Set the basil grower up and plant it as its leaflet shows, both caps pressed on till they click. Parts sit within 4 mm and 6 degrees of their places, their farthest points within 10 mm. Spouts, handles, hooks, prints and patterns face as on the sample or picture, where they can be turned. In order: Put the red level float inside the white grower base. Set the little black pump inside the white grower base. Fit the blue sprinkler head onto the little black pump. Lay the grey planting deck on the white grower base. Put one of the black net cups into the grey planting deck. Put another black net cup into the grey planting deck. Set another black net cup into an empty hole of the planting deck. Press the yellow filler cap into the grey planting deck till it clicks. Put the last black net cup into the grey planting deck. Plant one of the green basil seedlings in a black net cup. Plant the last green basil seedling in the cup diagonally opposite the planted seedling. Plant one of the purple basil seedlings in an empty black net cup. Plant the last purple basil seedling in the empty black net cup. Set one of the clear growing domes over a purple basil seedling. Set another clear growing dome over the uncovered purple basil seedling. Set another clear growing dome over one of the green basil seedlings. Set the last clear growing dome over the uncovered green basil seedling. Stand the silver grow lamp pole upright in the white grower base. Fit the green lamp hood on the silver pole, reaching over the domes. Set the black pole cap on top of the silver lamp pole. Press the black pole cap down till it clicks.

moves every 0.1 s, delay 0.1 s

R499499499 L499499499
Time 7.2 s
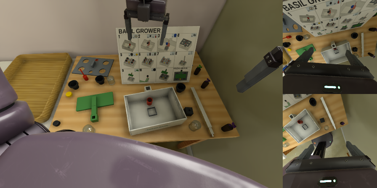C558 R567552275500600500597500474110e595490203 L503564342500600500597500474110e445492291

R499497499 L499497499
R499492499e500491502 L499492499e501493501
R499484499e501483502 L499484499e501484502
R499477499e500478502 L499477499e502479501
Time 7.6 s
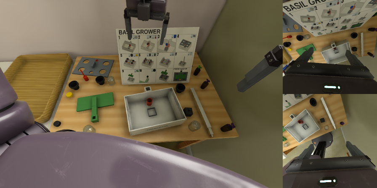C558 R567552275500600500597500474110e594491203 L503564342500600500597500474110e445493290

R499473498e496476501 L499474499e503478499
R499475499e496477501 L499475499e503479499
R499479499e499479502 L498479499e502481501
R499480499e500480503 L499480499e501481501
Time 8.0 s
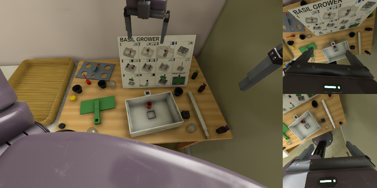C558 R567551275500600500597500474110e593490202 L503563342500600500597500474110e445492290

R499479499e500479502 L499479499e502481501
R499479499e500479502 L499479499e502480501
R499479499e500479502 L499479499e502480501
R499483499e502481503 L499483498e500482502
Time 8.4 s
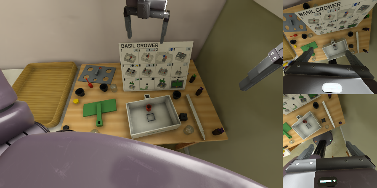C558 R567550275500600500597500474110e593489202 L503562342500600500597500474110e445491290

R499489499e505485504 L499489499e499486504
hold
hold
hold
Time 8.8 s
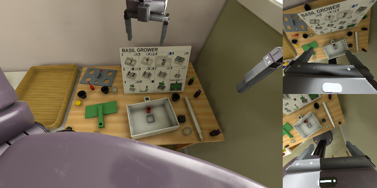C558 R567553275500600500597500474110e595490203 L503564342500600500597500474110e445492291

hold
hold
L499499498 B500502498
B499512493
B498527484
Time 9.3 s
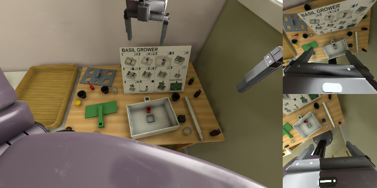C558 R567552275500600500597500474110e593490203 L503564342500600500597500474110e443492291

B497540475
B497548471
B497550471
B497546473
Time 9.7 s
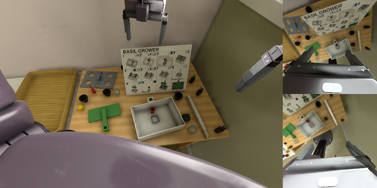C558 R566552275500600500597500474110e591489203 L502564342500600500597500474110e442492292

B498536478
B499522486
hold
hold
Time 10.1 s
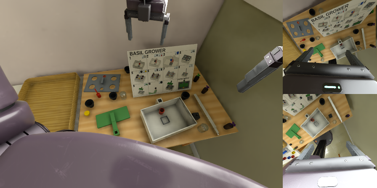C558 R568552275500600500597500474110e597490202 L504564342500600500597500474110e448492290

R503500497
hold
hold
hold
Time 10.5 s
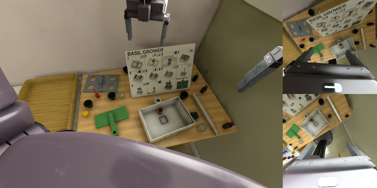C558 R567552275500600500597500474110e594490203 L503564342500600500597500474110e444492291

hold
hold
hold
hold
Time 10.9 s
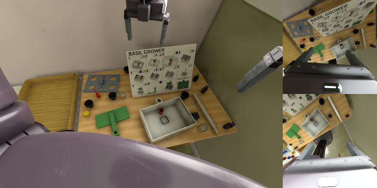C558 R567552275500600500597500474110e595490203 L503564342500600500597500474110e445492291

hold
R499499499
R501499499501500500500
R505498500502501501500
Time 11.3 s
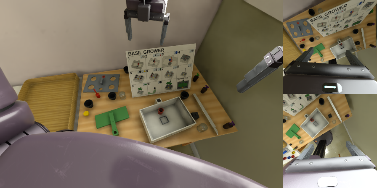C558 R568552275500600500597500474110e595490202 L503564342500600500597500474110e445492291

R509497500503502502500
R512497500503502502500e504505491
R514498499504501503500e504506489
R515497499505502503500e507509487
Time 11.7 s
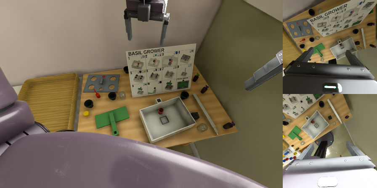C558 R572551275497600504596504472110e597493198 L503564342500600500597500474110e445492291

R518498499506502503500e508511487
R520499499506502504500e509513486
R522500499506502505500e510515486
R523502499507501505500e512518486
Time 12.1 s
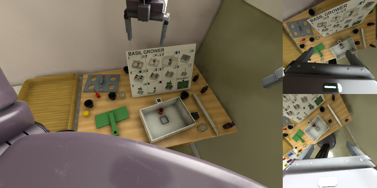C558 R582551275489598515594515470110e602499191 L503564342500600500597500474110e445492291

R523504498507501505500e513520485
R522507498507501506500e513522486
R521510499507500506500e514525488
R519513500507499506500e514527490
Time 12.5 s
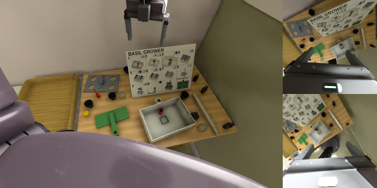C558 R592554275481595524592526471110e608510184 L503564342500600500597500474110e445492291

R517516501507498506500
R514519502507496506500
R510522504506495506500
R505524507506494506500e516531503
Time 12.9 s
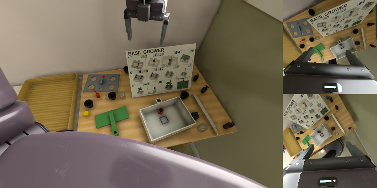C558 R599562276470589533590538479110e614524181 L503564342500600500597500474110e444492291

R501526509506492505500e517533508
R496527511505491504500e516531512
R492528513505490503500e515531515
R487529515505488502500e514529520
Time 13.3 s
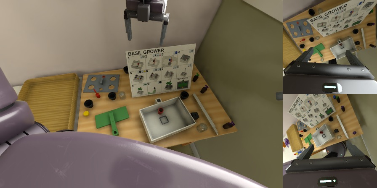C558 R599574281458584536588547494110e621538185 L503564342500600500597500474110e444492291

R483528516504487501500e514526524
R480527516503486500500e513522528
R478526516503485498500e512518531
R476525515503484496500e509515531
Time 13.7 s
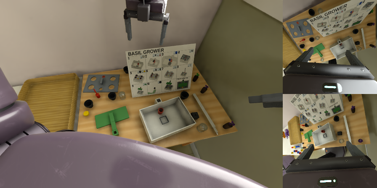C558 R592587289450581531587548516110e626548196 L503564342500600500597500474110e444492291

R476524513503483495500e508511532
R477523511502483494500e506508532
R479522510502484493500e504501533 Le502501502
R481520509502484492500e503497531
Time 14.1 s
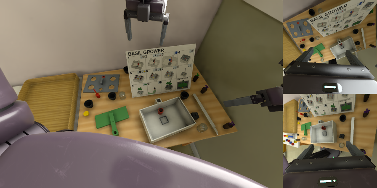C558 R582599295450584520583540540110e629551210 L503564342500600500597500474110e444492291

R485519506502484490500e501494531 Le503502502
R488519504501484489500e499491530
R492517503501485489500e497487528
R497515502500486489500e497487526
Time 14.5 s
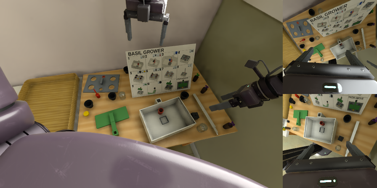C558 R577607298459591511575527561110e629547222 L503564342500600500597500474110e444492291

R501513501500487488500e496486524
R504512500500488488500e496485520
R506510500500489489500e495484518
R508508500500490489500e494484517
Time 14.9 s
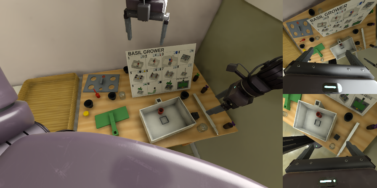C558 R578613299474597504565514575110e627540230 L503564342500600500597500474110e444492291

R510506500500491489500e494485515
R511504499500493490500e494486512
R511503499500494491500e494486510
R510502499499494492500e494488511
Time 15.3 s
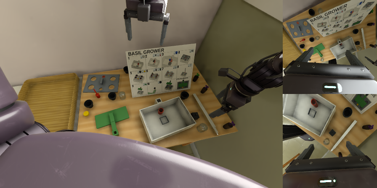C558 R583616299489599501556505583110e625534235 L503564342500600500597500474110e444492291

R509501499499495493500e495490509
R507500499500497495500e496492506
R505500499500498496500e497493504
R503499499
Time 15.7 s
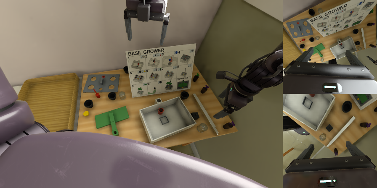C558 R587617299498600500551501586110e623531237 L503564342500600500597500474110e444492291

R500499499500499499500
hold
hold
hold
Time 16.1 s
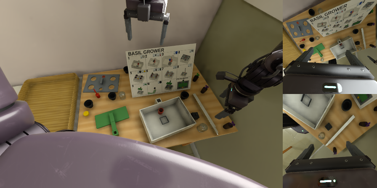C558 R588617299500600500550500587110e623530237 L503564342500600500597500474110e444492291

R499499499
R498499499
R498498499
R498498499
R498499499
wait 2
R496495502
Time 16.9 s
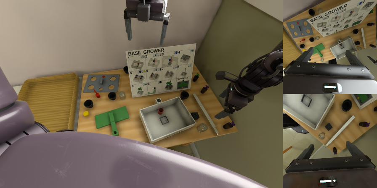C558 R588617299500600500550500587110e623530237 L503564342500600500597500474110e444492291

R491489505
R485482510e489482514
R481476514e484475517
R477471518e478470520
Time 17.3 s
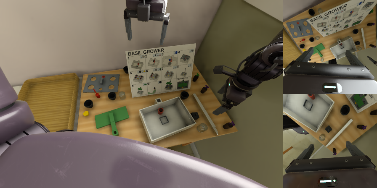C558 R582609303500600500550500587110e619523242 L503564342500600500597500474110e444492291

R473467520e475470521
R473466521e471469519
R474467521e471473518
R475467520e470476516
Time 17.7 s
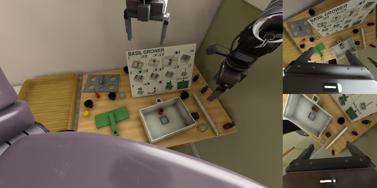C558 R571595313500600500550500587110e607510249 L503564342500600500597500474110e445492290

R476470518e470477514
R480475514e475484512
R484480511e481490510
R489487507e485493507
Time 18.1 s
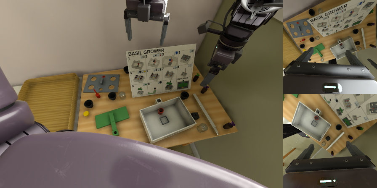C558 R562584320500600500550500587110e597502253 L503564341500600500597500474110e445492290

R494492504e489494504
R497496502
hold
hold
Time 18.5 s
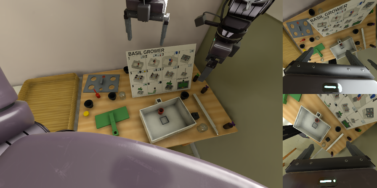C558 R561582322500600500550500587110e594500254 L503564341500600500597500474110e444492291

hold
hold
R500499498
hold
R500500498
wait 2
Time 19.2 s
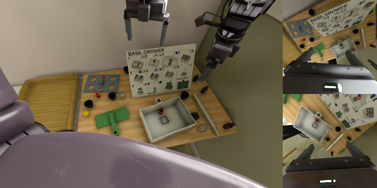C558 R561582322500600500550500587110e594500254 L503564341500600500597500474110e444492291

R500499499
B500499500
B502492500
B505481500
B506474499
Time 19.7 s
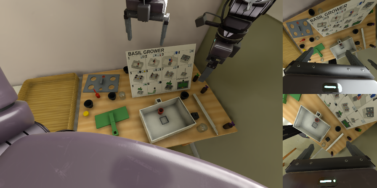C558 R561582322500600500550500587110e598500254 L503564342500600500597500474110e448492291

B505477499
hold
hold
hold
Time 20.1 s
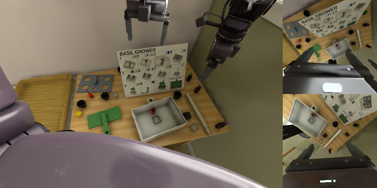C558 R560583322499600500550501587110e590500254 L502564341499600500597501474110e440492291

hold
hold
hold
hold
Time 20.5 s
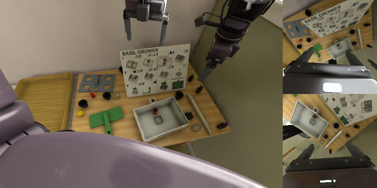C558 R561582322500600500550500587110e596500254 L503564342500600500597500474110e446492291

hold
hold
hold
L491502502500500500460
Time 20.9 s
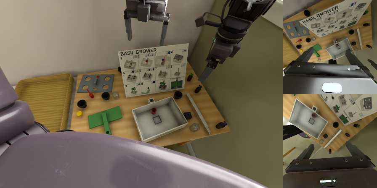C558 R561582322500600500550500587110e594500254 L503564341500600500597500474110e444492291

L485505506500501500460
L475509511500503500460
R500500499 L465512514500505500500
L458516515500508500460
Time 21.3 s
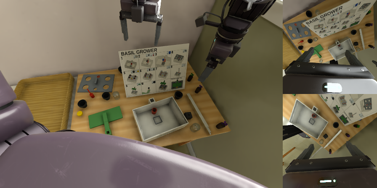C558 R561582322500600500550500587110e594500254 L493568346500600500595500470086e437493292

L454518515500511500460e477505501
L452520512500513500460
L453520509501514500471e471512503
L453522506501514500500
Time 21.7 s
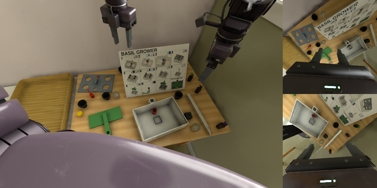C558 R561582322500600500550500587110e595500254 L475576352500600500589500455035e425497292

L453524503500514500500e470516502
L454525499500514500500e469518501
L455526496500513501500e468520499
L457527493501513501500e467524497
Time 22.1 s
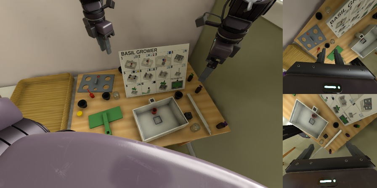C558 R561582322500600500550500587110e595500254 L454587353501600500577499436028e409505291

L458529490500514500500e465529496
L460530488500514500500e466532494
L462532486500514501500e468534492
L465535485500514501500e471536491
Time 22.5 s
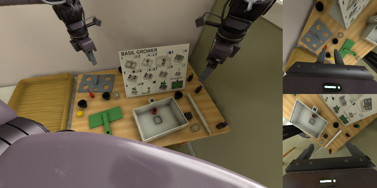C558 R561582322500600500550500587110e595500254 L433603348500600500560500420028e393519287

L468537485500513500500e474536489
L471540485500513500500e479534489
L476542486500512501500e484530490
L483541490501509501500e490528495
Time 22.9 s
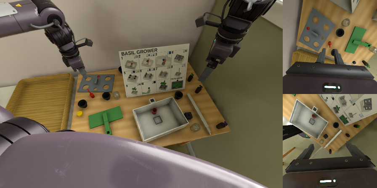C558 R561582322500600500550500587110e595500254 L420621343500600499543499410028e383535282

L489538493501506500500e495522499
L495530496500503500500e499515503
L499521498
L500514498
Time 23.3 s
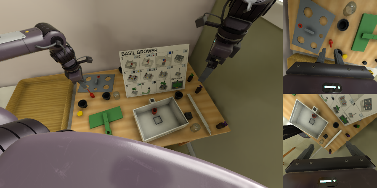C558 R561582322500600500550500587110e595501254 L417635341500600499537499407028e381543281

L501507499
L501502499
hold
hold
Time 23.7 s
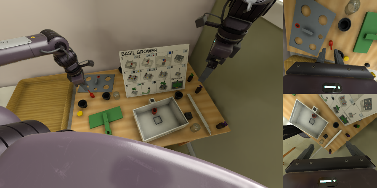C558 R561582322500600500550500587110e595501254 L417638341500600500537500407028e381544282

L501499498
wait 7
L501498498
hold
hold
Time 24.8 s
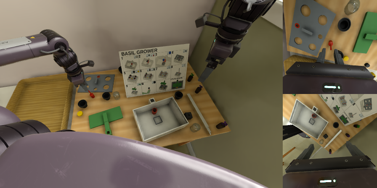C558 R561582322500600500550500587110e595501254 L417638341500600500537500407028e381544281

hold
L502504497e501505503
L504509496501501500497
L502514496
L501514498e503503505
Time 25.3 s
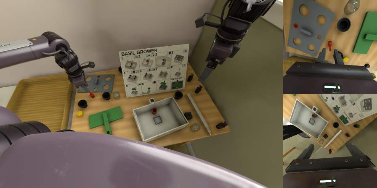C558 R561582322500600500550500587110e595501254 L418641340500600500537500407028e381546282

L501512499e503506506
L501507498500500500497
L501503498
L501500499500500500497
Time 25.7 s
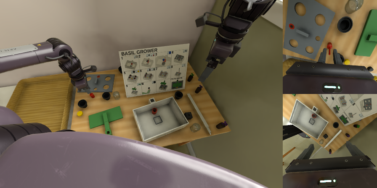C558 R561582322500600500550500587110e595501254 L418646340500600500536500407022e381547282

hold
L500499499500500501497
hold
L500499498500500500497
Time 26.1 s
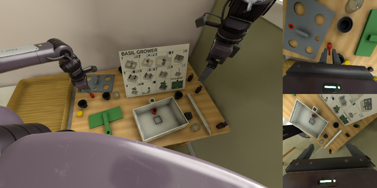C558 R561582322500600500550500587110e595501254 L418646340500600500536500407016e381547283

hold
L501499499500500500497
hold
L501499499501500500497
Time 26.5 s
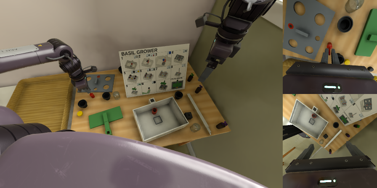C558 R561582322500600500550500587110e595501254 L418646340500600500536500407010e382547283

hold
hold
hold
hold
hold
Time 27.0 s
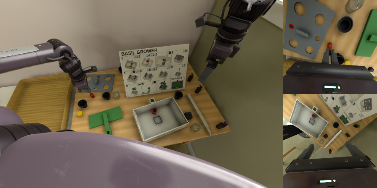C558 R561582322500600500550500587110e595501254 L418646340500600501536501407005e381547282

R502506495500501500497 L501491498
R504513490500502500500 L504483496e499501498
R507522486500507500500 L514477488e498503497
R508529483500512500497 L525473480e500498498
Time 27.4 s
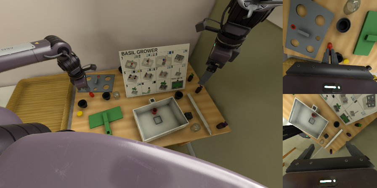C558 R563588318500600500554500584107e599503253 L421640338500600501536501407005e380548280

R508533482500515500500 L533474475e501496502
R507534483500517500497 L539476472e504493506
R506534485500518500500 L542480471499500500500e508489513
R506535486500518500497 L543481473499501500500e511486518
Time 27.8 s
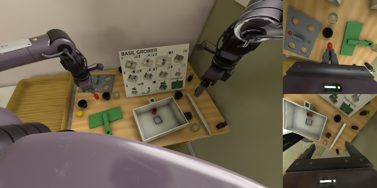C558 R566605311500600499576500565098e606511253 L440628325500600501536501407005e381545282

R506535487500518500500 L545482475e517483524
R505535488501518500497 L547484476e522480528
R505536489501518500500 L549486478e530475531
R504536491500518501497e511529507 L551487481500501499500e537469531
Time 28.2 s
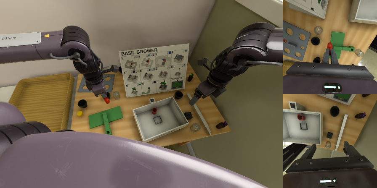C558 R568619307501600500590500544095e611519254 L458622316499600500536501407005e391536294

R504536492500519501500e510531508 L551488484e543471530
R504537493500518500497e505524509 L552490487e547477529
R502537495500516500500e503524510 L553492490e552483527
R500535496500514500497e504529508 L553494492499501500500
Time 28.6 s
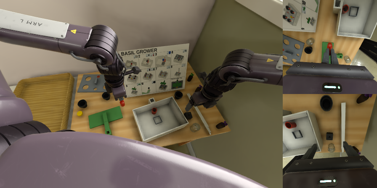C558 R569638304500600499599500515086e614531258 L483618310499600500535500406005e411525306

R500530497501509500500e502525507 L554497495
R500523498501504500497e500516506 L554500498
R500517498 L553505500
R501520498500500498497 L550512503
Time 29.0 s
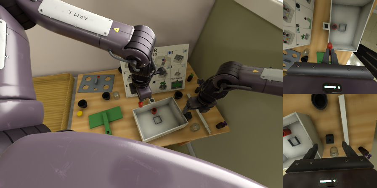C558 R568644305497600500600503510083e616538259 L505619310499600500534500406005e436524315

L543520506500501499500
R503519498499500495497 L533526506
L518525504
R505518498501500492497 L506521502
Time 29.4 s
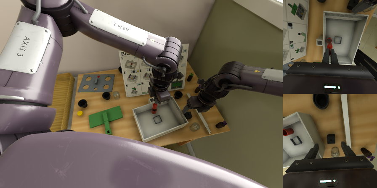C558 R567644305492600498599508510074e616539259 L520630312500600500533500406005e452530318

L500515501e504506501
R506518498501501492497 L499509501
hold
R507518498501500491497
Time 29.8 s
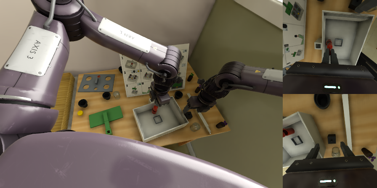C558 R568644305492600499599508510071e617539259 L520633312500600500533500406005e454532319

hold
R508518498501501491497 L501500501
hold
R509518498501501492497
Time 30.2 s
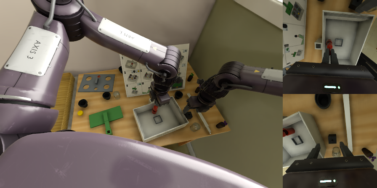C558 R567644305493600498599507510066e617539259 L520633312500600500533500406005e454532319

hold
R510518498501501491497
hold
R512518499502501491497
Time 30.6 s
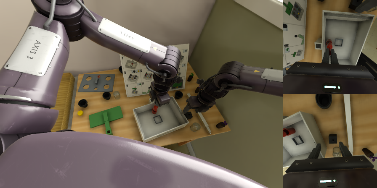C558 R567644305492600498599508510062e617539259 L520633312500600500533500406005e455532319

hold
R512518499501501491500
hold
hold
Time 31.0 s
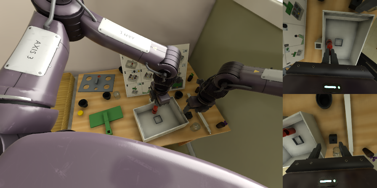C558 R567644305492600498599508510060e617539260 L520633312500600500533500406005e455532319

hold
hold
L503501501
hold
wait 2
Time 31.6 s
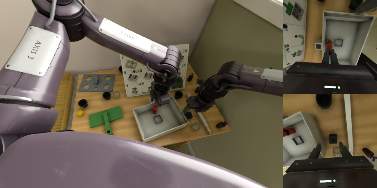C558 R567644305492600498599508510060e617539260 L521634312500600500533500406005e455532319

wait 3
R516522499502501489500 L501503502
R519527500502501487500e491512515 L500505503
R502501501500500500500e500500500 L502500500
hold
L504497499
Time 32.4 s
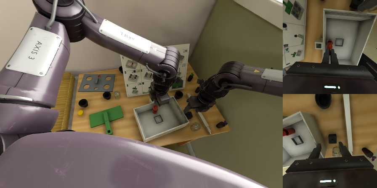C558 R566643305489599498599512510059e617539258 L520634312500600500533500406005e454532318

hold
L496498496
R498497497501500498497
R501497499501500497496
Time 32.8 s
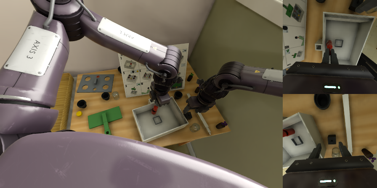C558 R566644304493600499599507510059e616539258 L520633311500600500533500406005e453532317

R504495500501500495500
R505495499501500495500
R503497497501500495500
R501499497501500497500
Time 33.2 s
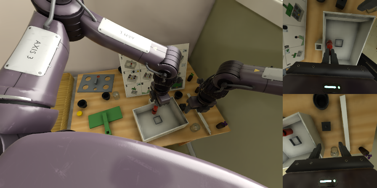C558 R568642304499600500599501510055e614537258 L520634311500600500533500406005e453532317

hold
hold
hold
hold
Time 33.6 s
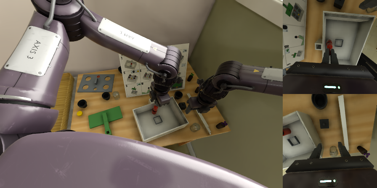C558 R568642304501600501599499510055e615537258 L520634311500600500533500406005e453532317

hold
R497501505 L497500500
R494502512500501500500
R491504520 L497501500
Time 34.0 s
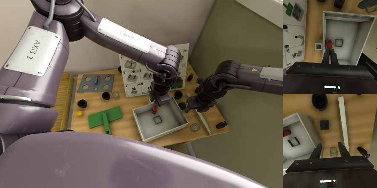C558 R567643308501600501600499509055e613537261 L519634311500600500533500406005e453532317

R490506525499501501500 L498501500
R490506525499502501500
R491505523
R493503516500501500500e488502513
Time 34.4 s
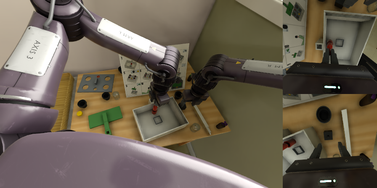C558 R563645317500600499600500507055e606540269 L519634311500600500533500406005e453532317

R496502509e492500508
R498501504
hold
hold
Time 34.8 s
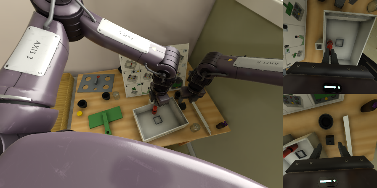C558 R563646320500600499600500507055e604540271 L519634311500600500533500406005e453532317

hold
hold
R499499499
L497499499
L496499498
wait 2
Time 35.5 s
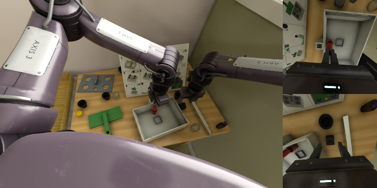C558 R562646320500600499600500507055e604540271 L518634311500600500533500406005e452532317

R500505499 L500502499
R500511499501499501500 L500505499
R500518499 L500506499
R499521499500499500497 L500506499
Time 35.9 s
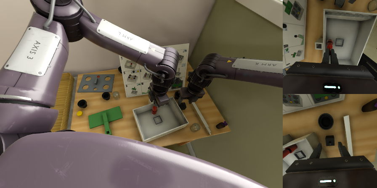C558 R563650320499600500600501508055e604543271 L519635311500600500533500406005e453533318

R499520499500499500496 L499508499
R499517499 L498511499
R499512499 L499514499
R499507499 L499515499
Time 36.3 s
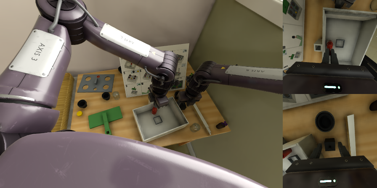C558 R563659320499600500600501509051e603548273 L519641311500600500533500406005e454536318

R499503499500500500497e495500504 L499511499
L499508499
R499499499500500500497
hold
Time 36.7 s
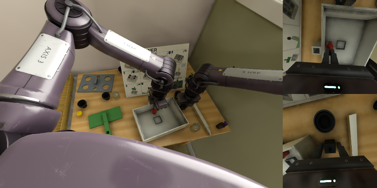C558 R562660320499600500600501509045e603547273 L519645311500600500533500406005e455539318

hold
R500499500500501499497 L499500499500500500512
hold
R499499499500500500497
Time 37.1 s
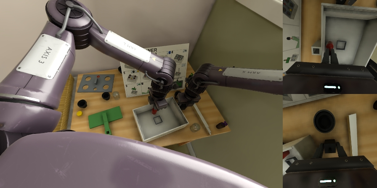C558 R563660320499600500600501508042e602547274 L519645311500600500533500406005e454539318

hold
R499499499501500500497
hold
R499499499500500500497
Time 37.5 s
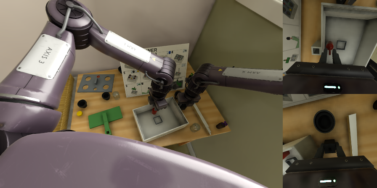C558 R563660320499600500600501508036e603547273 L519645311500600500533500406017e455539318

L499499499
hold
hold
R500499499500500500497
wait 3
R499492499 L499493499
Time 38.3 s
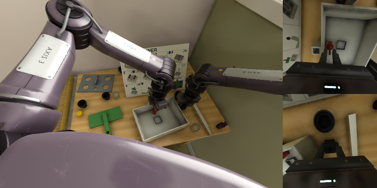C558 R563660320499600500600501508034e603547273 L519645311500600500533500406017e455539318

R499483499 L499484499e499489498
R499472499 L496475500
R498462498500499500500 L489469500
R492455495500497500500 L475470503
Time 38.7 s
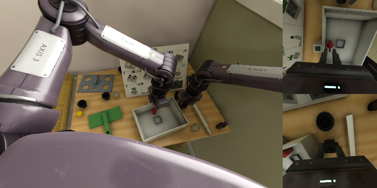C558 R562651320499600500600501508034e605541270 L517637311500600500533500406017e450532317

R484455491500495500500e499476495 L461476506
R471467485500494499500e492481502 L454484507
R461482479500493499500e488490508 L451490508
R457496476499492500500e485499513 L452494508
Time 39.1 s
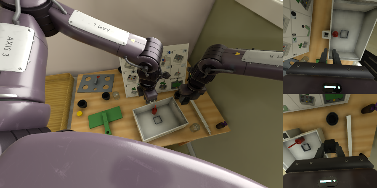C558 R551634314499600501598500518034e603533270 L498627315500600500533500406017e430528315

R456507476499492500500e480505518 L456496507
R457517476500492500500e476510521 L463498505
R460522477500493500500e475515521 L471499504
R466524479500494500500e475516519 L480500502
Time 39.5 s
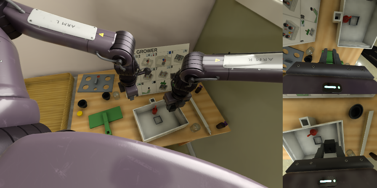C558 R533641303500600500596500529034e593537279 L482626318501600500533500406017e414528309

R473524483500495501500 L488500501
R483523489500496501500
R492520494 L500499499
R497515497
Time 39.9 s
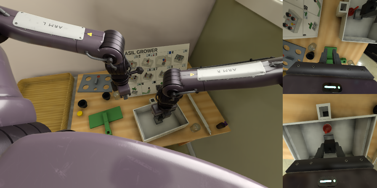C558 R524650299500600499594501535034e586544284 L478626318500600500533500406017e411528307

R500509499
hold
R501500499501500500500
hold
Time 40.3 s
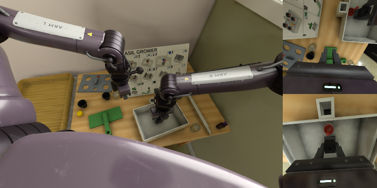C558 R524654299499600500594501535034e586546284 L478626318500600500533500406017e411528307

hold
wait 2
L501499499
R501499499 L502499499
hold
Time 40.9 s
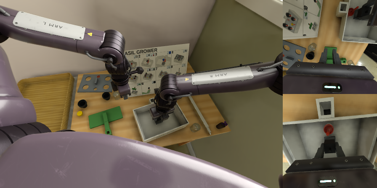C558 R524654299499600500594500535034e586546284 L479626318500600500533500406017e411528307

hold
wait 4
R501502499
R501504499
R500505499
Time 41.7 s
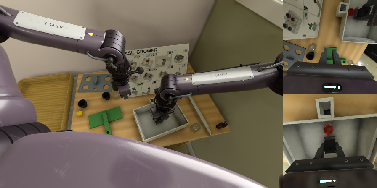C558 R524654299499600500594500535034e586547284 L479626318500600500533500406017e411528307

R500505499
R500505499
R500506499500501500500
R501506499
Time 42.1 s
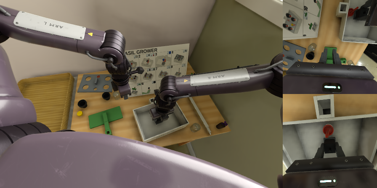C558 R524657299499600500594501534034e585549285 L479626318500600500533500406017e411528307

R501504499
R500502499
hold
hold
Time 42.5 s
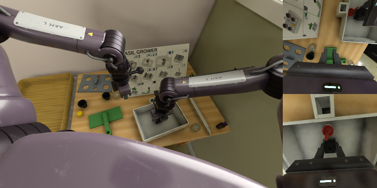C558 R524659299499600500594500534034e585549285 L479626318500600500533500406017e411528308

R501500499500500500515
hold
hold
hold
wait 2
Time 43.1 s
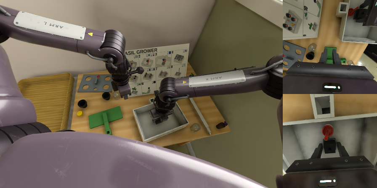C558 R524659299500600500594500534049e585549285 L479626318500600500533500406017e411528307

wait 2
R500493499e500492500
R500485499
R501475499
R502465499
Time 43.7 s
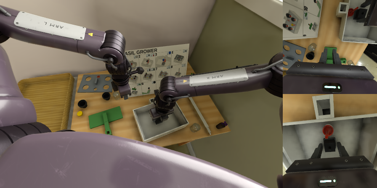C558 R524655299500600500594500534049e586545284 L479626318500600500533500406017e411529307

R507459503
R513457508e513474488
R520461513e515474485
R525468515
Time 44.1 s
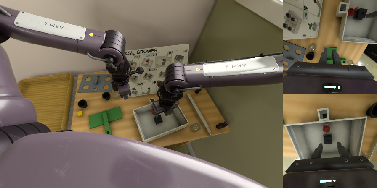C558 R528636302500600500594500534049e592534279 L479626318500600500533500406017e411528308

R525476515
R521484513
R514491509
R509495505500500499500
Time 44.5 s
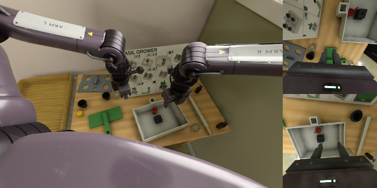C558 R538627309499600500594501534049e597529274 L478626318500600500533500406017e411528307

R505497502
hold
hold
hold
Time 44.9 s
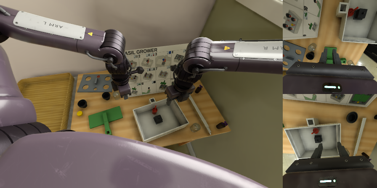C558 R539626309500600500594500534049e598529273 L478626318500600500533500406017e411528307

B501499503
B502497511
B504493524
B507489536
B510486547
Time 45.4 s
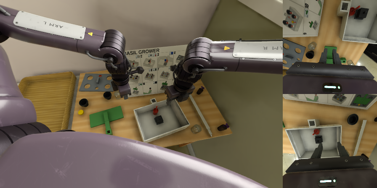C558 R540626310500600500594500534049e598529274 L479626318500600500533500406017e412528308

B512484555
B513483563
B514481569
B515480573
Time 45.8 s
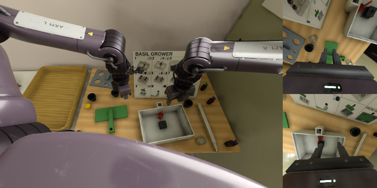C558 R539626310500600500594500534049e597529277 L478626318500600500533500406017e410528305

B515479575
B515480574
B515480571
B514481566
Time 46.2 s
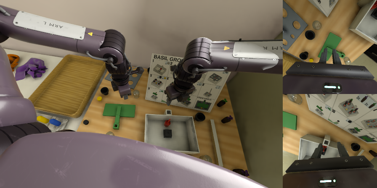C558 R539626310500600500594500534049e598529274 L478626318500600500533500406017e411528308

B512483560
B510486552
B508489541
B506492530
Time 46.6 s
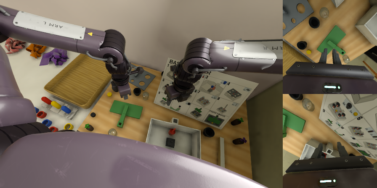C558 R539626309500600500594500534049e597529273 L478626318500600500533500406017e411528307

B504495519
hold
hold
hold
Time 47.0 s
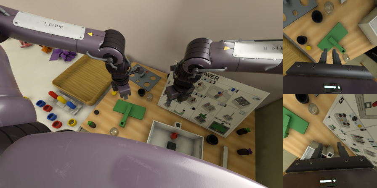C558 R539626309500600500594500534049e598529273 L478626318500600500533500406017e411528307

hold
hold
R501499498500500500497
R505495494
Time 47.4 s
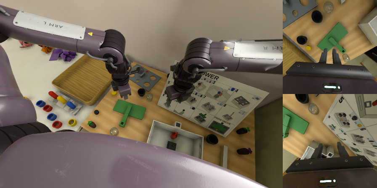C558 R539626309500600500594500534049e598529273 L479626318500600500533500406017e411528307

R509490489
R515481484501498501500
R521472482502496502497
R527464488503493502500e525479462
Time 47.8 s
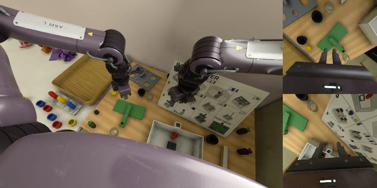C558 R545620304499600501593500536043e606525264 L479626318500600500533500406017e411528307

R530460496505489503500e521475457
R532460506506487503500e520485459
R534464515507486503500e518496465
R536470523508485503500e514502472
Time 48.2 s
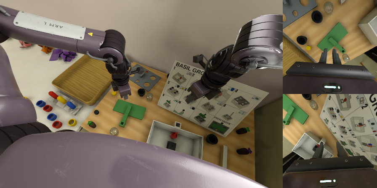C558 R558603305494599509586501551043e615519246 L478626318500600500533500406017e411528308

R537476528508485503500e512504478
R539481530509485503500e509505484
R540485530509485502500
R542490529509485501500
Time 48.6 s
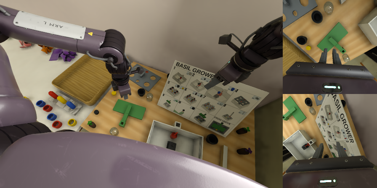C558 R575593318485597519572497570043e620521237 L478626318500600500533500406017e411528308

R543494528509485501500
R544499526507485500500
R545503524506486499500
R545508521505486499500
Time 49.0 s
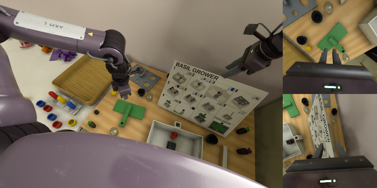C558 R595591330478594526554490583043e621524238 L478626318500600500533500406017e411528308

R546512517504485498500
R546517512502485497500e494509524
R545522505500485497500e492512528
R542527499499485497500e490512529
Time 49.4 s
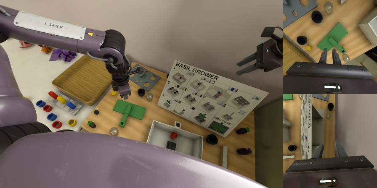C558 R618600337474594523531485594043e618527247 L478626318500600500533500406017e411528308

R539531492498485497500e490515528
R534534484497485497500
R529537477496484497500
R522538472496484497500e496520515
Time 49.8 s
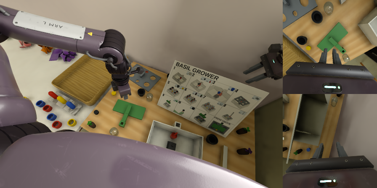C558 R633613333473595514510489599043e615533256 L478626318500600500533500406017e411528307

R516538467496485498500e501522507
R510539462496485499500e505521499
R505538461496486499500
R499536460496489499500
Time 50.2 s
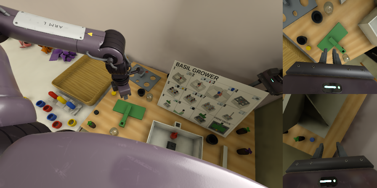C558 R640633316474596500484496599043e618541254 L478626318500600500533500406017e410528307

R495534460497492499500e513515479
R493530464498496500500e514515477
R493525471499499500500e510514480
R494520482e505512489
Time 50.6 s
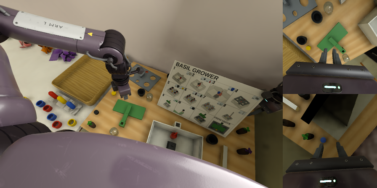C558 R638646302474596495476499597043e624547243 L478626318500600500533500406017e411528308

R496515491e501509498
R497510497e499506503
R498506499
R499502499
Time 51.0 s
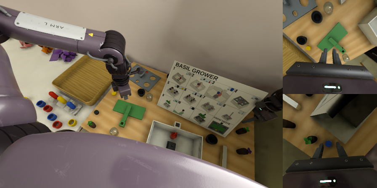C558 R637653298474596494476499597043e625550242 L478626318500600500533500406017e411529308

hold
hold
hold
hold
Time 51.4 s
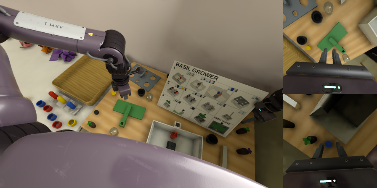C558 R637653298474596494477499597043e625550242 L478626318500600500533500406017e411528308

hold
R498498500
R497498500
hold
R498498499
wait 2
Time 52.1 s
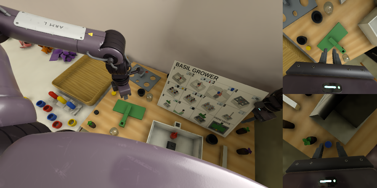C558 R637653299474596494477499597043e625550242 L478626318500600500533500406017e411528308

R499504497499500500500
R499509495499499500492
R499512495
R499512497
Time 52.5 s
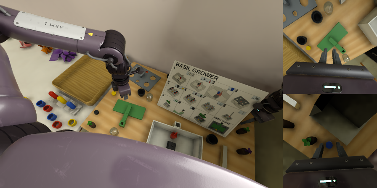C558 R637657297474596493476500597043e624552243 L478626318500600500533500406017e411528308

R499510498
R499506499
R499503499
hold
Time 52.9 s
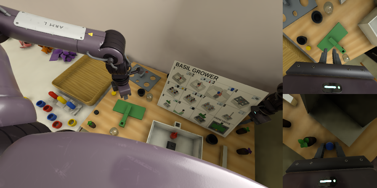C558 R637660297474596493476500597035e624554244 L478626318500600500533500406017e411528308

hold
R499498499500500499493
hold
R499499499500500500493
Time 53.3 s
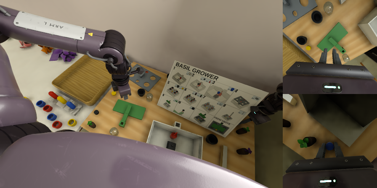C558 R637660297475597493476501597028e624554244 L478626318500600500533500406017e411528308

hold
hold
R499499499500500500493
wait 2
R498492499
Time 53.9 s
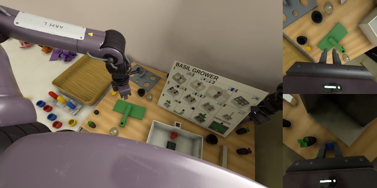C558 R637660297474596493476501597025e624554244 L478626318500600500533500406017e411528308

R499483500
R502473506
R505466513501500499500
R509462522502499496500
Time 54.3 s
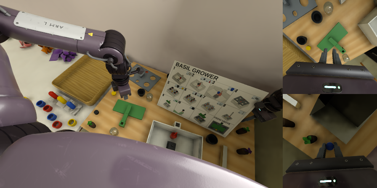C558 R639648301476597494476500597025e624549244 L478626318500600500533500406017e411528308

R512460527502497494500
R513458528503496491500
R512456527505495489500
R509454524506494487500
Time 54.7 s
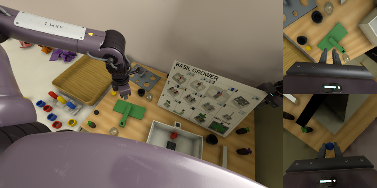C558 R645631313488599498470498595025e621541249 L478626318500600500533500406017e411528307

R506453520506493485500
R501452516506493484500
R496453511505494484500
R487455505505494484500
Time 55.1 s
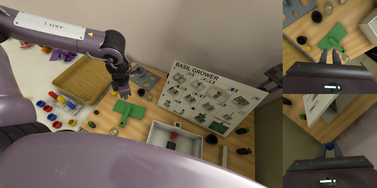C558 R646611321511599507460498591025e621532244 L478626318500600500533500406017e411528308

R478457499504494484500
R470463492503494485500e499483484
R463469487503493486500e496479486
R458478483502493487500e492475490
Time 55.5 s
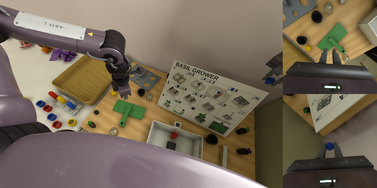C558 R631593317535592516450504586025e621524235 L478626318500600500533500406017e411528308

R455485480500494489500e487472496
R454493479498494492500e484472502
R453498479497494494500e482474507
R452503478496495497500e482477510
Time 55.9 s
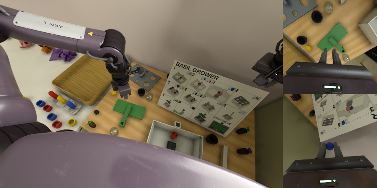C558 R614590310545587518444512582025e615511234 L478626318500600500533500406017e411528308

R451507477494495500500e478476512
R451510478493494503500e476475512
R451513478492494506500e478481512
R451516477490494508500e486492514
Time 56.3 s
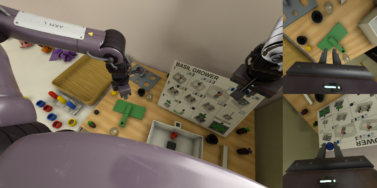C558 R593594300541590514437518575025e606501238 L479626318500600500533500406017e411528308

R452519478489494510500e493501516
R453522478489494513500e497505516
R453523477489495514500
R454524477489494515500e506517518
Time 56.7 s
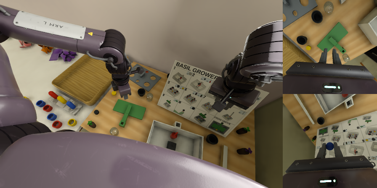C558 R573603290526597502428518567025e604502244 L479626318500600500533500406017e411528308

R455526477490494515500e508522519
R457528476490494515500e507521519
R459529475490494515500e505521519
R462531474491494515500e504523519
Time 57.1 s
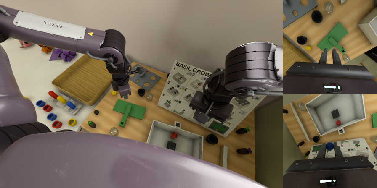C558 R554615280505599488419511557025e606511253 L478626318500600500533500406017e411528308

R465533474493495513500
R469535473495496511500
R473535472496497509500e504537521
R480532474497498506500e504536518
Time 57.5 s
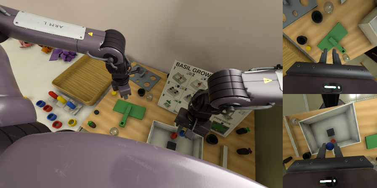C558 R540631268490597478414502551025e608524262 L479626318500600500533500406017e411528308

R487528479498499503500
R493523487
R497517493
R499511497
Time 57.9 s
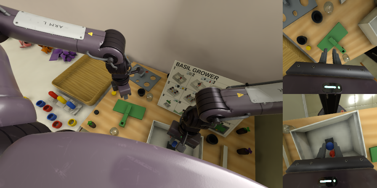C558 R537642262487596476414501550025e606533268 L479626318500600500533500406017e411528308

R500507499e501510502
Re505509499
hold
hold
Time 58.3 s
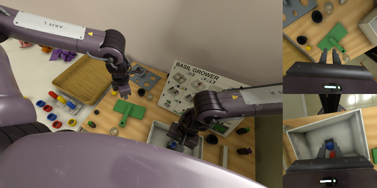C558 R537644262487596477414501550025e607537268 L478626318500600500533500406017e411528308

R500500499
hold
hold
R501500499
hold
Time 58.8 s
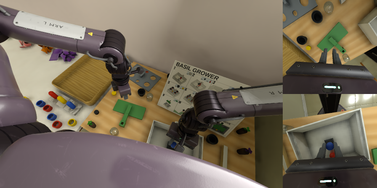C558 R537644262487596477414501550025e607537268 L479626318500600500533500406017e411528308

hold
R500500499
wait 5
R500502499501500501500
R501505500
R501506500501500500500
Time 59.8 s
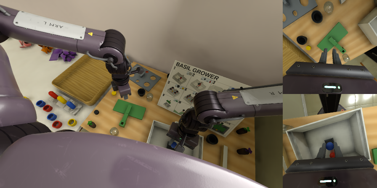C558 R537645262487596477414500550025e608538268 L479626318500600500533500406017e411528308

R500506499e502509501
R500507499e504511500
R500508499e503513500
R500510499e500511502
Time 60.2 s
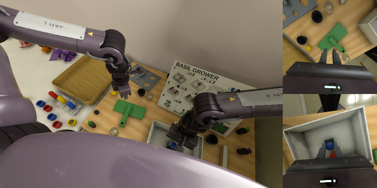C558 R537647262487597477414500550025e609541268 L479626319500600500533500406017e411528308

R501513499
hold
hold
hold
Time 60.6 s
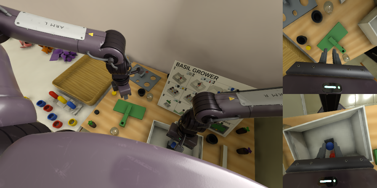C558 R537647263487596477413500550025e609542268 L479626319500600500533500406017e412529309

hold
R501507499
R501501499
R500497499
R500494499
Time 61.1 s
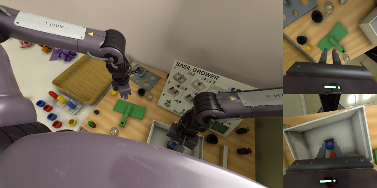C558 R537646262487597478414500550025e609541267 L478626318500600500533500406017e411528307

R500493498
hold
hold
hold
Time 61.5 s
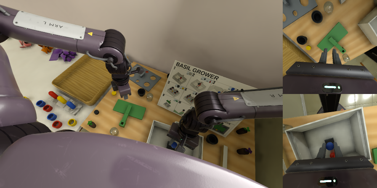C558 R537645262487597478414500550025e609540267 L479626318500600500533500406017e411528308

R499503499
R499506499
R500507499
R500507499
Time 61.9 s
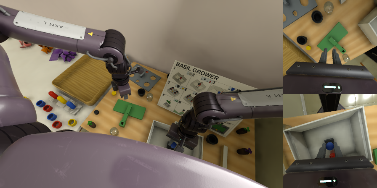C558 R537647262487597478414500550025e609542267 L478626318500600500533500406017e411528308

R500508499
R500511499
hold
hold
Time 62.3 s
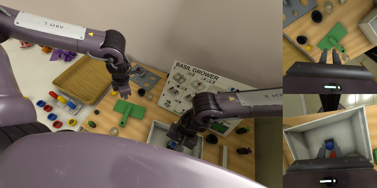C558 R537647263487597477414500550025e609542268 L479626319500600500533500406017e412529308

R500506499
R500501499501500500511
hold
R500500498
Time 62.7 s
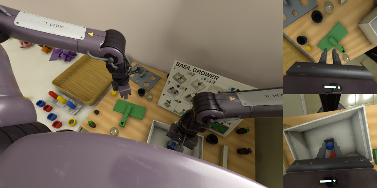C558 R537647262487597478413500550025e608542268 L479626319500600500533500406017e411528308

hold
hold
hold
hold
R499496498
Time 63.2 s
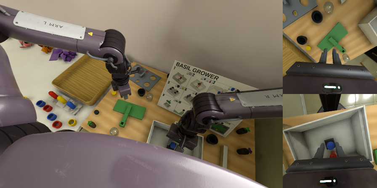C558 R537647262487597478414500550036e609542268 L478626318500600500533500406017e411528308

R498492497
R498491496
R499493497
hold
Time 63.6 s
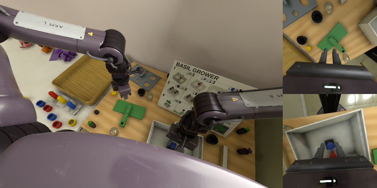C558 R536644261487597478413500550036e609540267 L479626318500600500533500406017e411528308

hold
R500500499500500500493
hold
hold
hold
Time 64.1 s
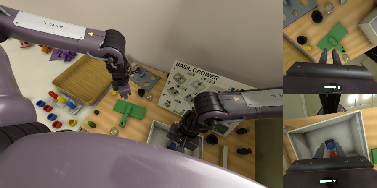C558 R536643261487597478414500550034e609540267 L478626318500600500533500406017e411528308

R500500498500500500493
hold
R500500499500500500493
hold
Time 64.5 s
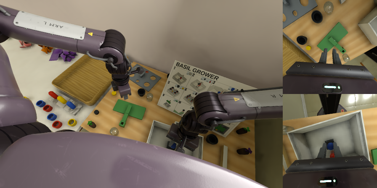C558 R536643261487597478414500550016e609540267 L478626318500600500533500406017e411528308

R500499499500500500494
hold
R500500499500500500497
hold
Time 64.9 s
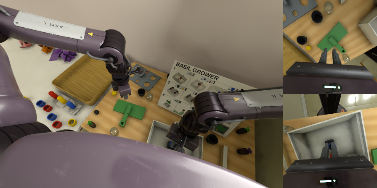C558 R536643261487597478414500550001e609540267 L479626318500600500533500406017e411528308

hold
R500503499
R500505499
R500505499
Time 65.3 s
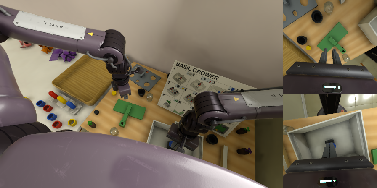C558 R536644261487597478413500550001e609540267 L479626318500600500533500406017e411528308

hold
hold
R500513499e497504505
R500520499e495510507
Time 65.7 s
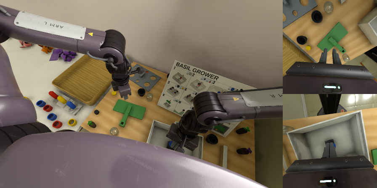C558 R536644261487597478413500550001e609540268 L479626319500600500533500406017e411528308

R501525500
R501500500500500500500
R501500501
hold
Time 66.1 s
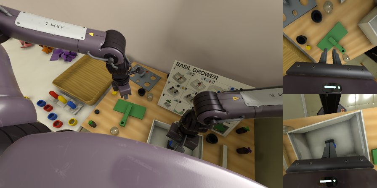C558 R536643261487597478413500550001e609539267 L479626319500600500533500406017e411528308

hold
hold
R499507496500500500497
R499512496
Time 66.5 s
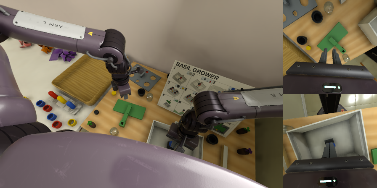C558 R536643261488597478413500550001e608540268 L479626318500600500533500406017e411528308

hold
R500512497
hold
hold
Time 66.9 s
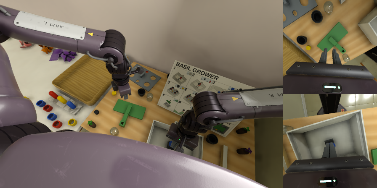C558 R536644262488597478413500550000e609540268 L479626319500600500533500406017e412529308

hold
hold
R499506496
R500501497500500501540
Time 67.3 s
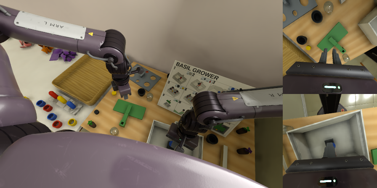C558 R536644261488597478413501550000e608540268 L479626319500600500533500406017e412528308

R502498499500500501540
R503497502500500501540
R502497502500500501540
R501498500500500500540
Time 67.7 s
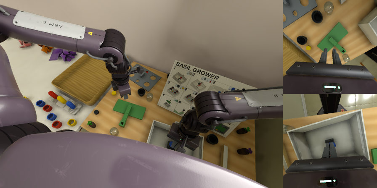C558 R537643262487597478413500550023e610539266 L478626318500600500533500406017e411528308

R500499499500500500527
hold
hold
hold
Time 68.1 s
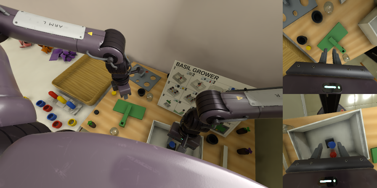C558 R537643262487597478413500550050e610539266 L478626318500600500533500406017e411528308

R499503500
R498508502499500499500e495502508
R499511501e495504508
R500511500500500500500e497506504
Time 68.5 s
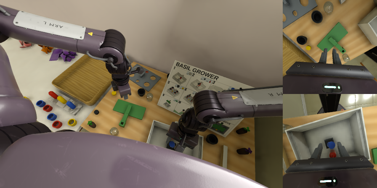C558 R537646262488596477413501550050e608541268 L479626318500600500533500406017e411528308

R500509499
R501506498501500500497
R502503498500500500496
R502501498
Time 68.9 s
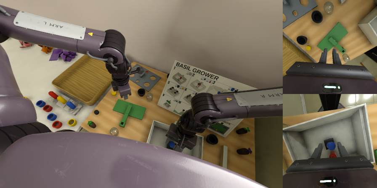C558 R537649262487597477413500550046e608543268 L478626318500600500533500406017e411528308

hold
R500500499500500500497
hold
R500499499500500500497
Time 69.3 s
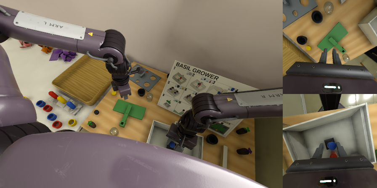C558 R537649262487596477413501550040e608543268 L478626318500600500533500406017e411528308

hold
R500500499501500500497
hold
R500500498500500500497
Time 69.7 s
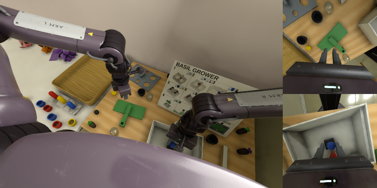C558 R537649262487597478413500550034e608543268 L479626318500600500533500406017e411528308

hold
R501500499500500500497
hold
R500500499500500500497
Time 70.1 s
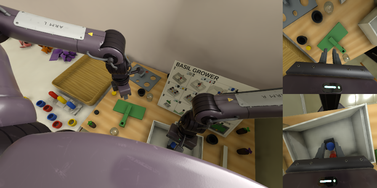C558 R537649262487597477413500550032e609543268 L479626318500600500533500406017e411528308

hold
R500500499500500500497
R500500498500500500493
hold
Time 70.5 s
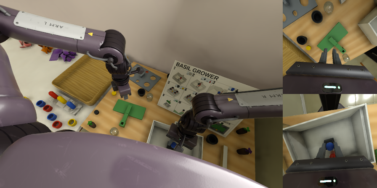C558 R537649262487597477413500550026e609543268 L479626318500600500533500406017e411528308

R500501499500500500493
hold
R501500499500500500493
R501500499500500500504
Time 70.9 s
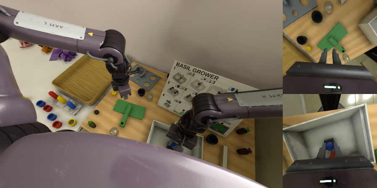C558 R537649262487596477413500550025e609543268 L479626318500600500533500406017e411528308

hold
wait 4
R500500499502500503500
R500500499503500507500e520508480
R500500499504500511500e527516468
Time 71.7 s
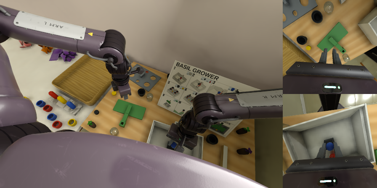C558 R538649262482596479414495550025e613544264 L479626318500600500533500406017e412528308

R500500499505500512500e527518463
R500500499505500510500
R499500499503500508500e515512473 Le503500501
R499500499501500505500
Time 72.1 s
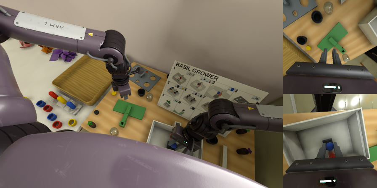C558 R537649262467593485416478549025e622551249 L478626318500600500533500406017e411528308

hold
hold
hold
R500500499
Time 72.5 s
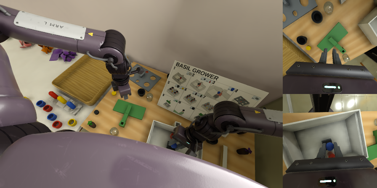C558 R537649262465593485416477549025e623551248 L479626318500600500533500406017e411528308

R500502499
R500505499
R501507499
R501508499
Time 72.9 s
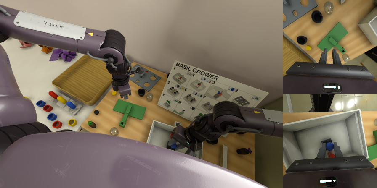C558 R537650262465593485416476549025e623552248 L479626319500600500533500406017e411528308

R501508499
R501508499
R501511498
R501512498
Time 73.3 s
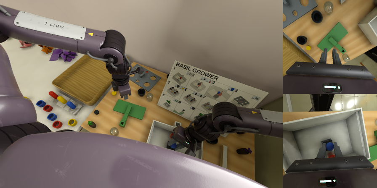C558 R537651263465592485416476549025e623553248 L479626319500600500533500406017e412528308

R501513499
hold
R501511498
R501508498
R501505498
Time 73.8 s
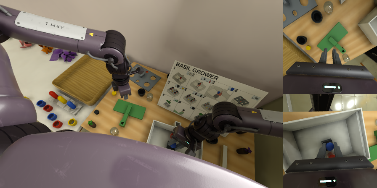C558 R537651263465592485416476549025e623553248 L479626319500600500533500406017e412529308

R501502498
R501501498
hold
hold
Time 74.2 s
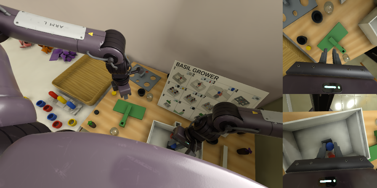C558 R537651262465592485416476549025e623553248 L479626319500600500533500406017e411528308

hold
R501501499501500499516
hold
R500500499500500499500
hold
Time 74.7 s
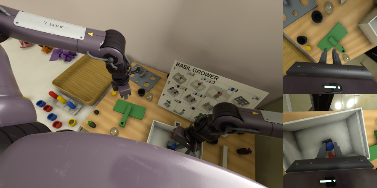C558 R537651262465593486416476549025e623553248 L479626319500600500533500406017e411528308

hold
hold
R500500498
hold
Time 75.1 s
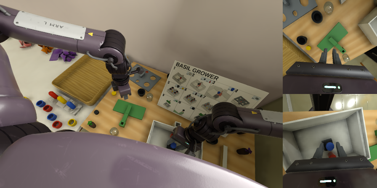C558 R537651262466593486416477549041e623553248 L478626318500600500533500406017e411528308

hold
hold
R500493500
R500484500
R500473501
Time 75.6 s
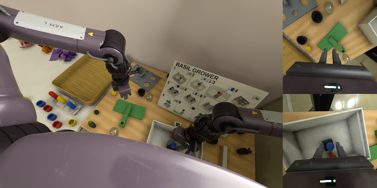C558 R537649262466593486416477549041e623551247 L478626318500600500533500406017e411528308

R501464503501500498500e501479496
R504458511502500496500e498473499
R508456519502500494500e497472501
R511459526502500493500e495474504
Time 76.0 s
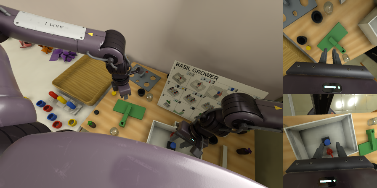C558 R539630268471595488415480549041e623541245 L478626319500600500533500406017e411528308

R512462532502500493500e491474508
R514466536503500493500e488476510
R515469538503500493500
R516472540503500493500
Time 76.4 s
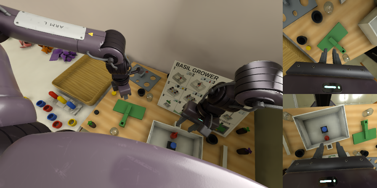C558 R546614283481598492413487548041e619530248 L478626319500600500533500406017e411528308

R516475541503499492500e481471514
R516477542503499492500e475463513
R517478543503500492500e474467512
R517480543503500493500e476478514
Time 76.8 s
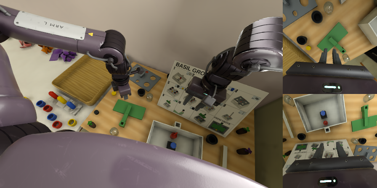C558 R552605300491600496412494547041e609516253 L478626318500600500533500406017e411528308

R516482541503500494500e476481514
R514486534503500495500e477482511
R511489527502500497500e482488510
R507493518e488495508
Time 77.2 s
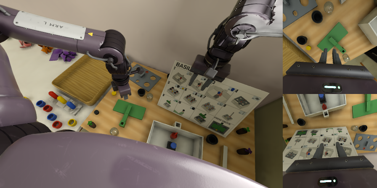C558 R559598317500600499412500547041e600509258 L478626318500600500533500406017e411528307

R505496510e493499506
R503498504
hold
hold
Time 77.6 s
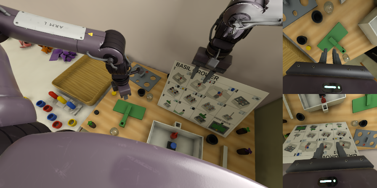C558 R561596322500600500412500547041e599509259 L478626318500600500533500406017e411528307

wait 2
L500499499
R500495498e499496502 L500495499e501497501
R500487498e499488502 L500487499e501489501
R500479499e498482502 L500480498e502481501
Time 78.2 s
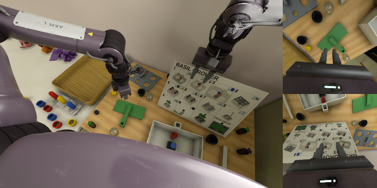C558 R561596322500600500412500547041e599508258 L478626318500600500533500406017e411528307

R500475498e498479502 L500475498e501478500
R500475498e498478502 L500474499e501478500
R500477499e498479502 L500476499e501479501
R500479499e498480503 L500479499e502480501
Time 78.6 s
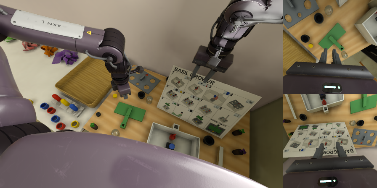C558 R561595322500600500412500547041e599507258 L478624318500600500533500406017e411527307

R500480499e498481503 L500481499e502481502
R500485499e499483504 L500485499e503482503
R500493499e499490504 L500492499e503489503
R500498498e499498503
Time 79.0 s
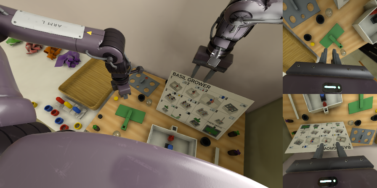C558 R561596322500600500412500547041e599508259 L478626318500600500533500406017e411528308

hold
hold
hold
hold
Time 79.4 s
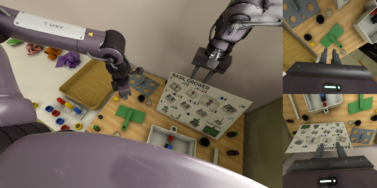C558 R561596322500600500412500547041e599509259 L478626318500600500533500406017e411528307

B499501495
B497504485
B495508472
L500499498 B493512461
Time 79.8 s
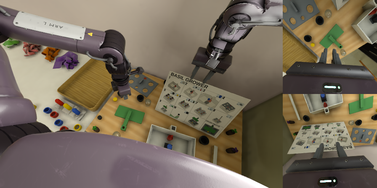C558 R561596321500600500412500547041e599509258 L478626318500600500533500406017e411528307

B491515451
B490518442
B489520434
B488521429
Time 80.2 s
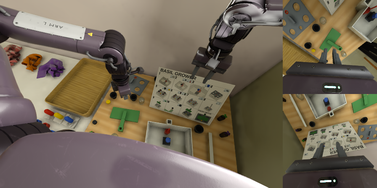C558 R561596321500600500412500547041e599509259 L478626318500600500533500406017e411528307

B487522426
B487522426
B488522427
B488521431
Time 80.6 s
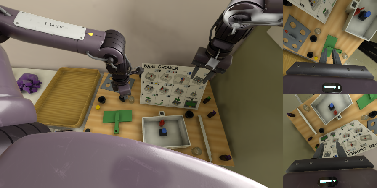C558 R561596322500600500412500547041e599509259 L478626318500600500533500406017e411528308

B489520436
B490517442
B492514451
B493511462
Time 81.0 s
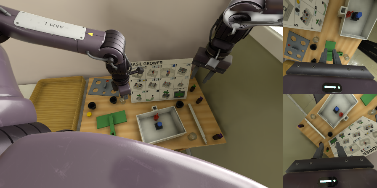C558 R561596322500600500412500547041e599509259 L479626318500600500533500406017e412528308

B495508474
B497504486
hold
hold
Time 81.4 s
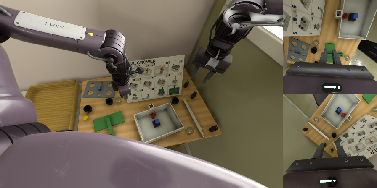C558 R561596322500600500412500547041e599509259 L479626318500600500533500406017e411528308

L495501504500501500519 B500500500
L488502509500502500500
L481504514500506500500
L476506519500511500500
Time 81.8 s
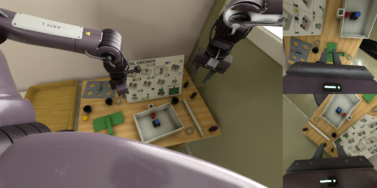C558 R561596321500600500412500547041e599509259 L473627322500600499529500404028e407530306

L476507519500515500500
L478507517501517500500
L480506516501518500500e493500495
L481506516500518500500e496500497
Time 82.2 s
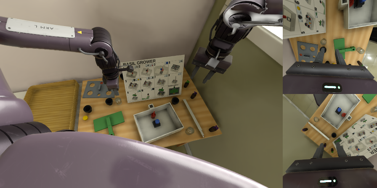C558 R561596322500600500412500547041e599509259 L464631331500600500504500400036e402531302

L482506516500518500500e495506498
L481506515501518500500e494511498
L481506515501518500500e496509499
L481507515500518500500e497509500
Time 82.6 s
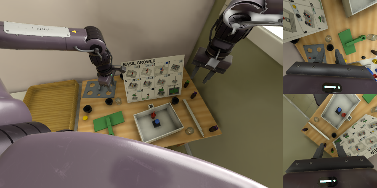C558 R561596322500600500412500547041e599509259 L454635339500600500473500404036e399535301

L481508515500518500500e497510500
L481508515500518501500e498509501
L482508515501518501500e500508502
L482508515501518500500e499509501
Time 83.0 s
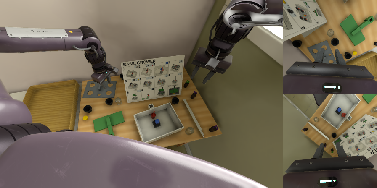C558 R561596322500600500412500547041e599509259 L446639347500600500447500415036e397539300

L482509515500518500500e500508502
L482509514500518500500e503508504
L483510514501518500500e503508504
L483511514501518500500e503508504
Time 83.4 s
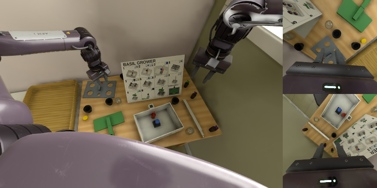C558 R561596321500600500412500547041e599509259 L438643353500600499428500430036e396542300

L483511514500518500500e504509505
L483511514500518500500e504509505
L483512514501518500500e506508506
L484513513501518500500e509508508
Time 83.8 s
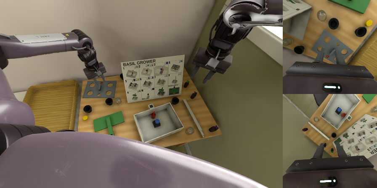C558 R561596321500600500412500547041e599509258 L430649360500600500412500453036e397546302

L485514512500518500500e508510508
L485516512500518500500e510511509
L486518512501518500500e510512509
L487519511501518500500e512513508
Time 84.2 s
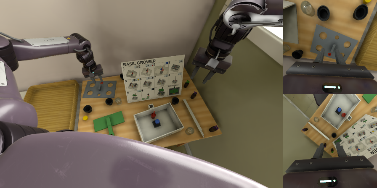C558 R561596321500600500412500547041e599509258 L423658367500600500402500483036e400550304

L488524509500516500500e515517511
L489528507500513500500
L494526504501508500500
L498520501501503501500
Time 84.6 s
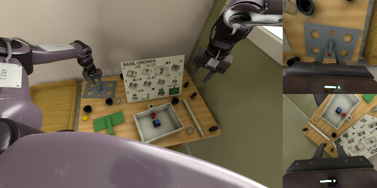C558 R561596321500600500412500547041e599509258 L419668370501600499400501499036e406557308

L500513499
L501508499
hold
hold
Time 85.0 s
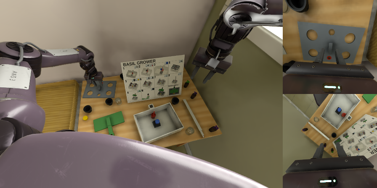C558 R561596321500600500412500547041e599509258 L419673370500600499400500499036e408560309

hold
hold
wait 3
L500504497
L499509497500500499495
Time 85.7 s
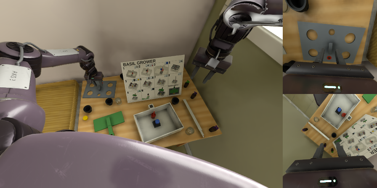C558 R561596321500600500412500547041e599509258 L418674370500600500400500499036e408560309

L499513497
L500515498
L501512498
L501507498501500500495
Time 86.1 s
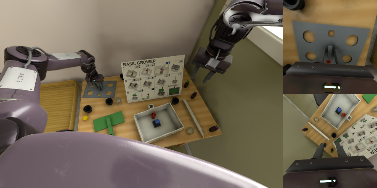C558 R561596321500600500412500547041e599509258 L418681369501600499400501499026e410564309

hold
L500499499500500500496
hold
L501499498500500501495
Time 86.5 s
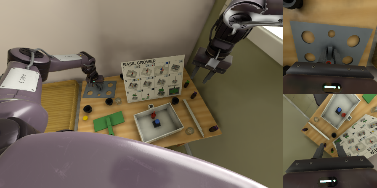C558 R561596321500600500412500547041e599509258 L418681370501600500400501499022e410565309

hold
L500498499500500500495
L500498499
L501499498500500500496
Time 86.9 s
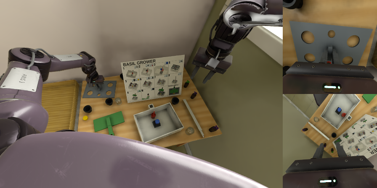C558 R561596321500600500412500547041e599509258 L418681369500600500400500499013e410565309

L501498498
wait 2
L500491499
L501481498
L501468497
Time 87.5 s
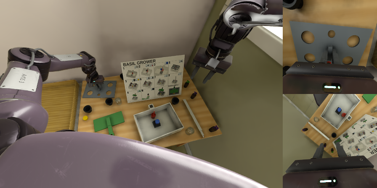C558 R561596321500600500412500547041e599509258 L418678369500600499400500499013e409563309

L503460493
L508462478500499500500
L514470461500498500500
L518478452500497500500e472486476
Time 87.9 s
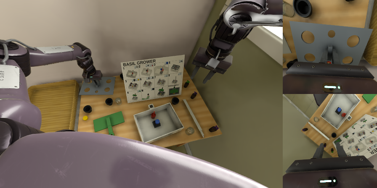C558 R561596321500600500412500547041e599509258 L421663360500600500400500498013e397554301

L520483451500497500500
L522487451499496500500
L525489452499496499500
L528489454500496499500
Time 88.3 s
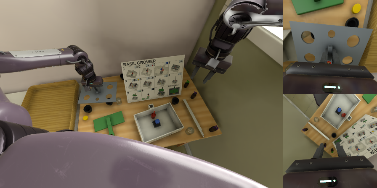C558 R561596321500600500412500547041e600509259 L430657342500600500400500492013e387551291

L529490454500496500500
L532491456499496500500
L535491458499496500500
L539491461500496500500e513497517
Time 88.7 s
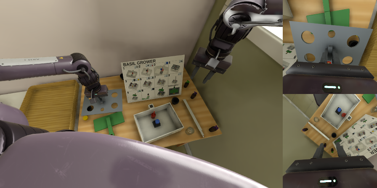C558 R561596322500600500412500547041e599509259 L443653323500600500401500486013e386552290

L542492464500496500500e520496525
L544493469499496500500e528498531
L546494472499496500500e536500535
L549495476500496500500e544502537
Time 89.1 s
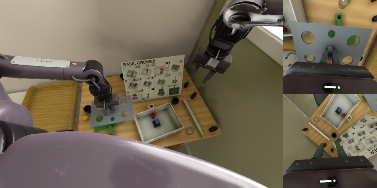C558 R561596322500600500412500547041e599509259 L462650308500600500402500480013e397551302

L550495479500496500500e550503535
L552495483500496499500e554501531
L553496487500496499500
L553496491500496500500
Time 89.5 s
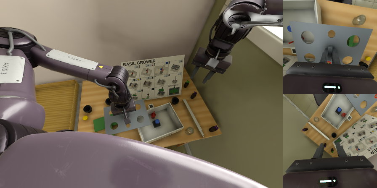C558 R561596322500600500412500547041e599509259 L484649300500600500403500474013e421552316

L553497493500496500500e562493514
L553499496500496500500e559491509
L553500498500497500500e555499503
L547501498500498499500
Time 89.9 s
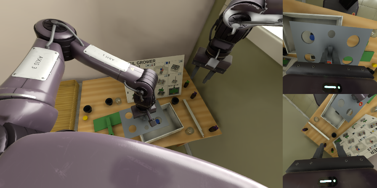C558 R561597322500600500412500547041e599509259 L508649298499600499405499468013e447551320

L540503500
L526507500500499499500
L513510500
L504509500
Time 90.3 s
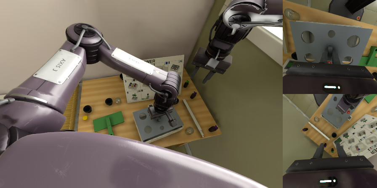C558 R561596321500600500412500547041e598509259 L523652298500600499406500466013e459554319

L500505500
L499502499
hold
hold
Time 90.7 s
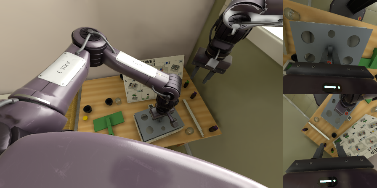C558 R561596321500600500412500547041e599509259 L524654298500600499406500466013e460555319

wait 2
L498499499
L497499499
hold
L498499500
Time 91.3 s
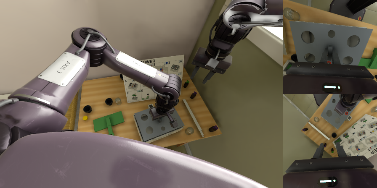C558 R561596321500600500412500547041e599509259 L523654298500600499406500466013e459555319

hold
L499499499
hold
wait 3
L499501500501500500500
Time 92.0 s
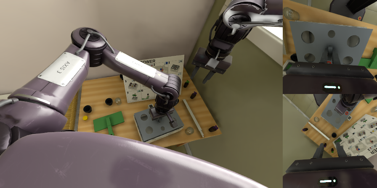C558 R561596321500600500412500547041e599509259 L523654298500600499406500466013e459555319

L499503500
L499504499
L499505499
L499505500
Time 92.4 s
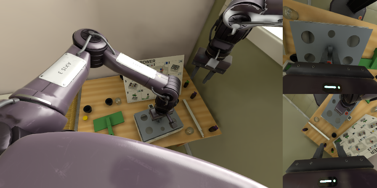C558 R561596321500600500412500547041e599509259 L523657298500600500406500466013e460557319

L499505500
L499506499
L499508499
L499509499
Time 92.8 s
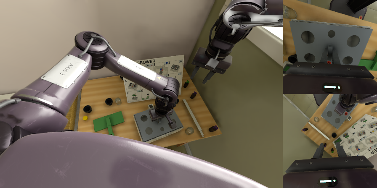C558 R561596321500600500412500547041e599509259 L523660298500600500406500466013e460559318

L499509499
L499508499
L499505499
L499502499
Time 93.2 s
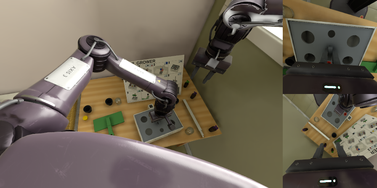C558 R561596321500600500412500547041e599509259 L523664298500600500406500466013e461561318

hold
hold
L499500500500500500515
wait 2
L499500499
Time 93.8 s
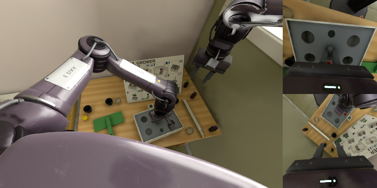C558 R561596322500600500412500547041e599509259 L523664298500600500406500466027e461561318

hold
hold
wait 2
R499506502500501500532 L499492499
R498514506500502500500 L498484500501500500540
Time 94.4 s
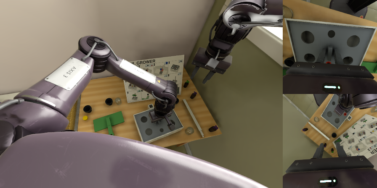C558 R561597322500600500412500547041e599509260 L523664298500600499406500466028e461561318

R498521510500507500500 L489479502500499500540
R498527512500512500500 L478478504500498500540
R497529512500515500500 L465484507500496500540e465484505
R497529511501517500500 L453491509500493500537
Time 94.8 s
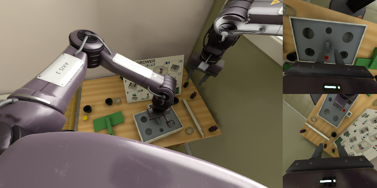C558 R560608327499600499419500559061e597516266 L517655300500600500407500464044e450554320

R497528510501518500500 L448496509500490500500
R498528509500518499500 L448498509500489500500
R499529508500518499500 L448499509500489501500
R499530508500518500500 L449500510500489501500
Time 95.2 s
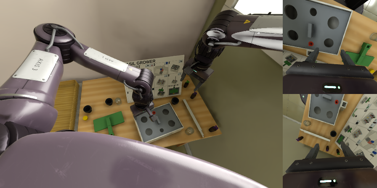C558 R560621331500600499438501579073e596525272 L495653304500600500413500450074e427552318

R499530507501517500500 L450500510500488500500e449495482
R500529506501517500500 L450501510500488500500e451495478
R500529505500518500500 L450501510500488500500
R500530505500518500500e492521511 L449502510500488500500
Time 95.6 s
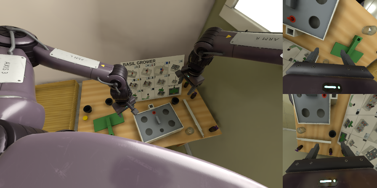C558 R560634335500600500462500593073e595534277 L472654309500600500424500435074e403551307

R500530504500518500500e492522510 L449503509500489501500
R500530504501518500500e494523508 L449503510500489501500
R500530503501517500500 L450503510500488500500
R501530502500517500500 L451504509500488500500
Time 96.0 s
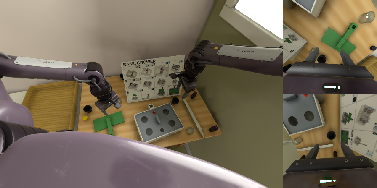C558 R560648337500600500490500599073e593544280 L449655314501600500437500423074e386551289

R500531502500516500500 L451505510501488501500
R500532501500514500500 L451506510501488501500
R501528499501509500500 L451507510500489500500
R501523499501503500500 L452509509500490500500
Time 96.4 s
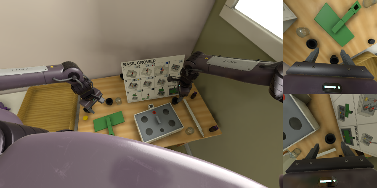C558 R560662339500600499513501599073e590554282 L427658319501600500452500412074e377553274

R501516499 L458511508500493501500
R501509499 L465512507500496501500
R501504499 L478514504
L489514501501499500500
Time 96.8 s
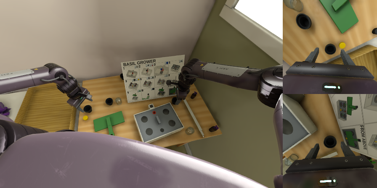C558 R560669339500600500514500599073e589558283 L409664323500600500461500408074e376554270

L496511500
L500507499
hold
hold
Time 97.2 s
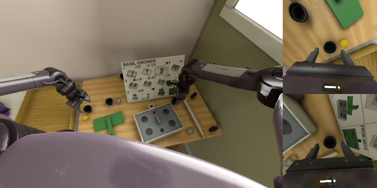C558 R560669339500600500513500599073e589558283 L408668323500600500461501408074e376555271

hold
hold
L501499499
R501499498 L502499499
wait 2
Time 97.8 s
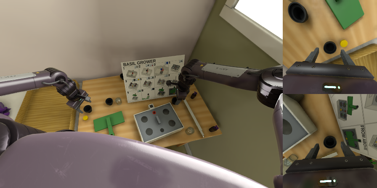C558 R560669339500600500513500599073e589558283 L408668323500600501461501408074e376555271

hold
R501504499500501500500 L501499499
R502509499500501500497
R501513498
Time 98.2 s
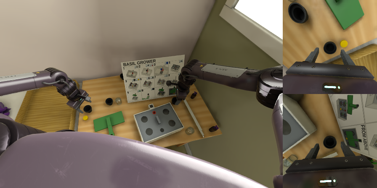C558 R560672339500600499514501599073e588559283 L408668323500600501461501408074e376555271

R500513498
R500510499
R501507499500500500497
hold
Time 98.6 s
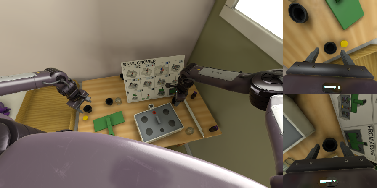C558 R560676339500600499514501599067e586563283 L408668323500600501461501408074e376554271

R501500498501500500497
hold
R501499499500500501497
R500499499
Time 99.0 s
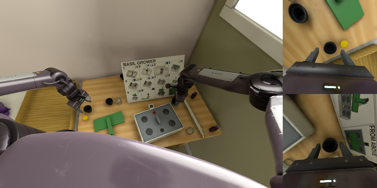C558 R560676339499600500514500599061e587563283 L408668323500600501461501408074e376555271

R500499498500500500497
hold
R501499499500500500497
hold
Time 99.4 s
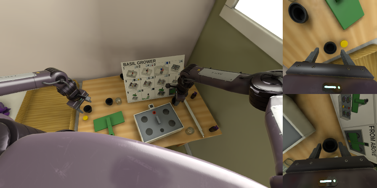C558 R560676339499600500514501599055e587563283 L408668323500600501461501408074e376555271

R501500498500500500497
hold
R501499499500500500497
R500499499
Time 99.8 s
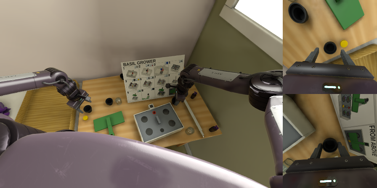C558 R560676339499600499514501599050e587563283 L408668323500600501461501408074e376555271

R500499499500500500497
hold
hold
R501499498501500500496
R501499498501500500509
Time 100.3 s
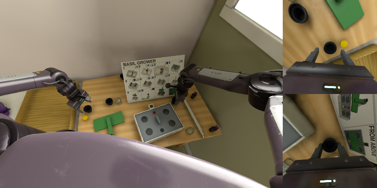C558 R560676339499600500514500599049e587563283 L408668323500600501461501408074e376554271

hold
hold
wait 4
R500492498e498493502
R500483497500501500500
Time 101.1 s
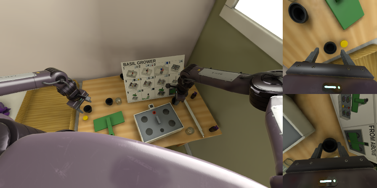C558 R560675338499600500514500599049e587561283 L408668323500600501461501408074e376555271

R499471494500503500500
R497463487500504500500
R494459477500506500500
R490461467499508500500
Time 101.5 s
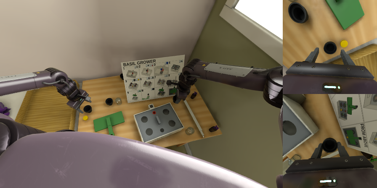C558 R559662335500600500519500598049e595552279 L408668323500600501461501408074e376554271

R487468459499509500500e520482486
R486476454500509500500e519487485
R484483452500509500500e516493487
R484490450499509501500e511498490
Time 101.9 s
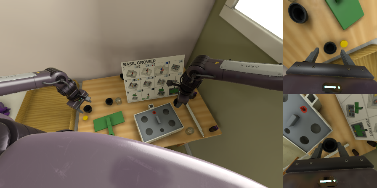C558 R553649317500600501532499595049e604546273 L408668323500600501461501408074e376554272

R485497453499508501500
R487504458500506500500
R490510470500504500500
R494514482
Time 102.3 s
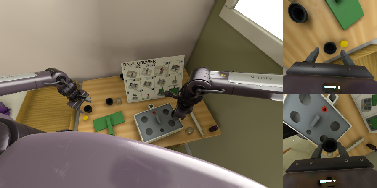C558 R546649298500600501543499591049e607549270 L408669323500600501461501408074e376555272

R498513491
R500510497
hold
hold
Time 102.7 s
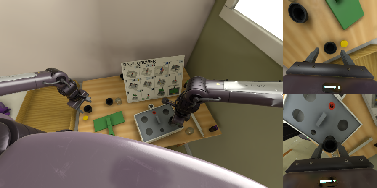C558 R545655295499600500543500590049e607551271 L408669323500600501461501408074e376555272

hold
R501502499 L500504498
R501505499 L500509498499500500495
R501506499 L501512498
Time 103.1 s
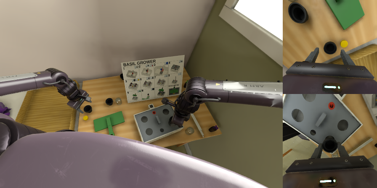C558 R545655295499600500543500590049e607552271 L408670323500600500461500408074e377555274

R501505499 L501513499e505506508
R501505499 L500510499
R500505498e497500503 L501506498501499500495
R500506498 L501502499
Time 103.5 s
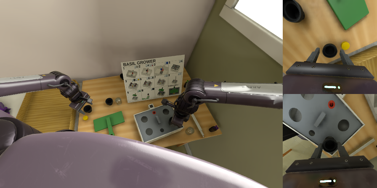C558 R545657295499600500543500590049e606553271 L408675323500600500461500408064e378556276

R501508499 L500500498500500500496
R501511499
R501511499
R501509499
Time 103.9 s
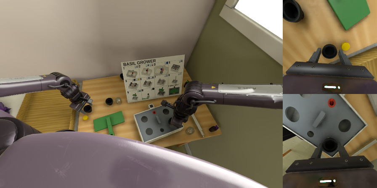C558 R545662295499600500543500590049e605555272 L408675323500600500462500408060e378556276

R500506499
hold
hold
hold
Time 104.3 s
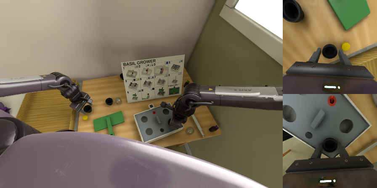C558 R545664295499600500543500590049e605556272 L408675323500600500462500408060e378556276

R501500499500501500515 L501499499500500500497
hold
R501500499500500500500
L500499499500500501497
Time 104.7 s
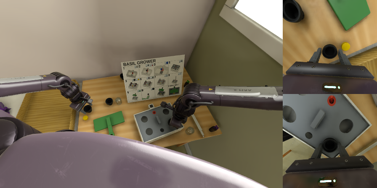C558 R545664295499600500544500590049e605556272 L408675323500600500462500408054e378556276

hold
L501499499500500500497
hold
L501499499500500500497
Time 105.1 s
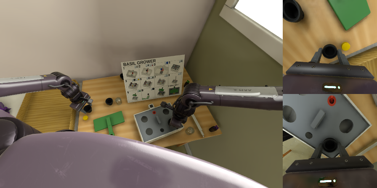C558 R545664295499600500544500590058e605556272 L408675323500600500462500408051e378556276

hold
hold
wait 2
R500493499 L501492498
R501486499 L503484497
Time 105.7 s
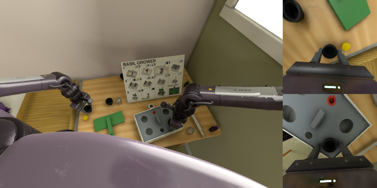C558 R545662295499600500544500590064e605556272 L408673323500600500462500408049e378556275

R506478501 L513477494
R512473504 L525473489
R523474509 L536474485
R533478514e515482483 L543477482500501500500
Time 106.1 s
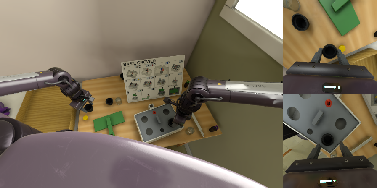C558 R551652298500600500544500590064e610549268 L419664319500600500462500408049e377555272

R539483517e515484482 L546481481
R541488519 L547484481500501500500
R540493518 L547487481
R537495516 L548488480
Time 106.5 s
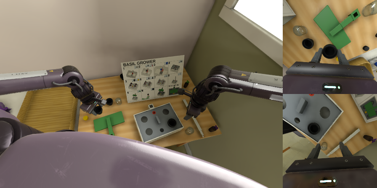C558 R570647307499600500544500590064e616545260 L441657310500600500460500408049e380555280

R531496514500500499500 L548488480500501500500
R524498510 L548490480e528502541
R516499506 L548491480e536501543
R510499503 L548491480e541502542
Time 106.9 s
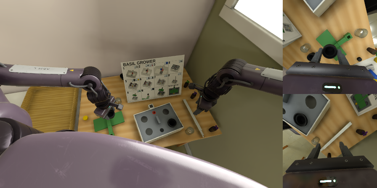C558 R579646311500600500544500590064e617544257 L463652302500600500459500409049e392556297

L548493479500501500500e548502541
R501500499 L549494479e557495540
L549494480e562493534
L549495480e565490528
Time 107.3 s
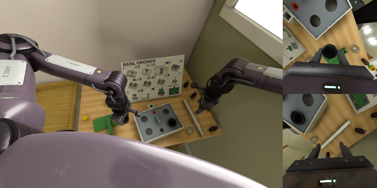C558 R580647311500600500544500590064e617544257 L482650294500600501458500409049e417555314

R499500499 L548497479e565492520
L547497480500501499500e565489512
L544499481e557492505
L537503484e546502501
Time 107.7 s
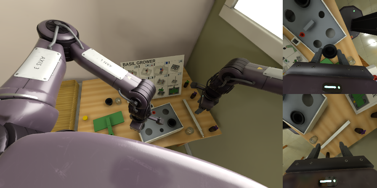C558 R579646311500600500544500590064e617544257 L502649286500600501458500409049e445550320

L525507489
L513510493
L504510497
L500507499
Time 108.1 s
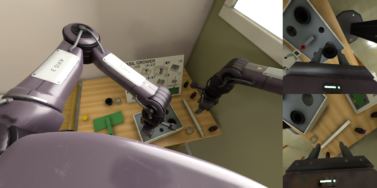C558 R579646311500600500544500590064e617544257 L510653282500600500458500409049e454554320

L499504500
hold
hold
hold
hold
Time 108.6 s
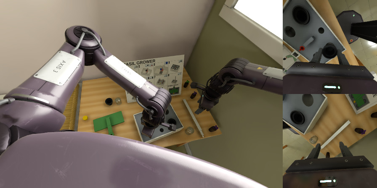C558 R579646311500600500544500590064e617544257 L510654282500600500458500409049e455555320

hold
R498499499 L497499499
R497499500 L497500499
hold
R498499499
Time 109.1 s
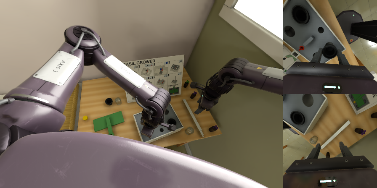C558 R579646312500600500544500590064e617544257 L510654282500600500458500409049e454555320

hold
hold
L498502499
L498505500500500501500
L499506500
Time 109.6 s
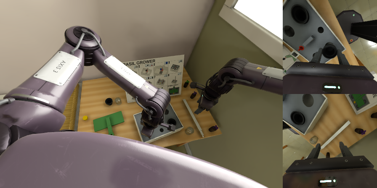C558 R579646312500600500544500590064e617544257 L510656283499600500458500409049e455555320

L499506499
L499507499
L499508499
L499511499
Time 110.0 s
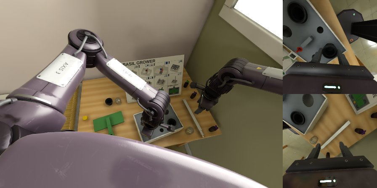C558 R579646312500600500544500590064e617544257 L510659283499600500458500409049e455558319

L499513499
L499511499
L499507499500500499500
L499503499
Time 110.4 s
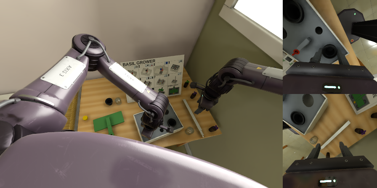C558 R579646312500600500544500590064e617544257 L510664282500600500458500409049e456561319

hold
hold
L498500500500500500516
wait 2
L499500499
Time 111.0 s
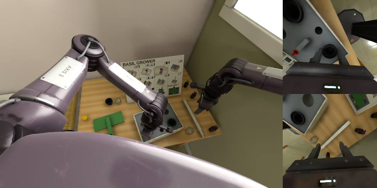C558 R579646312500600500544500590064e617544257 L510664283500600500458500409050e455561319

hold
hold
hold
hold
L499493500
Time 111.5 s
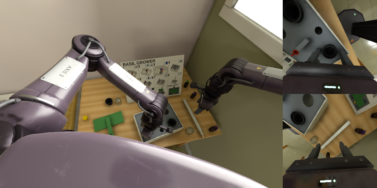C558 R579646312500600500544500590064e617544257 L510664283500600500458500409065e455561319

L496486502500500500508
L485485509
L474487519e468482503
L465491526
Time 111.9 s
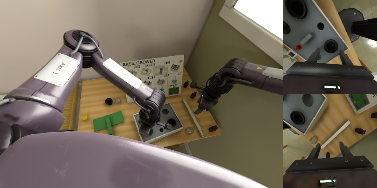C558 R579646312500600500544500590064e616544257 L502657289500600500458500409071e447555320

L461495530500499500500
L460497531
L459498531
L459499531500499500500e453491486
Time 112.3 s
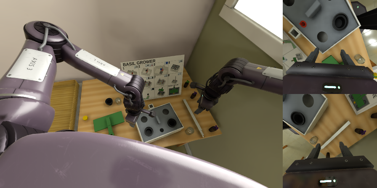C558 R579646311500600500544500590064e617544257 L484656303500600500459500409073e425550317

L460500531e458491484
L461501531e461500482
Re498498503 L460502531e462506479
L459504531500499500500
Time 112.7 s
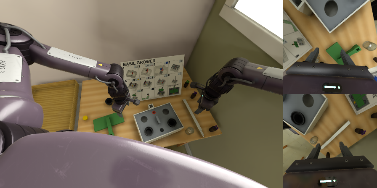C558 R579646311500600500544500590064e617544257 L469657316500600500459500409073e406549309

L460505531e472508481
L460506531501499500500
L461507530
L466509527
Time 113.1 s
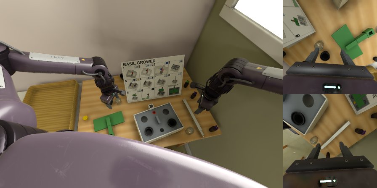C558 R579646312500600500544500590064e617544257 L451660330501600500461500408073e395552300

L471511522
L481513515
L490514508500499501500
L497512502
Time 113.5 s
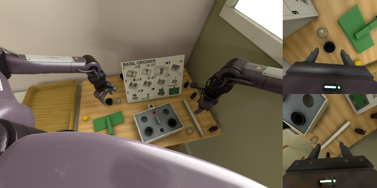C558 R579646311500600500544500590064e617544257 L442666337500600500461500408073e394554299

L500508499
hold
hold
hold
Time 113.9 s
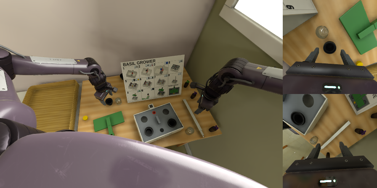C558 R579646311500600500544500590064e617544257 L442668337500600500461500408073e395555300

hold
hold
L502499499
hold
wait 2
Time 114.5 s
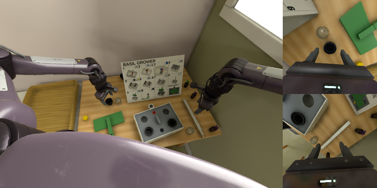C558 R579646311500600500544500590064e617544257 L442668337500600500462500408073e395555300

L500504499
L500509499500500499497
L500513499
L500514499501500500500
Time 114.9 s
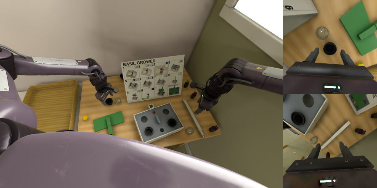C558 R579646311500600500544500590064e617544257 L442672337501600500461500408073e396556301

L501510499
L501506499500500500497
L500503499
L500501498500500500497
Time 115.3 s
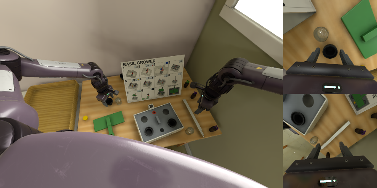C558 R579646311500600500544500590064e617544257 L443676337500600500461500408067e397558302

hold
L500499499500500500497
hold
L500499499501500500497
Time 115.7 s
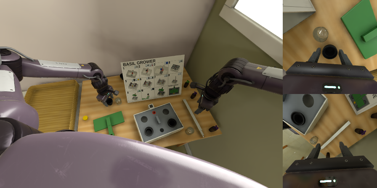C558 R579646311500600500544500590064e617544257 L443676337500600500461500408061e397558302

hold
L500499499500500500497
hold
L500499499500500500497
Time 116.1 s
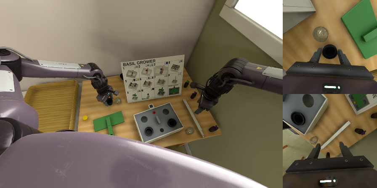C558 R579646311500600500544500590064e617544257 L443676337500600500461500408055e397558302

hold
L500499499500500500497
hold
L500499499500500500497
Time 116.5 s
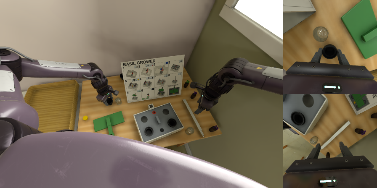C558 R579646311500600500544500590064e617544257 L442676337500600500461500408049e397558302

hold
hold
L500499499500500500496
L500499499500500500509
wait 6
L501492499
L502483498
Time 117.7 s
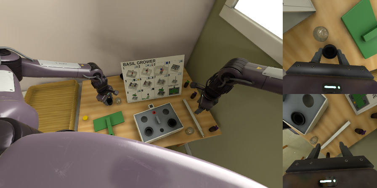C558 R579646311500600500544500590064e617544257 L442675337500600500461500408049e397558301

L506472495
L513465490
L523463484500501501500
L533466480
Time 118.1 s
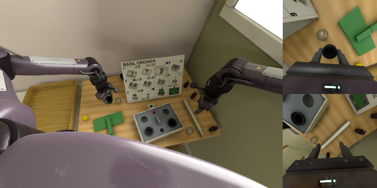C558 R579646311500600500544500590064e617544257 L449661333500600500461500408049e394553299

L539472477500501500500e515491514
L542479474e521492517
L543484473500501500500e526496520
L544487472e530499521
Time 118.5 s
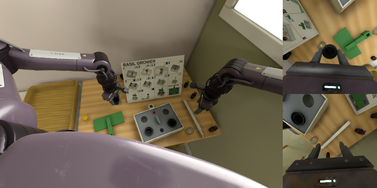C558 R579647311500600500544500590064e617544257 L467651323500600501460500408049e402550306

L545490472499501500500e534498522
L544493472499501500500e541500522
L545496472500501499500e544503520
L544499472e547506517
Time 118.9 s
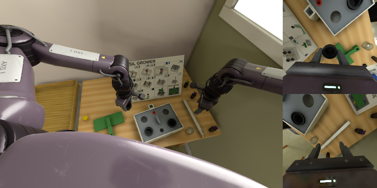C558 R579647312500600500544500590064e617544257 L484648312500600500459500409049e419551315

L541501474500501500500e546507514
L536505478e542507510
L525509484e531508505
L513513491e517511502
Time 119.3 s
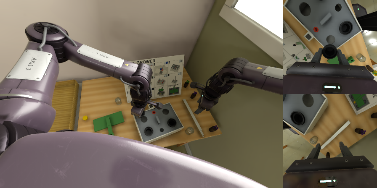C558 R579646311500600500544500590064e616543257 L501649302500600500457500409049e437553320

L505512495
L500508499
L498504500
hold
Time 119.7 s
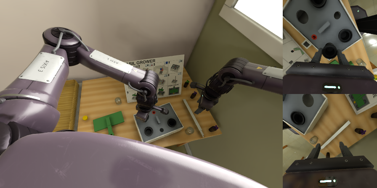C558 R579646311500600500544500590064e617544257 L504654300500600500458500409049e439556320

hold
hold
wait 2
L498499499
hold
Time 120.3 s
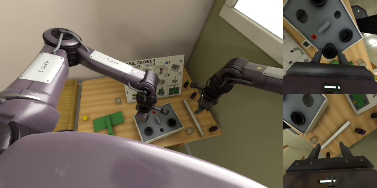C558 R579646311500600500544500590064e617544257 L503654300500600500458500409049e439556320

hold
L499500499
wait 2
L499502500
L499505500
L499506499500500499500
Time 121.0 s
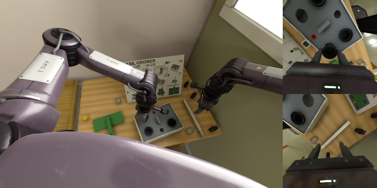C558 R579646311500600500544500590064e617544257 L503655301500600500458500409049e439557320

L499506499
L499507499
L499509499
L499511499
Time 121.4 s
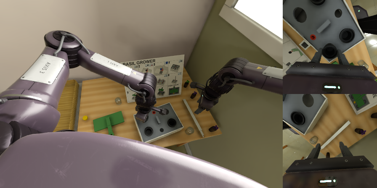C558 R579646311500600500544500590064e617544257 L503659301501600500458500409049e439559320

L499512500
L499511499
L499508499
hold
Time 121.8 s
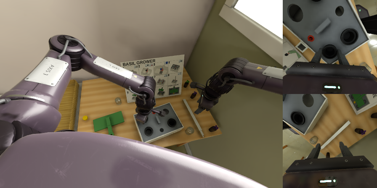C558 R579646311500600500544500590064e617544257 L503664301501600500457500409050e439562319

hold
hold
hold
L499500499500500500516
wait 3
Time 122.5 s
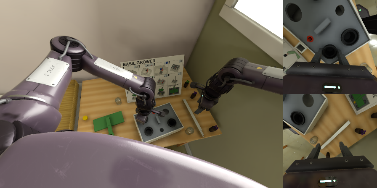C558 R579646312500600500544500590064e617544257 L503664301501600500458500409054e439562319

hold
hold
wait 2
L499493499
L497486500500500500497
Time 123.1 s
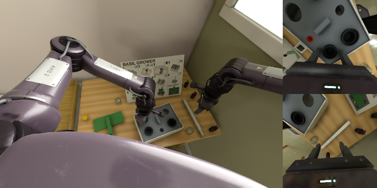C558 R579646311500600500544500590064e617544257 L503663301500600500457500409065e439561319

L484484501
L469485501e469485497
L456490502
L449495503500499500497
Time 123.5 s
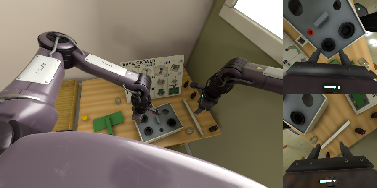C558 R579646311500600500544500590064e616544257 L491657302500600500458500409062e426556318

L448498503
L448500503500500500497
L448501504500499500500e449493470
L449502504500499501497
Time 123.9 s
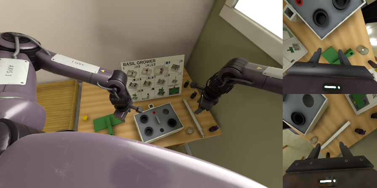C558 R579646311500600500544500590064e617544257 L468657303501600500459500409056e402554306

L449503503
L449504503500499500500
L448504503e460504450
L448505503
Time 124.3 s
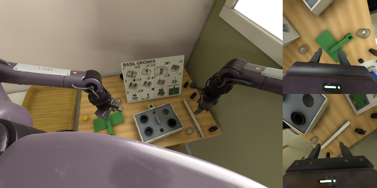C558 R579646312500600500544500590064e617544257 L446659305501600500460500408053e383554286

L449506503
L450507503501499501500
L450509503
L451511503
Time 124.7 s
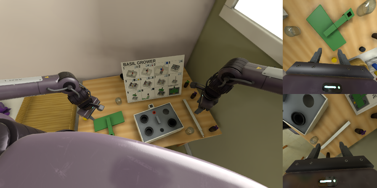C558 R579646312500600500544500590064e617544258 L423662307500600500461500408053e374554266

L457513503500499500500
L464515502
L477516501
L489516500
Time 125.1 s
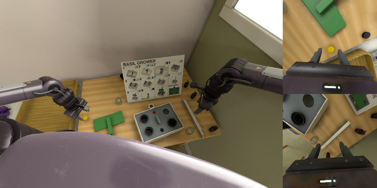C558 R579646312500600500544500590064e617544258 L407669309501600500462500408053e373554260

L497513500
L501508499
hold
L501500498
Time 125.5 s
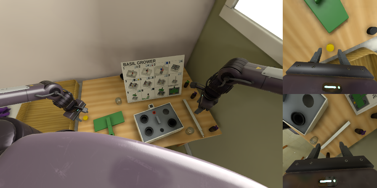C558 R579646312500600500544500590064e617544257 L406673309500600500461500408053e373554263

hold
hold
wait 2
L502499499
hold
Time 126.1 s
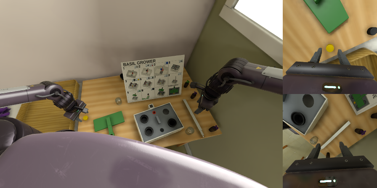C558 R579646312500600500544500590064e617544257 L406674309500600500462500408053e373554263

hold
L501499499
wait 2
L500504499
L500509499500500500493
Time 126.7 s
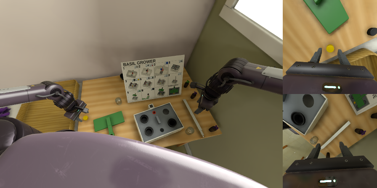C558 R579646312500600500544500590064e617544258 L407674309500600500462500408053e373554264

L500512499
L500513499
L500510498
L500506499500500501493
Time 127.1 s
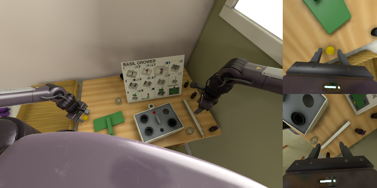C558 R579646312500600500544500590064e617544257 L406680308500600500461500408046e375555268

L501503499
hold
hold
L501498499501500500493
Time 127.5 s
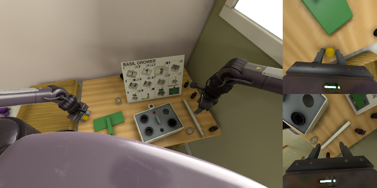C558 R579646312500600500544500590064e617544257 L406681309500600500461500408039e375556269

hold
L500499499500500500493
hold
L501499499500500500493
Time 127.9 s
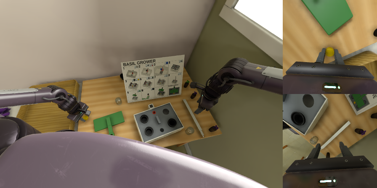C558 R579646312500600500544500590064e617544258 L406681309500600500461500408029e375556269

hold
L500499499500500500493
hold
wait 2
L502492499
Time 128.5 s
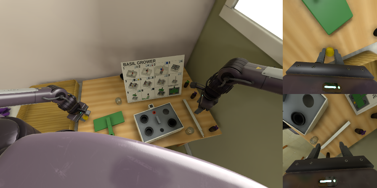C558 R579646312500600500544500590064e617544257 L406680309500600500461500408028e375556269

L505484498
L516478496500501500500
L529475493500503500500
L540476491500505500500
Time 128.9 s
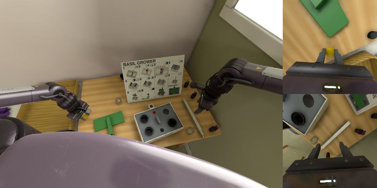C558 R579646312500600500544500590064e617544258 L414672307500600500460500409028e374555265

L546479490500506500500
L550483490500507500500
L551485490500507500500
L551487489500508500500
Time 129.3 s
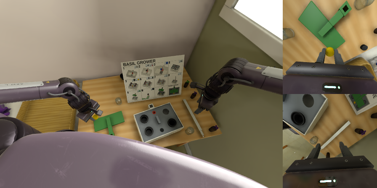C558 R579646312500600500544500590064e617544258 L435664303500600500451500413028e377556275

L551488488500508500500
L552489488500508500500
L552491488499508500500
L552492489499507500500
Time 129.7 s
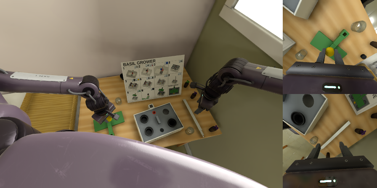C558 R579646312500600500544500590064e617544257 L458659298500600500440500420028e391559296

L552492489500507500500e551505545
L552492489500508499500
L552492489500508499500e560499533
L552494488500508500500e566495529
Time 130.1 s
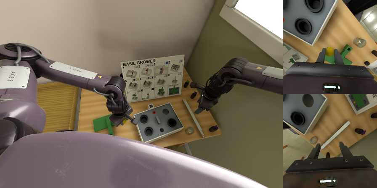C558 R579646312500600500544500590064e617544257 L481656294500600500431500428028e415561313

L552495488500508500500e568491522
L552495488500508500500e565489515
L552496489500508499500e563492506
L552497488500507499500e560490501
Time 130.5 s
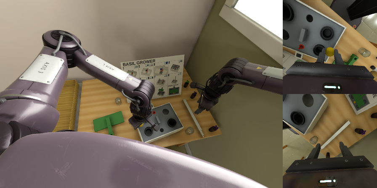C558 R579646311500600500544500590064e616544257 L507654288500600500422500438028e444557320

L550498489500507499500e557494495
L545500490500505499500e547501492
L539503491500503499500e538504491
L526507494e526508492
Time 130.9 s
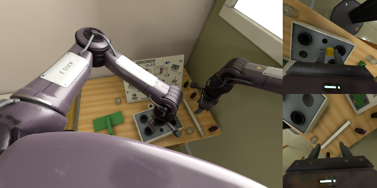C558 R579646312500600500544500590064e616544257 L524655285500600500418500443028e466556317

L514510496e514509495
L505510498
L500507499
L498503500
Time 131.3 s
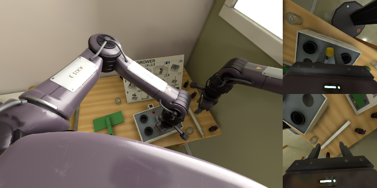C558 R579646312500600500544500590064e616544257 L529659284500600500418500443028e470559316

hold
hold
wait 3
L497500499
hold
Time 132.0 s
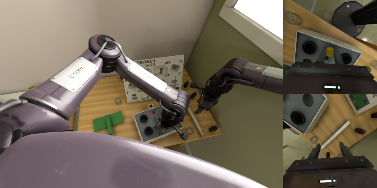C558 R579646312500600500544500590064e616544257 L529659284500600500418500443028e470559316

hold
hold
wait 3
L499501500
L499503500500500501500
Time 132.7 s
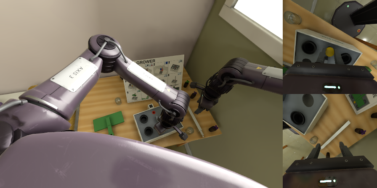C558 R579646312500600500544500590064e616544257 L528660284500600500418500443028e470559316

L499505499
L499505499
L499505500
L498505499
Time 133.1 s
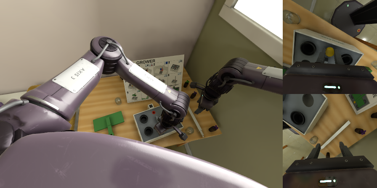C558 R579646312500600500544500590064e616544257 L528662284499600500418499443028e470560315

L498504499
L499504500
hold
hold
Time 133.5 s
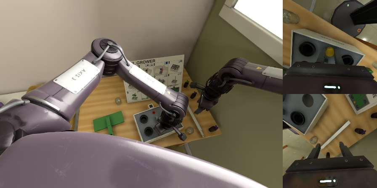C558 R579646312500600500544500590064e617544257 L528663284499600500418499443028e471561315

hold
L499504499
L499507499
L499509500
L499511500
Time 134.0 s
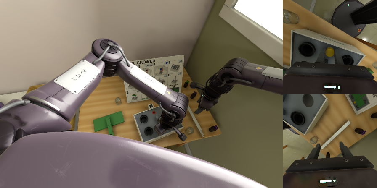C558 R579646312500600500544500590064e617544258 L529664285500600500418500443028e471562316

hold
L499512500
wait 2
L499508500
L499504500
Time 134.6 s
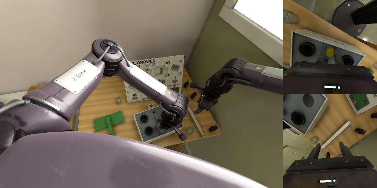C558 R579646312500600500544500590064e617544258 L529664285500600500418500443028e471562316

L499500500
L499497500500500500500
hold
L498497498
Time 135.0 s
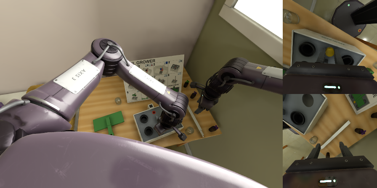C558 R579646312500600500544500590064e616543257 L528663284500600500418500443028e470561315

hold
hold
hold
L499503500
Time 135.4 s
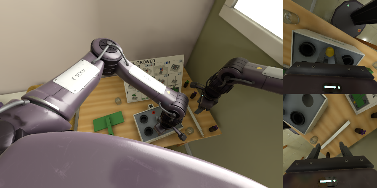C558 R579646312500600500544500590064e616544257 L528663284500600500418500443028e470561315

L499506500
L499502499
L499501499500500500516
hold
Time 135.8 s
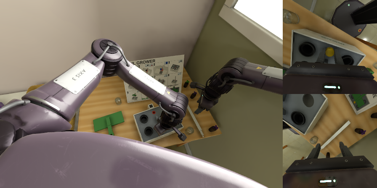C558 R579646312500600500544500590064e617544257 L528664285500600501418500443028e471562315

hold
hold
hold
L498499499
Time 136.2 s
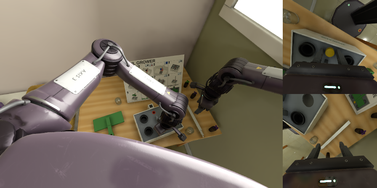C558 R579646312500600500544500590064e616544257 L528664284500600500418500443044e470562315

hold
hold
hold
L499492499
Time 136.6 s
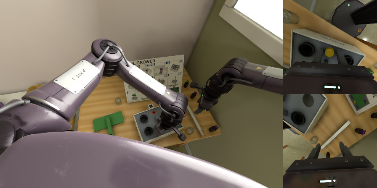C558 R579646312500600500544500590064e616544257 L528664284500600500418500443044e470562315

L498484501500500500530
L491480511500499500500
L483479522500497499500
L472484528500494498500e462484510
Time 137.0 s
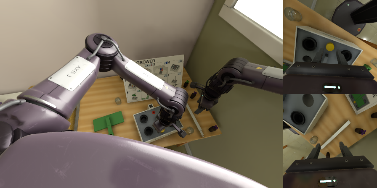C558 R578646312500600500544500590064e616544257 L523655291501600500420501440051e463557318

L462491530500490497500e450486509
L457495528500486496500
L455498525500485495500
L453500522500484495500
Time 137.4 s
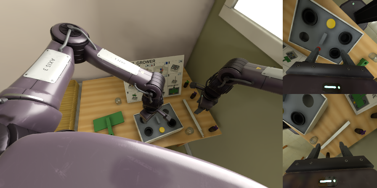C558 R579647311500600500544500590064e617544257 L507654302506600501432505427074e439553320

L452501521499484495500
L453502522499484495500
L454502523499484495500e442498476
L456502526499484495500e449496474
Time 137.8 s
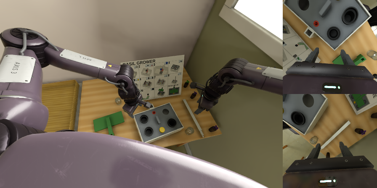C558 R579646311500600500544500590064e617544257 L484655314515599502456509411074e411553311

L459502530499484495500
L463502535499484495500
L467502539499484494500
L473502544499484494500
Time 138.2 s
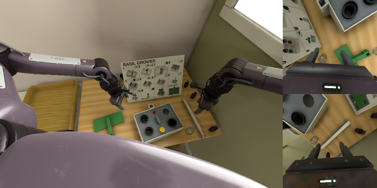C558 R579646312500600500544500590064e617544257 L470655328522598505477510403074e394553299

L478501547499484494500
L485501549500484493500
L489502550500484493500e508501508
L492503551499485493500
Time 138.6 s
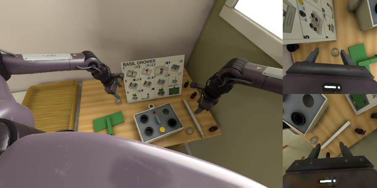C558 R579646312500600500544500590064e617544257 L462657350530595509503509400074e393554299

L495503552499485492500
L498504551499484492500
L500504551499485492500
L502505550498487493500
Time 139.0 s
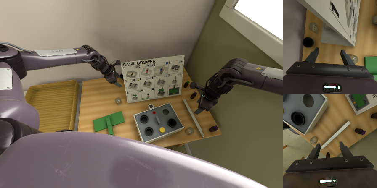C558 R579647311500600500544500590064e617544257 L461659374539591515527505404074e401559305

L502506550498488494500
L503508545499491496500
L503509536500495498500
L502510523
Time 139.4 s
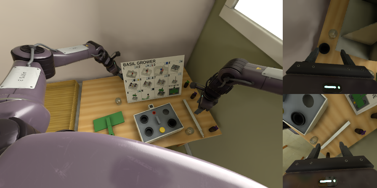C558 R579647311500600500544500590064e617544257 L462663394543589518539499408074e419566313

L501511511
L499509503
L499506499
hold
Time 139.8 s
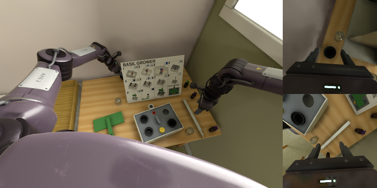C558 R579646311500600500544500590064e617544257 L462668398543589518539500408074e426570315

hold
hold
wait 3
L501498497
hold
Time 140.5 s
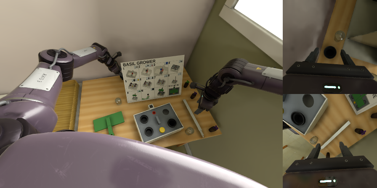C558 R579647311500600500544500590064e617544257 L462668398543589518539500408074e426570315

hold
hold
L500499497
hold
hold
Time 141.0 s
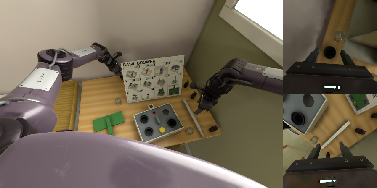C558 R579647311500600500544500590064e617544257 L463668397543588518539500408074e426570315

hold
L499504497500500499500
L499509496500500499497
L500512496e512510501
L500513497e514511501
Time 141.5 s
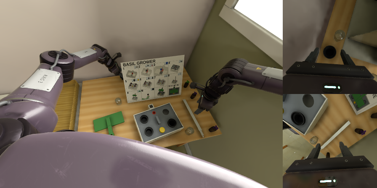C558 R579647311500600500544500590064e617544257 L462671397544588518539500408074e427573314

L501510498
L500506498
L500502497500500500497
hold
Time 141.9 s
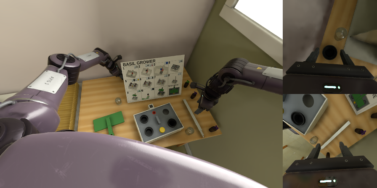C558 R579646311500600500544500590064e617544257 L462675397544588518539499408068e430575314

L500498497500500500497
hold
L500498498500500500497
hold
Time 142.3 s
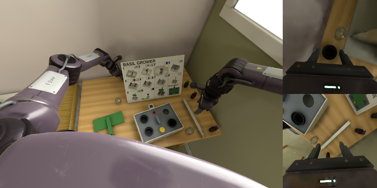C558 R579646311500600500544500590064e617544257 L462675397544588518539499408062e431575314

L500499497500500500497
hold
L500498497501500500497
hold
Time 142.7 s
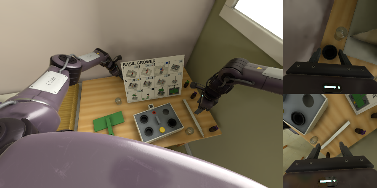C558 R579646311500600500544500590064e617544257 L462675397544588518539499408056e430575314

L500498497500500500497
hold
L500499498500500500497
hold
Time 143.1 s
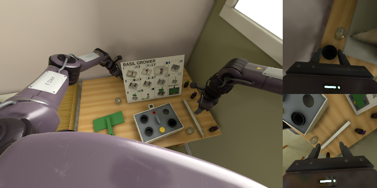C558 R579646311500600500544500590064e617544257 L462675397544588518539499408050e430575314

L500499497500500500497
hold
hold
L500499497500499500496
L500499497500499500509
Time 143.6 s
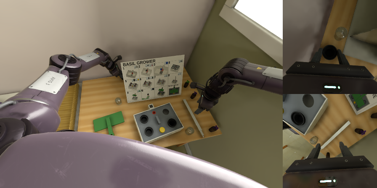C558 R579646311500600500544500590064e617544257 L462675397544588518540500408049e430575314

hold
hold
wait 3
R501499506 L499492496
R502499514501501501497 L499484493
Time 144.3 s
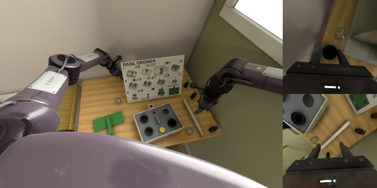C558 R579646312500600500544500590064e617544257 L462675397544588518540499408050e428574314

R503499523503505502500 L496476484
R504500531505508502500 L494472472499500500500
R504500535507511503500 L491470462498500500500
R504501538509514504497 L491472455497499499500
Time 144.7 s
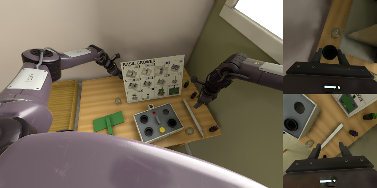C558 R581646324497600505551497586061e614546261 L460664388543588518540499409050e409564309

R506501539509515505500e493507510 L493475451496499499500e462482478
R506502539508514506497 L495479450495499499500
R506502540508514507500 L500483448495499499500
R505503539508514507497 L507487448495499499500
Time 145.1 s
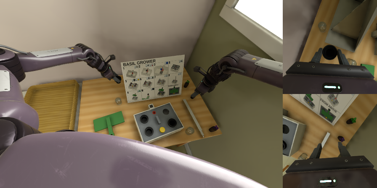C558 R583647344491598520572493569055e612550265 L458653365544589514542493410050e392557296

R505504539508514507500 L518490450496499499500
R505505539508514508500 L527493454497498500500
R505507538508514508500 L536495461497498500500
R505509537508513508500e483517515 L543495467498498500500e509501512
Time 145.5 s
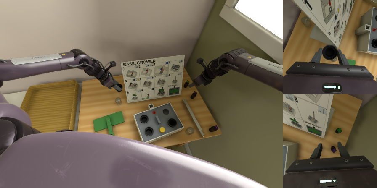C558 R585650362485593533586495551052e607557270 L469650345544589511545488411050e387557291

R505513535507512508500 L547495473499498500500e515500518
R504516530505510507500 L548495477501498500500
R502518519503506504500 L548496479502497501500
R501517509502502502500 L549495480502497501500
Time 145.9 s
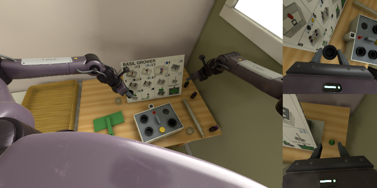C558 R587657375482589542592501538052e598565275 L490648334543590513549489413050e395558299

R501514501 L549495481503497500500
R500509498 L549495481504497500500e540506526
R500504498 L549495481505497501500e545503527
L549496481505496501500
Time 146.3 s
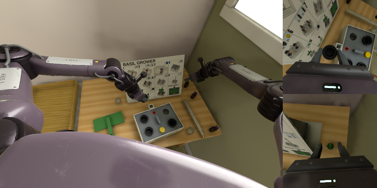C558 R587662377481588543593501538052e595569277 L512646326541589520553495415050e411561311

L548498479504496501500
L546499477503497501500
L541502477502498500500e551507510
L534506478
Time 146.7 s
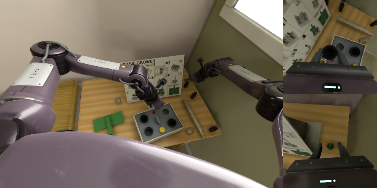C558 R587662377481588543593501538052e595569277 L532647317539588526557499418050e434565318

L521510484501500500500
L509514491
L502512496
L499508498
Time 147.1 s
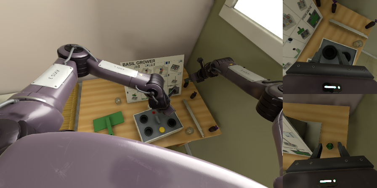C558 R587662377481588543593501538052e595569277 L538652313538588527557500418050e442569318

hold
hold
hold
hold
L499499500
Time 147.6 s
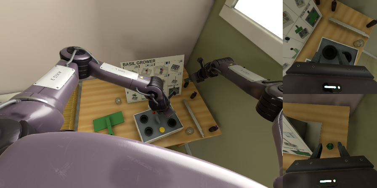C558 R587662377481588543593501538052e595569277 L538653313539588527557500418050e442570318

R499499497 L498500501
hold
R499498497
hold
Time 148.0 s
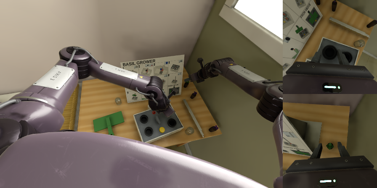C558 R587662376481588543593501538052e595568276 L538653313539588527557500418050e442570318

hold
R499506498 L499502500
R499514498500500500497 L499505500
R499519498 L499506500
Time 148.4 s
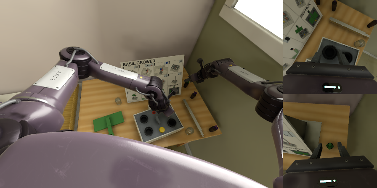C558 R587665376481588543593501538052e593571277 L538654313539588527557500418050e442570318

R499520498 L499506499
R498516498 L499507499
R498510497 L499508499
R499503497501500499497 L499510499
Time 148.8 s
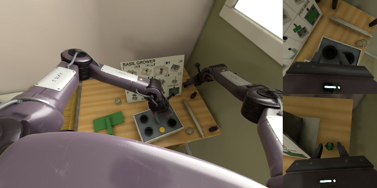C558 R587673376481588543593501538049e588576278 L538658313539588527557500418050e442572317

L499512499
R499498498500500500497 L499511498e503503499
L500507499
R499499497500500500497 L499503500
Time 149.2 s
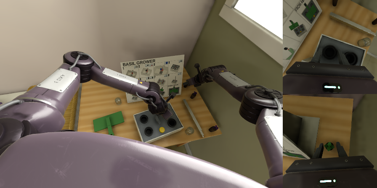C558 R587673376481588543592501538043e588576279 L538662313539588527557500418050e443574317

R499498497 L499501499
R499498497500500500497
hold
hold
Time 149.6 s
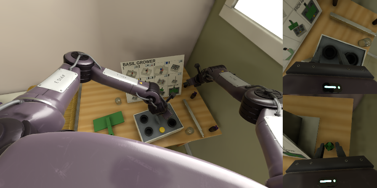C558 R587673376481588543592501538037e588576278 L538663313539588527557500418050e443574317

R499498498500500500497 L499500498500500500514
hold
R498498497500500500497
L499500499
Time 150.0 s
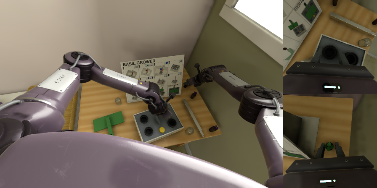C558 R587673376481588543592501538031e588576278 L538663313539588527557500418054e443574316

R499498497500500499497
hold
R499499497500500500497
hold
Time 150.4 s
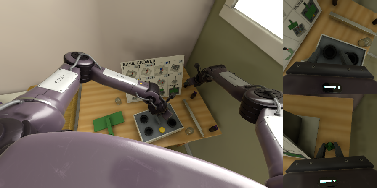C558 R587673376482588543592501538025e588576279 L538663313539588527557500418064e443574317

R499498498500500500497
R499498498
hold
hold
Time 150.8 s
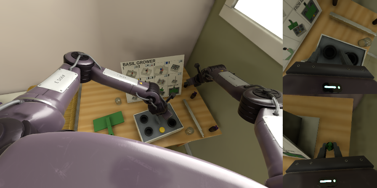C558 R587673376482588543592501538022e587576279 L538663313539588527557500418064e443574317

hold
R499498496
R499498496500501500503
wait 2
R498499497501500500497
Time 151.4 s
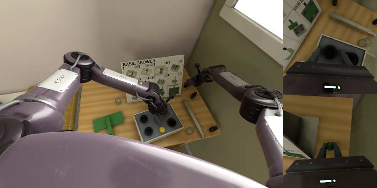C558 R587673376482588543593501537025e588576278 L538663313539588527557500418064e443574317

hold
hold
R500498497500500500509
hold
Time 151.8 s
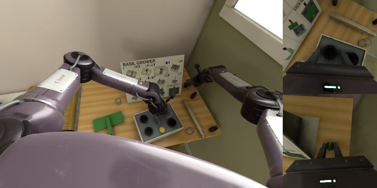C558 R587673376482588544593501537023e589576278 L538663313539588527557500418064e443574317

R499498498
hold
R498497497 L499498499
R499491497 L499491499
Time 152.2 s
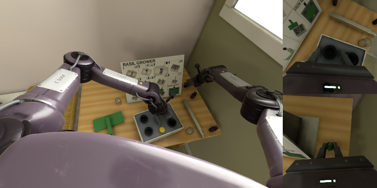C558 R587673376482588544593501537025e589576278 L538663313539588527557500418064e443574317

R499482496 L496484498500500501497
R495472490 L487478493498500501500
R491465483499502500500e529475487 L475476486497499502500e483486502
R486465474499503500500 L463481479494498505497e481486501
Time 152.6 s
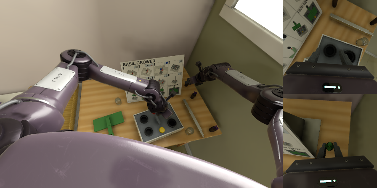C558 R586664373482588544593501537025e600568273 L534655311538589525557499418061e438569317

R482468467500504500500 L456488475491498508500e479490500
R479473461500504500500 L452493474489497509497e478492498
R476476459500504500500 L450496473487496510500e478493496
R475482457499505500500 L449498472487496512497e479493497
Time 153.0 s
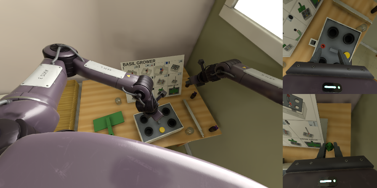C558 R578651359485588545595500531025e614560261 L515650301526596513561494421055e428565317

R475485456499505500500 L449499472487496512500
R475488455500505500500 L448500471487496512500e480490495
R475489455500505500500 L448501471487497512500e482482496
R475491454500504500500 L449501472488497512500e485480496
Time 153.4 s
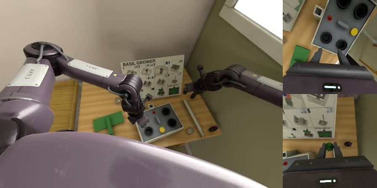C558 R568645339489588546597500523025e621559251 L492650289509600495567491426052e419561315

R475493454500504500500 L449502472488496513500e484487495
R475496454500505500500 L450502472488496513500e482494493
R475497454500505500500e501500498 L449502471488496513500e484491492
R475498454499505500500e500502502 L449502472488496513500e484495493
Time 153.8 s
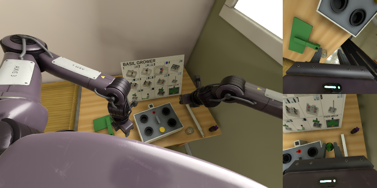C558 R557642319493588547599500515025e623558247 L470650277491597477572491432052e411555312

R476500455500505500500e497505506 L450503473489497513500e483501491
R478503459500503500500e495507509 L450504472489497513500e485505489
R481505465500502500500e494508510 L451504472489497513500e483506490
R487510475e495509508 L451505473490497513500e484507488
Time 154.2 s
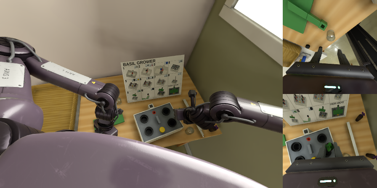C558 R547643301496588547600500509025e621562250 L448652265474588460577494437052e403557307

R492513486 L452506474491498512500e485507488
R497511493 L458507477494498509500e483505486
R500507498 L465509480497499506500
R501504499 L476511486498500503500
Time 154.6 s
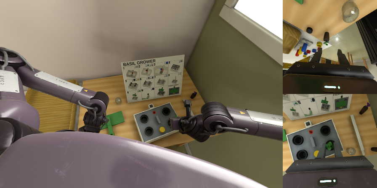C558 R544647295496588547600500509025e620565251 L428656254463578449580499440052e395560300

L487513493e494508493
L495511497
L499507499
L501503499
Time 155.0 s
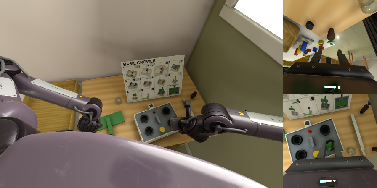C558 R545648295496588547600500509025e621565251 L423660251462576448580500440052e394562298

L501501499
hold
hold
hold
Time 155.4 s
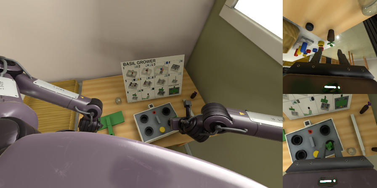C558 R545648295496588547600500509025e620565251 L423661251462577448580500440052e394562299

hold
R500500500
R500500501 L501500499
R500500500
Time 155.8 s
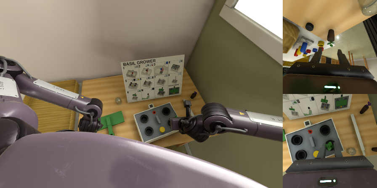C558 R545648296496588547600500509025e620565251 L423661251462577448580500440052e394562299

hold
hold
R500502499 L501506499
R500505499 L501514499500500500497
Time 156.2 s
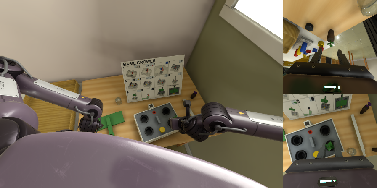C558 R544649296496588547600500509025e620565251 L423662251462577448580500440052e395563299

R501506499 L501520500
R501505500 L501521500
R500505499 L501517499501500500497
R499506498 L500511499
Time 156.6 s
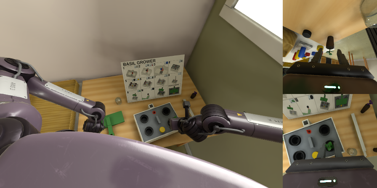C558 R545651296496588547600500509025e620566250 L423671251461576448580500440046e399568301

R499509498 L500505499500500500497
R500512499
R500513500500500501500 L500499499500500500497
R500512499
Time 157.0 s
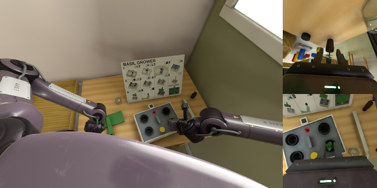C558 R544657296495588547600501509025e620568249 L423672252461576448580500440040e399569302

R501509499500500500500 L500500499500500500497
R501506499
R500503498
L500499499
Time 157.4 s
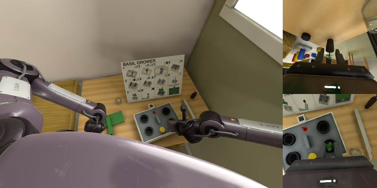C558 R545660296496588547600500509025e620570248 L423672252461576448580500440037e399569302

R500500499
hold
hold
R500499499500500500518 L500500499500500500497
L500500499500500500496
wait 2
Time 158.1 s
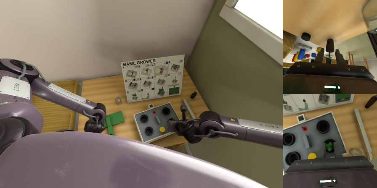C558 R545660296496588547600500509025e620570249 L423672252461576448580500440037e399569302

hold
L500499499501500500497
hold
L500500499500500500497
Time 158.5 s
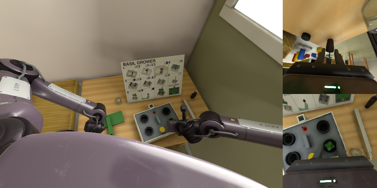C558 R545660296496588547600500509043e620570249 L423672252461577449580500440030e399569301

L500500499
L500500499500500500497
hold
hold
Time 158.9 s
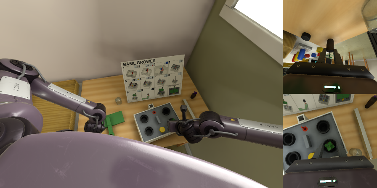C558 R545660296496588547600500509043e620570249 L423672252461577448580500440024e399569302

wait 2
R500492499e500495503 L501492499
R501484500e501492502 L503484500
R504475504e502488501 L509477505
R510471510499498499505 L518473510
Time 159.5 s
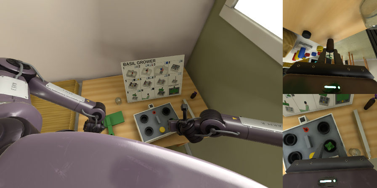C558 R545655296495588547600500509043e621566249 L424668252462577448580500440024e398566301

R521479521496493496500 L529472517
R530490531493489494500 L537474521500501500500e529486524
R532497533492487493500 L540478523e542478530
R532500532491486493500 L541481524499501500500e546475528
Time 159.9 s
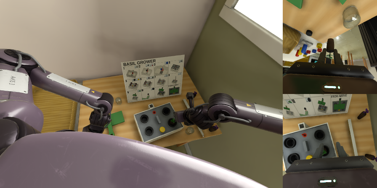C558 R555648307496592540598495521044e622559249 L438656260461577449580500440024e410559311

R531501532491485494500 L541484524499501500500e546477523
R530501531492485495500 L541486523500501500500e544480517
R530502530492485495500 L541487523e544478513
R529503531491485495500 L541488524500501500500e542483509
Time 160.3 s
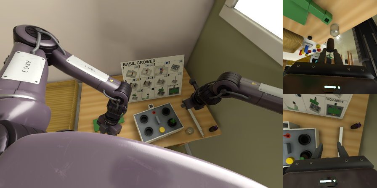C558 R568649321497597526589491544048e619555254 L456649271460576449579500438024e429549318

R529505532491485495500 L542490525e544485505
R530507531491484496500 L542491525500501500500e546484502
R530508531491484497500 L542491526e542488500
R530509530492485497500 L542493525500501499500e544489496
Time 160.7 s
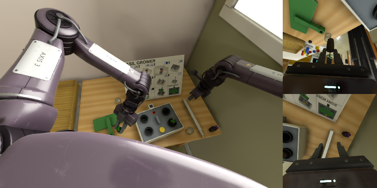C558 R582652336498599511575495565048e609554267 L475645283459576450578500437024e448543319

R527511529493487498500 L542495525e549489492
R524515525494490499500 L541496525500501500500e549495490
R517516517497494499500 L537499522e544502489
R509516509 L531502518e540502487
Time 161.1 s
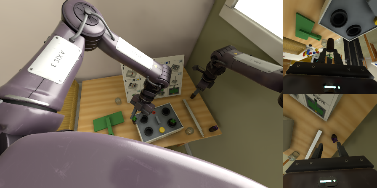C558 R593658348498600499562502578048e593559280 L494643294458576450577500436024e468540315

R503513502 L520507512e532503488
R500508498501500499500 L511510506e522506491
R499503498 L504510502
R499500498 L499508500
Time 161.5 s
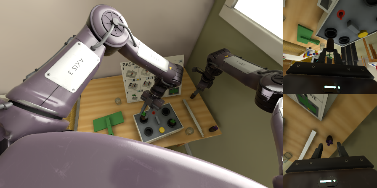C558 R595663350499600500561501579048e589562281 L503646299458576450577500436024e478542312

hold
hold
hold
hold
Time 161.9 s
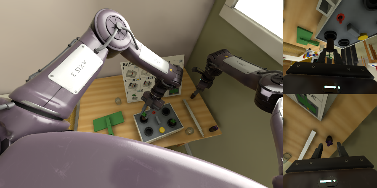C558 R595663350499600500561501579048e589562281 L503648299458576450577500436024e478542312

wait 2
R498498496 L497500499
R497498496
L498499498
hold
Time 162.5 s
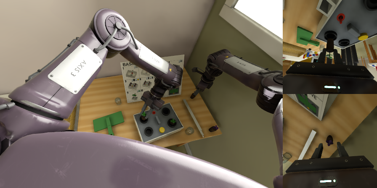C558 R595663349499600500561501579048e590562281 L502648299459576450577500436024e477542312

hold
R498506498 L498502499
R498513498500500499497 L498505500
R498519497 L499506500
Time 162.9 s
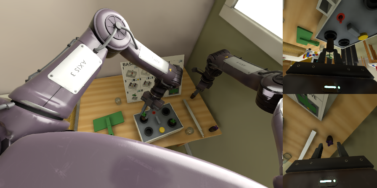C558 R594666349499600500562501579048e588564281 L502648299458576450577500436024e478543312

R498520498 L499505499
R498516498 L499506498
R498509498 L498506499
R498503497500500500497 L498509499
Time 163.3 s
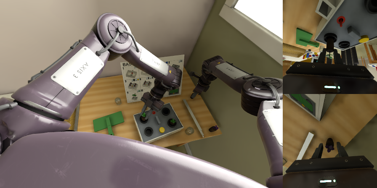C558 R594674350500600500561500579045e583570283 L502651299458576450577500436024e478545312

R499500496 L499512499
R499498497500500500497 L499513499
L499512499
R498498496501500500497 L498510499
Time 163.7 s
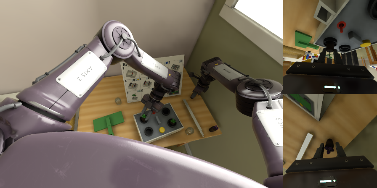C558 R594674350500600499561501579039e582571283 L502657299458576450577500436024e480550311

L498507499
R499498497500500500500
hold
hold
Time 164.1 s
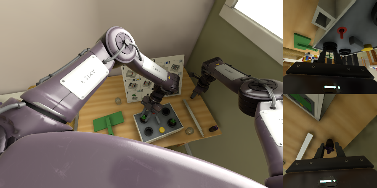C558 R594674350499600500561501579036e582571283 L502659300458576450577500436024e480551311

hold
hold
hold
R499498496
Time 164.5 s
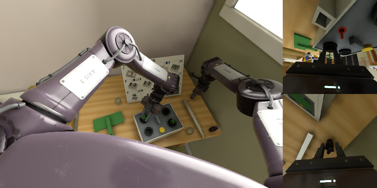C558 R594674350499600500561501579036e582571283 L502659299458576450577500436024e480551311

R499498495
hold
hold
hold
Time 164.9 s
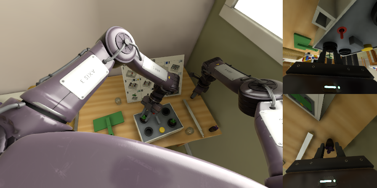C558 R595674349499600500561501579036e583571282 L502659300458576450577500436024e480551311

R498499497500500500497 L498500499500500500519
R498499497500500500496
hold
hold
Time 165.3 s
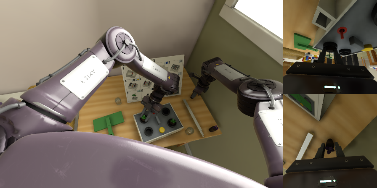C558 R594675349499600500561501579032e583571282 L502659300458576450577500436040e480551311

R499498496500500499497
hold
R498498497500500500497
hold
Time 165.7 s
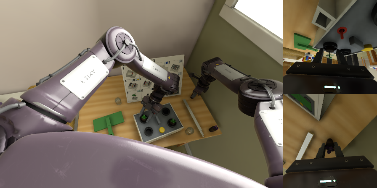C558 R594674349500600500561501579026e583571282 L502659300458576450577500436043e480551311

R498498497500500500497
hold
hold
R498492496 L499492499
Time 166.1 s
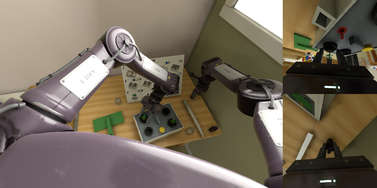C558 R594674349500600499561501579023e583571282 L502659299458576450577500436043e480551311

R497484495e510487499 L498483499501500499500
R492475491e520478495 L496473500502500498500
R484468487e524475492 L493468502504500496500
R474467482500501500500 L487475507509500493500
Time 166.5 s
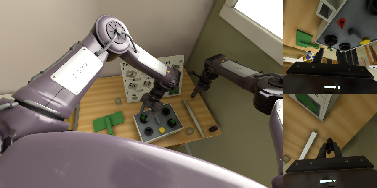C558 R590663346500600500562500579023e593561279 L500648301462581455577500436043e473542314

R466469478 L481486512512500490500
R462473475500501500500 L478493514513500489500
R460477474 L478496515514500488500e448492506
R459481473499501500500 L479499515514500488500e444502504
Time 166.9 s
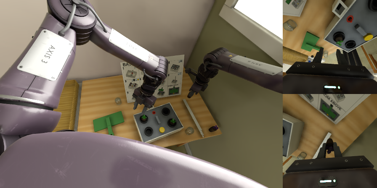C558 R576653337500600500563500578023e602554274 L493645307475592470577500436043e451534318

R459484473 L478500516514500488500e447503499
R459486472e497489503 L478501515514500489500e449503495
R459487472500501500500e494485505 L480501514513500489500e450507492
R458489471e491490507 L482501512511500491500e457509491
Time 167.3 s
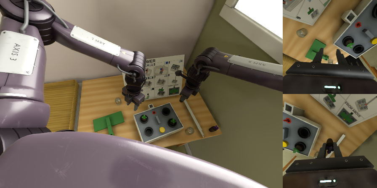C558 R558646325500600500564499577023e603549273 L484645314493599491577500436043e427536316

R458492472499501500500e487490510 L484501511509500493500e465510490
R463496475e485493511 L487501508506500496500e475510492
R468500478e486500509 L490501505502500498500e485508495
R478506484500501501500e491505506 L495501502e494504498
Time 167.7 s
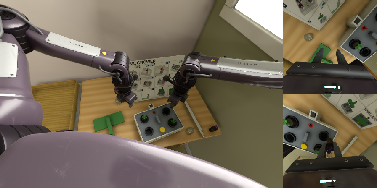C558 R541645314501600500565500576023e598546278 L478646318500600500577500436043e415540312

R488511490 L499500500e499502500
R495511495
R500508498
R501504499 L501499499501500500500
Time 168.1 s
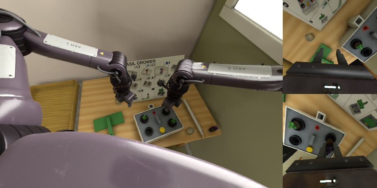C558 R538649312500600500565500576023e596549279 L478646318500600499577500436043e413540312

hold
hold
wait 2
R501500500
R502500501 L502500499
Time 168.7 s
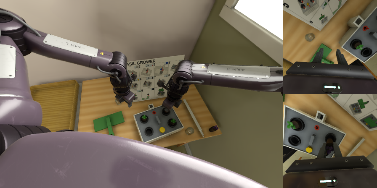C558 R538650312500600500565500576023e596549279 L478646318500600500577500436043e414540312

hold
hold
hold
R500502500
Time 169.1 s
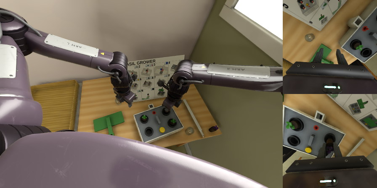C558 R538650312500600500565500576023e596549279 L478646318500600500577500436043e414541312

R500504500
R500505499 L500499499
R500505499
R501506499
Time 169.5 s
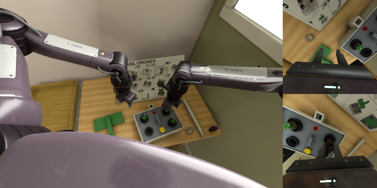C558 R538653313500600500565500576023e595551279 L478646318500600500577500436043e414540312

R501507498
R500509498
R500511499
R501513499
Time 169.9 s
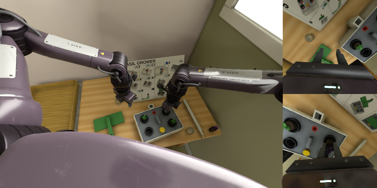C558 R538657313500600500565500576023e595553280 L478646318500600500577500436043e414540312

R501513499
R500510499
R500506499
hold
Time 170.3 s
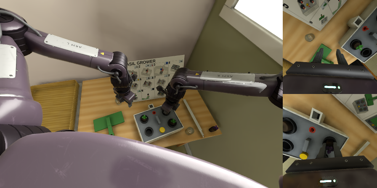C558 R538661313500600499565500576023e594556280 L478646318500600500577500436043e414540312

R500500499
hold
hold
R500499499500500500520
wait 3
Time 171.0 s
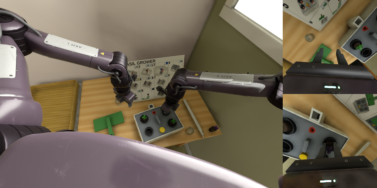C558 R538661313500600499565500576026e594556280 L478646318500600500577500436043e414540312

hold
hold
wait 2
R501492498
R501483498
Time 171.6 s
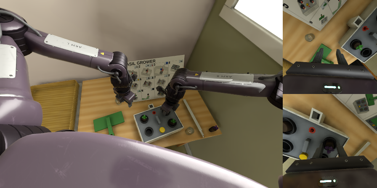C558 R538661313500600499565500576043e594556280 L478646318500600500577500436043e414540312

R502471499e504483498 Le503500501
R506463499e508477495
R517460501
R530462502
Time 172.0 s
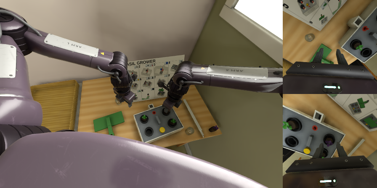C558 R540647313500600500565500576043e599546277 L478646318500600500577500436043e414540312

R541469503e521472479
R547477504e519474478
R549483505e520486477
R547487505e519494478
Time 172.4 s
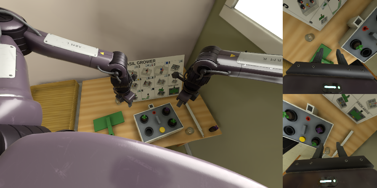C558 R558635315500600500565500576043e609537266 L478646318500600500577500436043e414540312

R541491504e514497483
R532494503e509497488
R522497501
R513498500
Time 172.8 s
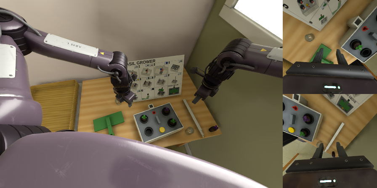C558 R575631317500600500565501576043e614535259 L478646318500600500577500436043e414540312

R506499500
hold
hold
hold
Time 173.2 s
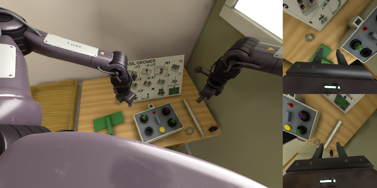C558 R578631318500600500565500576043e614535259 L478646318500600500577500436043e414540312

hold
R499499498
hold
R499499499501500500500
hold
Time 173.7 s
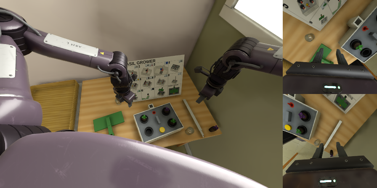C558 R577631317500600500565500576043e614535259 L478646318500600500577500436043e414540312

hold
hold
R500502499 L500502499
R500508498e498508503 L500508499e502509501
R500516498e498517503 L499515499e502517501
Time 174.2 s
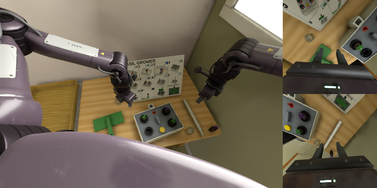C558 R577632317500600500565500576043e614536259 L478647319500600500577500436043e414541312

R499522499e498522503 L499522499e502521501
R499524500e498523504 L500524499e503523502
R500519499e498520503 L500519499e502520501
R500517499e498519502 L500517499e502519501
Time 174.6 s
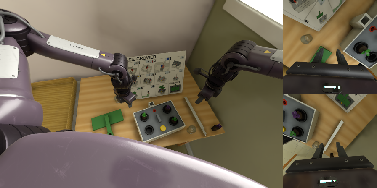C558 R577633317500600500565500576043e614536259 L478648318500600500577500436043e414541312

R499518498e498520502 L500519498e501520501
R499518498e498520502 L500518499e501520501
R500513499e498518501 L499513499e500517500
R500506499e498511501 L499506499e501510500
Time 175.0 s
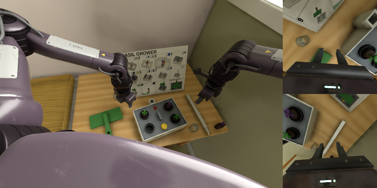C558 R577632317500600500565500576043e614536259 L478647318500600500577500436043e414541312

Le501503500
hold
hold
hold
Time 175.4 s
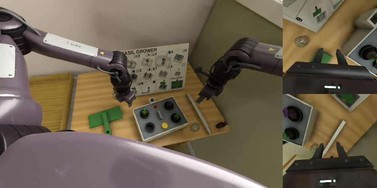C558 R577631317500600500565500576043e614535259 L478646318500600500577500436043e414540312

R505499495
R511499490499500499508
R520499482498499497500
R528498475496498495500
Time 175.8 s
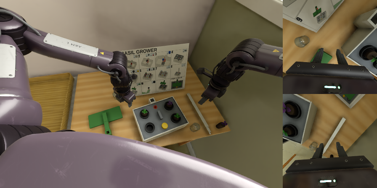C558 R582631313502600499565500576043e617535255 L478646318500600500577500436043e414540312

R534499470495499494500
R537502467494499493500e509498483
R539504466494498493500e508499483
R538506467494498493500e508501483
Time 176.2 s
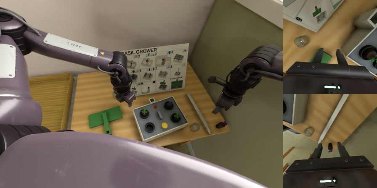C558 R599632299512599490563500578051e621535246 L478646318500600500577500436043e414540312

R533511471495498493500
R525515477495499494500
R515517485
R507517493499500498500
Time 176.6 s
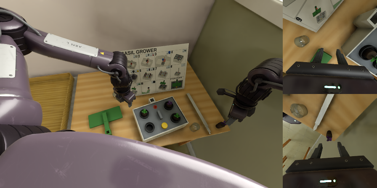C558 R611639289520597484561501579051e624538241 L478646319500600500577500436043e414540312

R502513498
R499508499
R499503499
hold
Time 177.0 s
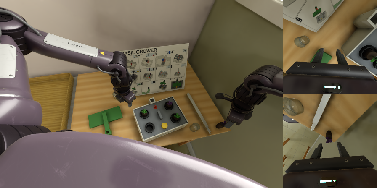C558 R611643289521597484561500579051e624539242 L478646318500600500577500436043e414540312

hold
R498507499500499501500
R497514499500499501497
R497519498
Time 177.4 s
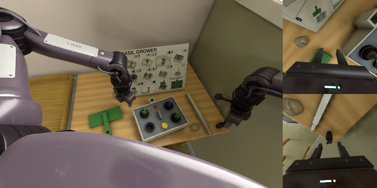C558 R611646289520597484561501579051e624541243 L478646319500600500577500436043e414540312

R498521499
R500517499
R500510499501500500497
R499504499
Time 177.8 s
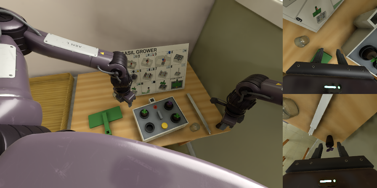C558 R610654289520597484561500579045e623544245 L478646318500600500577500436043e414540312

R499500499500500500497
hold
R499499500500500500497
hold
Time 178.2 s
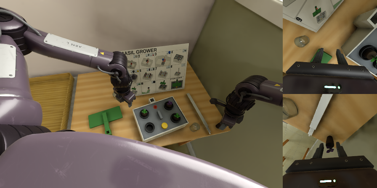C558 R610654289520597484561501579039e623544246 L478646319500600500577500436043e414540312

R499499499500500500497
hold
R499499499500500500497
hold
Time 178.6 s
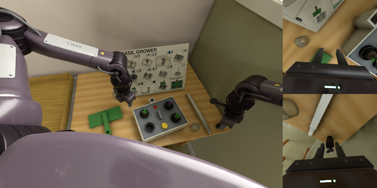C558 R610654289520597484561501579033e623544246 L478646318500600500577500436043e414540312

R500499499501500500497
hold
R500500499500500499497
hold
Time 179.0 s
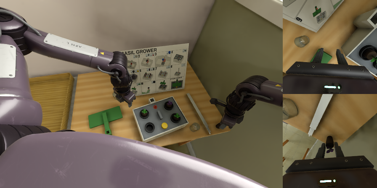C558 R610654289520597485561500579027e623544246 L478646319500600500577500436043e414540312

R499499499500500500497
hold
hold
hold
R499492499e498495503 L494499504500500500521
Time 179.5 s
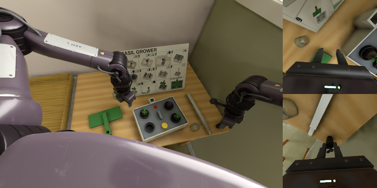C558 R610654289520597484561500579024e623544246 L478646318500600500577500436043e414540312

R496483499 L487498510500501499500
R485475499 L478497518501503497500e471510486
R473470497 L470497525501506494500
R462471497 L465496532502509492500
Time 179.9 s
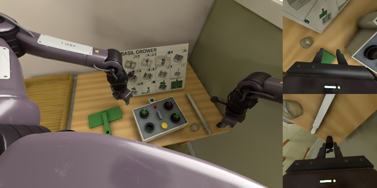C558 R604644288520597485561500579024e623540245 L469645326505600501573497432060e402543306

R454474496500501500500e487482519 L465495537504511489500
R451478496e481477526 L469495541505512488500
R450482496499501500500e476475530 L474495543505512488500
R449485496499501500500e472478531 L482494548506512488500e493508496
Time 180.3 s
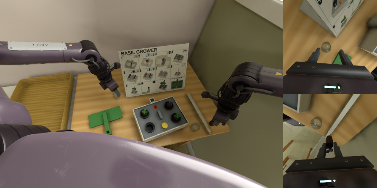C558 R586635287520597485562500579024e616530255 L457644342521598504561490422064e390545295

R449486495e469478530 L491494550506512488500
R449487495e469483528 L503495550507512489500
R449489495500501501500e465485527 L513494550508511489500
R449491495e461485526 L523495547508511489500
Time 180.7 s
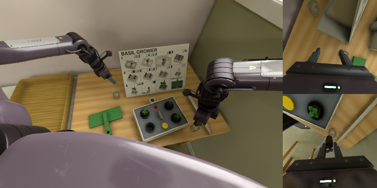C558 R563629285520597484562500578024e602522267 L455642365539592507544489411064e395547300

R448490495500501501500e462491524 L531495544509511489500
R448492495e462497523 L537497541509510489500
R448493495500501500500e455492520 L540498537509509489500
R448494495500501500500e453492517 L539500532508507491500
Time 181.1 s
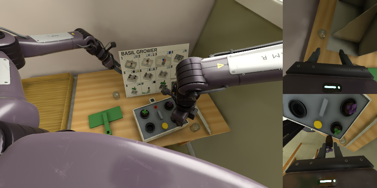C558 R537625283520597484563500577024e583518277 L471640387558581511525495403064e409552310

R448496495500501501500e457500515 L535502527506505494500
R452499495 L526506518503503497500
R459501495 L517510509502501499500
R471506496 L509510503
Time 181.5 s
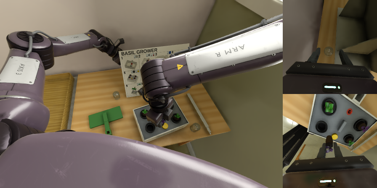C558 R517624282520597483564500577024e565519283 L481643396563577512519499402064e421558315

R483510497 L503507499
R493510499 L500503498
R499508499
R501504499
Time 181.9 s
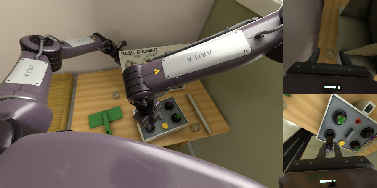C558 R511629281520597483564500577024e560523285 L483645397563577512520500402064e423559316

hold
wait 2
R501500499
hold
L501499498
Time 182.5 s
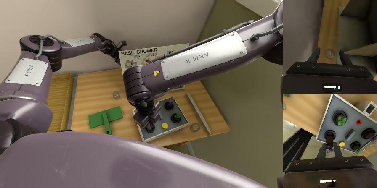C558 R511629282520597483564500577024e560523285 L483646396563577512520500402064e423559316

hold
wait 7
R502499499
hold
hold
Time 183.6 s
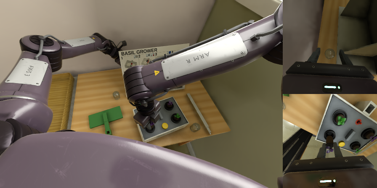C558 R511629282520597483564500577024e561523285 L483646396563577512520500402064e423559316

hold
R501502499 L501505497
R502505499 L502513496500499500497
R501506499 L502518497
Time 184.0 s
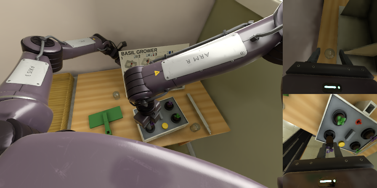C558 R511630282520597483564500577024e561523285 L483649396563577513520499402064e423561316

R501505499 L501519498
R501505499 L501515498
R500506499 L501509498501500500497
R500509498500500499500 L501503498
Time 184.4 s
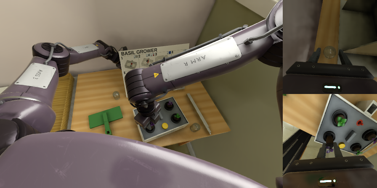C558 R511633282520597483564500577024e560525286 L483656396563576513520500402058e426566316

R501512498e493504502 L500500498500500500497
R501513499
R501512500 L500499498500500501497
R501510499
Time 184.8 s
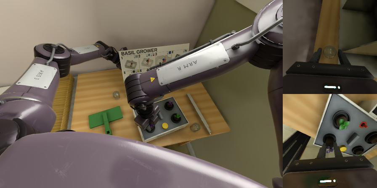C558 R511638282521596483564500577024e558528287 L483656396563577513520500402052e426566316

R501507498 L501498498500500500497
hold
hold
hold
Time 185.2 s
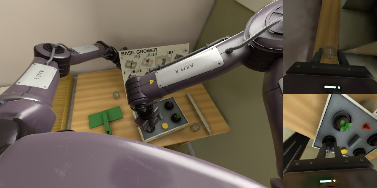C558 R511640282521596483564500577024e557529287 L483656396563577513520500402049e426566316

R500500499500500501519 L501499498500500500497
hold
L501499498501500500497
hold
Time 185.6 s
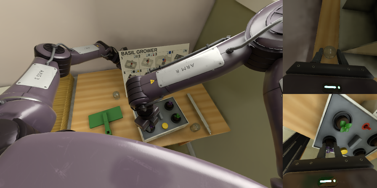C558 R511641282520597483564500577035e557529287 L483656396563577513520500402043e426566316

L500499498500500500497
hold
hold
hold
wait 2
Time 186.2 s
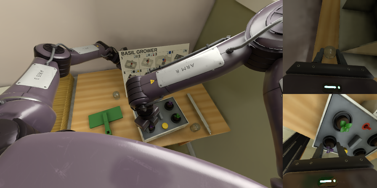C558 R511641282520597483564500577043e557529287 L483656396563577513520500402041e426566316

R501492499 L499492497
R501484499 L497485494
R504475499 L489480484
R509470501 L482479473499500500500
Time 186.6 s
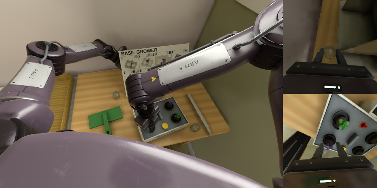C558 R512634282520597483564500577043e560525286 L481651392563577513520500402041e419561314

R522474508502500501500 L476479465
R537483515503500503500e538483486 L473480461498501499500
R545490518503500504500e544486483 L473482459497501499500
R547495519503500504500e543493482 L474483457497502499500
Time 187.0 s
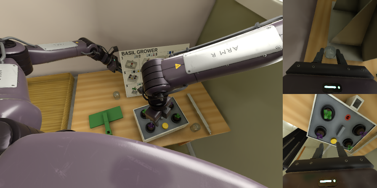C558 R526626288516598487564500577043e576518280 L469643377564576511520497402041e399554303

R546497518504500504500e541495480 L476485455496502499500
R545498518504500504500e538496478 L479485454496502499500
R545498519504500504500 L488485452497502499500
R546499518504500504500 L500485451497502499500
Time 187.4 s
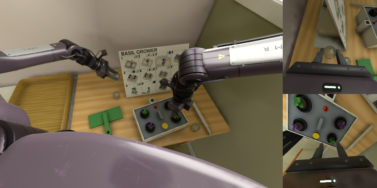C558 R546625297509599492564500577043e594516270 L460636357565576506518493402041e385551288

R546500519504500504500e534509477 L516485455497503499500
R546501519504501504500e533516478 L529486460498503499500
R544502518504500504500e532522479 L538487467499503499500
R541502516503500503500e524518482 L542487472
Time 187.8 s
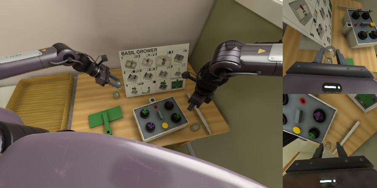C558 R568626307502600498564500577043e610523259 L474630338566575501514490401041e380552282

R535501514502500502500e515512487 L545488475500502500500e509495515
R527500511502500501500e511513492 L545488477501502500500e513493520
R518500507e507510496 L545488479502502500500
R511500503 L546489480503501501500
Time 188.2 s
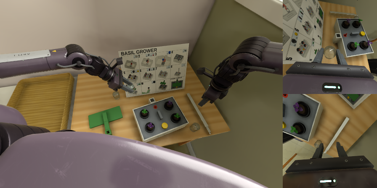C558 R578626311500600500564500577043e615528254 L491625330566575501511491401041e385549289

R505499501 L547489482503501501500
L547489483503501500500
R500500499 L547490482503501501500e534493532
L548490482503501501500e538490532
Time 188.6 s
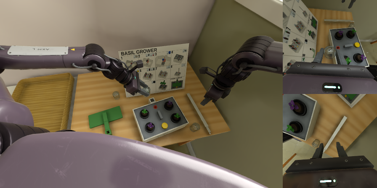C558 R580626312500600500564500577043e616528253 L512621322565576503510496401041e397547302

L548490484503501500500
L546492484503501500500
L541496485
L534501488e537499516
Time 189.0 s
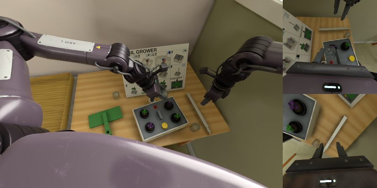C558 R579626312500600500564500576043e615528253 L533618315564577505509500400041e415545314

L522507492
L509511496
L502510498
L499507499
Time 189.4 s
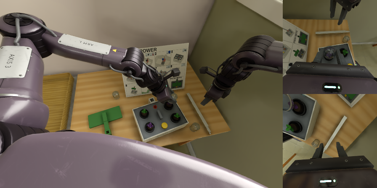C558 R579626312500600500564500577043e615528253 L539622313564576505509500400041e423546317

hold
hold
hold
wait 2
L498500500
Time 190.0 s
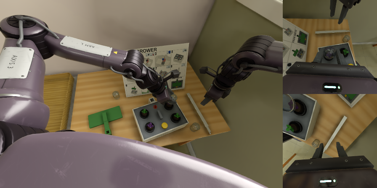C558 R579626312500600500564500576043e615528253 L539622313564576505509500400041e423547317

R498499500
hold
hold
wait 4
L498502499501500501500
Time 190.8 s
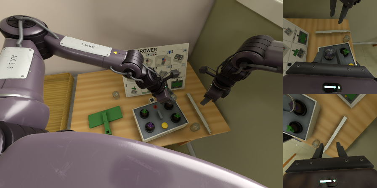C558 R579626312500600500564500577043e615528253 L539623313564576505509500400041e423547316

R499499499 L498505498
L498506498
L499506499
L499506500
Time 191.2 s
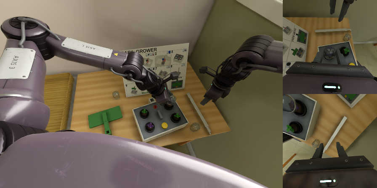C558 R579626312500600500564500576043e615528253 L538625313564577506509500400041e423548317

L499506499
L499510499
L500514499
L499516499
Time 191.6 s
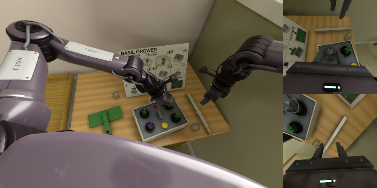C558 R579626312500600500564500576043e615528253 L539631313564577506508501400041e424551317

L499515499e503505502
L499511499e503504501
L499507499e501504501
L498505499
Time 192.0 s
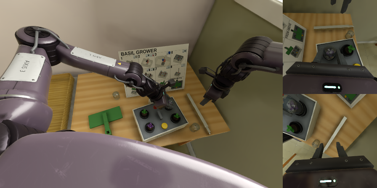C558 R579627312500600500564500576043e615528254 L539636313564577506509501400041e425554317

hold
L498502499
R499499499
L498502499500500500515
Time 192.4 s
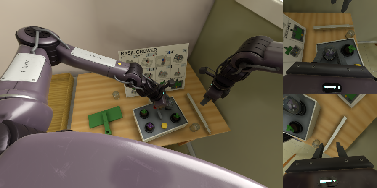C558 R579626312500600500564500577043e615528254 L539636313564577506509501400041e425554317

hold
hold
hold
hold
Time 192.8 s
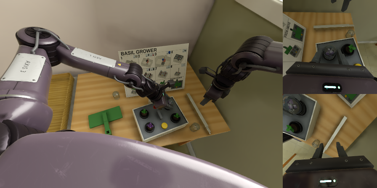C558 R579626312500600500564500576043e615528253 L538637313564577506509501400056e424554317

hold
hold
hold
L500492499
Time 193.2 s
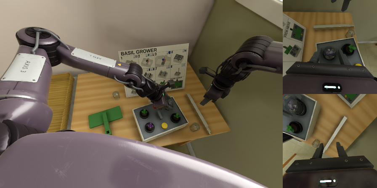C558 R579626312500600500564500576043e615528253 L538636313564577506509501400056e424554317

L499485499
L497476499500500501500
L492471498499500503500
L479476497499500507500e492476496
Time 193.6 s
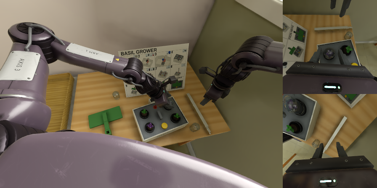C558 R579626312500600500564500576043e615528253 L536626313561579505509500400056e422549316

L464487494499500513500
L458494494499500516500
L458498494498500517500
L458501494498500517500
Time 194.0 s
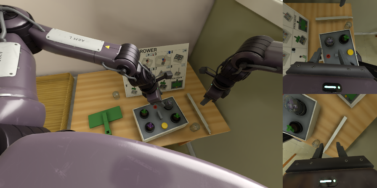C558 R579626312500600500564500576043e615528253 L520623311544590504509500400056e419539314

L458502494499500517500e501484497
L458503494499500517500e503483497
L459503494498500517500
L460504493498500517500
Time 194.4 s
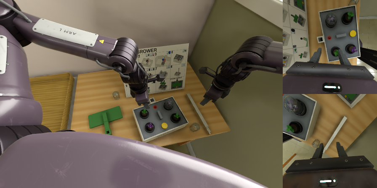C558 R579626312500600500564500576043e615528253 L500624308517599502509500400056e418533313

L462503494499501516500
L466503495499501512500
L472502496499500508500
L480502496499500505500
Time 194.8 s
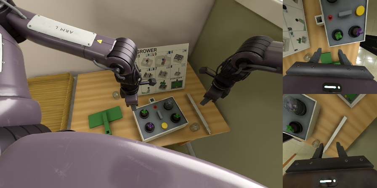C558 R579626312500600500564500576043e615528253 L487625307502600500508500400056e417531311

L487502497
hold
hold
L500499499
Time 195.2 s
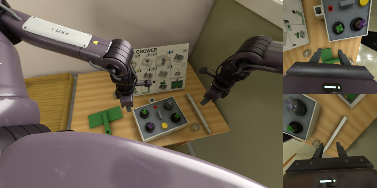C558 R579626312500600500564500576043e615528253 L484626306500600500508500400056e416531311

hold
B499500500
B492496500
B479489500
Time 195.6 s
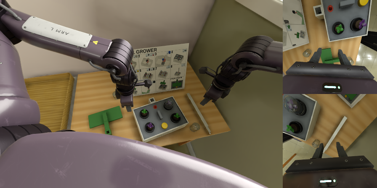C558 R579626311500600500564500577043e615528253 L484626305500600499508499400056e416531310

B466482501
B457478501
B454477501
B457479501
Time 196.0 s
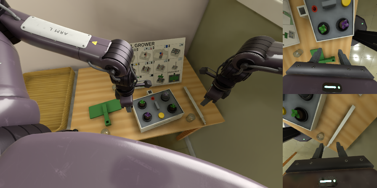C558 R579626311500600501564499576043e615528253 L484626306500600500508500400056e415531311

B466483501
B480489501
hold
hold
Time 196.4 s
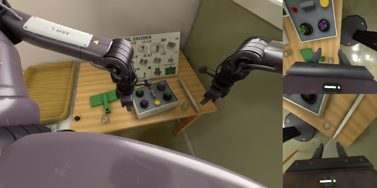C558 R579626313500600501564499576043e614528256 L484626308500600500508500400056e415532313

hold
hold
L500497494501500500500
hold
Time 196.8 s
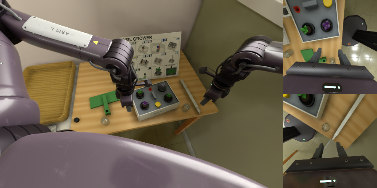C558 R579626311500600500564500577043e615528253 L484626306500600500508500400056e416531310

hold
hold
hold
hold
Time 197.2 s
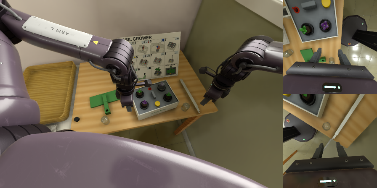C558 R579626312500600500564500576043e615528253 L484626306500600500508500400056e416531311

L493500497500499500500
L485500494500498501504
L477501492499494502500e487494491
L472502492497490504500e485492490
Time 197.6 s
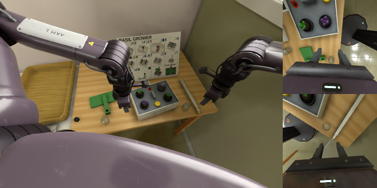C558 R579626312500600500564500576043e615528253 L478626305498600499513499401056e411530309

L468504491497487505500e483500490
L465506490497485506500e481506490
L464508490497485507500e483508491
L465510489497485507500e483509491
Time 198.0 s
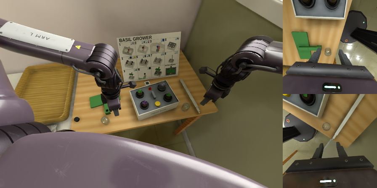C558 R579626312500600500564500576043e615528253 L462630300489599492537497407060e403532304

L467513489497484507500
L469516490498485507500
L474519492499487507500
L481521494499489506500
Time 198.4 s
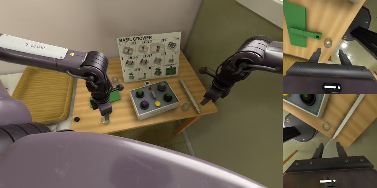C558 R579626312500600500564500576043e616528254 L450637297482597486555498416060e397537301

L489521496499493504500
L495519498500497502500
L499513499
L500508499
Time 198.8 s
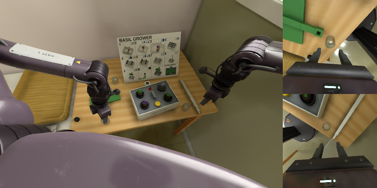C558 R579626312500600500564500576043e615528253 L447645296480597484560500420060e398541302

L500504499
hold
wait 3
L501499499
hold
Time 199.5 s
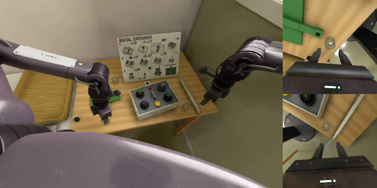C558 R579626312500600500564500576043e615528253 L447646296480597485560500420060e399542303

hold
hold
L500507499
L500515499500500500497
L500519499
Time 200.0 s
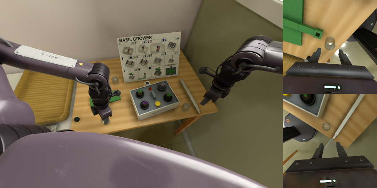C558 R579626312500600500564500576043e615528254 L447648296480597484560500420060e400543304

L500520500
L500517499
L500511499
L500505499500500500497
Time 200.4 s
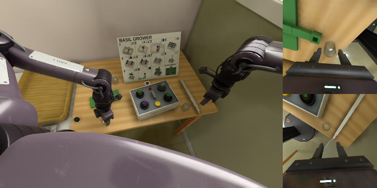C558 R579626312500600500564500577043e615528253 L447656296480597484560500420057e402547306

hold
L500499499500500500497
hold
L500499499500500500497
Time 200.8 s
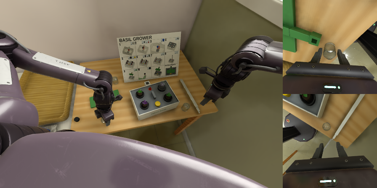C558 R579626312500600500564500576043e615528253 L447657296479597484560500420051e402547306

hold
L500500499500500500497
hold
L500499499500500500497
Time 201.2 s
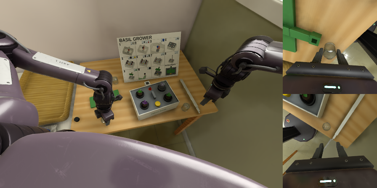C558 R579626312500600500564500576043e615528253 L447657296479597484560500420045e402547306

hold
L500499499500500500497
hold
hold
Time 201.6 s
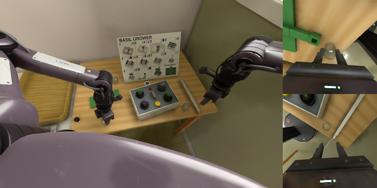C558 R579626312500600500564500576043e615528253 L448657296479597484560499420040e402547306

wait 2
R494503502500498500500 L500492499
R488507505500496500521 L501483499
R482513507500491500500 L507472501
R479519509500487500500 L515464504
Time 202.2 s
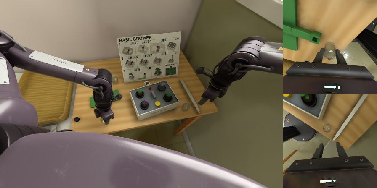C558 R576629314500600500561500579043e613529258 L448652296480597484560499420040e401544305

R481525509500485500500 L525461508500501500500e520477509
R485528507500486500500 L534462510e531468513
R492527503500490501500 L540466511500501500500e541463513
R497522500501494501500 L543470512e545466511
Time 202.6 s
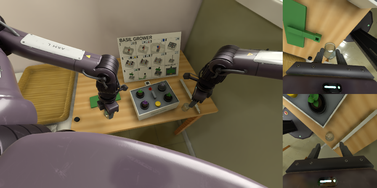C558 R568640317500600499542500591064e607534267 L461635300480597484559499420040e413531309

R500515499501497500500 L545474512500501500500e545476510
R500509498 L546477513500502500500e547477506
R499504499 L547480514e548481504
Re501506501 L548483515500501500500e546491504
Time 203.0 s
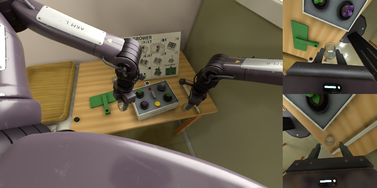C558 R567646318500600500539500592064e606536268 L481624307479597485558500418040e433520312

L545488513500501500500e544495502
L540494511e543491497
L530502509e535495497
L518508506
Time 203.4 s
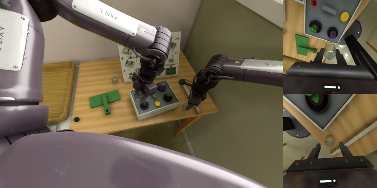C558 R567647318500600500539500592064e606537268 L500620312478596485557500418040e451517311

L507510502
L500509500
L498505499
L498501499
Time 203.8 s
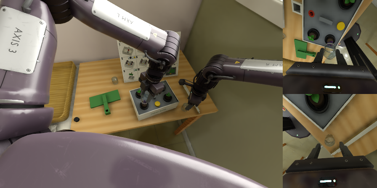C558 R567647317500600500539500592064e607537268 L503624314478596485557500418040e454519312

hold
hold
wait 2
L498500499
hold
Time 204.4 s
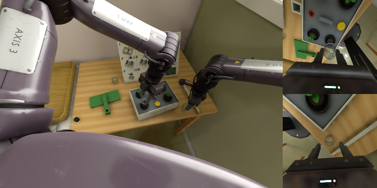C558 R567647318500600500539500592064e607537268 L503624314478596485557500418040e453519312

hold
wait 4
R499506499 L499502499
R498514500500500500497 L499505499
R498520500 L499506500
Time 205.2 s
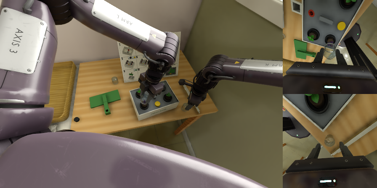C558 R567650318500600500539500592064e606539269 L503626314478596485557500418040e454520313

R499521499 L499505500
R500517499 L499506499
R499510498500500500497 L499507498
R499504499 L499511498
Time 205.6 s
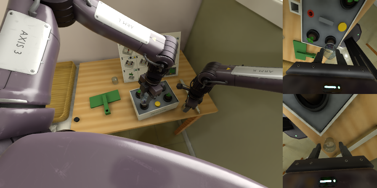C558 R567657318500600500539501592058e605544271 L503628314478596485557500418040e454522313

R499501499501500500497 L499514499
L499515500
R500499499500500500497 L499514500
L499511499
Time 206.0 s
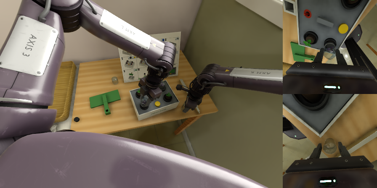C558 R567658318500600500539500592052e605544271 L503635314478596485557500418040e456526315

R499499499500500500497 L499507498e504502500
R499499499 L499503499
hold
hold
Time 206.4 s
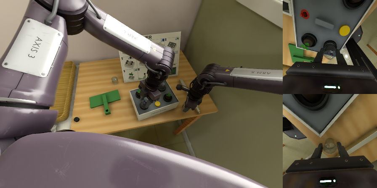C558 R567658318500600500539500592049e605544271 L503637314478596485557500418040e457527315

hold
R499499499500500500497 L499500499500500500516
R499499499500500500496
hold
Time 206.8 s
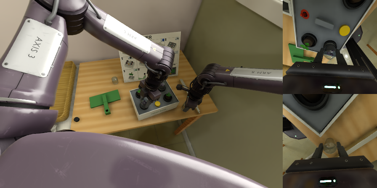C558 R567658318499600500539500592045e605544271 L503637314478596485557500418045e457527315

R499499499500500500497
hold
R499499499500500500497
hold
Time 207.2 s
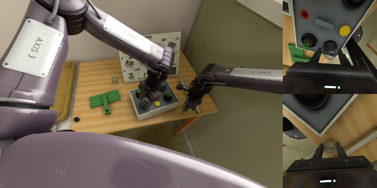C558 R567658318499600500539501592040e605544271 L503637314478596485557500418056e457527315

hold
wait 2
R500493499 L499492499
R499485499 L498484500
R497474500 L495475503500501499500
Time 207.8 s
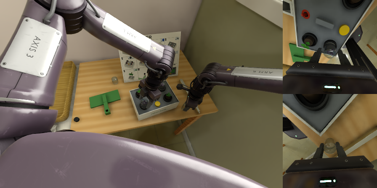C558 R567655317499600500539500592040e606543270 L503634314478596485557500418056e455525314

R495464500 L490470509500502499508
R490457502500501499500 L479476521501503498500
R485454503500502499500 L469486531501506496500e473487495
R478456505 L464493537501508495500e470492496
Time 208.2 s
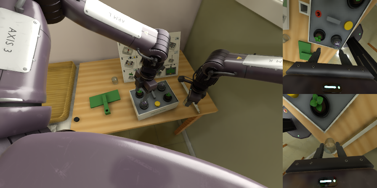C558 R563637319500600500540500592040e606534268 L494624323481597487552498414064e445518312

R472460507500501500500 L464496538501509495500e468504500
R466465509 L464499538502509495500e468509501
R462472510500501500500 L464502538502509495500e469512500
R462482509500502500500 L465504537502510495500e473514500
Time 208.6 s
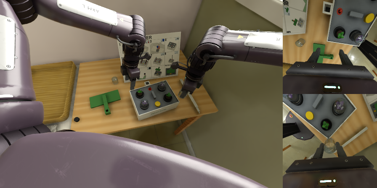C558 R549621323500600501542500591040e598527272 L479624340488599491539496408064e430520311

R465493508 L465506537503510495500e476516500
R477504505 L467507537503510495500e479516500
R489512502 L467511536503510496500e483520502
R497512500 L469515535503510496500e486524503
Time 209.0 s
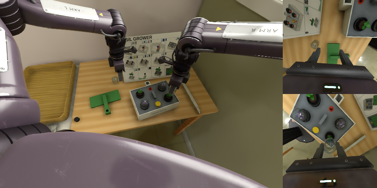C558 R538622326500600500543500590040e590528278 L464628357495600496525497403064e420528311

R500509499 L472520532503509496500e489528504
L477525526503507497500e494529505
L482528518502505497500e498527505
L490526509501503498500e502523505
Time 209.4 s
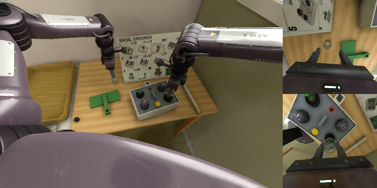C558 R538625326500600500543500590040e590529278 L452640370500600499513499401064e415539312

L497521503e503517504
L501514500
L502508499
hold
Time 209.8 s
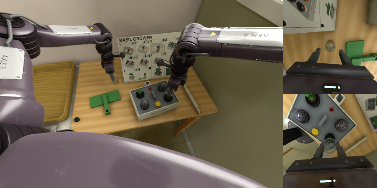C558 R538625326500600500543500590040e590529278 L452646371501600499513499401064e416544313

L501500498501500500500
hold
hold
R501500499
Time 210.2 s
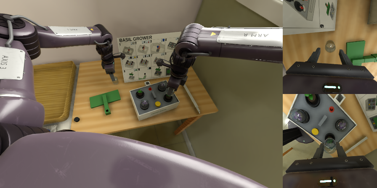C558 R538625326500600500543500590040e590529278 L452647371501600500512500401064e416544313

hold
hold
L502498498
hold
hold
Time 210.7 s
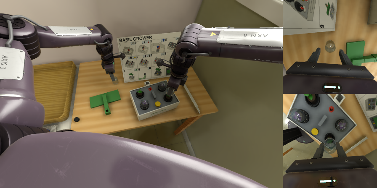C558 R538625326500600500543500590040e590529278 L452646371501600500513500401064e416544313

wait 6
R502499498
hold
hold
hold
R501502498 L501506498
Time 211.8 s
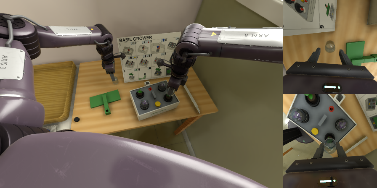C558 R538625326500600500543500590040e590529278 L452646371501600500513500401064e416544313

R502505497 L501514497500500501497
R502506498 L500519498
R501505499 L501520499
R501506499 L501517498
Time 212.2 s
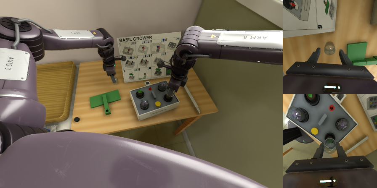C558 R539627325500600500543500590040e590531278 L452655370500600500513500401063e418549314

R501508498 L500510498
R500511498 L500503499501500500497
R500514498
R501515499 L501499498500500500497
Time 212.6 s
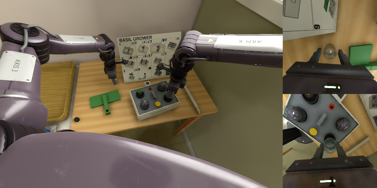C558 R539631325500600500543500590040e590533279 L452658370500600500513500401058e418550314

R501514499
R501511499 L501499498500500500497
R501507499 L500499499
R501506498 L500499499500500500497
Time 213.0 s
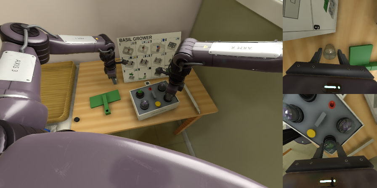C558 R539636326500600500543500590040e590536281 L453658370500600500513500401052e418550315

hold
hold
hold
R503498498500500500500
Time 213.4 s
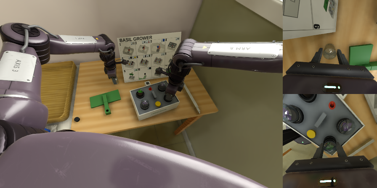C558 R539637326500600500543500590040e590536281 L453658370500600500513500401049e419551315

R503493498
R501486498e499491498
R500481498e498488498
R500481498
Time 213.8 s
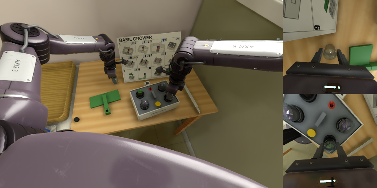C558 R539632325500600500543500590040e590533279 L452657370500600500513500401049e418550314

R500483498
R501487499
R501491499
R501495499
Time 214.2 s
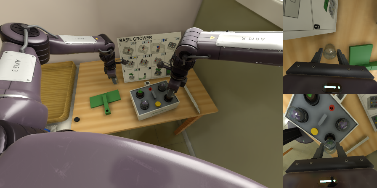C558 R539627325500600500543500590040e591530278 L452658370500600500513500401049e418550315

hold
hold
hold
R500502499
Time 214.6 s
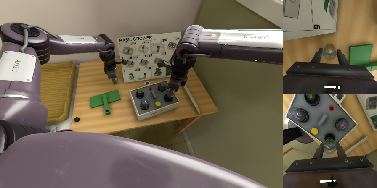C558 R539626325500600500543500590040e591530278 L452658370500600500513500401049e418550314

R499504499
R500506499
R501507499
R501511499
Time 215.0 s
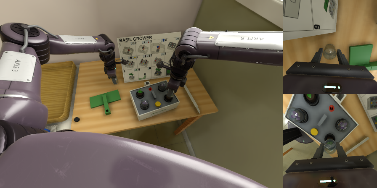C558 R539628326500600500543500590040e590531279 L452658370500600500513500401049e418550314

R500515498500500501500
R500516498
R501515499
R501511499
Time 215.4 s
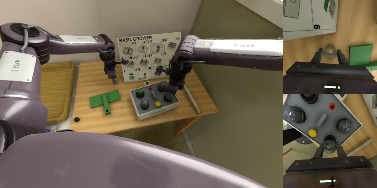C558 R538635326499600500543501590040e590536280 L452658370500600500513500401049e418550314

R501507498
hold
R501502499
hold
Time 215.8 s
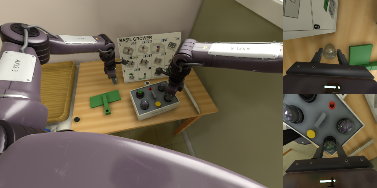C558 R539637326499600500543500590040e590537281 L452658370500600500513500401049e418550315

hold
R501502499500500500516 L501499499500500500497
L501499499500500500496
hold
L500499499500500500497
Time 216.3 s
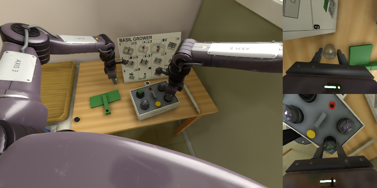C558 R539637326500600500543500590041e590537281 L453658371500600500513500401045e419551315

hold
L500498498500500500497
hold
hold
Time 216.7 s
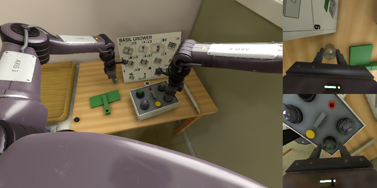C558 R538638326499600500543501590056e590537281 L452658370500600500512500401040e418550314

hold
hold
R501492498 L501492499
R500483498e498489498 L502482497
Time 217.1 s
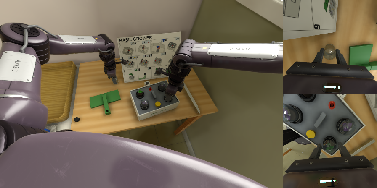C558 R538635325499600500543500590056e590536280 L453655370500600500512500401040e418550314

R500471498 L507471493
R501462498 L512463488e497480497
R506461501501496500500 L521459481500501500500
R512467504502491500497 L528461475500502501500
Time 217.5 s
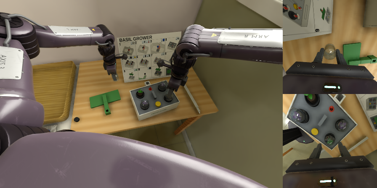C558 R539621326499600501540500591056e591527277 L458641365500600500512500401040e415541312

R516481506503487501500 L532466472
R517496507504484501500 L535470470500501500500
R515503506504483500500 L537474469
R513503506504483500500 L538477467499501500500e516483503
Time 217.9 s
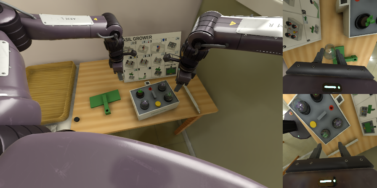C558 R546617329498600506518495598053e595525273 L473628353500600501510501401040e415536312

R513504505505483500497 L538480466499502500500e521478503
R514504504505482499500 L539483466e523484504
R513504505505482499497 L538488467500501500500e525485504
R512505506505483499500 L534493470e524486503
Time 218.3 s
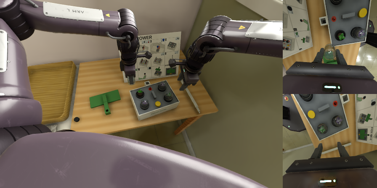C558 R551619332496599512491488599047e599524270 L490621338500600500508500400040e424527313

R512506505505483498497 L524501478
R512505505505483498500e504499496 L515508486
R511505506505483498497e504499496 L507511493
R511506506505483498500e505501496 L501509497
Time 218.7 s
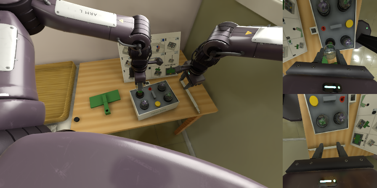C558 R557622335495598518465482592041e601524268 L497623332499600500508500400040e431527314

R511506505505483498497 L499505499
R511506505505483497500
R511507504505483497497e508510497
R510507504505483497500e510514497
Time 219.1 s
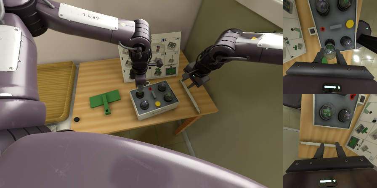C558 R563626338493597524438477575035e605526265 L497625332500600500508500400040e431528315

R511507505506484497500e508511497
R511507505506484496500e509512496
R510508504506483496500e508513497
R509508504506483496500
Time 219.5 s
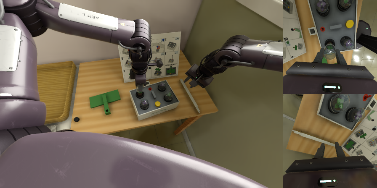C558 R567629340492595530422475557035e609531263 L497625332500600500508500400040e430528315

R509508504506484495500e506510497
R509509504505484495500e506513498
R509510504505484495500e506511497
R509510504506484495500e507514496
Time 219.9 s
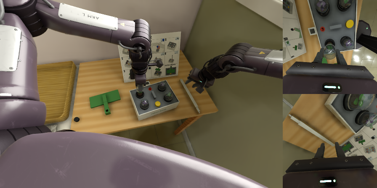C558 R571634343490593535409478534035e612535261 L497625332500600500508500400040e430528315

R508510504506484494500e508520496
R508510503506484494500e507519496
R507510503506484494500e504510497
R506511503506484494500e503510498
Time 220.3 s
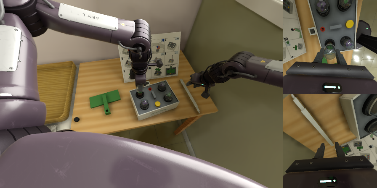C558 R575639345489590542401486505035e616541258 L497625332500600500508500400040e430528315

R505511503506484494500e504514497
R505512503506485493500
R505515502506486493500
R504517502505487494500e501513500
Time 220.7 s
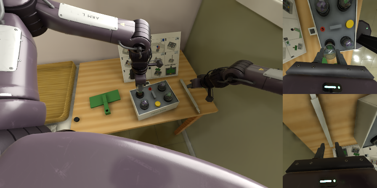C558 R577645347488588546401495484035e617546257 L497625332500600500508500400040e430528315

R503518501504491496500e501517500
R502518500502496498500
R500515499
R499509499
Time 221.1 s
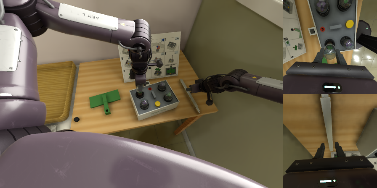C558 R578653347487587548403499475035e617551257 L497625332500600500508500400040e430528315

R499504499501500500500
hold
hold
hold
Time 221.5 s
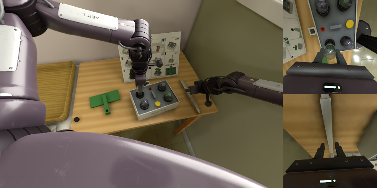C558 R578654347487586549403500475035e617552257 L497625332500600500508500400040e430528315

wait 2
R498499500
R497498500 L498500499
hold
R499499499
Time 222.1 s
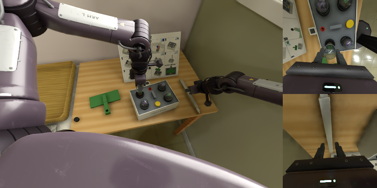C558 R578654347487586549403500475035e617552257 L497625332500600500508500400040e430528315

hold
L499499499
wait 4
R499504498 L499502499
R499510498499499500497 L499505499500500499500
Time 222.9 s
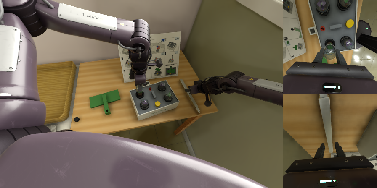C558 R578655347487586549403500475035e617552258 L497625332500600500508500400040e430528315

R499514498 L499506500
R500514499 L499506500
R500511499 L500506499
R499507499 L500507499
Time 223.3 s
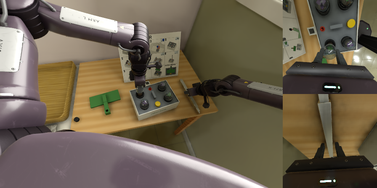C558 R578661347487587548403499474032e616555259 L497628332500600500508500400040e430530315

R499503499501500500497 L499510499
L499514499
R500499499500500500497 L499516499
L499514499
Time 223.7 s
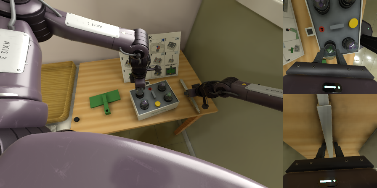C558 R578662347487587548403499474026e616556259 L497634332500600500508500400040e431533316

L499510499
L500507499
hold
L499500499
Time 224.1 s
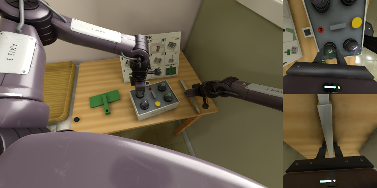C558 R578662347487587548403499474026e616556259 L497638332500600500508500400040e432535317

hold
hold
R499499499500500500497 L499499499500500500516
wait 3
R499499499500500500497
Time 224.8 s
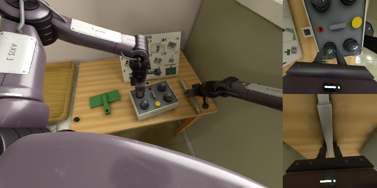C558 R578662347486587548403499474023e616556259 L497638332500600500508500400047e432535317

hold
R500499499500500499497
hold
R499499499500500500500
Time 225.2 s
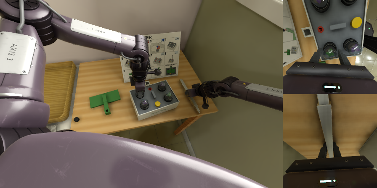C558 R578662347487587548403500474019e616556259 L497638332500600500508500400056e432535317

R499499499500500500496
R499499499500500500509
hold
hold
R500499499
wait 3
R499492499500500500504 L499492499
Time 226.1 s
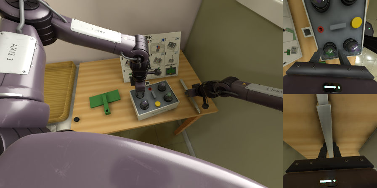C558 R578662347487587548403499474019e616556259 L497638332500600500508500400056e432535317

R499483499499501501500 L499483499
R496472499497503504500 L499472499e499485496
R493466499495505508500 L498464498e497481494
R491467499492508510500 L492461497500497500500e490480491
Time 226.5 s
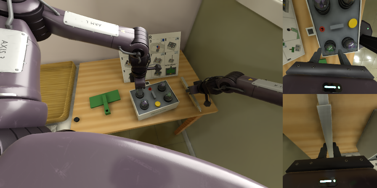C558 R577651347483588545403492479019e617551257 L497627332500600500508500400056e429529315

R489473499490509512500 L485465496499493500493
R487476500490509512500 L480480496498488499500
R486478500490509512500 L478495495497484499500
R485479500489509511500 L478502496497482500500e484500494
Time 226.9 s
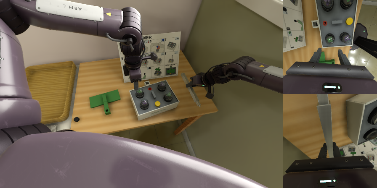C558 R571640347472590534404472496018e617548258 L489617330502600498525497403056e420526311

R485480500488509511500 L479504496497482500500e487497493
R484480499488509511500 L480504495498483500500e486501494
R482481499489509510500 L481504494498483500500
R481482500488509510500 L481504495497482500494
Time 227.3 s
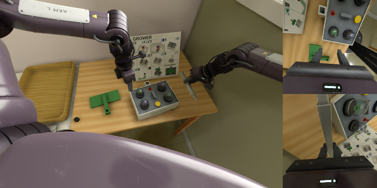C558 R563631347460589521412456518018e614547262 L479619328503600494553493416044e412526307

R480483500487509510500 L481506495497482501500
R480483501487509510500 L481506496497483501500
R480484501487509509500 L481506495497483501500
R479485500487509508500 L481507495497483501500
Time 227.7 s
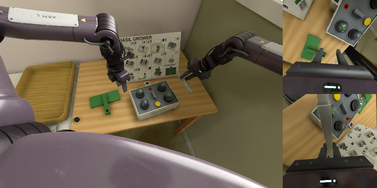C558 R554624348449586509423450540018e609547268 L471622327504599490574490434044e405530304

R479485500487508508500 L482507495497483501500
R479486500486508508500 L482507495497483501500e488506493
R478486501486508508500 L482508495497482501500e490505493
R478487501486508508500 L483508496497482502500
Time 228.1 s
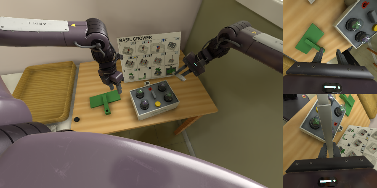C558 R546619349441581500434452558018e602547274 L464626325505599487588489454044e398534300

R478487500485508507500 L484509496497483502500
R477488500485508507500 L484509496497483502500
R477488500485507507500 L484510495496483502500
R477489500484507506500e469497517 L484511495496483502500
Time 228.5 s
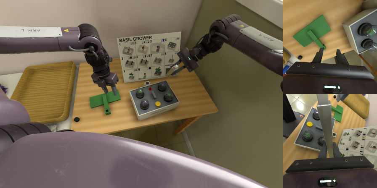C558 R535613350431571488449463577018e592548281 L456631324507598482598490483044e394538297

R477490501484507506500e469496516 L485511496497483503500
R477490501484506506500e466497515 L485512496497483503500
R477491500484506505500e462501515 L486512495497483503500
R476491500484506505500e462505513 L488513496497483503500
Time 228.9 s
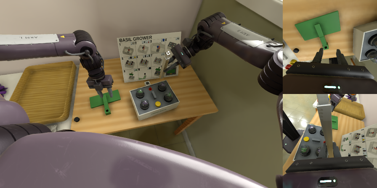C558 R526609351424562479458478588018e579547287 L450636323507598480600494507044e390541294

R475492500484505505500 L489515496496483503500
R472494500485504504500 L489518496496485503500
R470496501487504503500 L491521497497487502500
R476503501491503502500 L494521497499492501500
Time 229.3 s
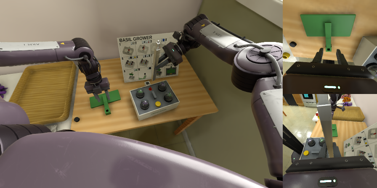C558 R513607352419552471465497594018e565550290 L445644321509597476595499530044e389545293

R484509500496501502500 L498519498500496501500
R493510498 L500514499
R500508497 L501508499
R502504497 L501503499
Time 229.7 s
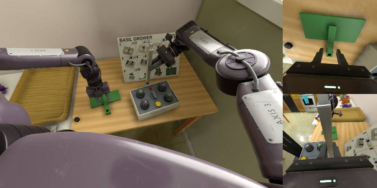C558 R509611353418549470466500594018e561555290 L444651321509597476594500534044e390547295

hold
L500499498
hold
hold
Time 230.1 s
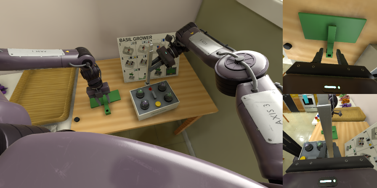C558 R509612353418549470466500594018e561555291 L444651321509597476594500533044e390547295

L501499499
R501498496 L502499499
R502498495 L502499499
hold
R501499496
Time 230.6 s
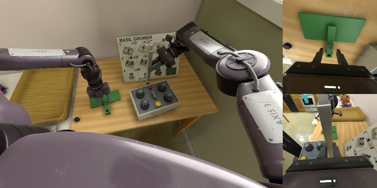C558 R509612353418549470466500594018e561554291 L445651321509597476594500533044e391547295

L501499498
R501499497
hold
hold
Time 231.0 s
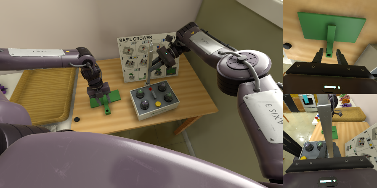C558 R509612353418549470466500594018e561554291 L445651321509597476594500533044e391547295

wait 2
L502491499500500500518
L506483499501501499500
L515475500504504497500
L524470500506506495500
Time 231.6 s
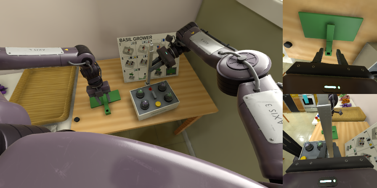C558 R509612353418549470466500594018e561554290 L447647321510597477595498532044e389546293

L530472501508509492500
L533476502510511491500
L534479502511511491500
L535482501511511491500
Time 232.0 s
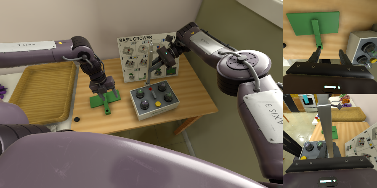C558 R509612353418549470466500594018e561554291 L462634323520597490597481514062e388544292

L537484502512511491500
L537484502512511492500
L537485501512511492500
L538486501513511493500
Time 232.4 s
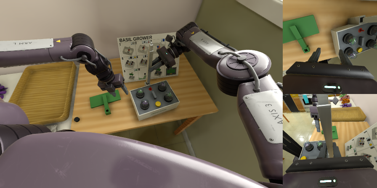C558 R509612353418549470466500594018e561554291 L476628324530595502595470496062e390543293

L538487502514511493500e511495511
L539488502514511493500e512493512
L538489501514510494500
L538489501514510495500
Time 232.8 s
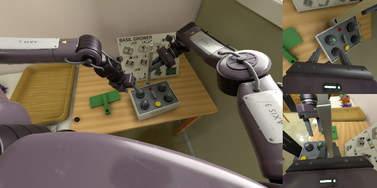C558 R509612353418549470466500594018e561554291 L495622325543589517588463470062e395541299

L539490501514510495500
L539491502515510495500
L539493502516509495500e524498517
L539494502516509495500
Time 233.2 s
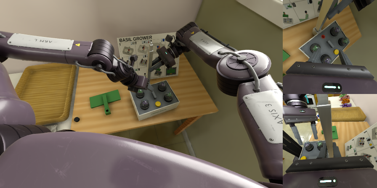C558 R509612353418549470466500594018e561554291 L510619326551582527581466452062e404540306

L539495501516509496500
L539498501516508497500
L540504501514506498500
L538510500510505498500e536509516
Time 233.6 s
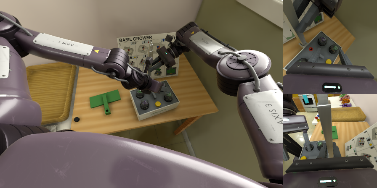C558 R509612353418549470466500594018e561554291 L527618328559571539572476435062e418543314

L526515500506503498500
L511517500503501499500
L503514499
L500509498
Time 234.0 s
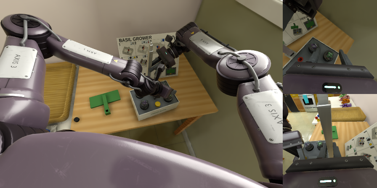C558 R509612353418549470466500594018e560554290 L537625328562566542569480430062e425548317

L499504498
hold
hold
L501499499
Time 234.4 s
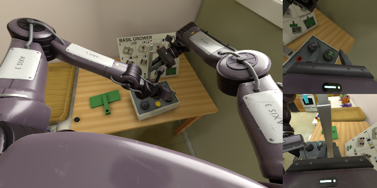C558 R509612353418549470466500594018e561554291 L537627328562566542569480430062e425548317

L501501499
L503509498
L504517497501500501497e511508504
L505518497e512508504
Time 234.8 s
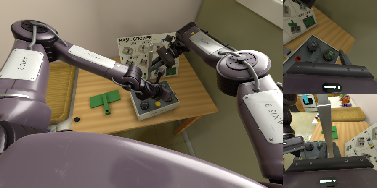C558 R509612353418549470466500594018e561554291 L538632327562567542569481430062e427550317

L505515497501500500500e509509503
L503511497501500500497
L501506498
L501502498500500500497
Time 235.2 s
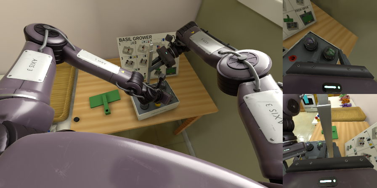C558 R509611353418549470466500594018e561554291 L539636327562566543569481430053e430553318

hold
L500499499500500500497
hold
L500499499500500500497
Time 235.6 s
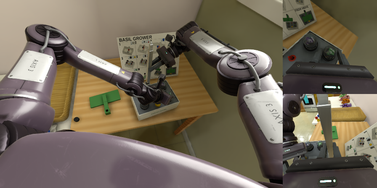C558 R509611353418549470466500594018e561554291 L539636327562566543569481430047e430553318

hold
L500499499500500500497
hold
L501500498500500500497
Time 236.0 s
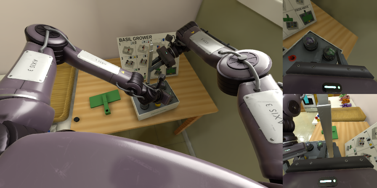C558 R509611353418549470466500594018e561554291 L539636327562566543569481430042e430553318

hold
hold
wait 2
L501498498502500504500
L501496498504500508500
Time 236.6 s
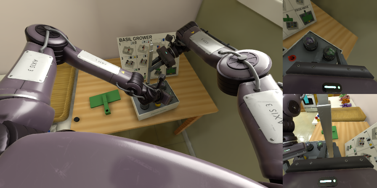C558 R509611353418549470466500594018e561554291 L539636327560567543569483430042e431553318

L501495498506500510500
L501496498507500512500e527493505
L501497498506500512500
L501497499505500510500
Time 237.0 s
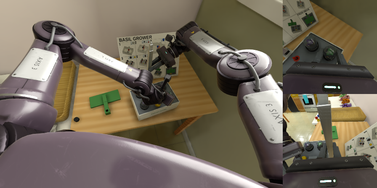C558 R509611353418549470466500594018e561554291 L539634326550571549570499429042e441550320

L500499499503500506500
hold
hold
L500499498
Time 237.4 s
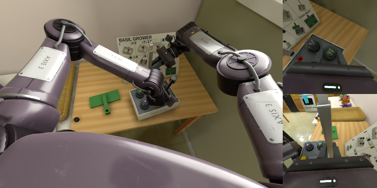C558 R509611353418549470466500594018e561554291 L539634326545573551570507429042e444550320

hold
L501502499
L500504499499500499500
L500505499
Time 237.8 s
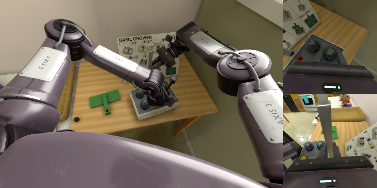C558 R509611353418549470466500594018e561554291 L539635326545573551570506429042e444551320

L499506499
hold
hold
hold
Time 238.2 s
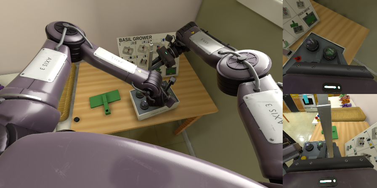C558 R509611353418549470466500594018e561554291 L539637327546573551570506429042e444552320

hold
L501500499500500500514
hold
hold
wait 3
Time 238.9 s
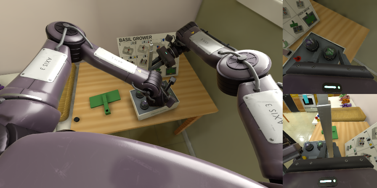C558 R509611353418549470466500594018e561554291 L539637326546573551570506429056e444552320

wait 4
L499499498
hold
hold
hold
L500492499
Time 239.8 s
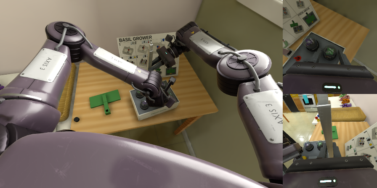C558 R509611353418549470466500594018e561554291 L539637326546573551570506429056e444552320

L500482499e499490501
L497471499e496483500
L492463498498499500500e489481499
L476468498493496500500e473485497
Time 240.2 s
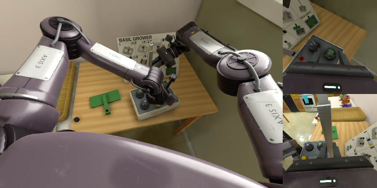C558 R509611353418549470466500594018e561554291 L538628326546573550570505429056e441545319

L461478498488493499500e457488493
L457488498486490499500
L459495497485490500497
L461499496485490500500
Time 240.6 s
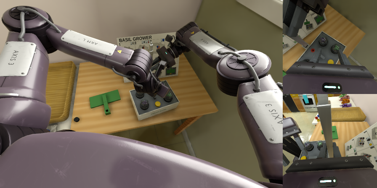C558 R509612353418549470466500594018e561554291 L520619326540582540579490440056e423542316

L461501496485489500496
L461502496485488501500
L461503497485488501497e470500483
L462504497486488502500
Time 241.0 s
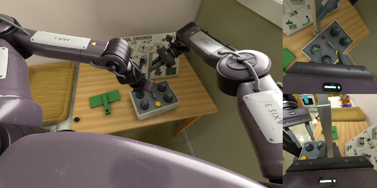C558 R509612353418549470466500594018e561554291 L504620325535589528587480456049e406543308

L462505496486489502497
L462506496486488503500
L461507497486488503497
L462508497487488504500
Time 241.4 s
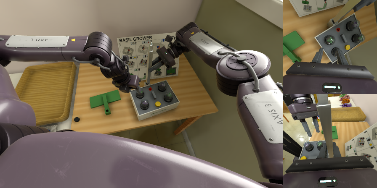C558 R509612353418549470466500594018e561555291 L487623324528595514594475478043e395546299

L462509497487487505500
L463510496487487505500
L463512496487488505500
L463514496488488506500e495502493
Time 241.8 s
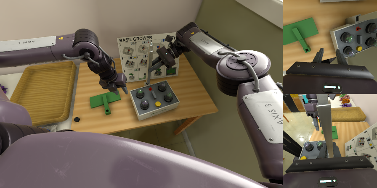C558 R509612353418549470466500594018e561555291 L468628323520598496598480504043e389548293

L465515496488487507500e497501497
L466517497489487507500e500503499
L467521497489488507500
L470526497491490506500
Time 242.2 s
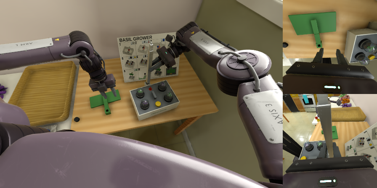C558 R509612353418549470466500594018e561554291 L454635322513598484597491524043e387549291

L476530497493492505500
L485528498
L495522499499499502500
L499514498
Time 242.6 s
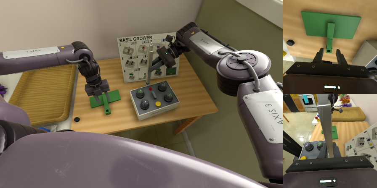C558 R509612353418549470466500594018e561554291 L445649321509596475594500533043e389553292

L501508498
L501503499
hold
hold
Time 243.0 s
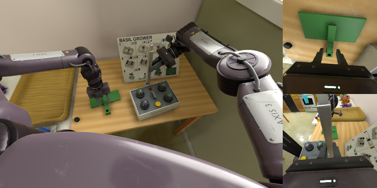C558 R509612353418549470466500594018e561554291 L445651321508597475594500533043e389553293

R500501497
R499504497500501499500
R499506497
R500505497
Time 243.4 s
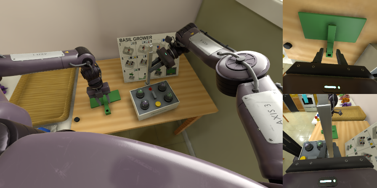C558 R509614353419550471467501594018e561555291 L445651321508597475594500533043e389553293

R501505497
R501505497
R500505497
R500506497
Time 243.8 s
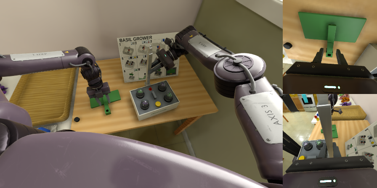C558 R509616353418550471467500594018e560557291 L445651321508597476594500533043e389553293

R500505497
hold
R500504497
hold
R500505496 L500500499
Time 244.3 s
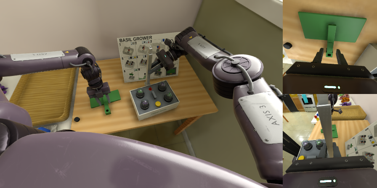C558 R509616353418549471467500594018e560558291 L445651321508597475594500533043e389553294

R500509496 L500504499
R500514497 L501509499500500500497
R500520497 L501513500
R500524497 L500514501
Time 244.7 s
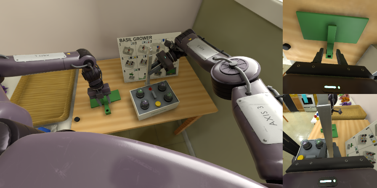C558 R509621353418549471467500594018e559560291 L444656322508597475594500533043e390555295

R500525497e498515498 L501511500
R500524496e502513498 L501506499
R500521496e500513497 L500503499501499500497
R500518496e497512498
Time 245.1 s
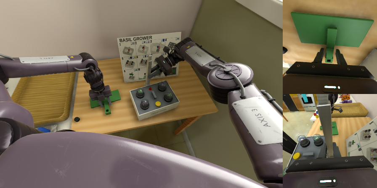C558 R509628353418549471467500594018e560564290 L444659322509597476594500534037e390556295

R500515497e496510499 L500499499500500500497
R500512497
L501499500500500500497
hold
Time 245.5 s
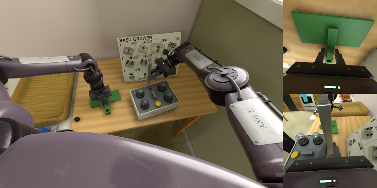C558 R509629354418549471466500594018e560566291 L445659322509597476594500534031e391556296

R500507497
R500505497
R500503497
R500501497
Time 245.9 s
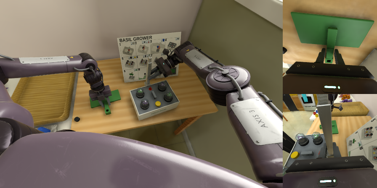C558 R509629353418549471466500594018e560565290 L445659322509597476594500534031e390556295

hold
hold
R500501496500500499515 L501499498500500500495
hold
hold
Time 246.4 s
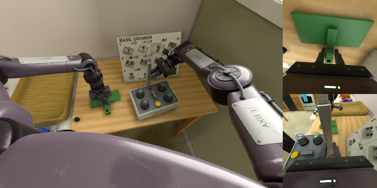C558 R509629353418549471466500594018e561565290 L445659321509597476594500534031e390556295

hold
L500499499500500500495
hold
L500499499500500500495
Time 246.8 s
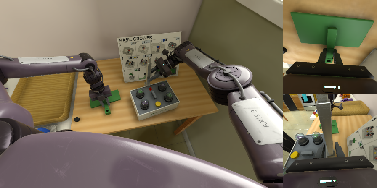C558 R509630353419550470466501594033e561565290 L445659321509597475594500534023e390556294

hold
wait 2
R507497499 L501492499
R515494502501500500500 L502483499501501500500e499492499
R524490503502500498500 L504473498502506499500
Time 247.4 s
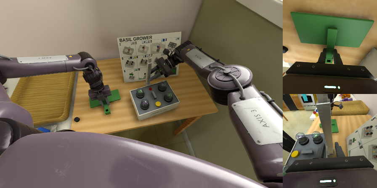C558 R512629354419550471466500594033e561565289 L445655321509597476594499533022e390554294

R532489502502500495500 L505466497503511498500
R535490499503500490500 L507468497504514498500
R533492495505500486500 L507473497504516498500
R532494491506500484500 L507477498504517498500
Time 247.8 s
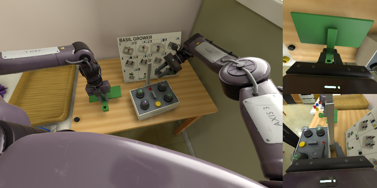C558 R526625355427563474466500594033e569555290 L447642320508598479599495513022e387550291

R531495489506500483500 L508480498504517498500e503488503
R531495488506500483500 L509481497504518498500e503486504
R531495487506500484500 L510481497504518498500e506487505
R530496486506500484500 L510483497504517498500e505486504
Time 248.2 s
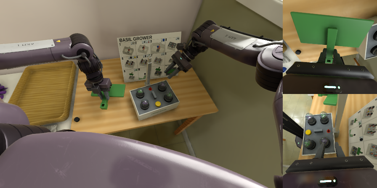C558 R539623351445581481467500594033e581542286 L451634320506598483599492485022e388545292

R529497485506500483500 L510483497504517498500e506487504
R530497485505500483500 L511482497504518498500e507487505
R530497484505500484500e514487489 L511483497504518499500e506486506
R529498484506500484500 L511484497504517499500
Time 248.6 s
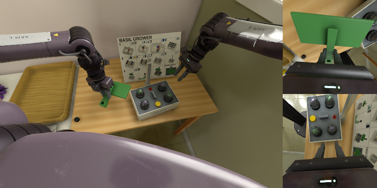C558 R553622345468594489467500594033e591533279 L455627319504599488591491458022e390539293

R529499484506499484500 L512483497503517499500e509487506
R528500484505500484500 L512483498503518499500e511482506
R527501484505500485500 L513484498504518499500
R525505484504500488500 L513484498504517500500
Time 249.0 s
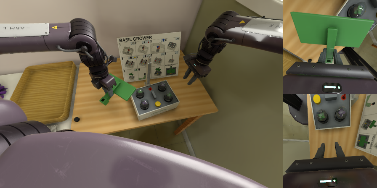C558 R565622338491600497467500594033e597528273 L460620319503600492575493435022e393533295

R521508486503500492500 L513484497503517500500e512484506
R513509491502500495500 L514484498503518500500e513479504
R506508495 L514485499503518500500e514483505
R502504497 L513485499503518500500e513486505
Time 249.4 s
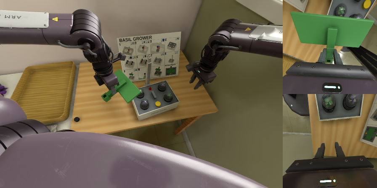C558 R571626334500600500467500594033e600528271 L466613318501600496555496416022e398526297

L513485499503518500500e513486504
L514485499503517501500e516481503
R500499498 L514485500503517501500e517480502
L515485501503518501500e516483502
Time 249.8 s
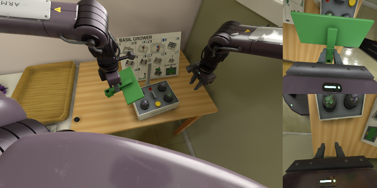C558 R571626334500600500467500594033e600528271 L472607319499600501530501405022e404518297

L515486501503518501500e516486503
L514487502503517501500e516488503
L514486502503517501500
L514486502503518501500
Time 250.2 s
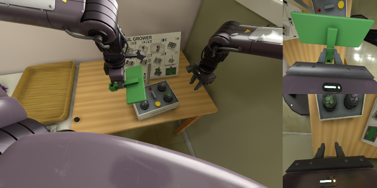C558 R571626334500600500467500594033e600528271 L478601320498600505502505400022e410512298

L515486503503518502500
L515487504502518502500
L515487504502518502500e520483497
L514487505502517503500e522478492
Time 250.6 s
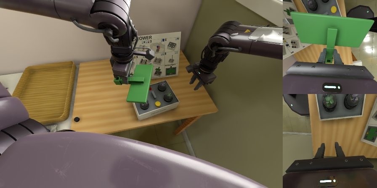C558 R571626334500600500467500594033e600528271 L486595322496599510471508405022e418506297

L514487505503517503500e521483494
L514488506503518502500e519489497
L514488507502518503500e518491499
L514488507502517503500
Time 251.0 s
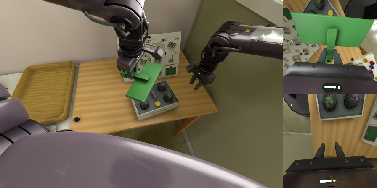C558 R571626334500600500467500594033e600528271 L491590325495599514448509415022e426500295

L514488508502517503500
L514489508502517504500
L514490508502517504500
L513490509502517504500
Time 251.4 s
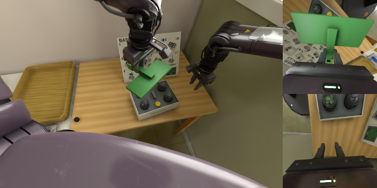C558 R571626334500600500467500594033e600528271 L498585329493598518427508432022e434496294

L513489511502518504500
L515489512501518504500e523493495
L516489514501517504500
L519489518502515504500
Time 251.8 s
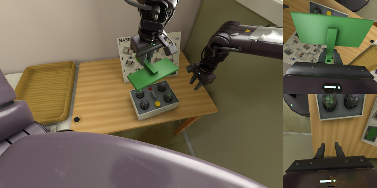C558 R571626334500600500467500594033e600528271 L505581335492597522411503455022e442493292

L521491520501512503500e529504504
L517498516501507502500e524507507
L510505510501503501500
L503507504
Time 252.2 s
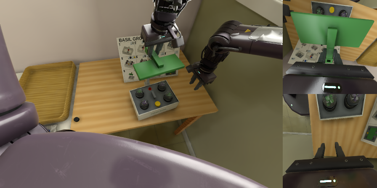C558 R571626334500600500467500594033e600528270 L512581343491596525406500466022e451494293

L499506500
L498503498
hold
hold
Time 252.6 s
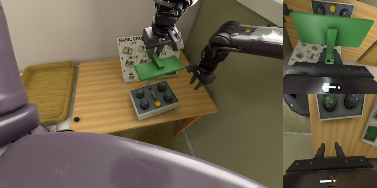C558 R571626334500600500467500594033e600528271 L513582343491596525406500466022e452495294

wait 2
R499500499
R498500500 L498499499
R497500501
L498500499
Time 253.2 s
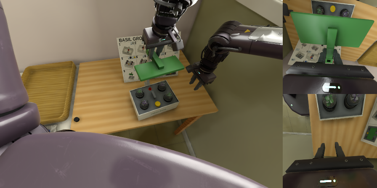C558 R571626335500600500467500594033e599528271 L512582343491596525406500466022e452495294

R499499499
L499499499499500500500
hold
L499499498
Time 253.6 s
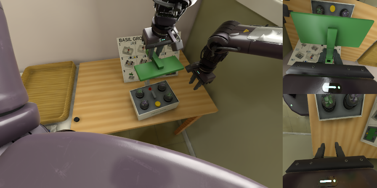C558 R570626335500600500467500594033e599528271 L512582343491597524406500466022e452495294

hold
hold
L499499499
L499502500
L499505500
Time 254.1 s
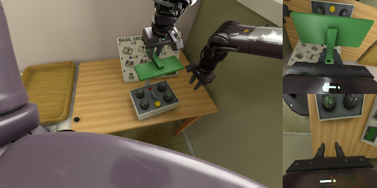C558 R570626335500600500467500594033e599528271 L512583343491597524406500466022e452496295

L499506499
L498507499
L498507499
L499506499
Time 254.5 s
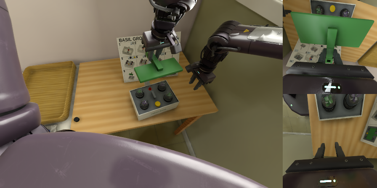C558 R570626335500600500467500594033e599528271 L512587343491597524406500466022e452497296

L499506499
L499505498
L499503498
L499500499
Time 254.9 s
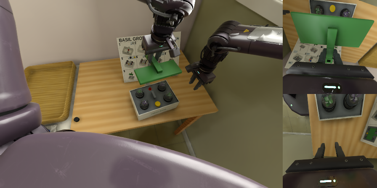C558 R570626335500600500467500594033e599528271 L512589343491597524406500466022e452498297

hold
hold
L499504499
L499509499
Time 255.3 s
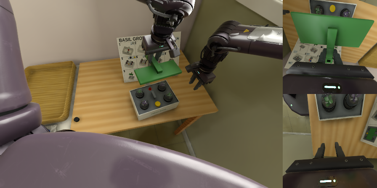C558 R570626335500600500467500594033e599528271 L512590344491597524406500466022e452498298

L499511499
L499510499
L499508498
L499505498
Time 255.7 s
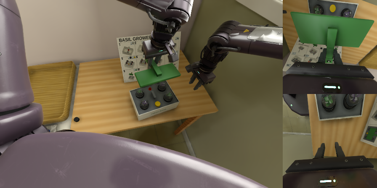C558 R570626335500600500467500594033e599528271 L512595343491597524406500466022e453500299

hold
hold
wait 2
L499501499500500500513
hold
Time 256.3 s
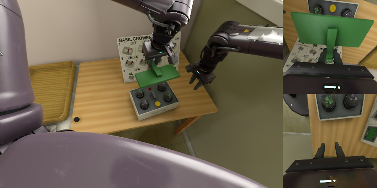C558 R570626335500600500467500594033e599528271 L512595344491596525406500466022e453501300

hold
hold
hold
hold
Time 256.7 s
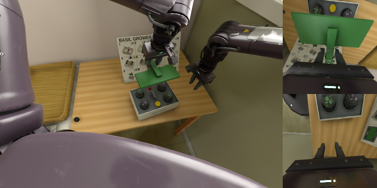C558 R570626335500600500467500594033e599528271 L512595343491596525406500466035e453501300

hold
hold
L499491499
L497483498500500500510
L487479493500499499500
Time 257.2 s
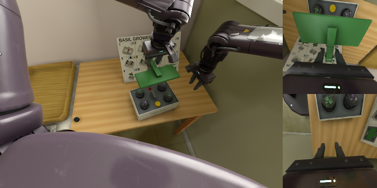C558 R570626335500600500467500594033e599528271 L512592343491597524406500466035e452499298

L475481486500497499500e475488490
L462491483500493498500e465492492
L453504482500489497500e456501497
L450514484499486496500e454509500
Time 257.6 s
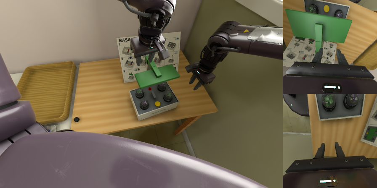C558 R570626335500600500467500594033e599528271 L497588337492597524410503457045e435496295

L452519486499484496500e456513500
L454523486499484496500e459516499
L456526485499483496500e460518498
L457528485499483496500e463520497
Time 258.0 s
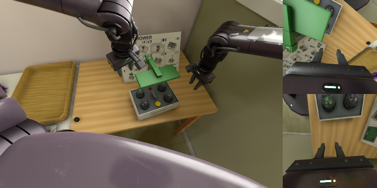C558 R571626335500600500467500594033e600528271 L476598331493598520424508435045e415503294

L458529485499483497500e463525497
L460530485498483497500e461535498
L460532485498483496500e461539494
L461533484498483496500e461541488
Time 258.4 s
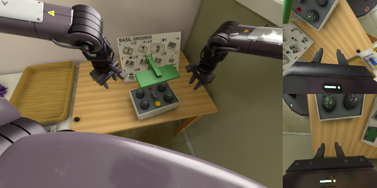C558 R571626335500600500467500594033e600528271 L458612325494599516444510417045e397518291

L463533482498483497500e461547484
L463533481498483497500e465553478
L464533481497483497500e468556471
L464533480497483497500e473554464
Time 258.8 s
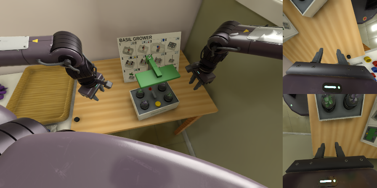C558 R571626335500600500467500594033e600528271 L442628317496599511468509406045e380542280

L463533479497483497500
L462531478496483497500e484533453
L462528478496482498500e489520454
L460525478497483498500e493507454
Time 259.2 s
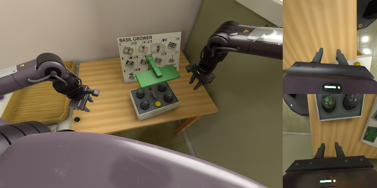C558 R571626335500600500467500594033e600528272 L423644307499600503499503400045e373558257

L459521479497486499500e495499458
L459516482498490500500e499492468
L464512487499494500500e500489477
L475511492e500489489
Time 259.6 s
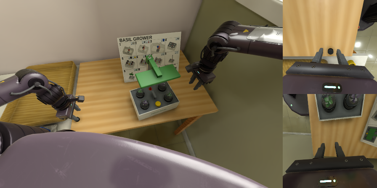C558 R571626335500600500467500594033e600528272 L405651300500600500512500401045e371555241

L488512497500499500500e500494501
L496510499
L500507499
L501503498
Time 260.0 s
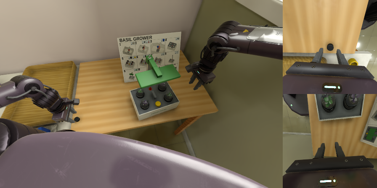C558 R571626335500600500467500594033e600528272 L403655300500600500513500401045e371554241

hold
hold
hold
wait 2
L501499500
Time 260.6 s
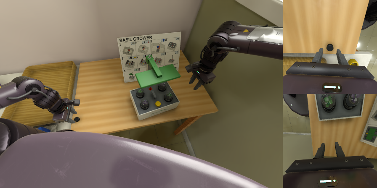C558 R571626335500600500467500594033e600528272 L403655300500600500513500401045e371554241

L502499500
hold
hold
hold
L501504498
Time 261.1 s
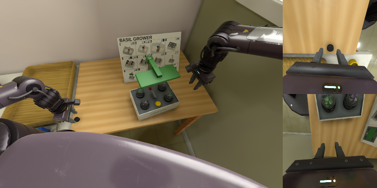C558 R571626335500600500467500594033e600528272 L404655300500600500512500401045e371554241

L501509498500500500493
L501512499
L501513498
L501511499
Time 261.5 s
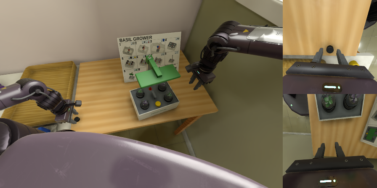C558 R571626335500600500467500594033e600528272 L404660300500600500512500401040e371554244

L501507499500500500497
hold
hold
L500499498501500500493
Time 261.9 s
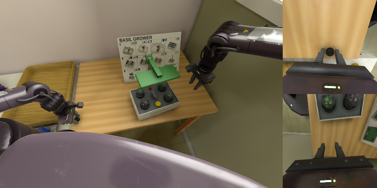C558 R571626335500600500467500594033e600528272 L404662300500600500512500401035e371554246

hold
L500499499500500500493
hold
hold
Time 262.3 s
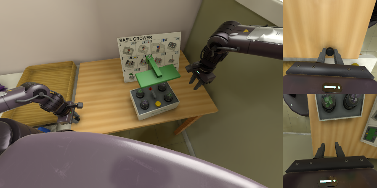C558 R571626335500600500467500594033e600528272 L404662300500600500512500401026e371553245

L501499499500500500493
hold
L501499499500500500504
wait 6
L502493500
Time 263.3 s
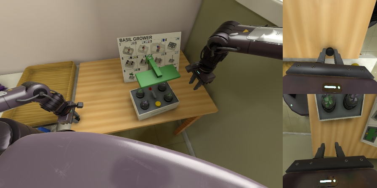C558 R571626335500600500467500594033e600528272 L404662300500600500512500401026e371553246

L506486503
L517480510
L528477516
L535475520
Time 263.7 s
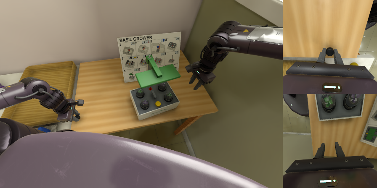C558 R571626335500600500467500594033e600528272 L411655305500600500512500401026e372554250

L539472522500501500500
L540470520
L539469519
L539467517500501500500
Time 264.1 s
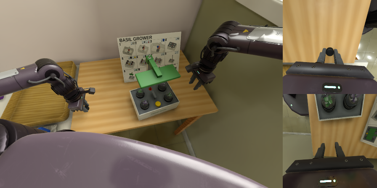C558 R571626335500600500467500594033e600528271 L428642314500600500512500401026e375553268

L539466516
L538468515e520485540
L536469515500501500500e522475538
L536468515e525468535
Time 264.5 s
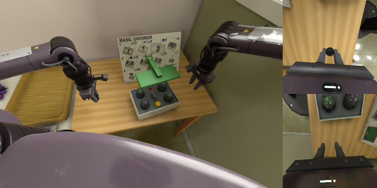C558 R571626335500600500467500594033e600528271 L445627322500600501510501401026e383546285

L538467514e529463532
L540468515e534459529
L541469516500501499500e539456524
L541470517e541458519
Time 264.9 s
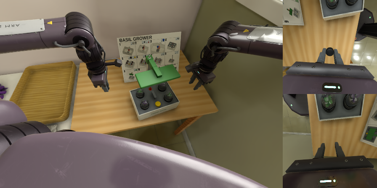C558 R571626335500600500467500594033e600528271 L462613329500600500509500400026e397528297

L541470518500501500500e544461515
L541472518e546469513
L541472519e545478513
L541473519e547478509
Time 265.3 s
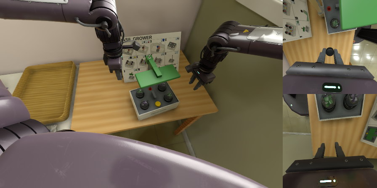C558 R570626335500600500467500594033e600528271 L478602336500600500509500400026e416514303

L541474520e550478505
L541473521500500500500
L540473520
L537476518e549490499
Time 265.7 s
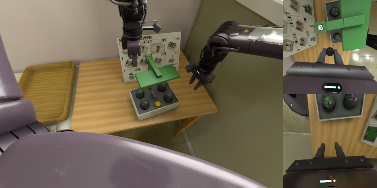C558 R570626335500600500467500594033e600528271 L498589347499600499509499400026e437506304

L532479516e547490494
L522488512
L513500506
L505506503
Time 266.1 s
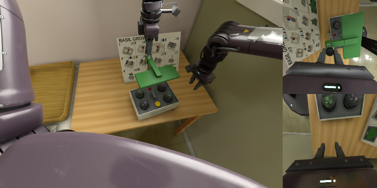C558 R570626335500600500467500594033e599528271 L509584353499600500509500400026e451504303

L500507501
hold
L498501498
hold
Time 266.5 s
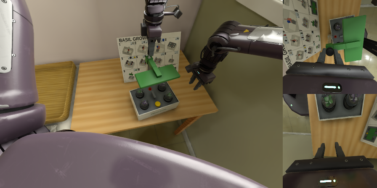C558 R570626335500600500467500594033e600528271 L510586353500600500509500400026e452505303

hold
hold
hold
hold
L497500499
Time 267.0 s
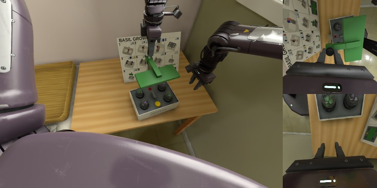C558 R570626335500600500467500594033e600528271 L510586353500600500509500400026e452505303

hold
hold
L499499498
hold
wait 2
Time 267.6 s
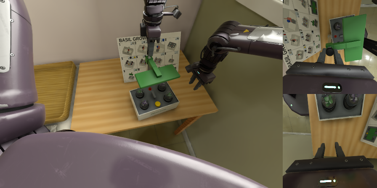C558 R570626335500600500467500594033e600528271 L509586353500600500509500400026e451505304

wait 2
L499502499
L499505499
L499506499
L499505499
L499505499
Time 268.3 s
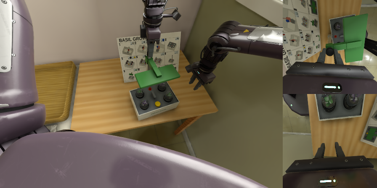C558 R570626335500600500467500594033e600528271 L509588353500600500509500400026e451506304

L499506498
L499506498
L499505499
hold
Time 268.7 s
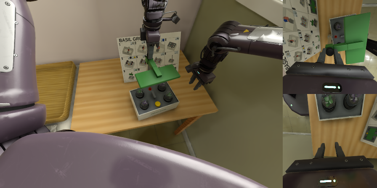C558 R570626335500600500467500594033e600528271 L509591353500600500509500400026e451507305

L499502499
hold
hold
L499502499500500500510
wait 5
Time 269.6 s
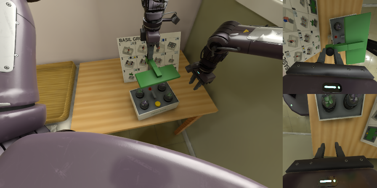C558 R570626335500600500467500594033e599528271 L509591354500600500509500400026e451507306

hold
hold
L499496498
L499490498
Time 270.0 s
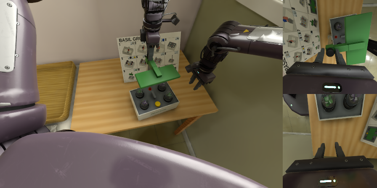C558 R570626335500600500467500594033e599528271 L509591353500600500509500400036e451507305

L498488498
L499490498
L499494499
hold
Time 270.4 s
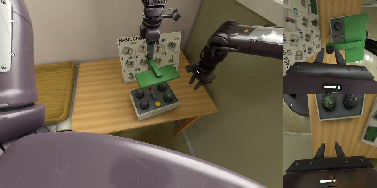C558 R570626335500600500467500594033e600528271 L509587353500600500509500400036e451506304

hold
L499500499500500500493
hold
hold
hold
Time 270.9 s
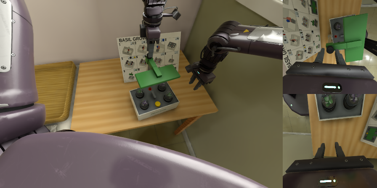C558 R570626335500600500467500594033e599528271 L509587353500600500509500400036e451506304

hold
L499500498500500500493
hold
L499499499500500500493
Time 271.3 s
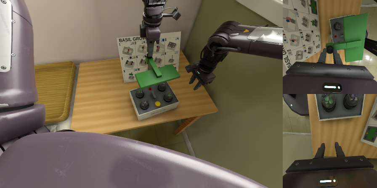C558 R570626335500600500467500594033e600528271 L509587353500600500509500400022e451506304

L499499499
L499499498500500500494
hold
L499500499500500500497
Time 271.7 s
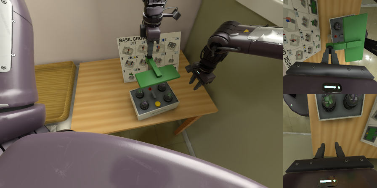C558 R570626335500600500467500594033e600528271 L509587353499600500508500400007e451506304

L499500499
hold
hold
L499502499
L499504499
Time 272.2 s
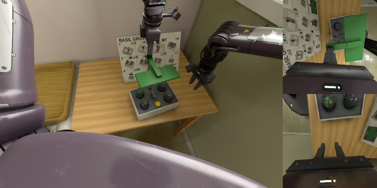C558 R570626335500600500467500594033e600528271 L509588353499600500508500400000e451506304

L499503498
hold
L499502499
hold
L499503499
L499507499
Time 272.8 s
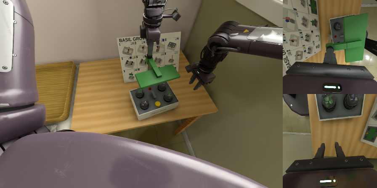C558 R570626335500600500467500594033e599528271 L509588354499600500509500400000e451506305

L499512499
L498516499
L498519499
L498521500
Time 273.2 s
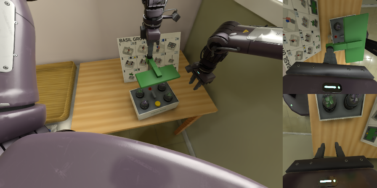C558 R571626335500600500467500594033e600528273 L509589355500600501509501400000e451507307

L498523500
hold
hold
L497518499e500505503
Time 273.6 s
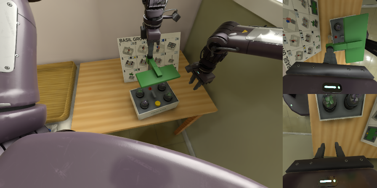C558 R571626336500600500467500594033e599529274 L510589355500600501509501400000e452508307

R499501501 L499501502500500500500e501500500
R499500501
hold
hold
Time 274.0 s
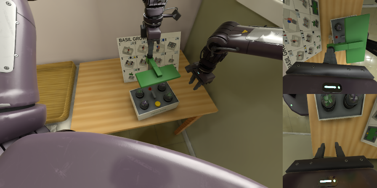C558 R570627335500600500467500594033e599528271 L510588354500600501509501400000e451507305

hold
hold
L498503497499500500500
L496504495
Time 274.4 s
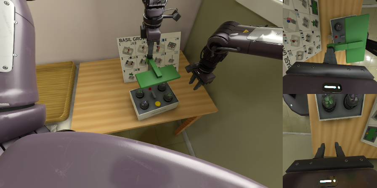C558 R570626335500600500467500594033e599528271 L509588354500600500509500400000e451507305

hold
hold
hold
L498498498499500500500
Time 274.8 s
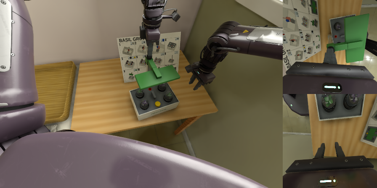C558 R570627335500600500467500594033e599528272 L509588353500600500509500400000e450507305

L494493499499500500540
L482493502500500500540
L469498503500500500540
L459505505500500499540
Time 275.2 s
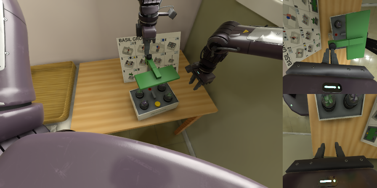C558 R570627335500600500467500594033e599528271 L501587354500600500509500400019e444506304

L455512508500500499531
L455516508e474505500
L459516507
L468513505
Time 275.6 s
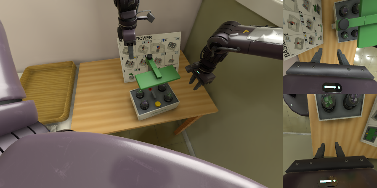C558 R570626335500600500467500594033e600528271 L483593358501600499509499400050e431508304

L475510503
L482507502
L489504501
hold
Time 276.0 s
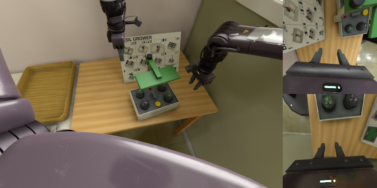C558 R570626335500600500467500594033e600528271 L474597360501600500509499400050e425510303

L499501499
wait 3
L500499498
L501499498
L501498498
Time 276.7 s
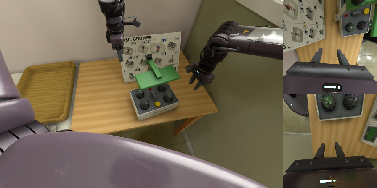C558 R570627335500600500467500594033e600528271 L474597360501600500509500400050e425510304

L501499498
hold
hold
hold
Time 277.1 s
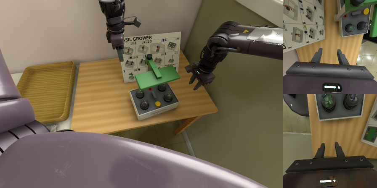C558 R570627335500600500467500594033e600528271 L474597360501600500509500400050e425510304

hold
hold
hold
hold
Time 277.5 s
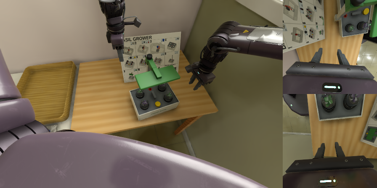C558 R570627335500600500467500594033e600528271 L474597360501600500509499400050e425510304

hold
hold
hold
hold
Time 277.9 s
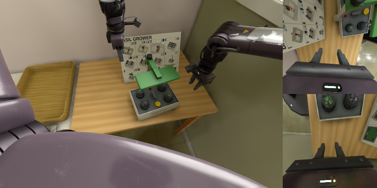C558 R570627335500600500467500594033e600528271 L474597360501600500509499400050e425510304

done
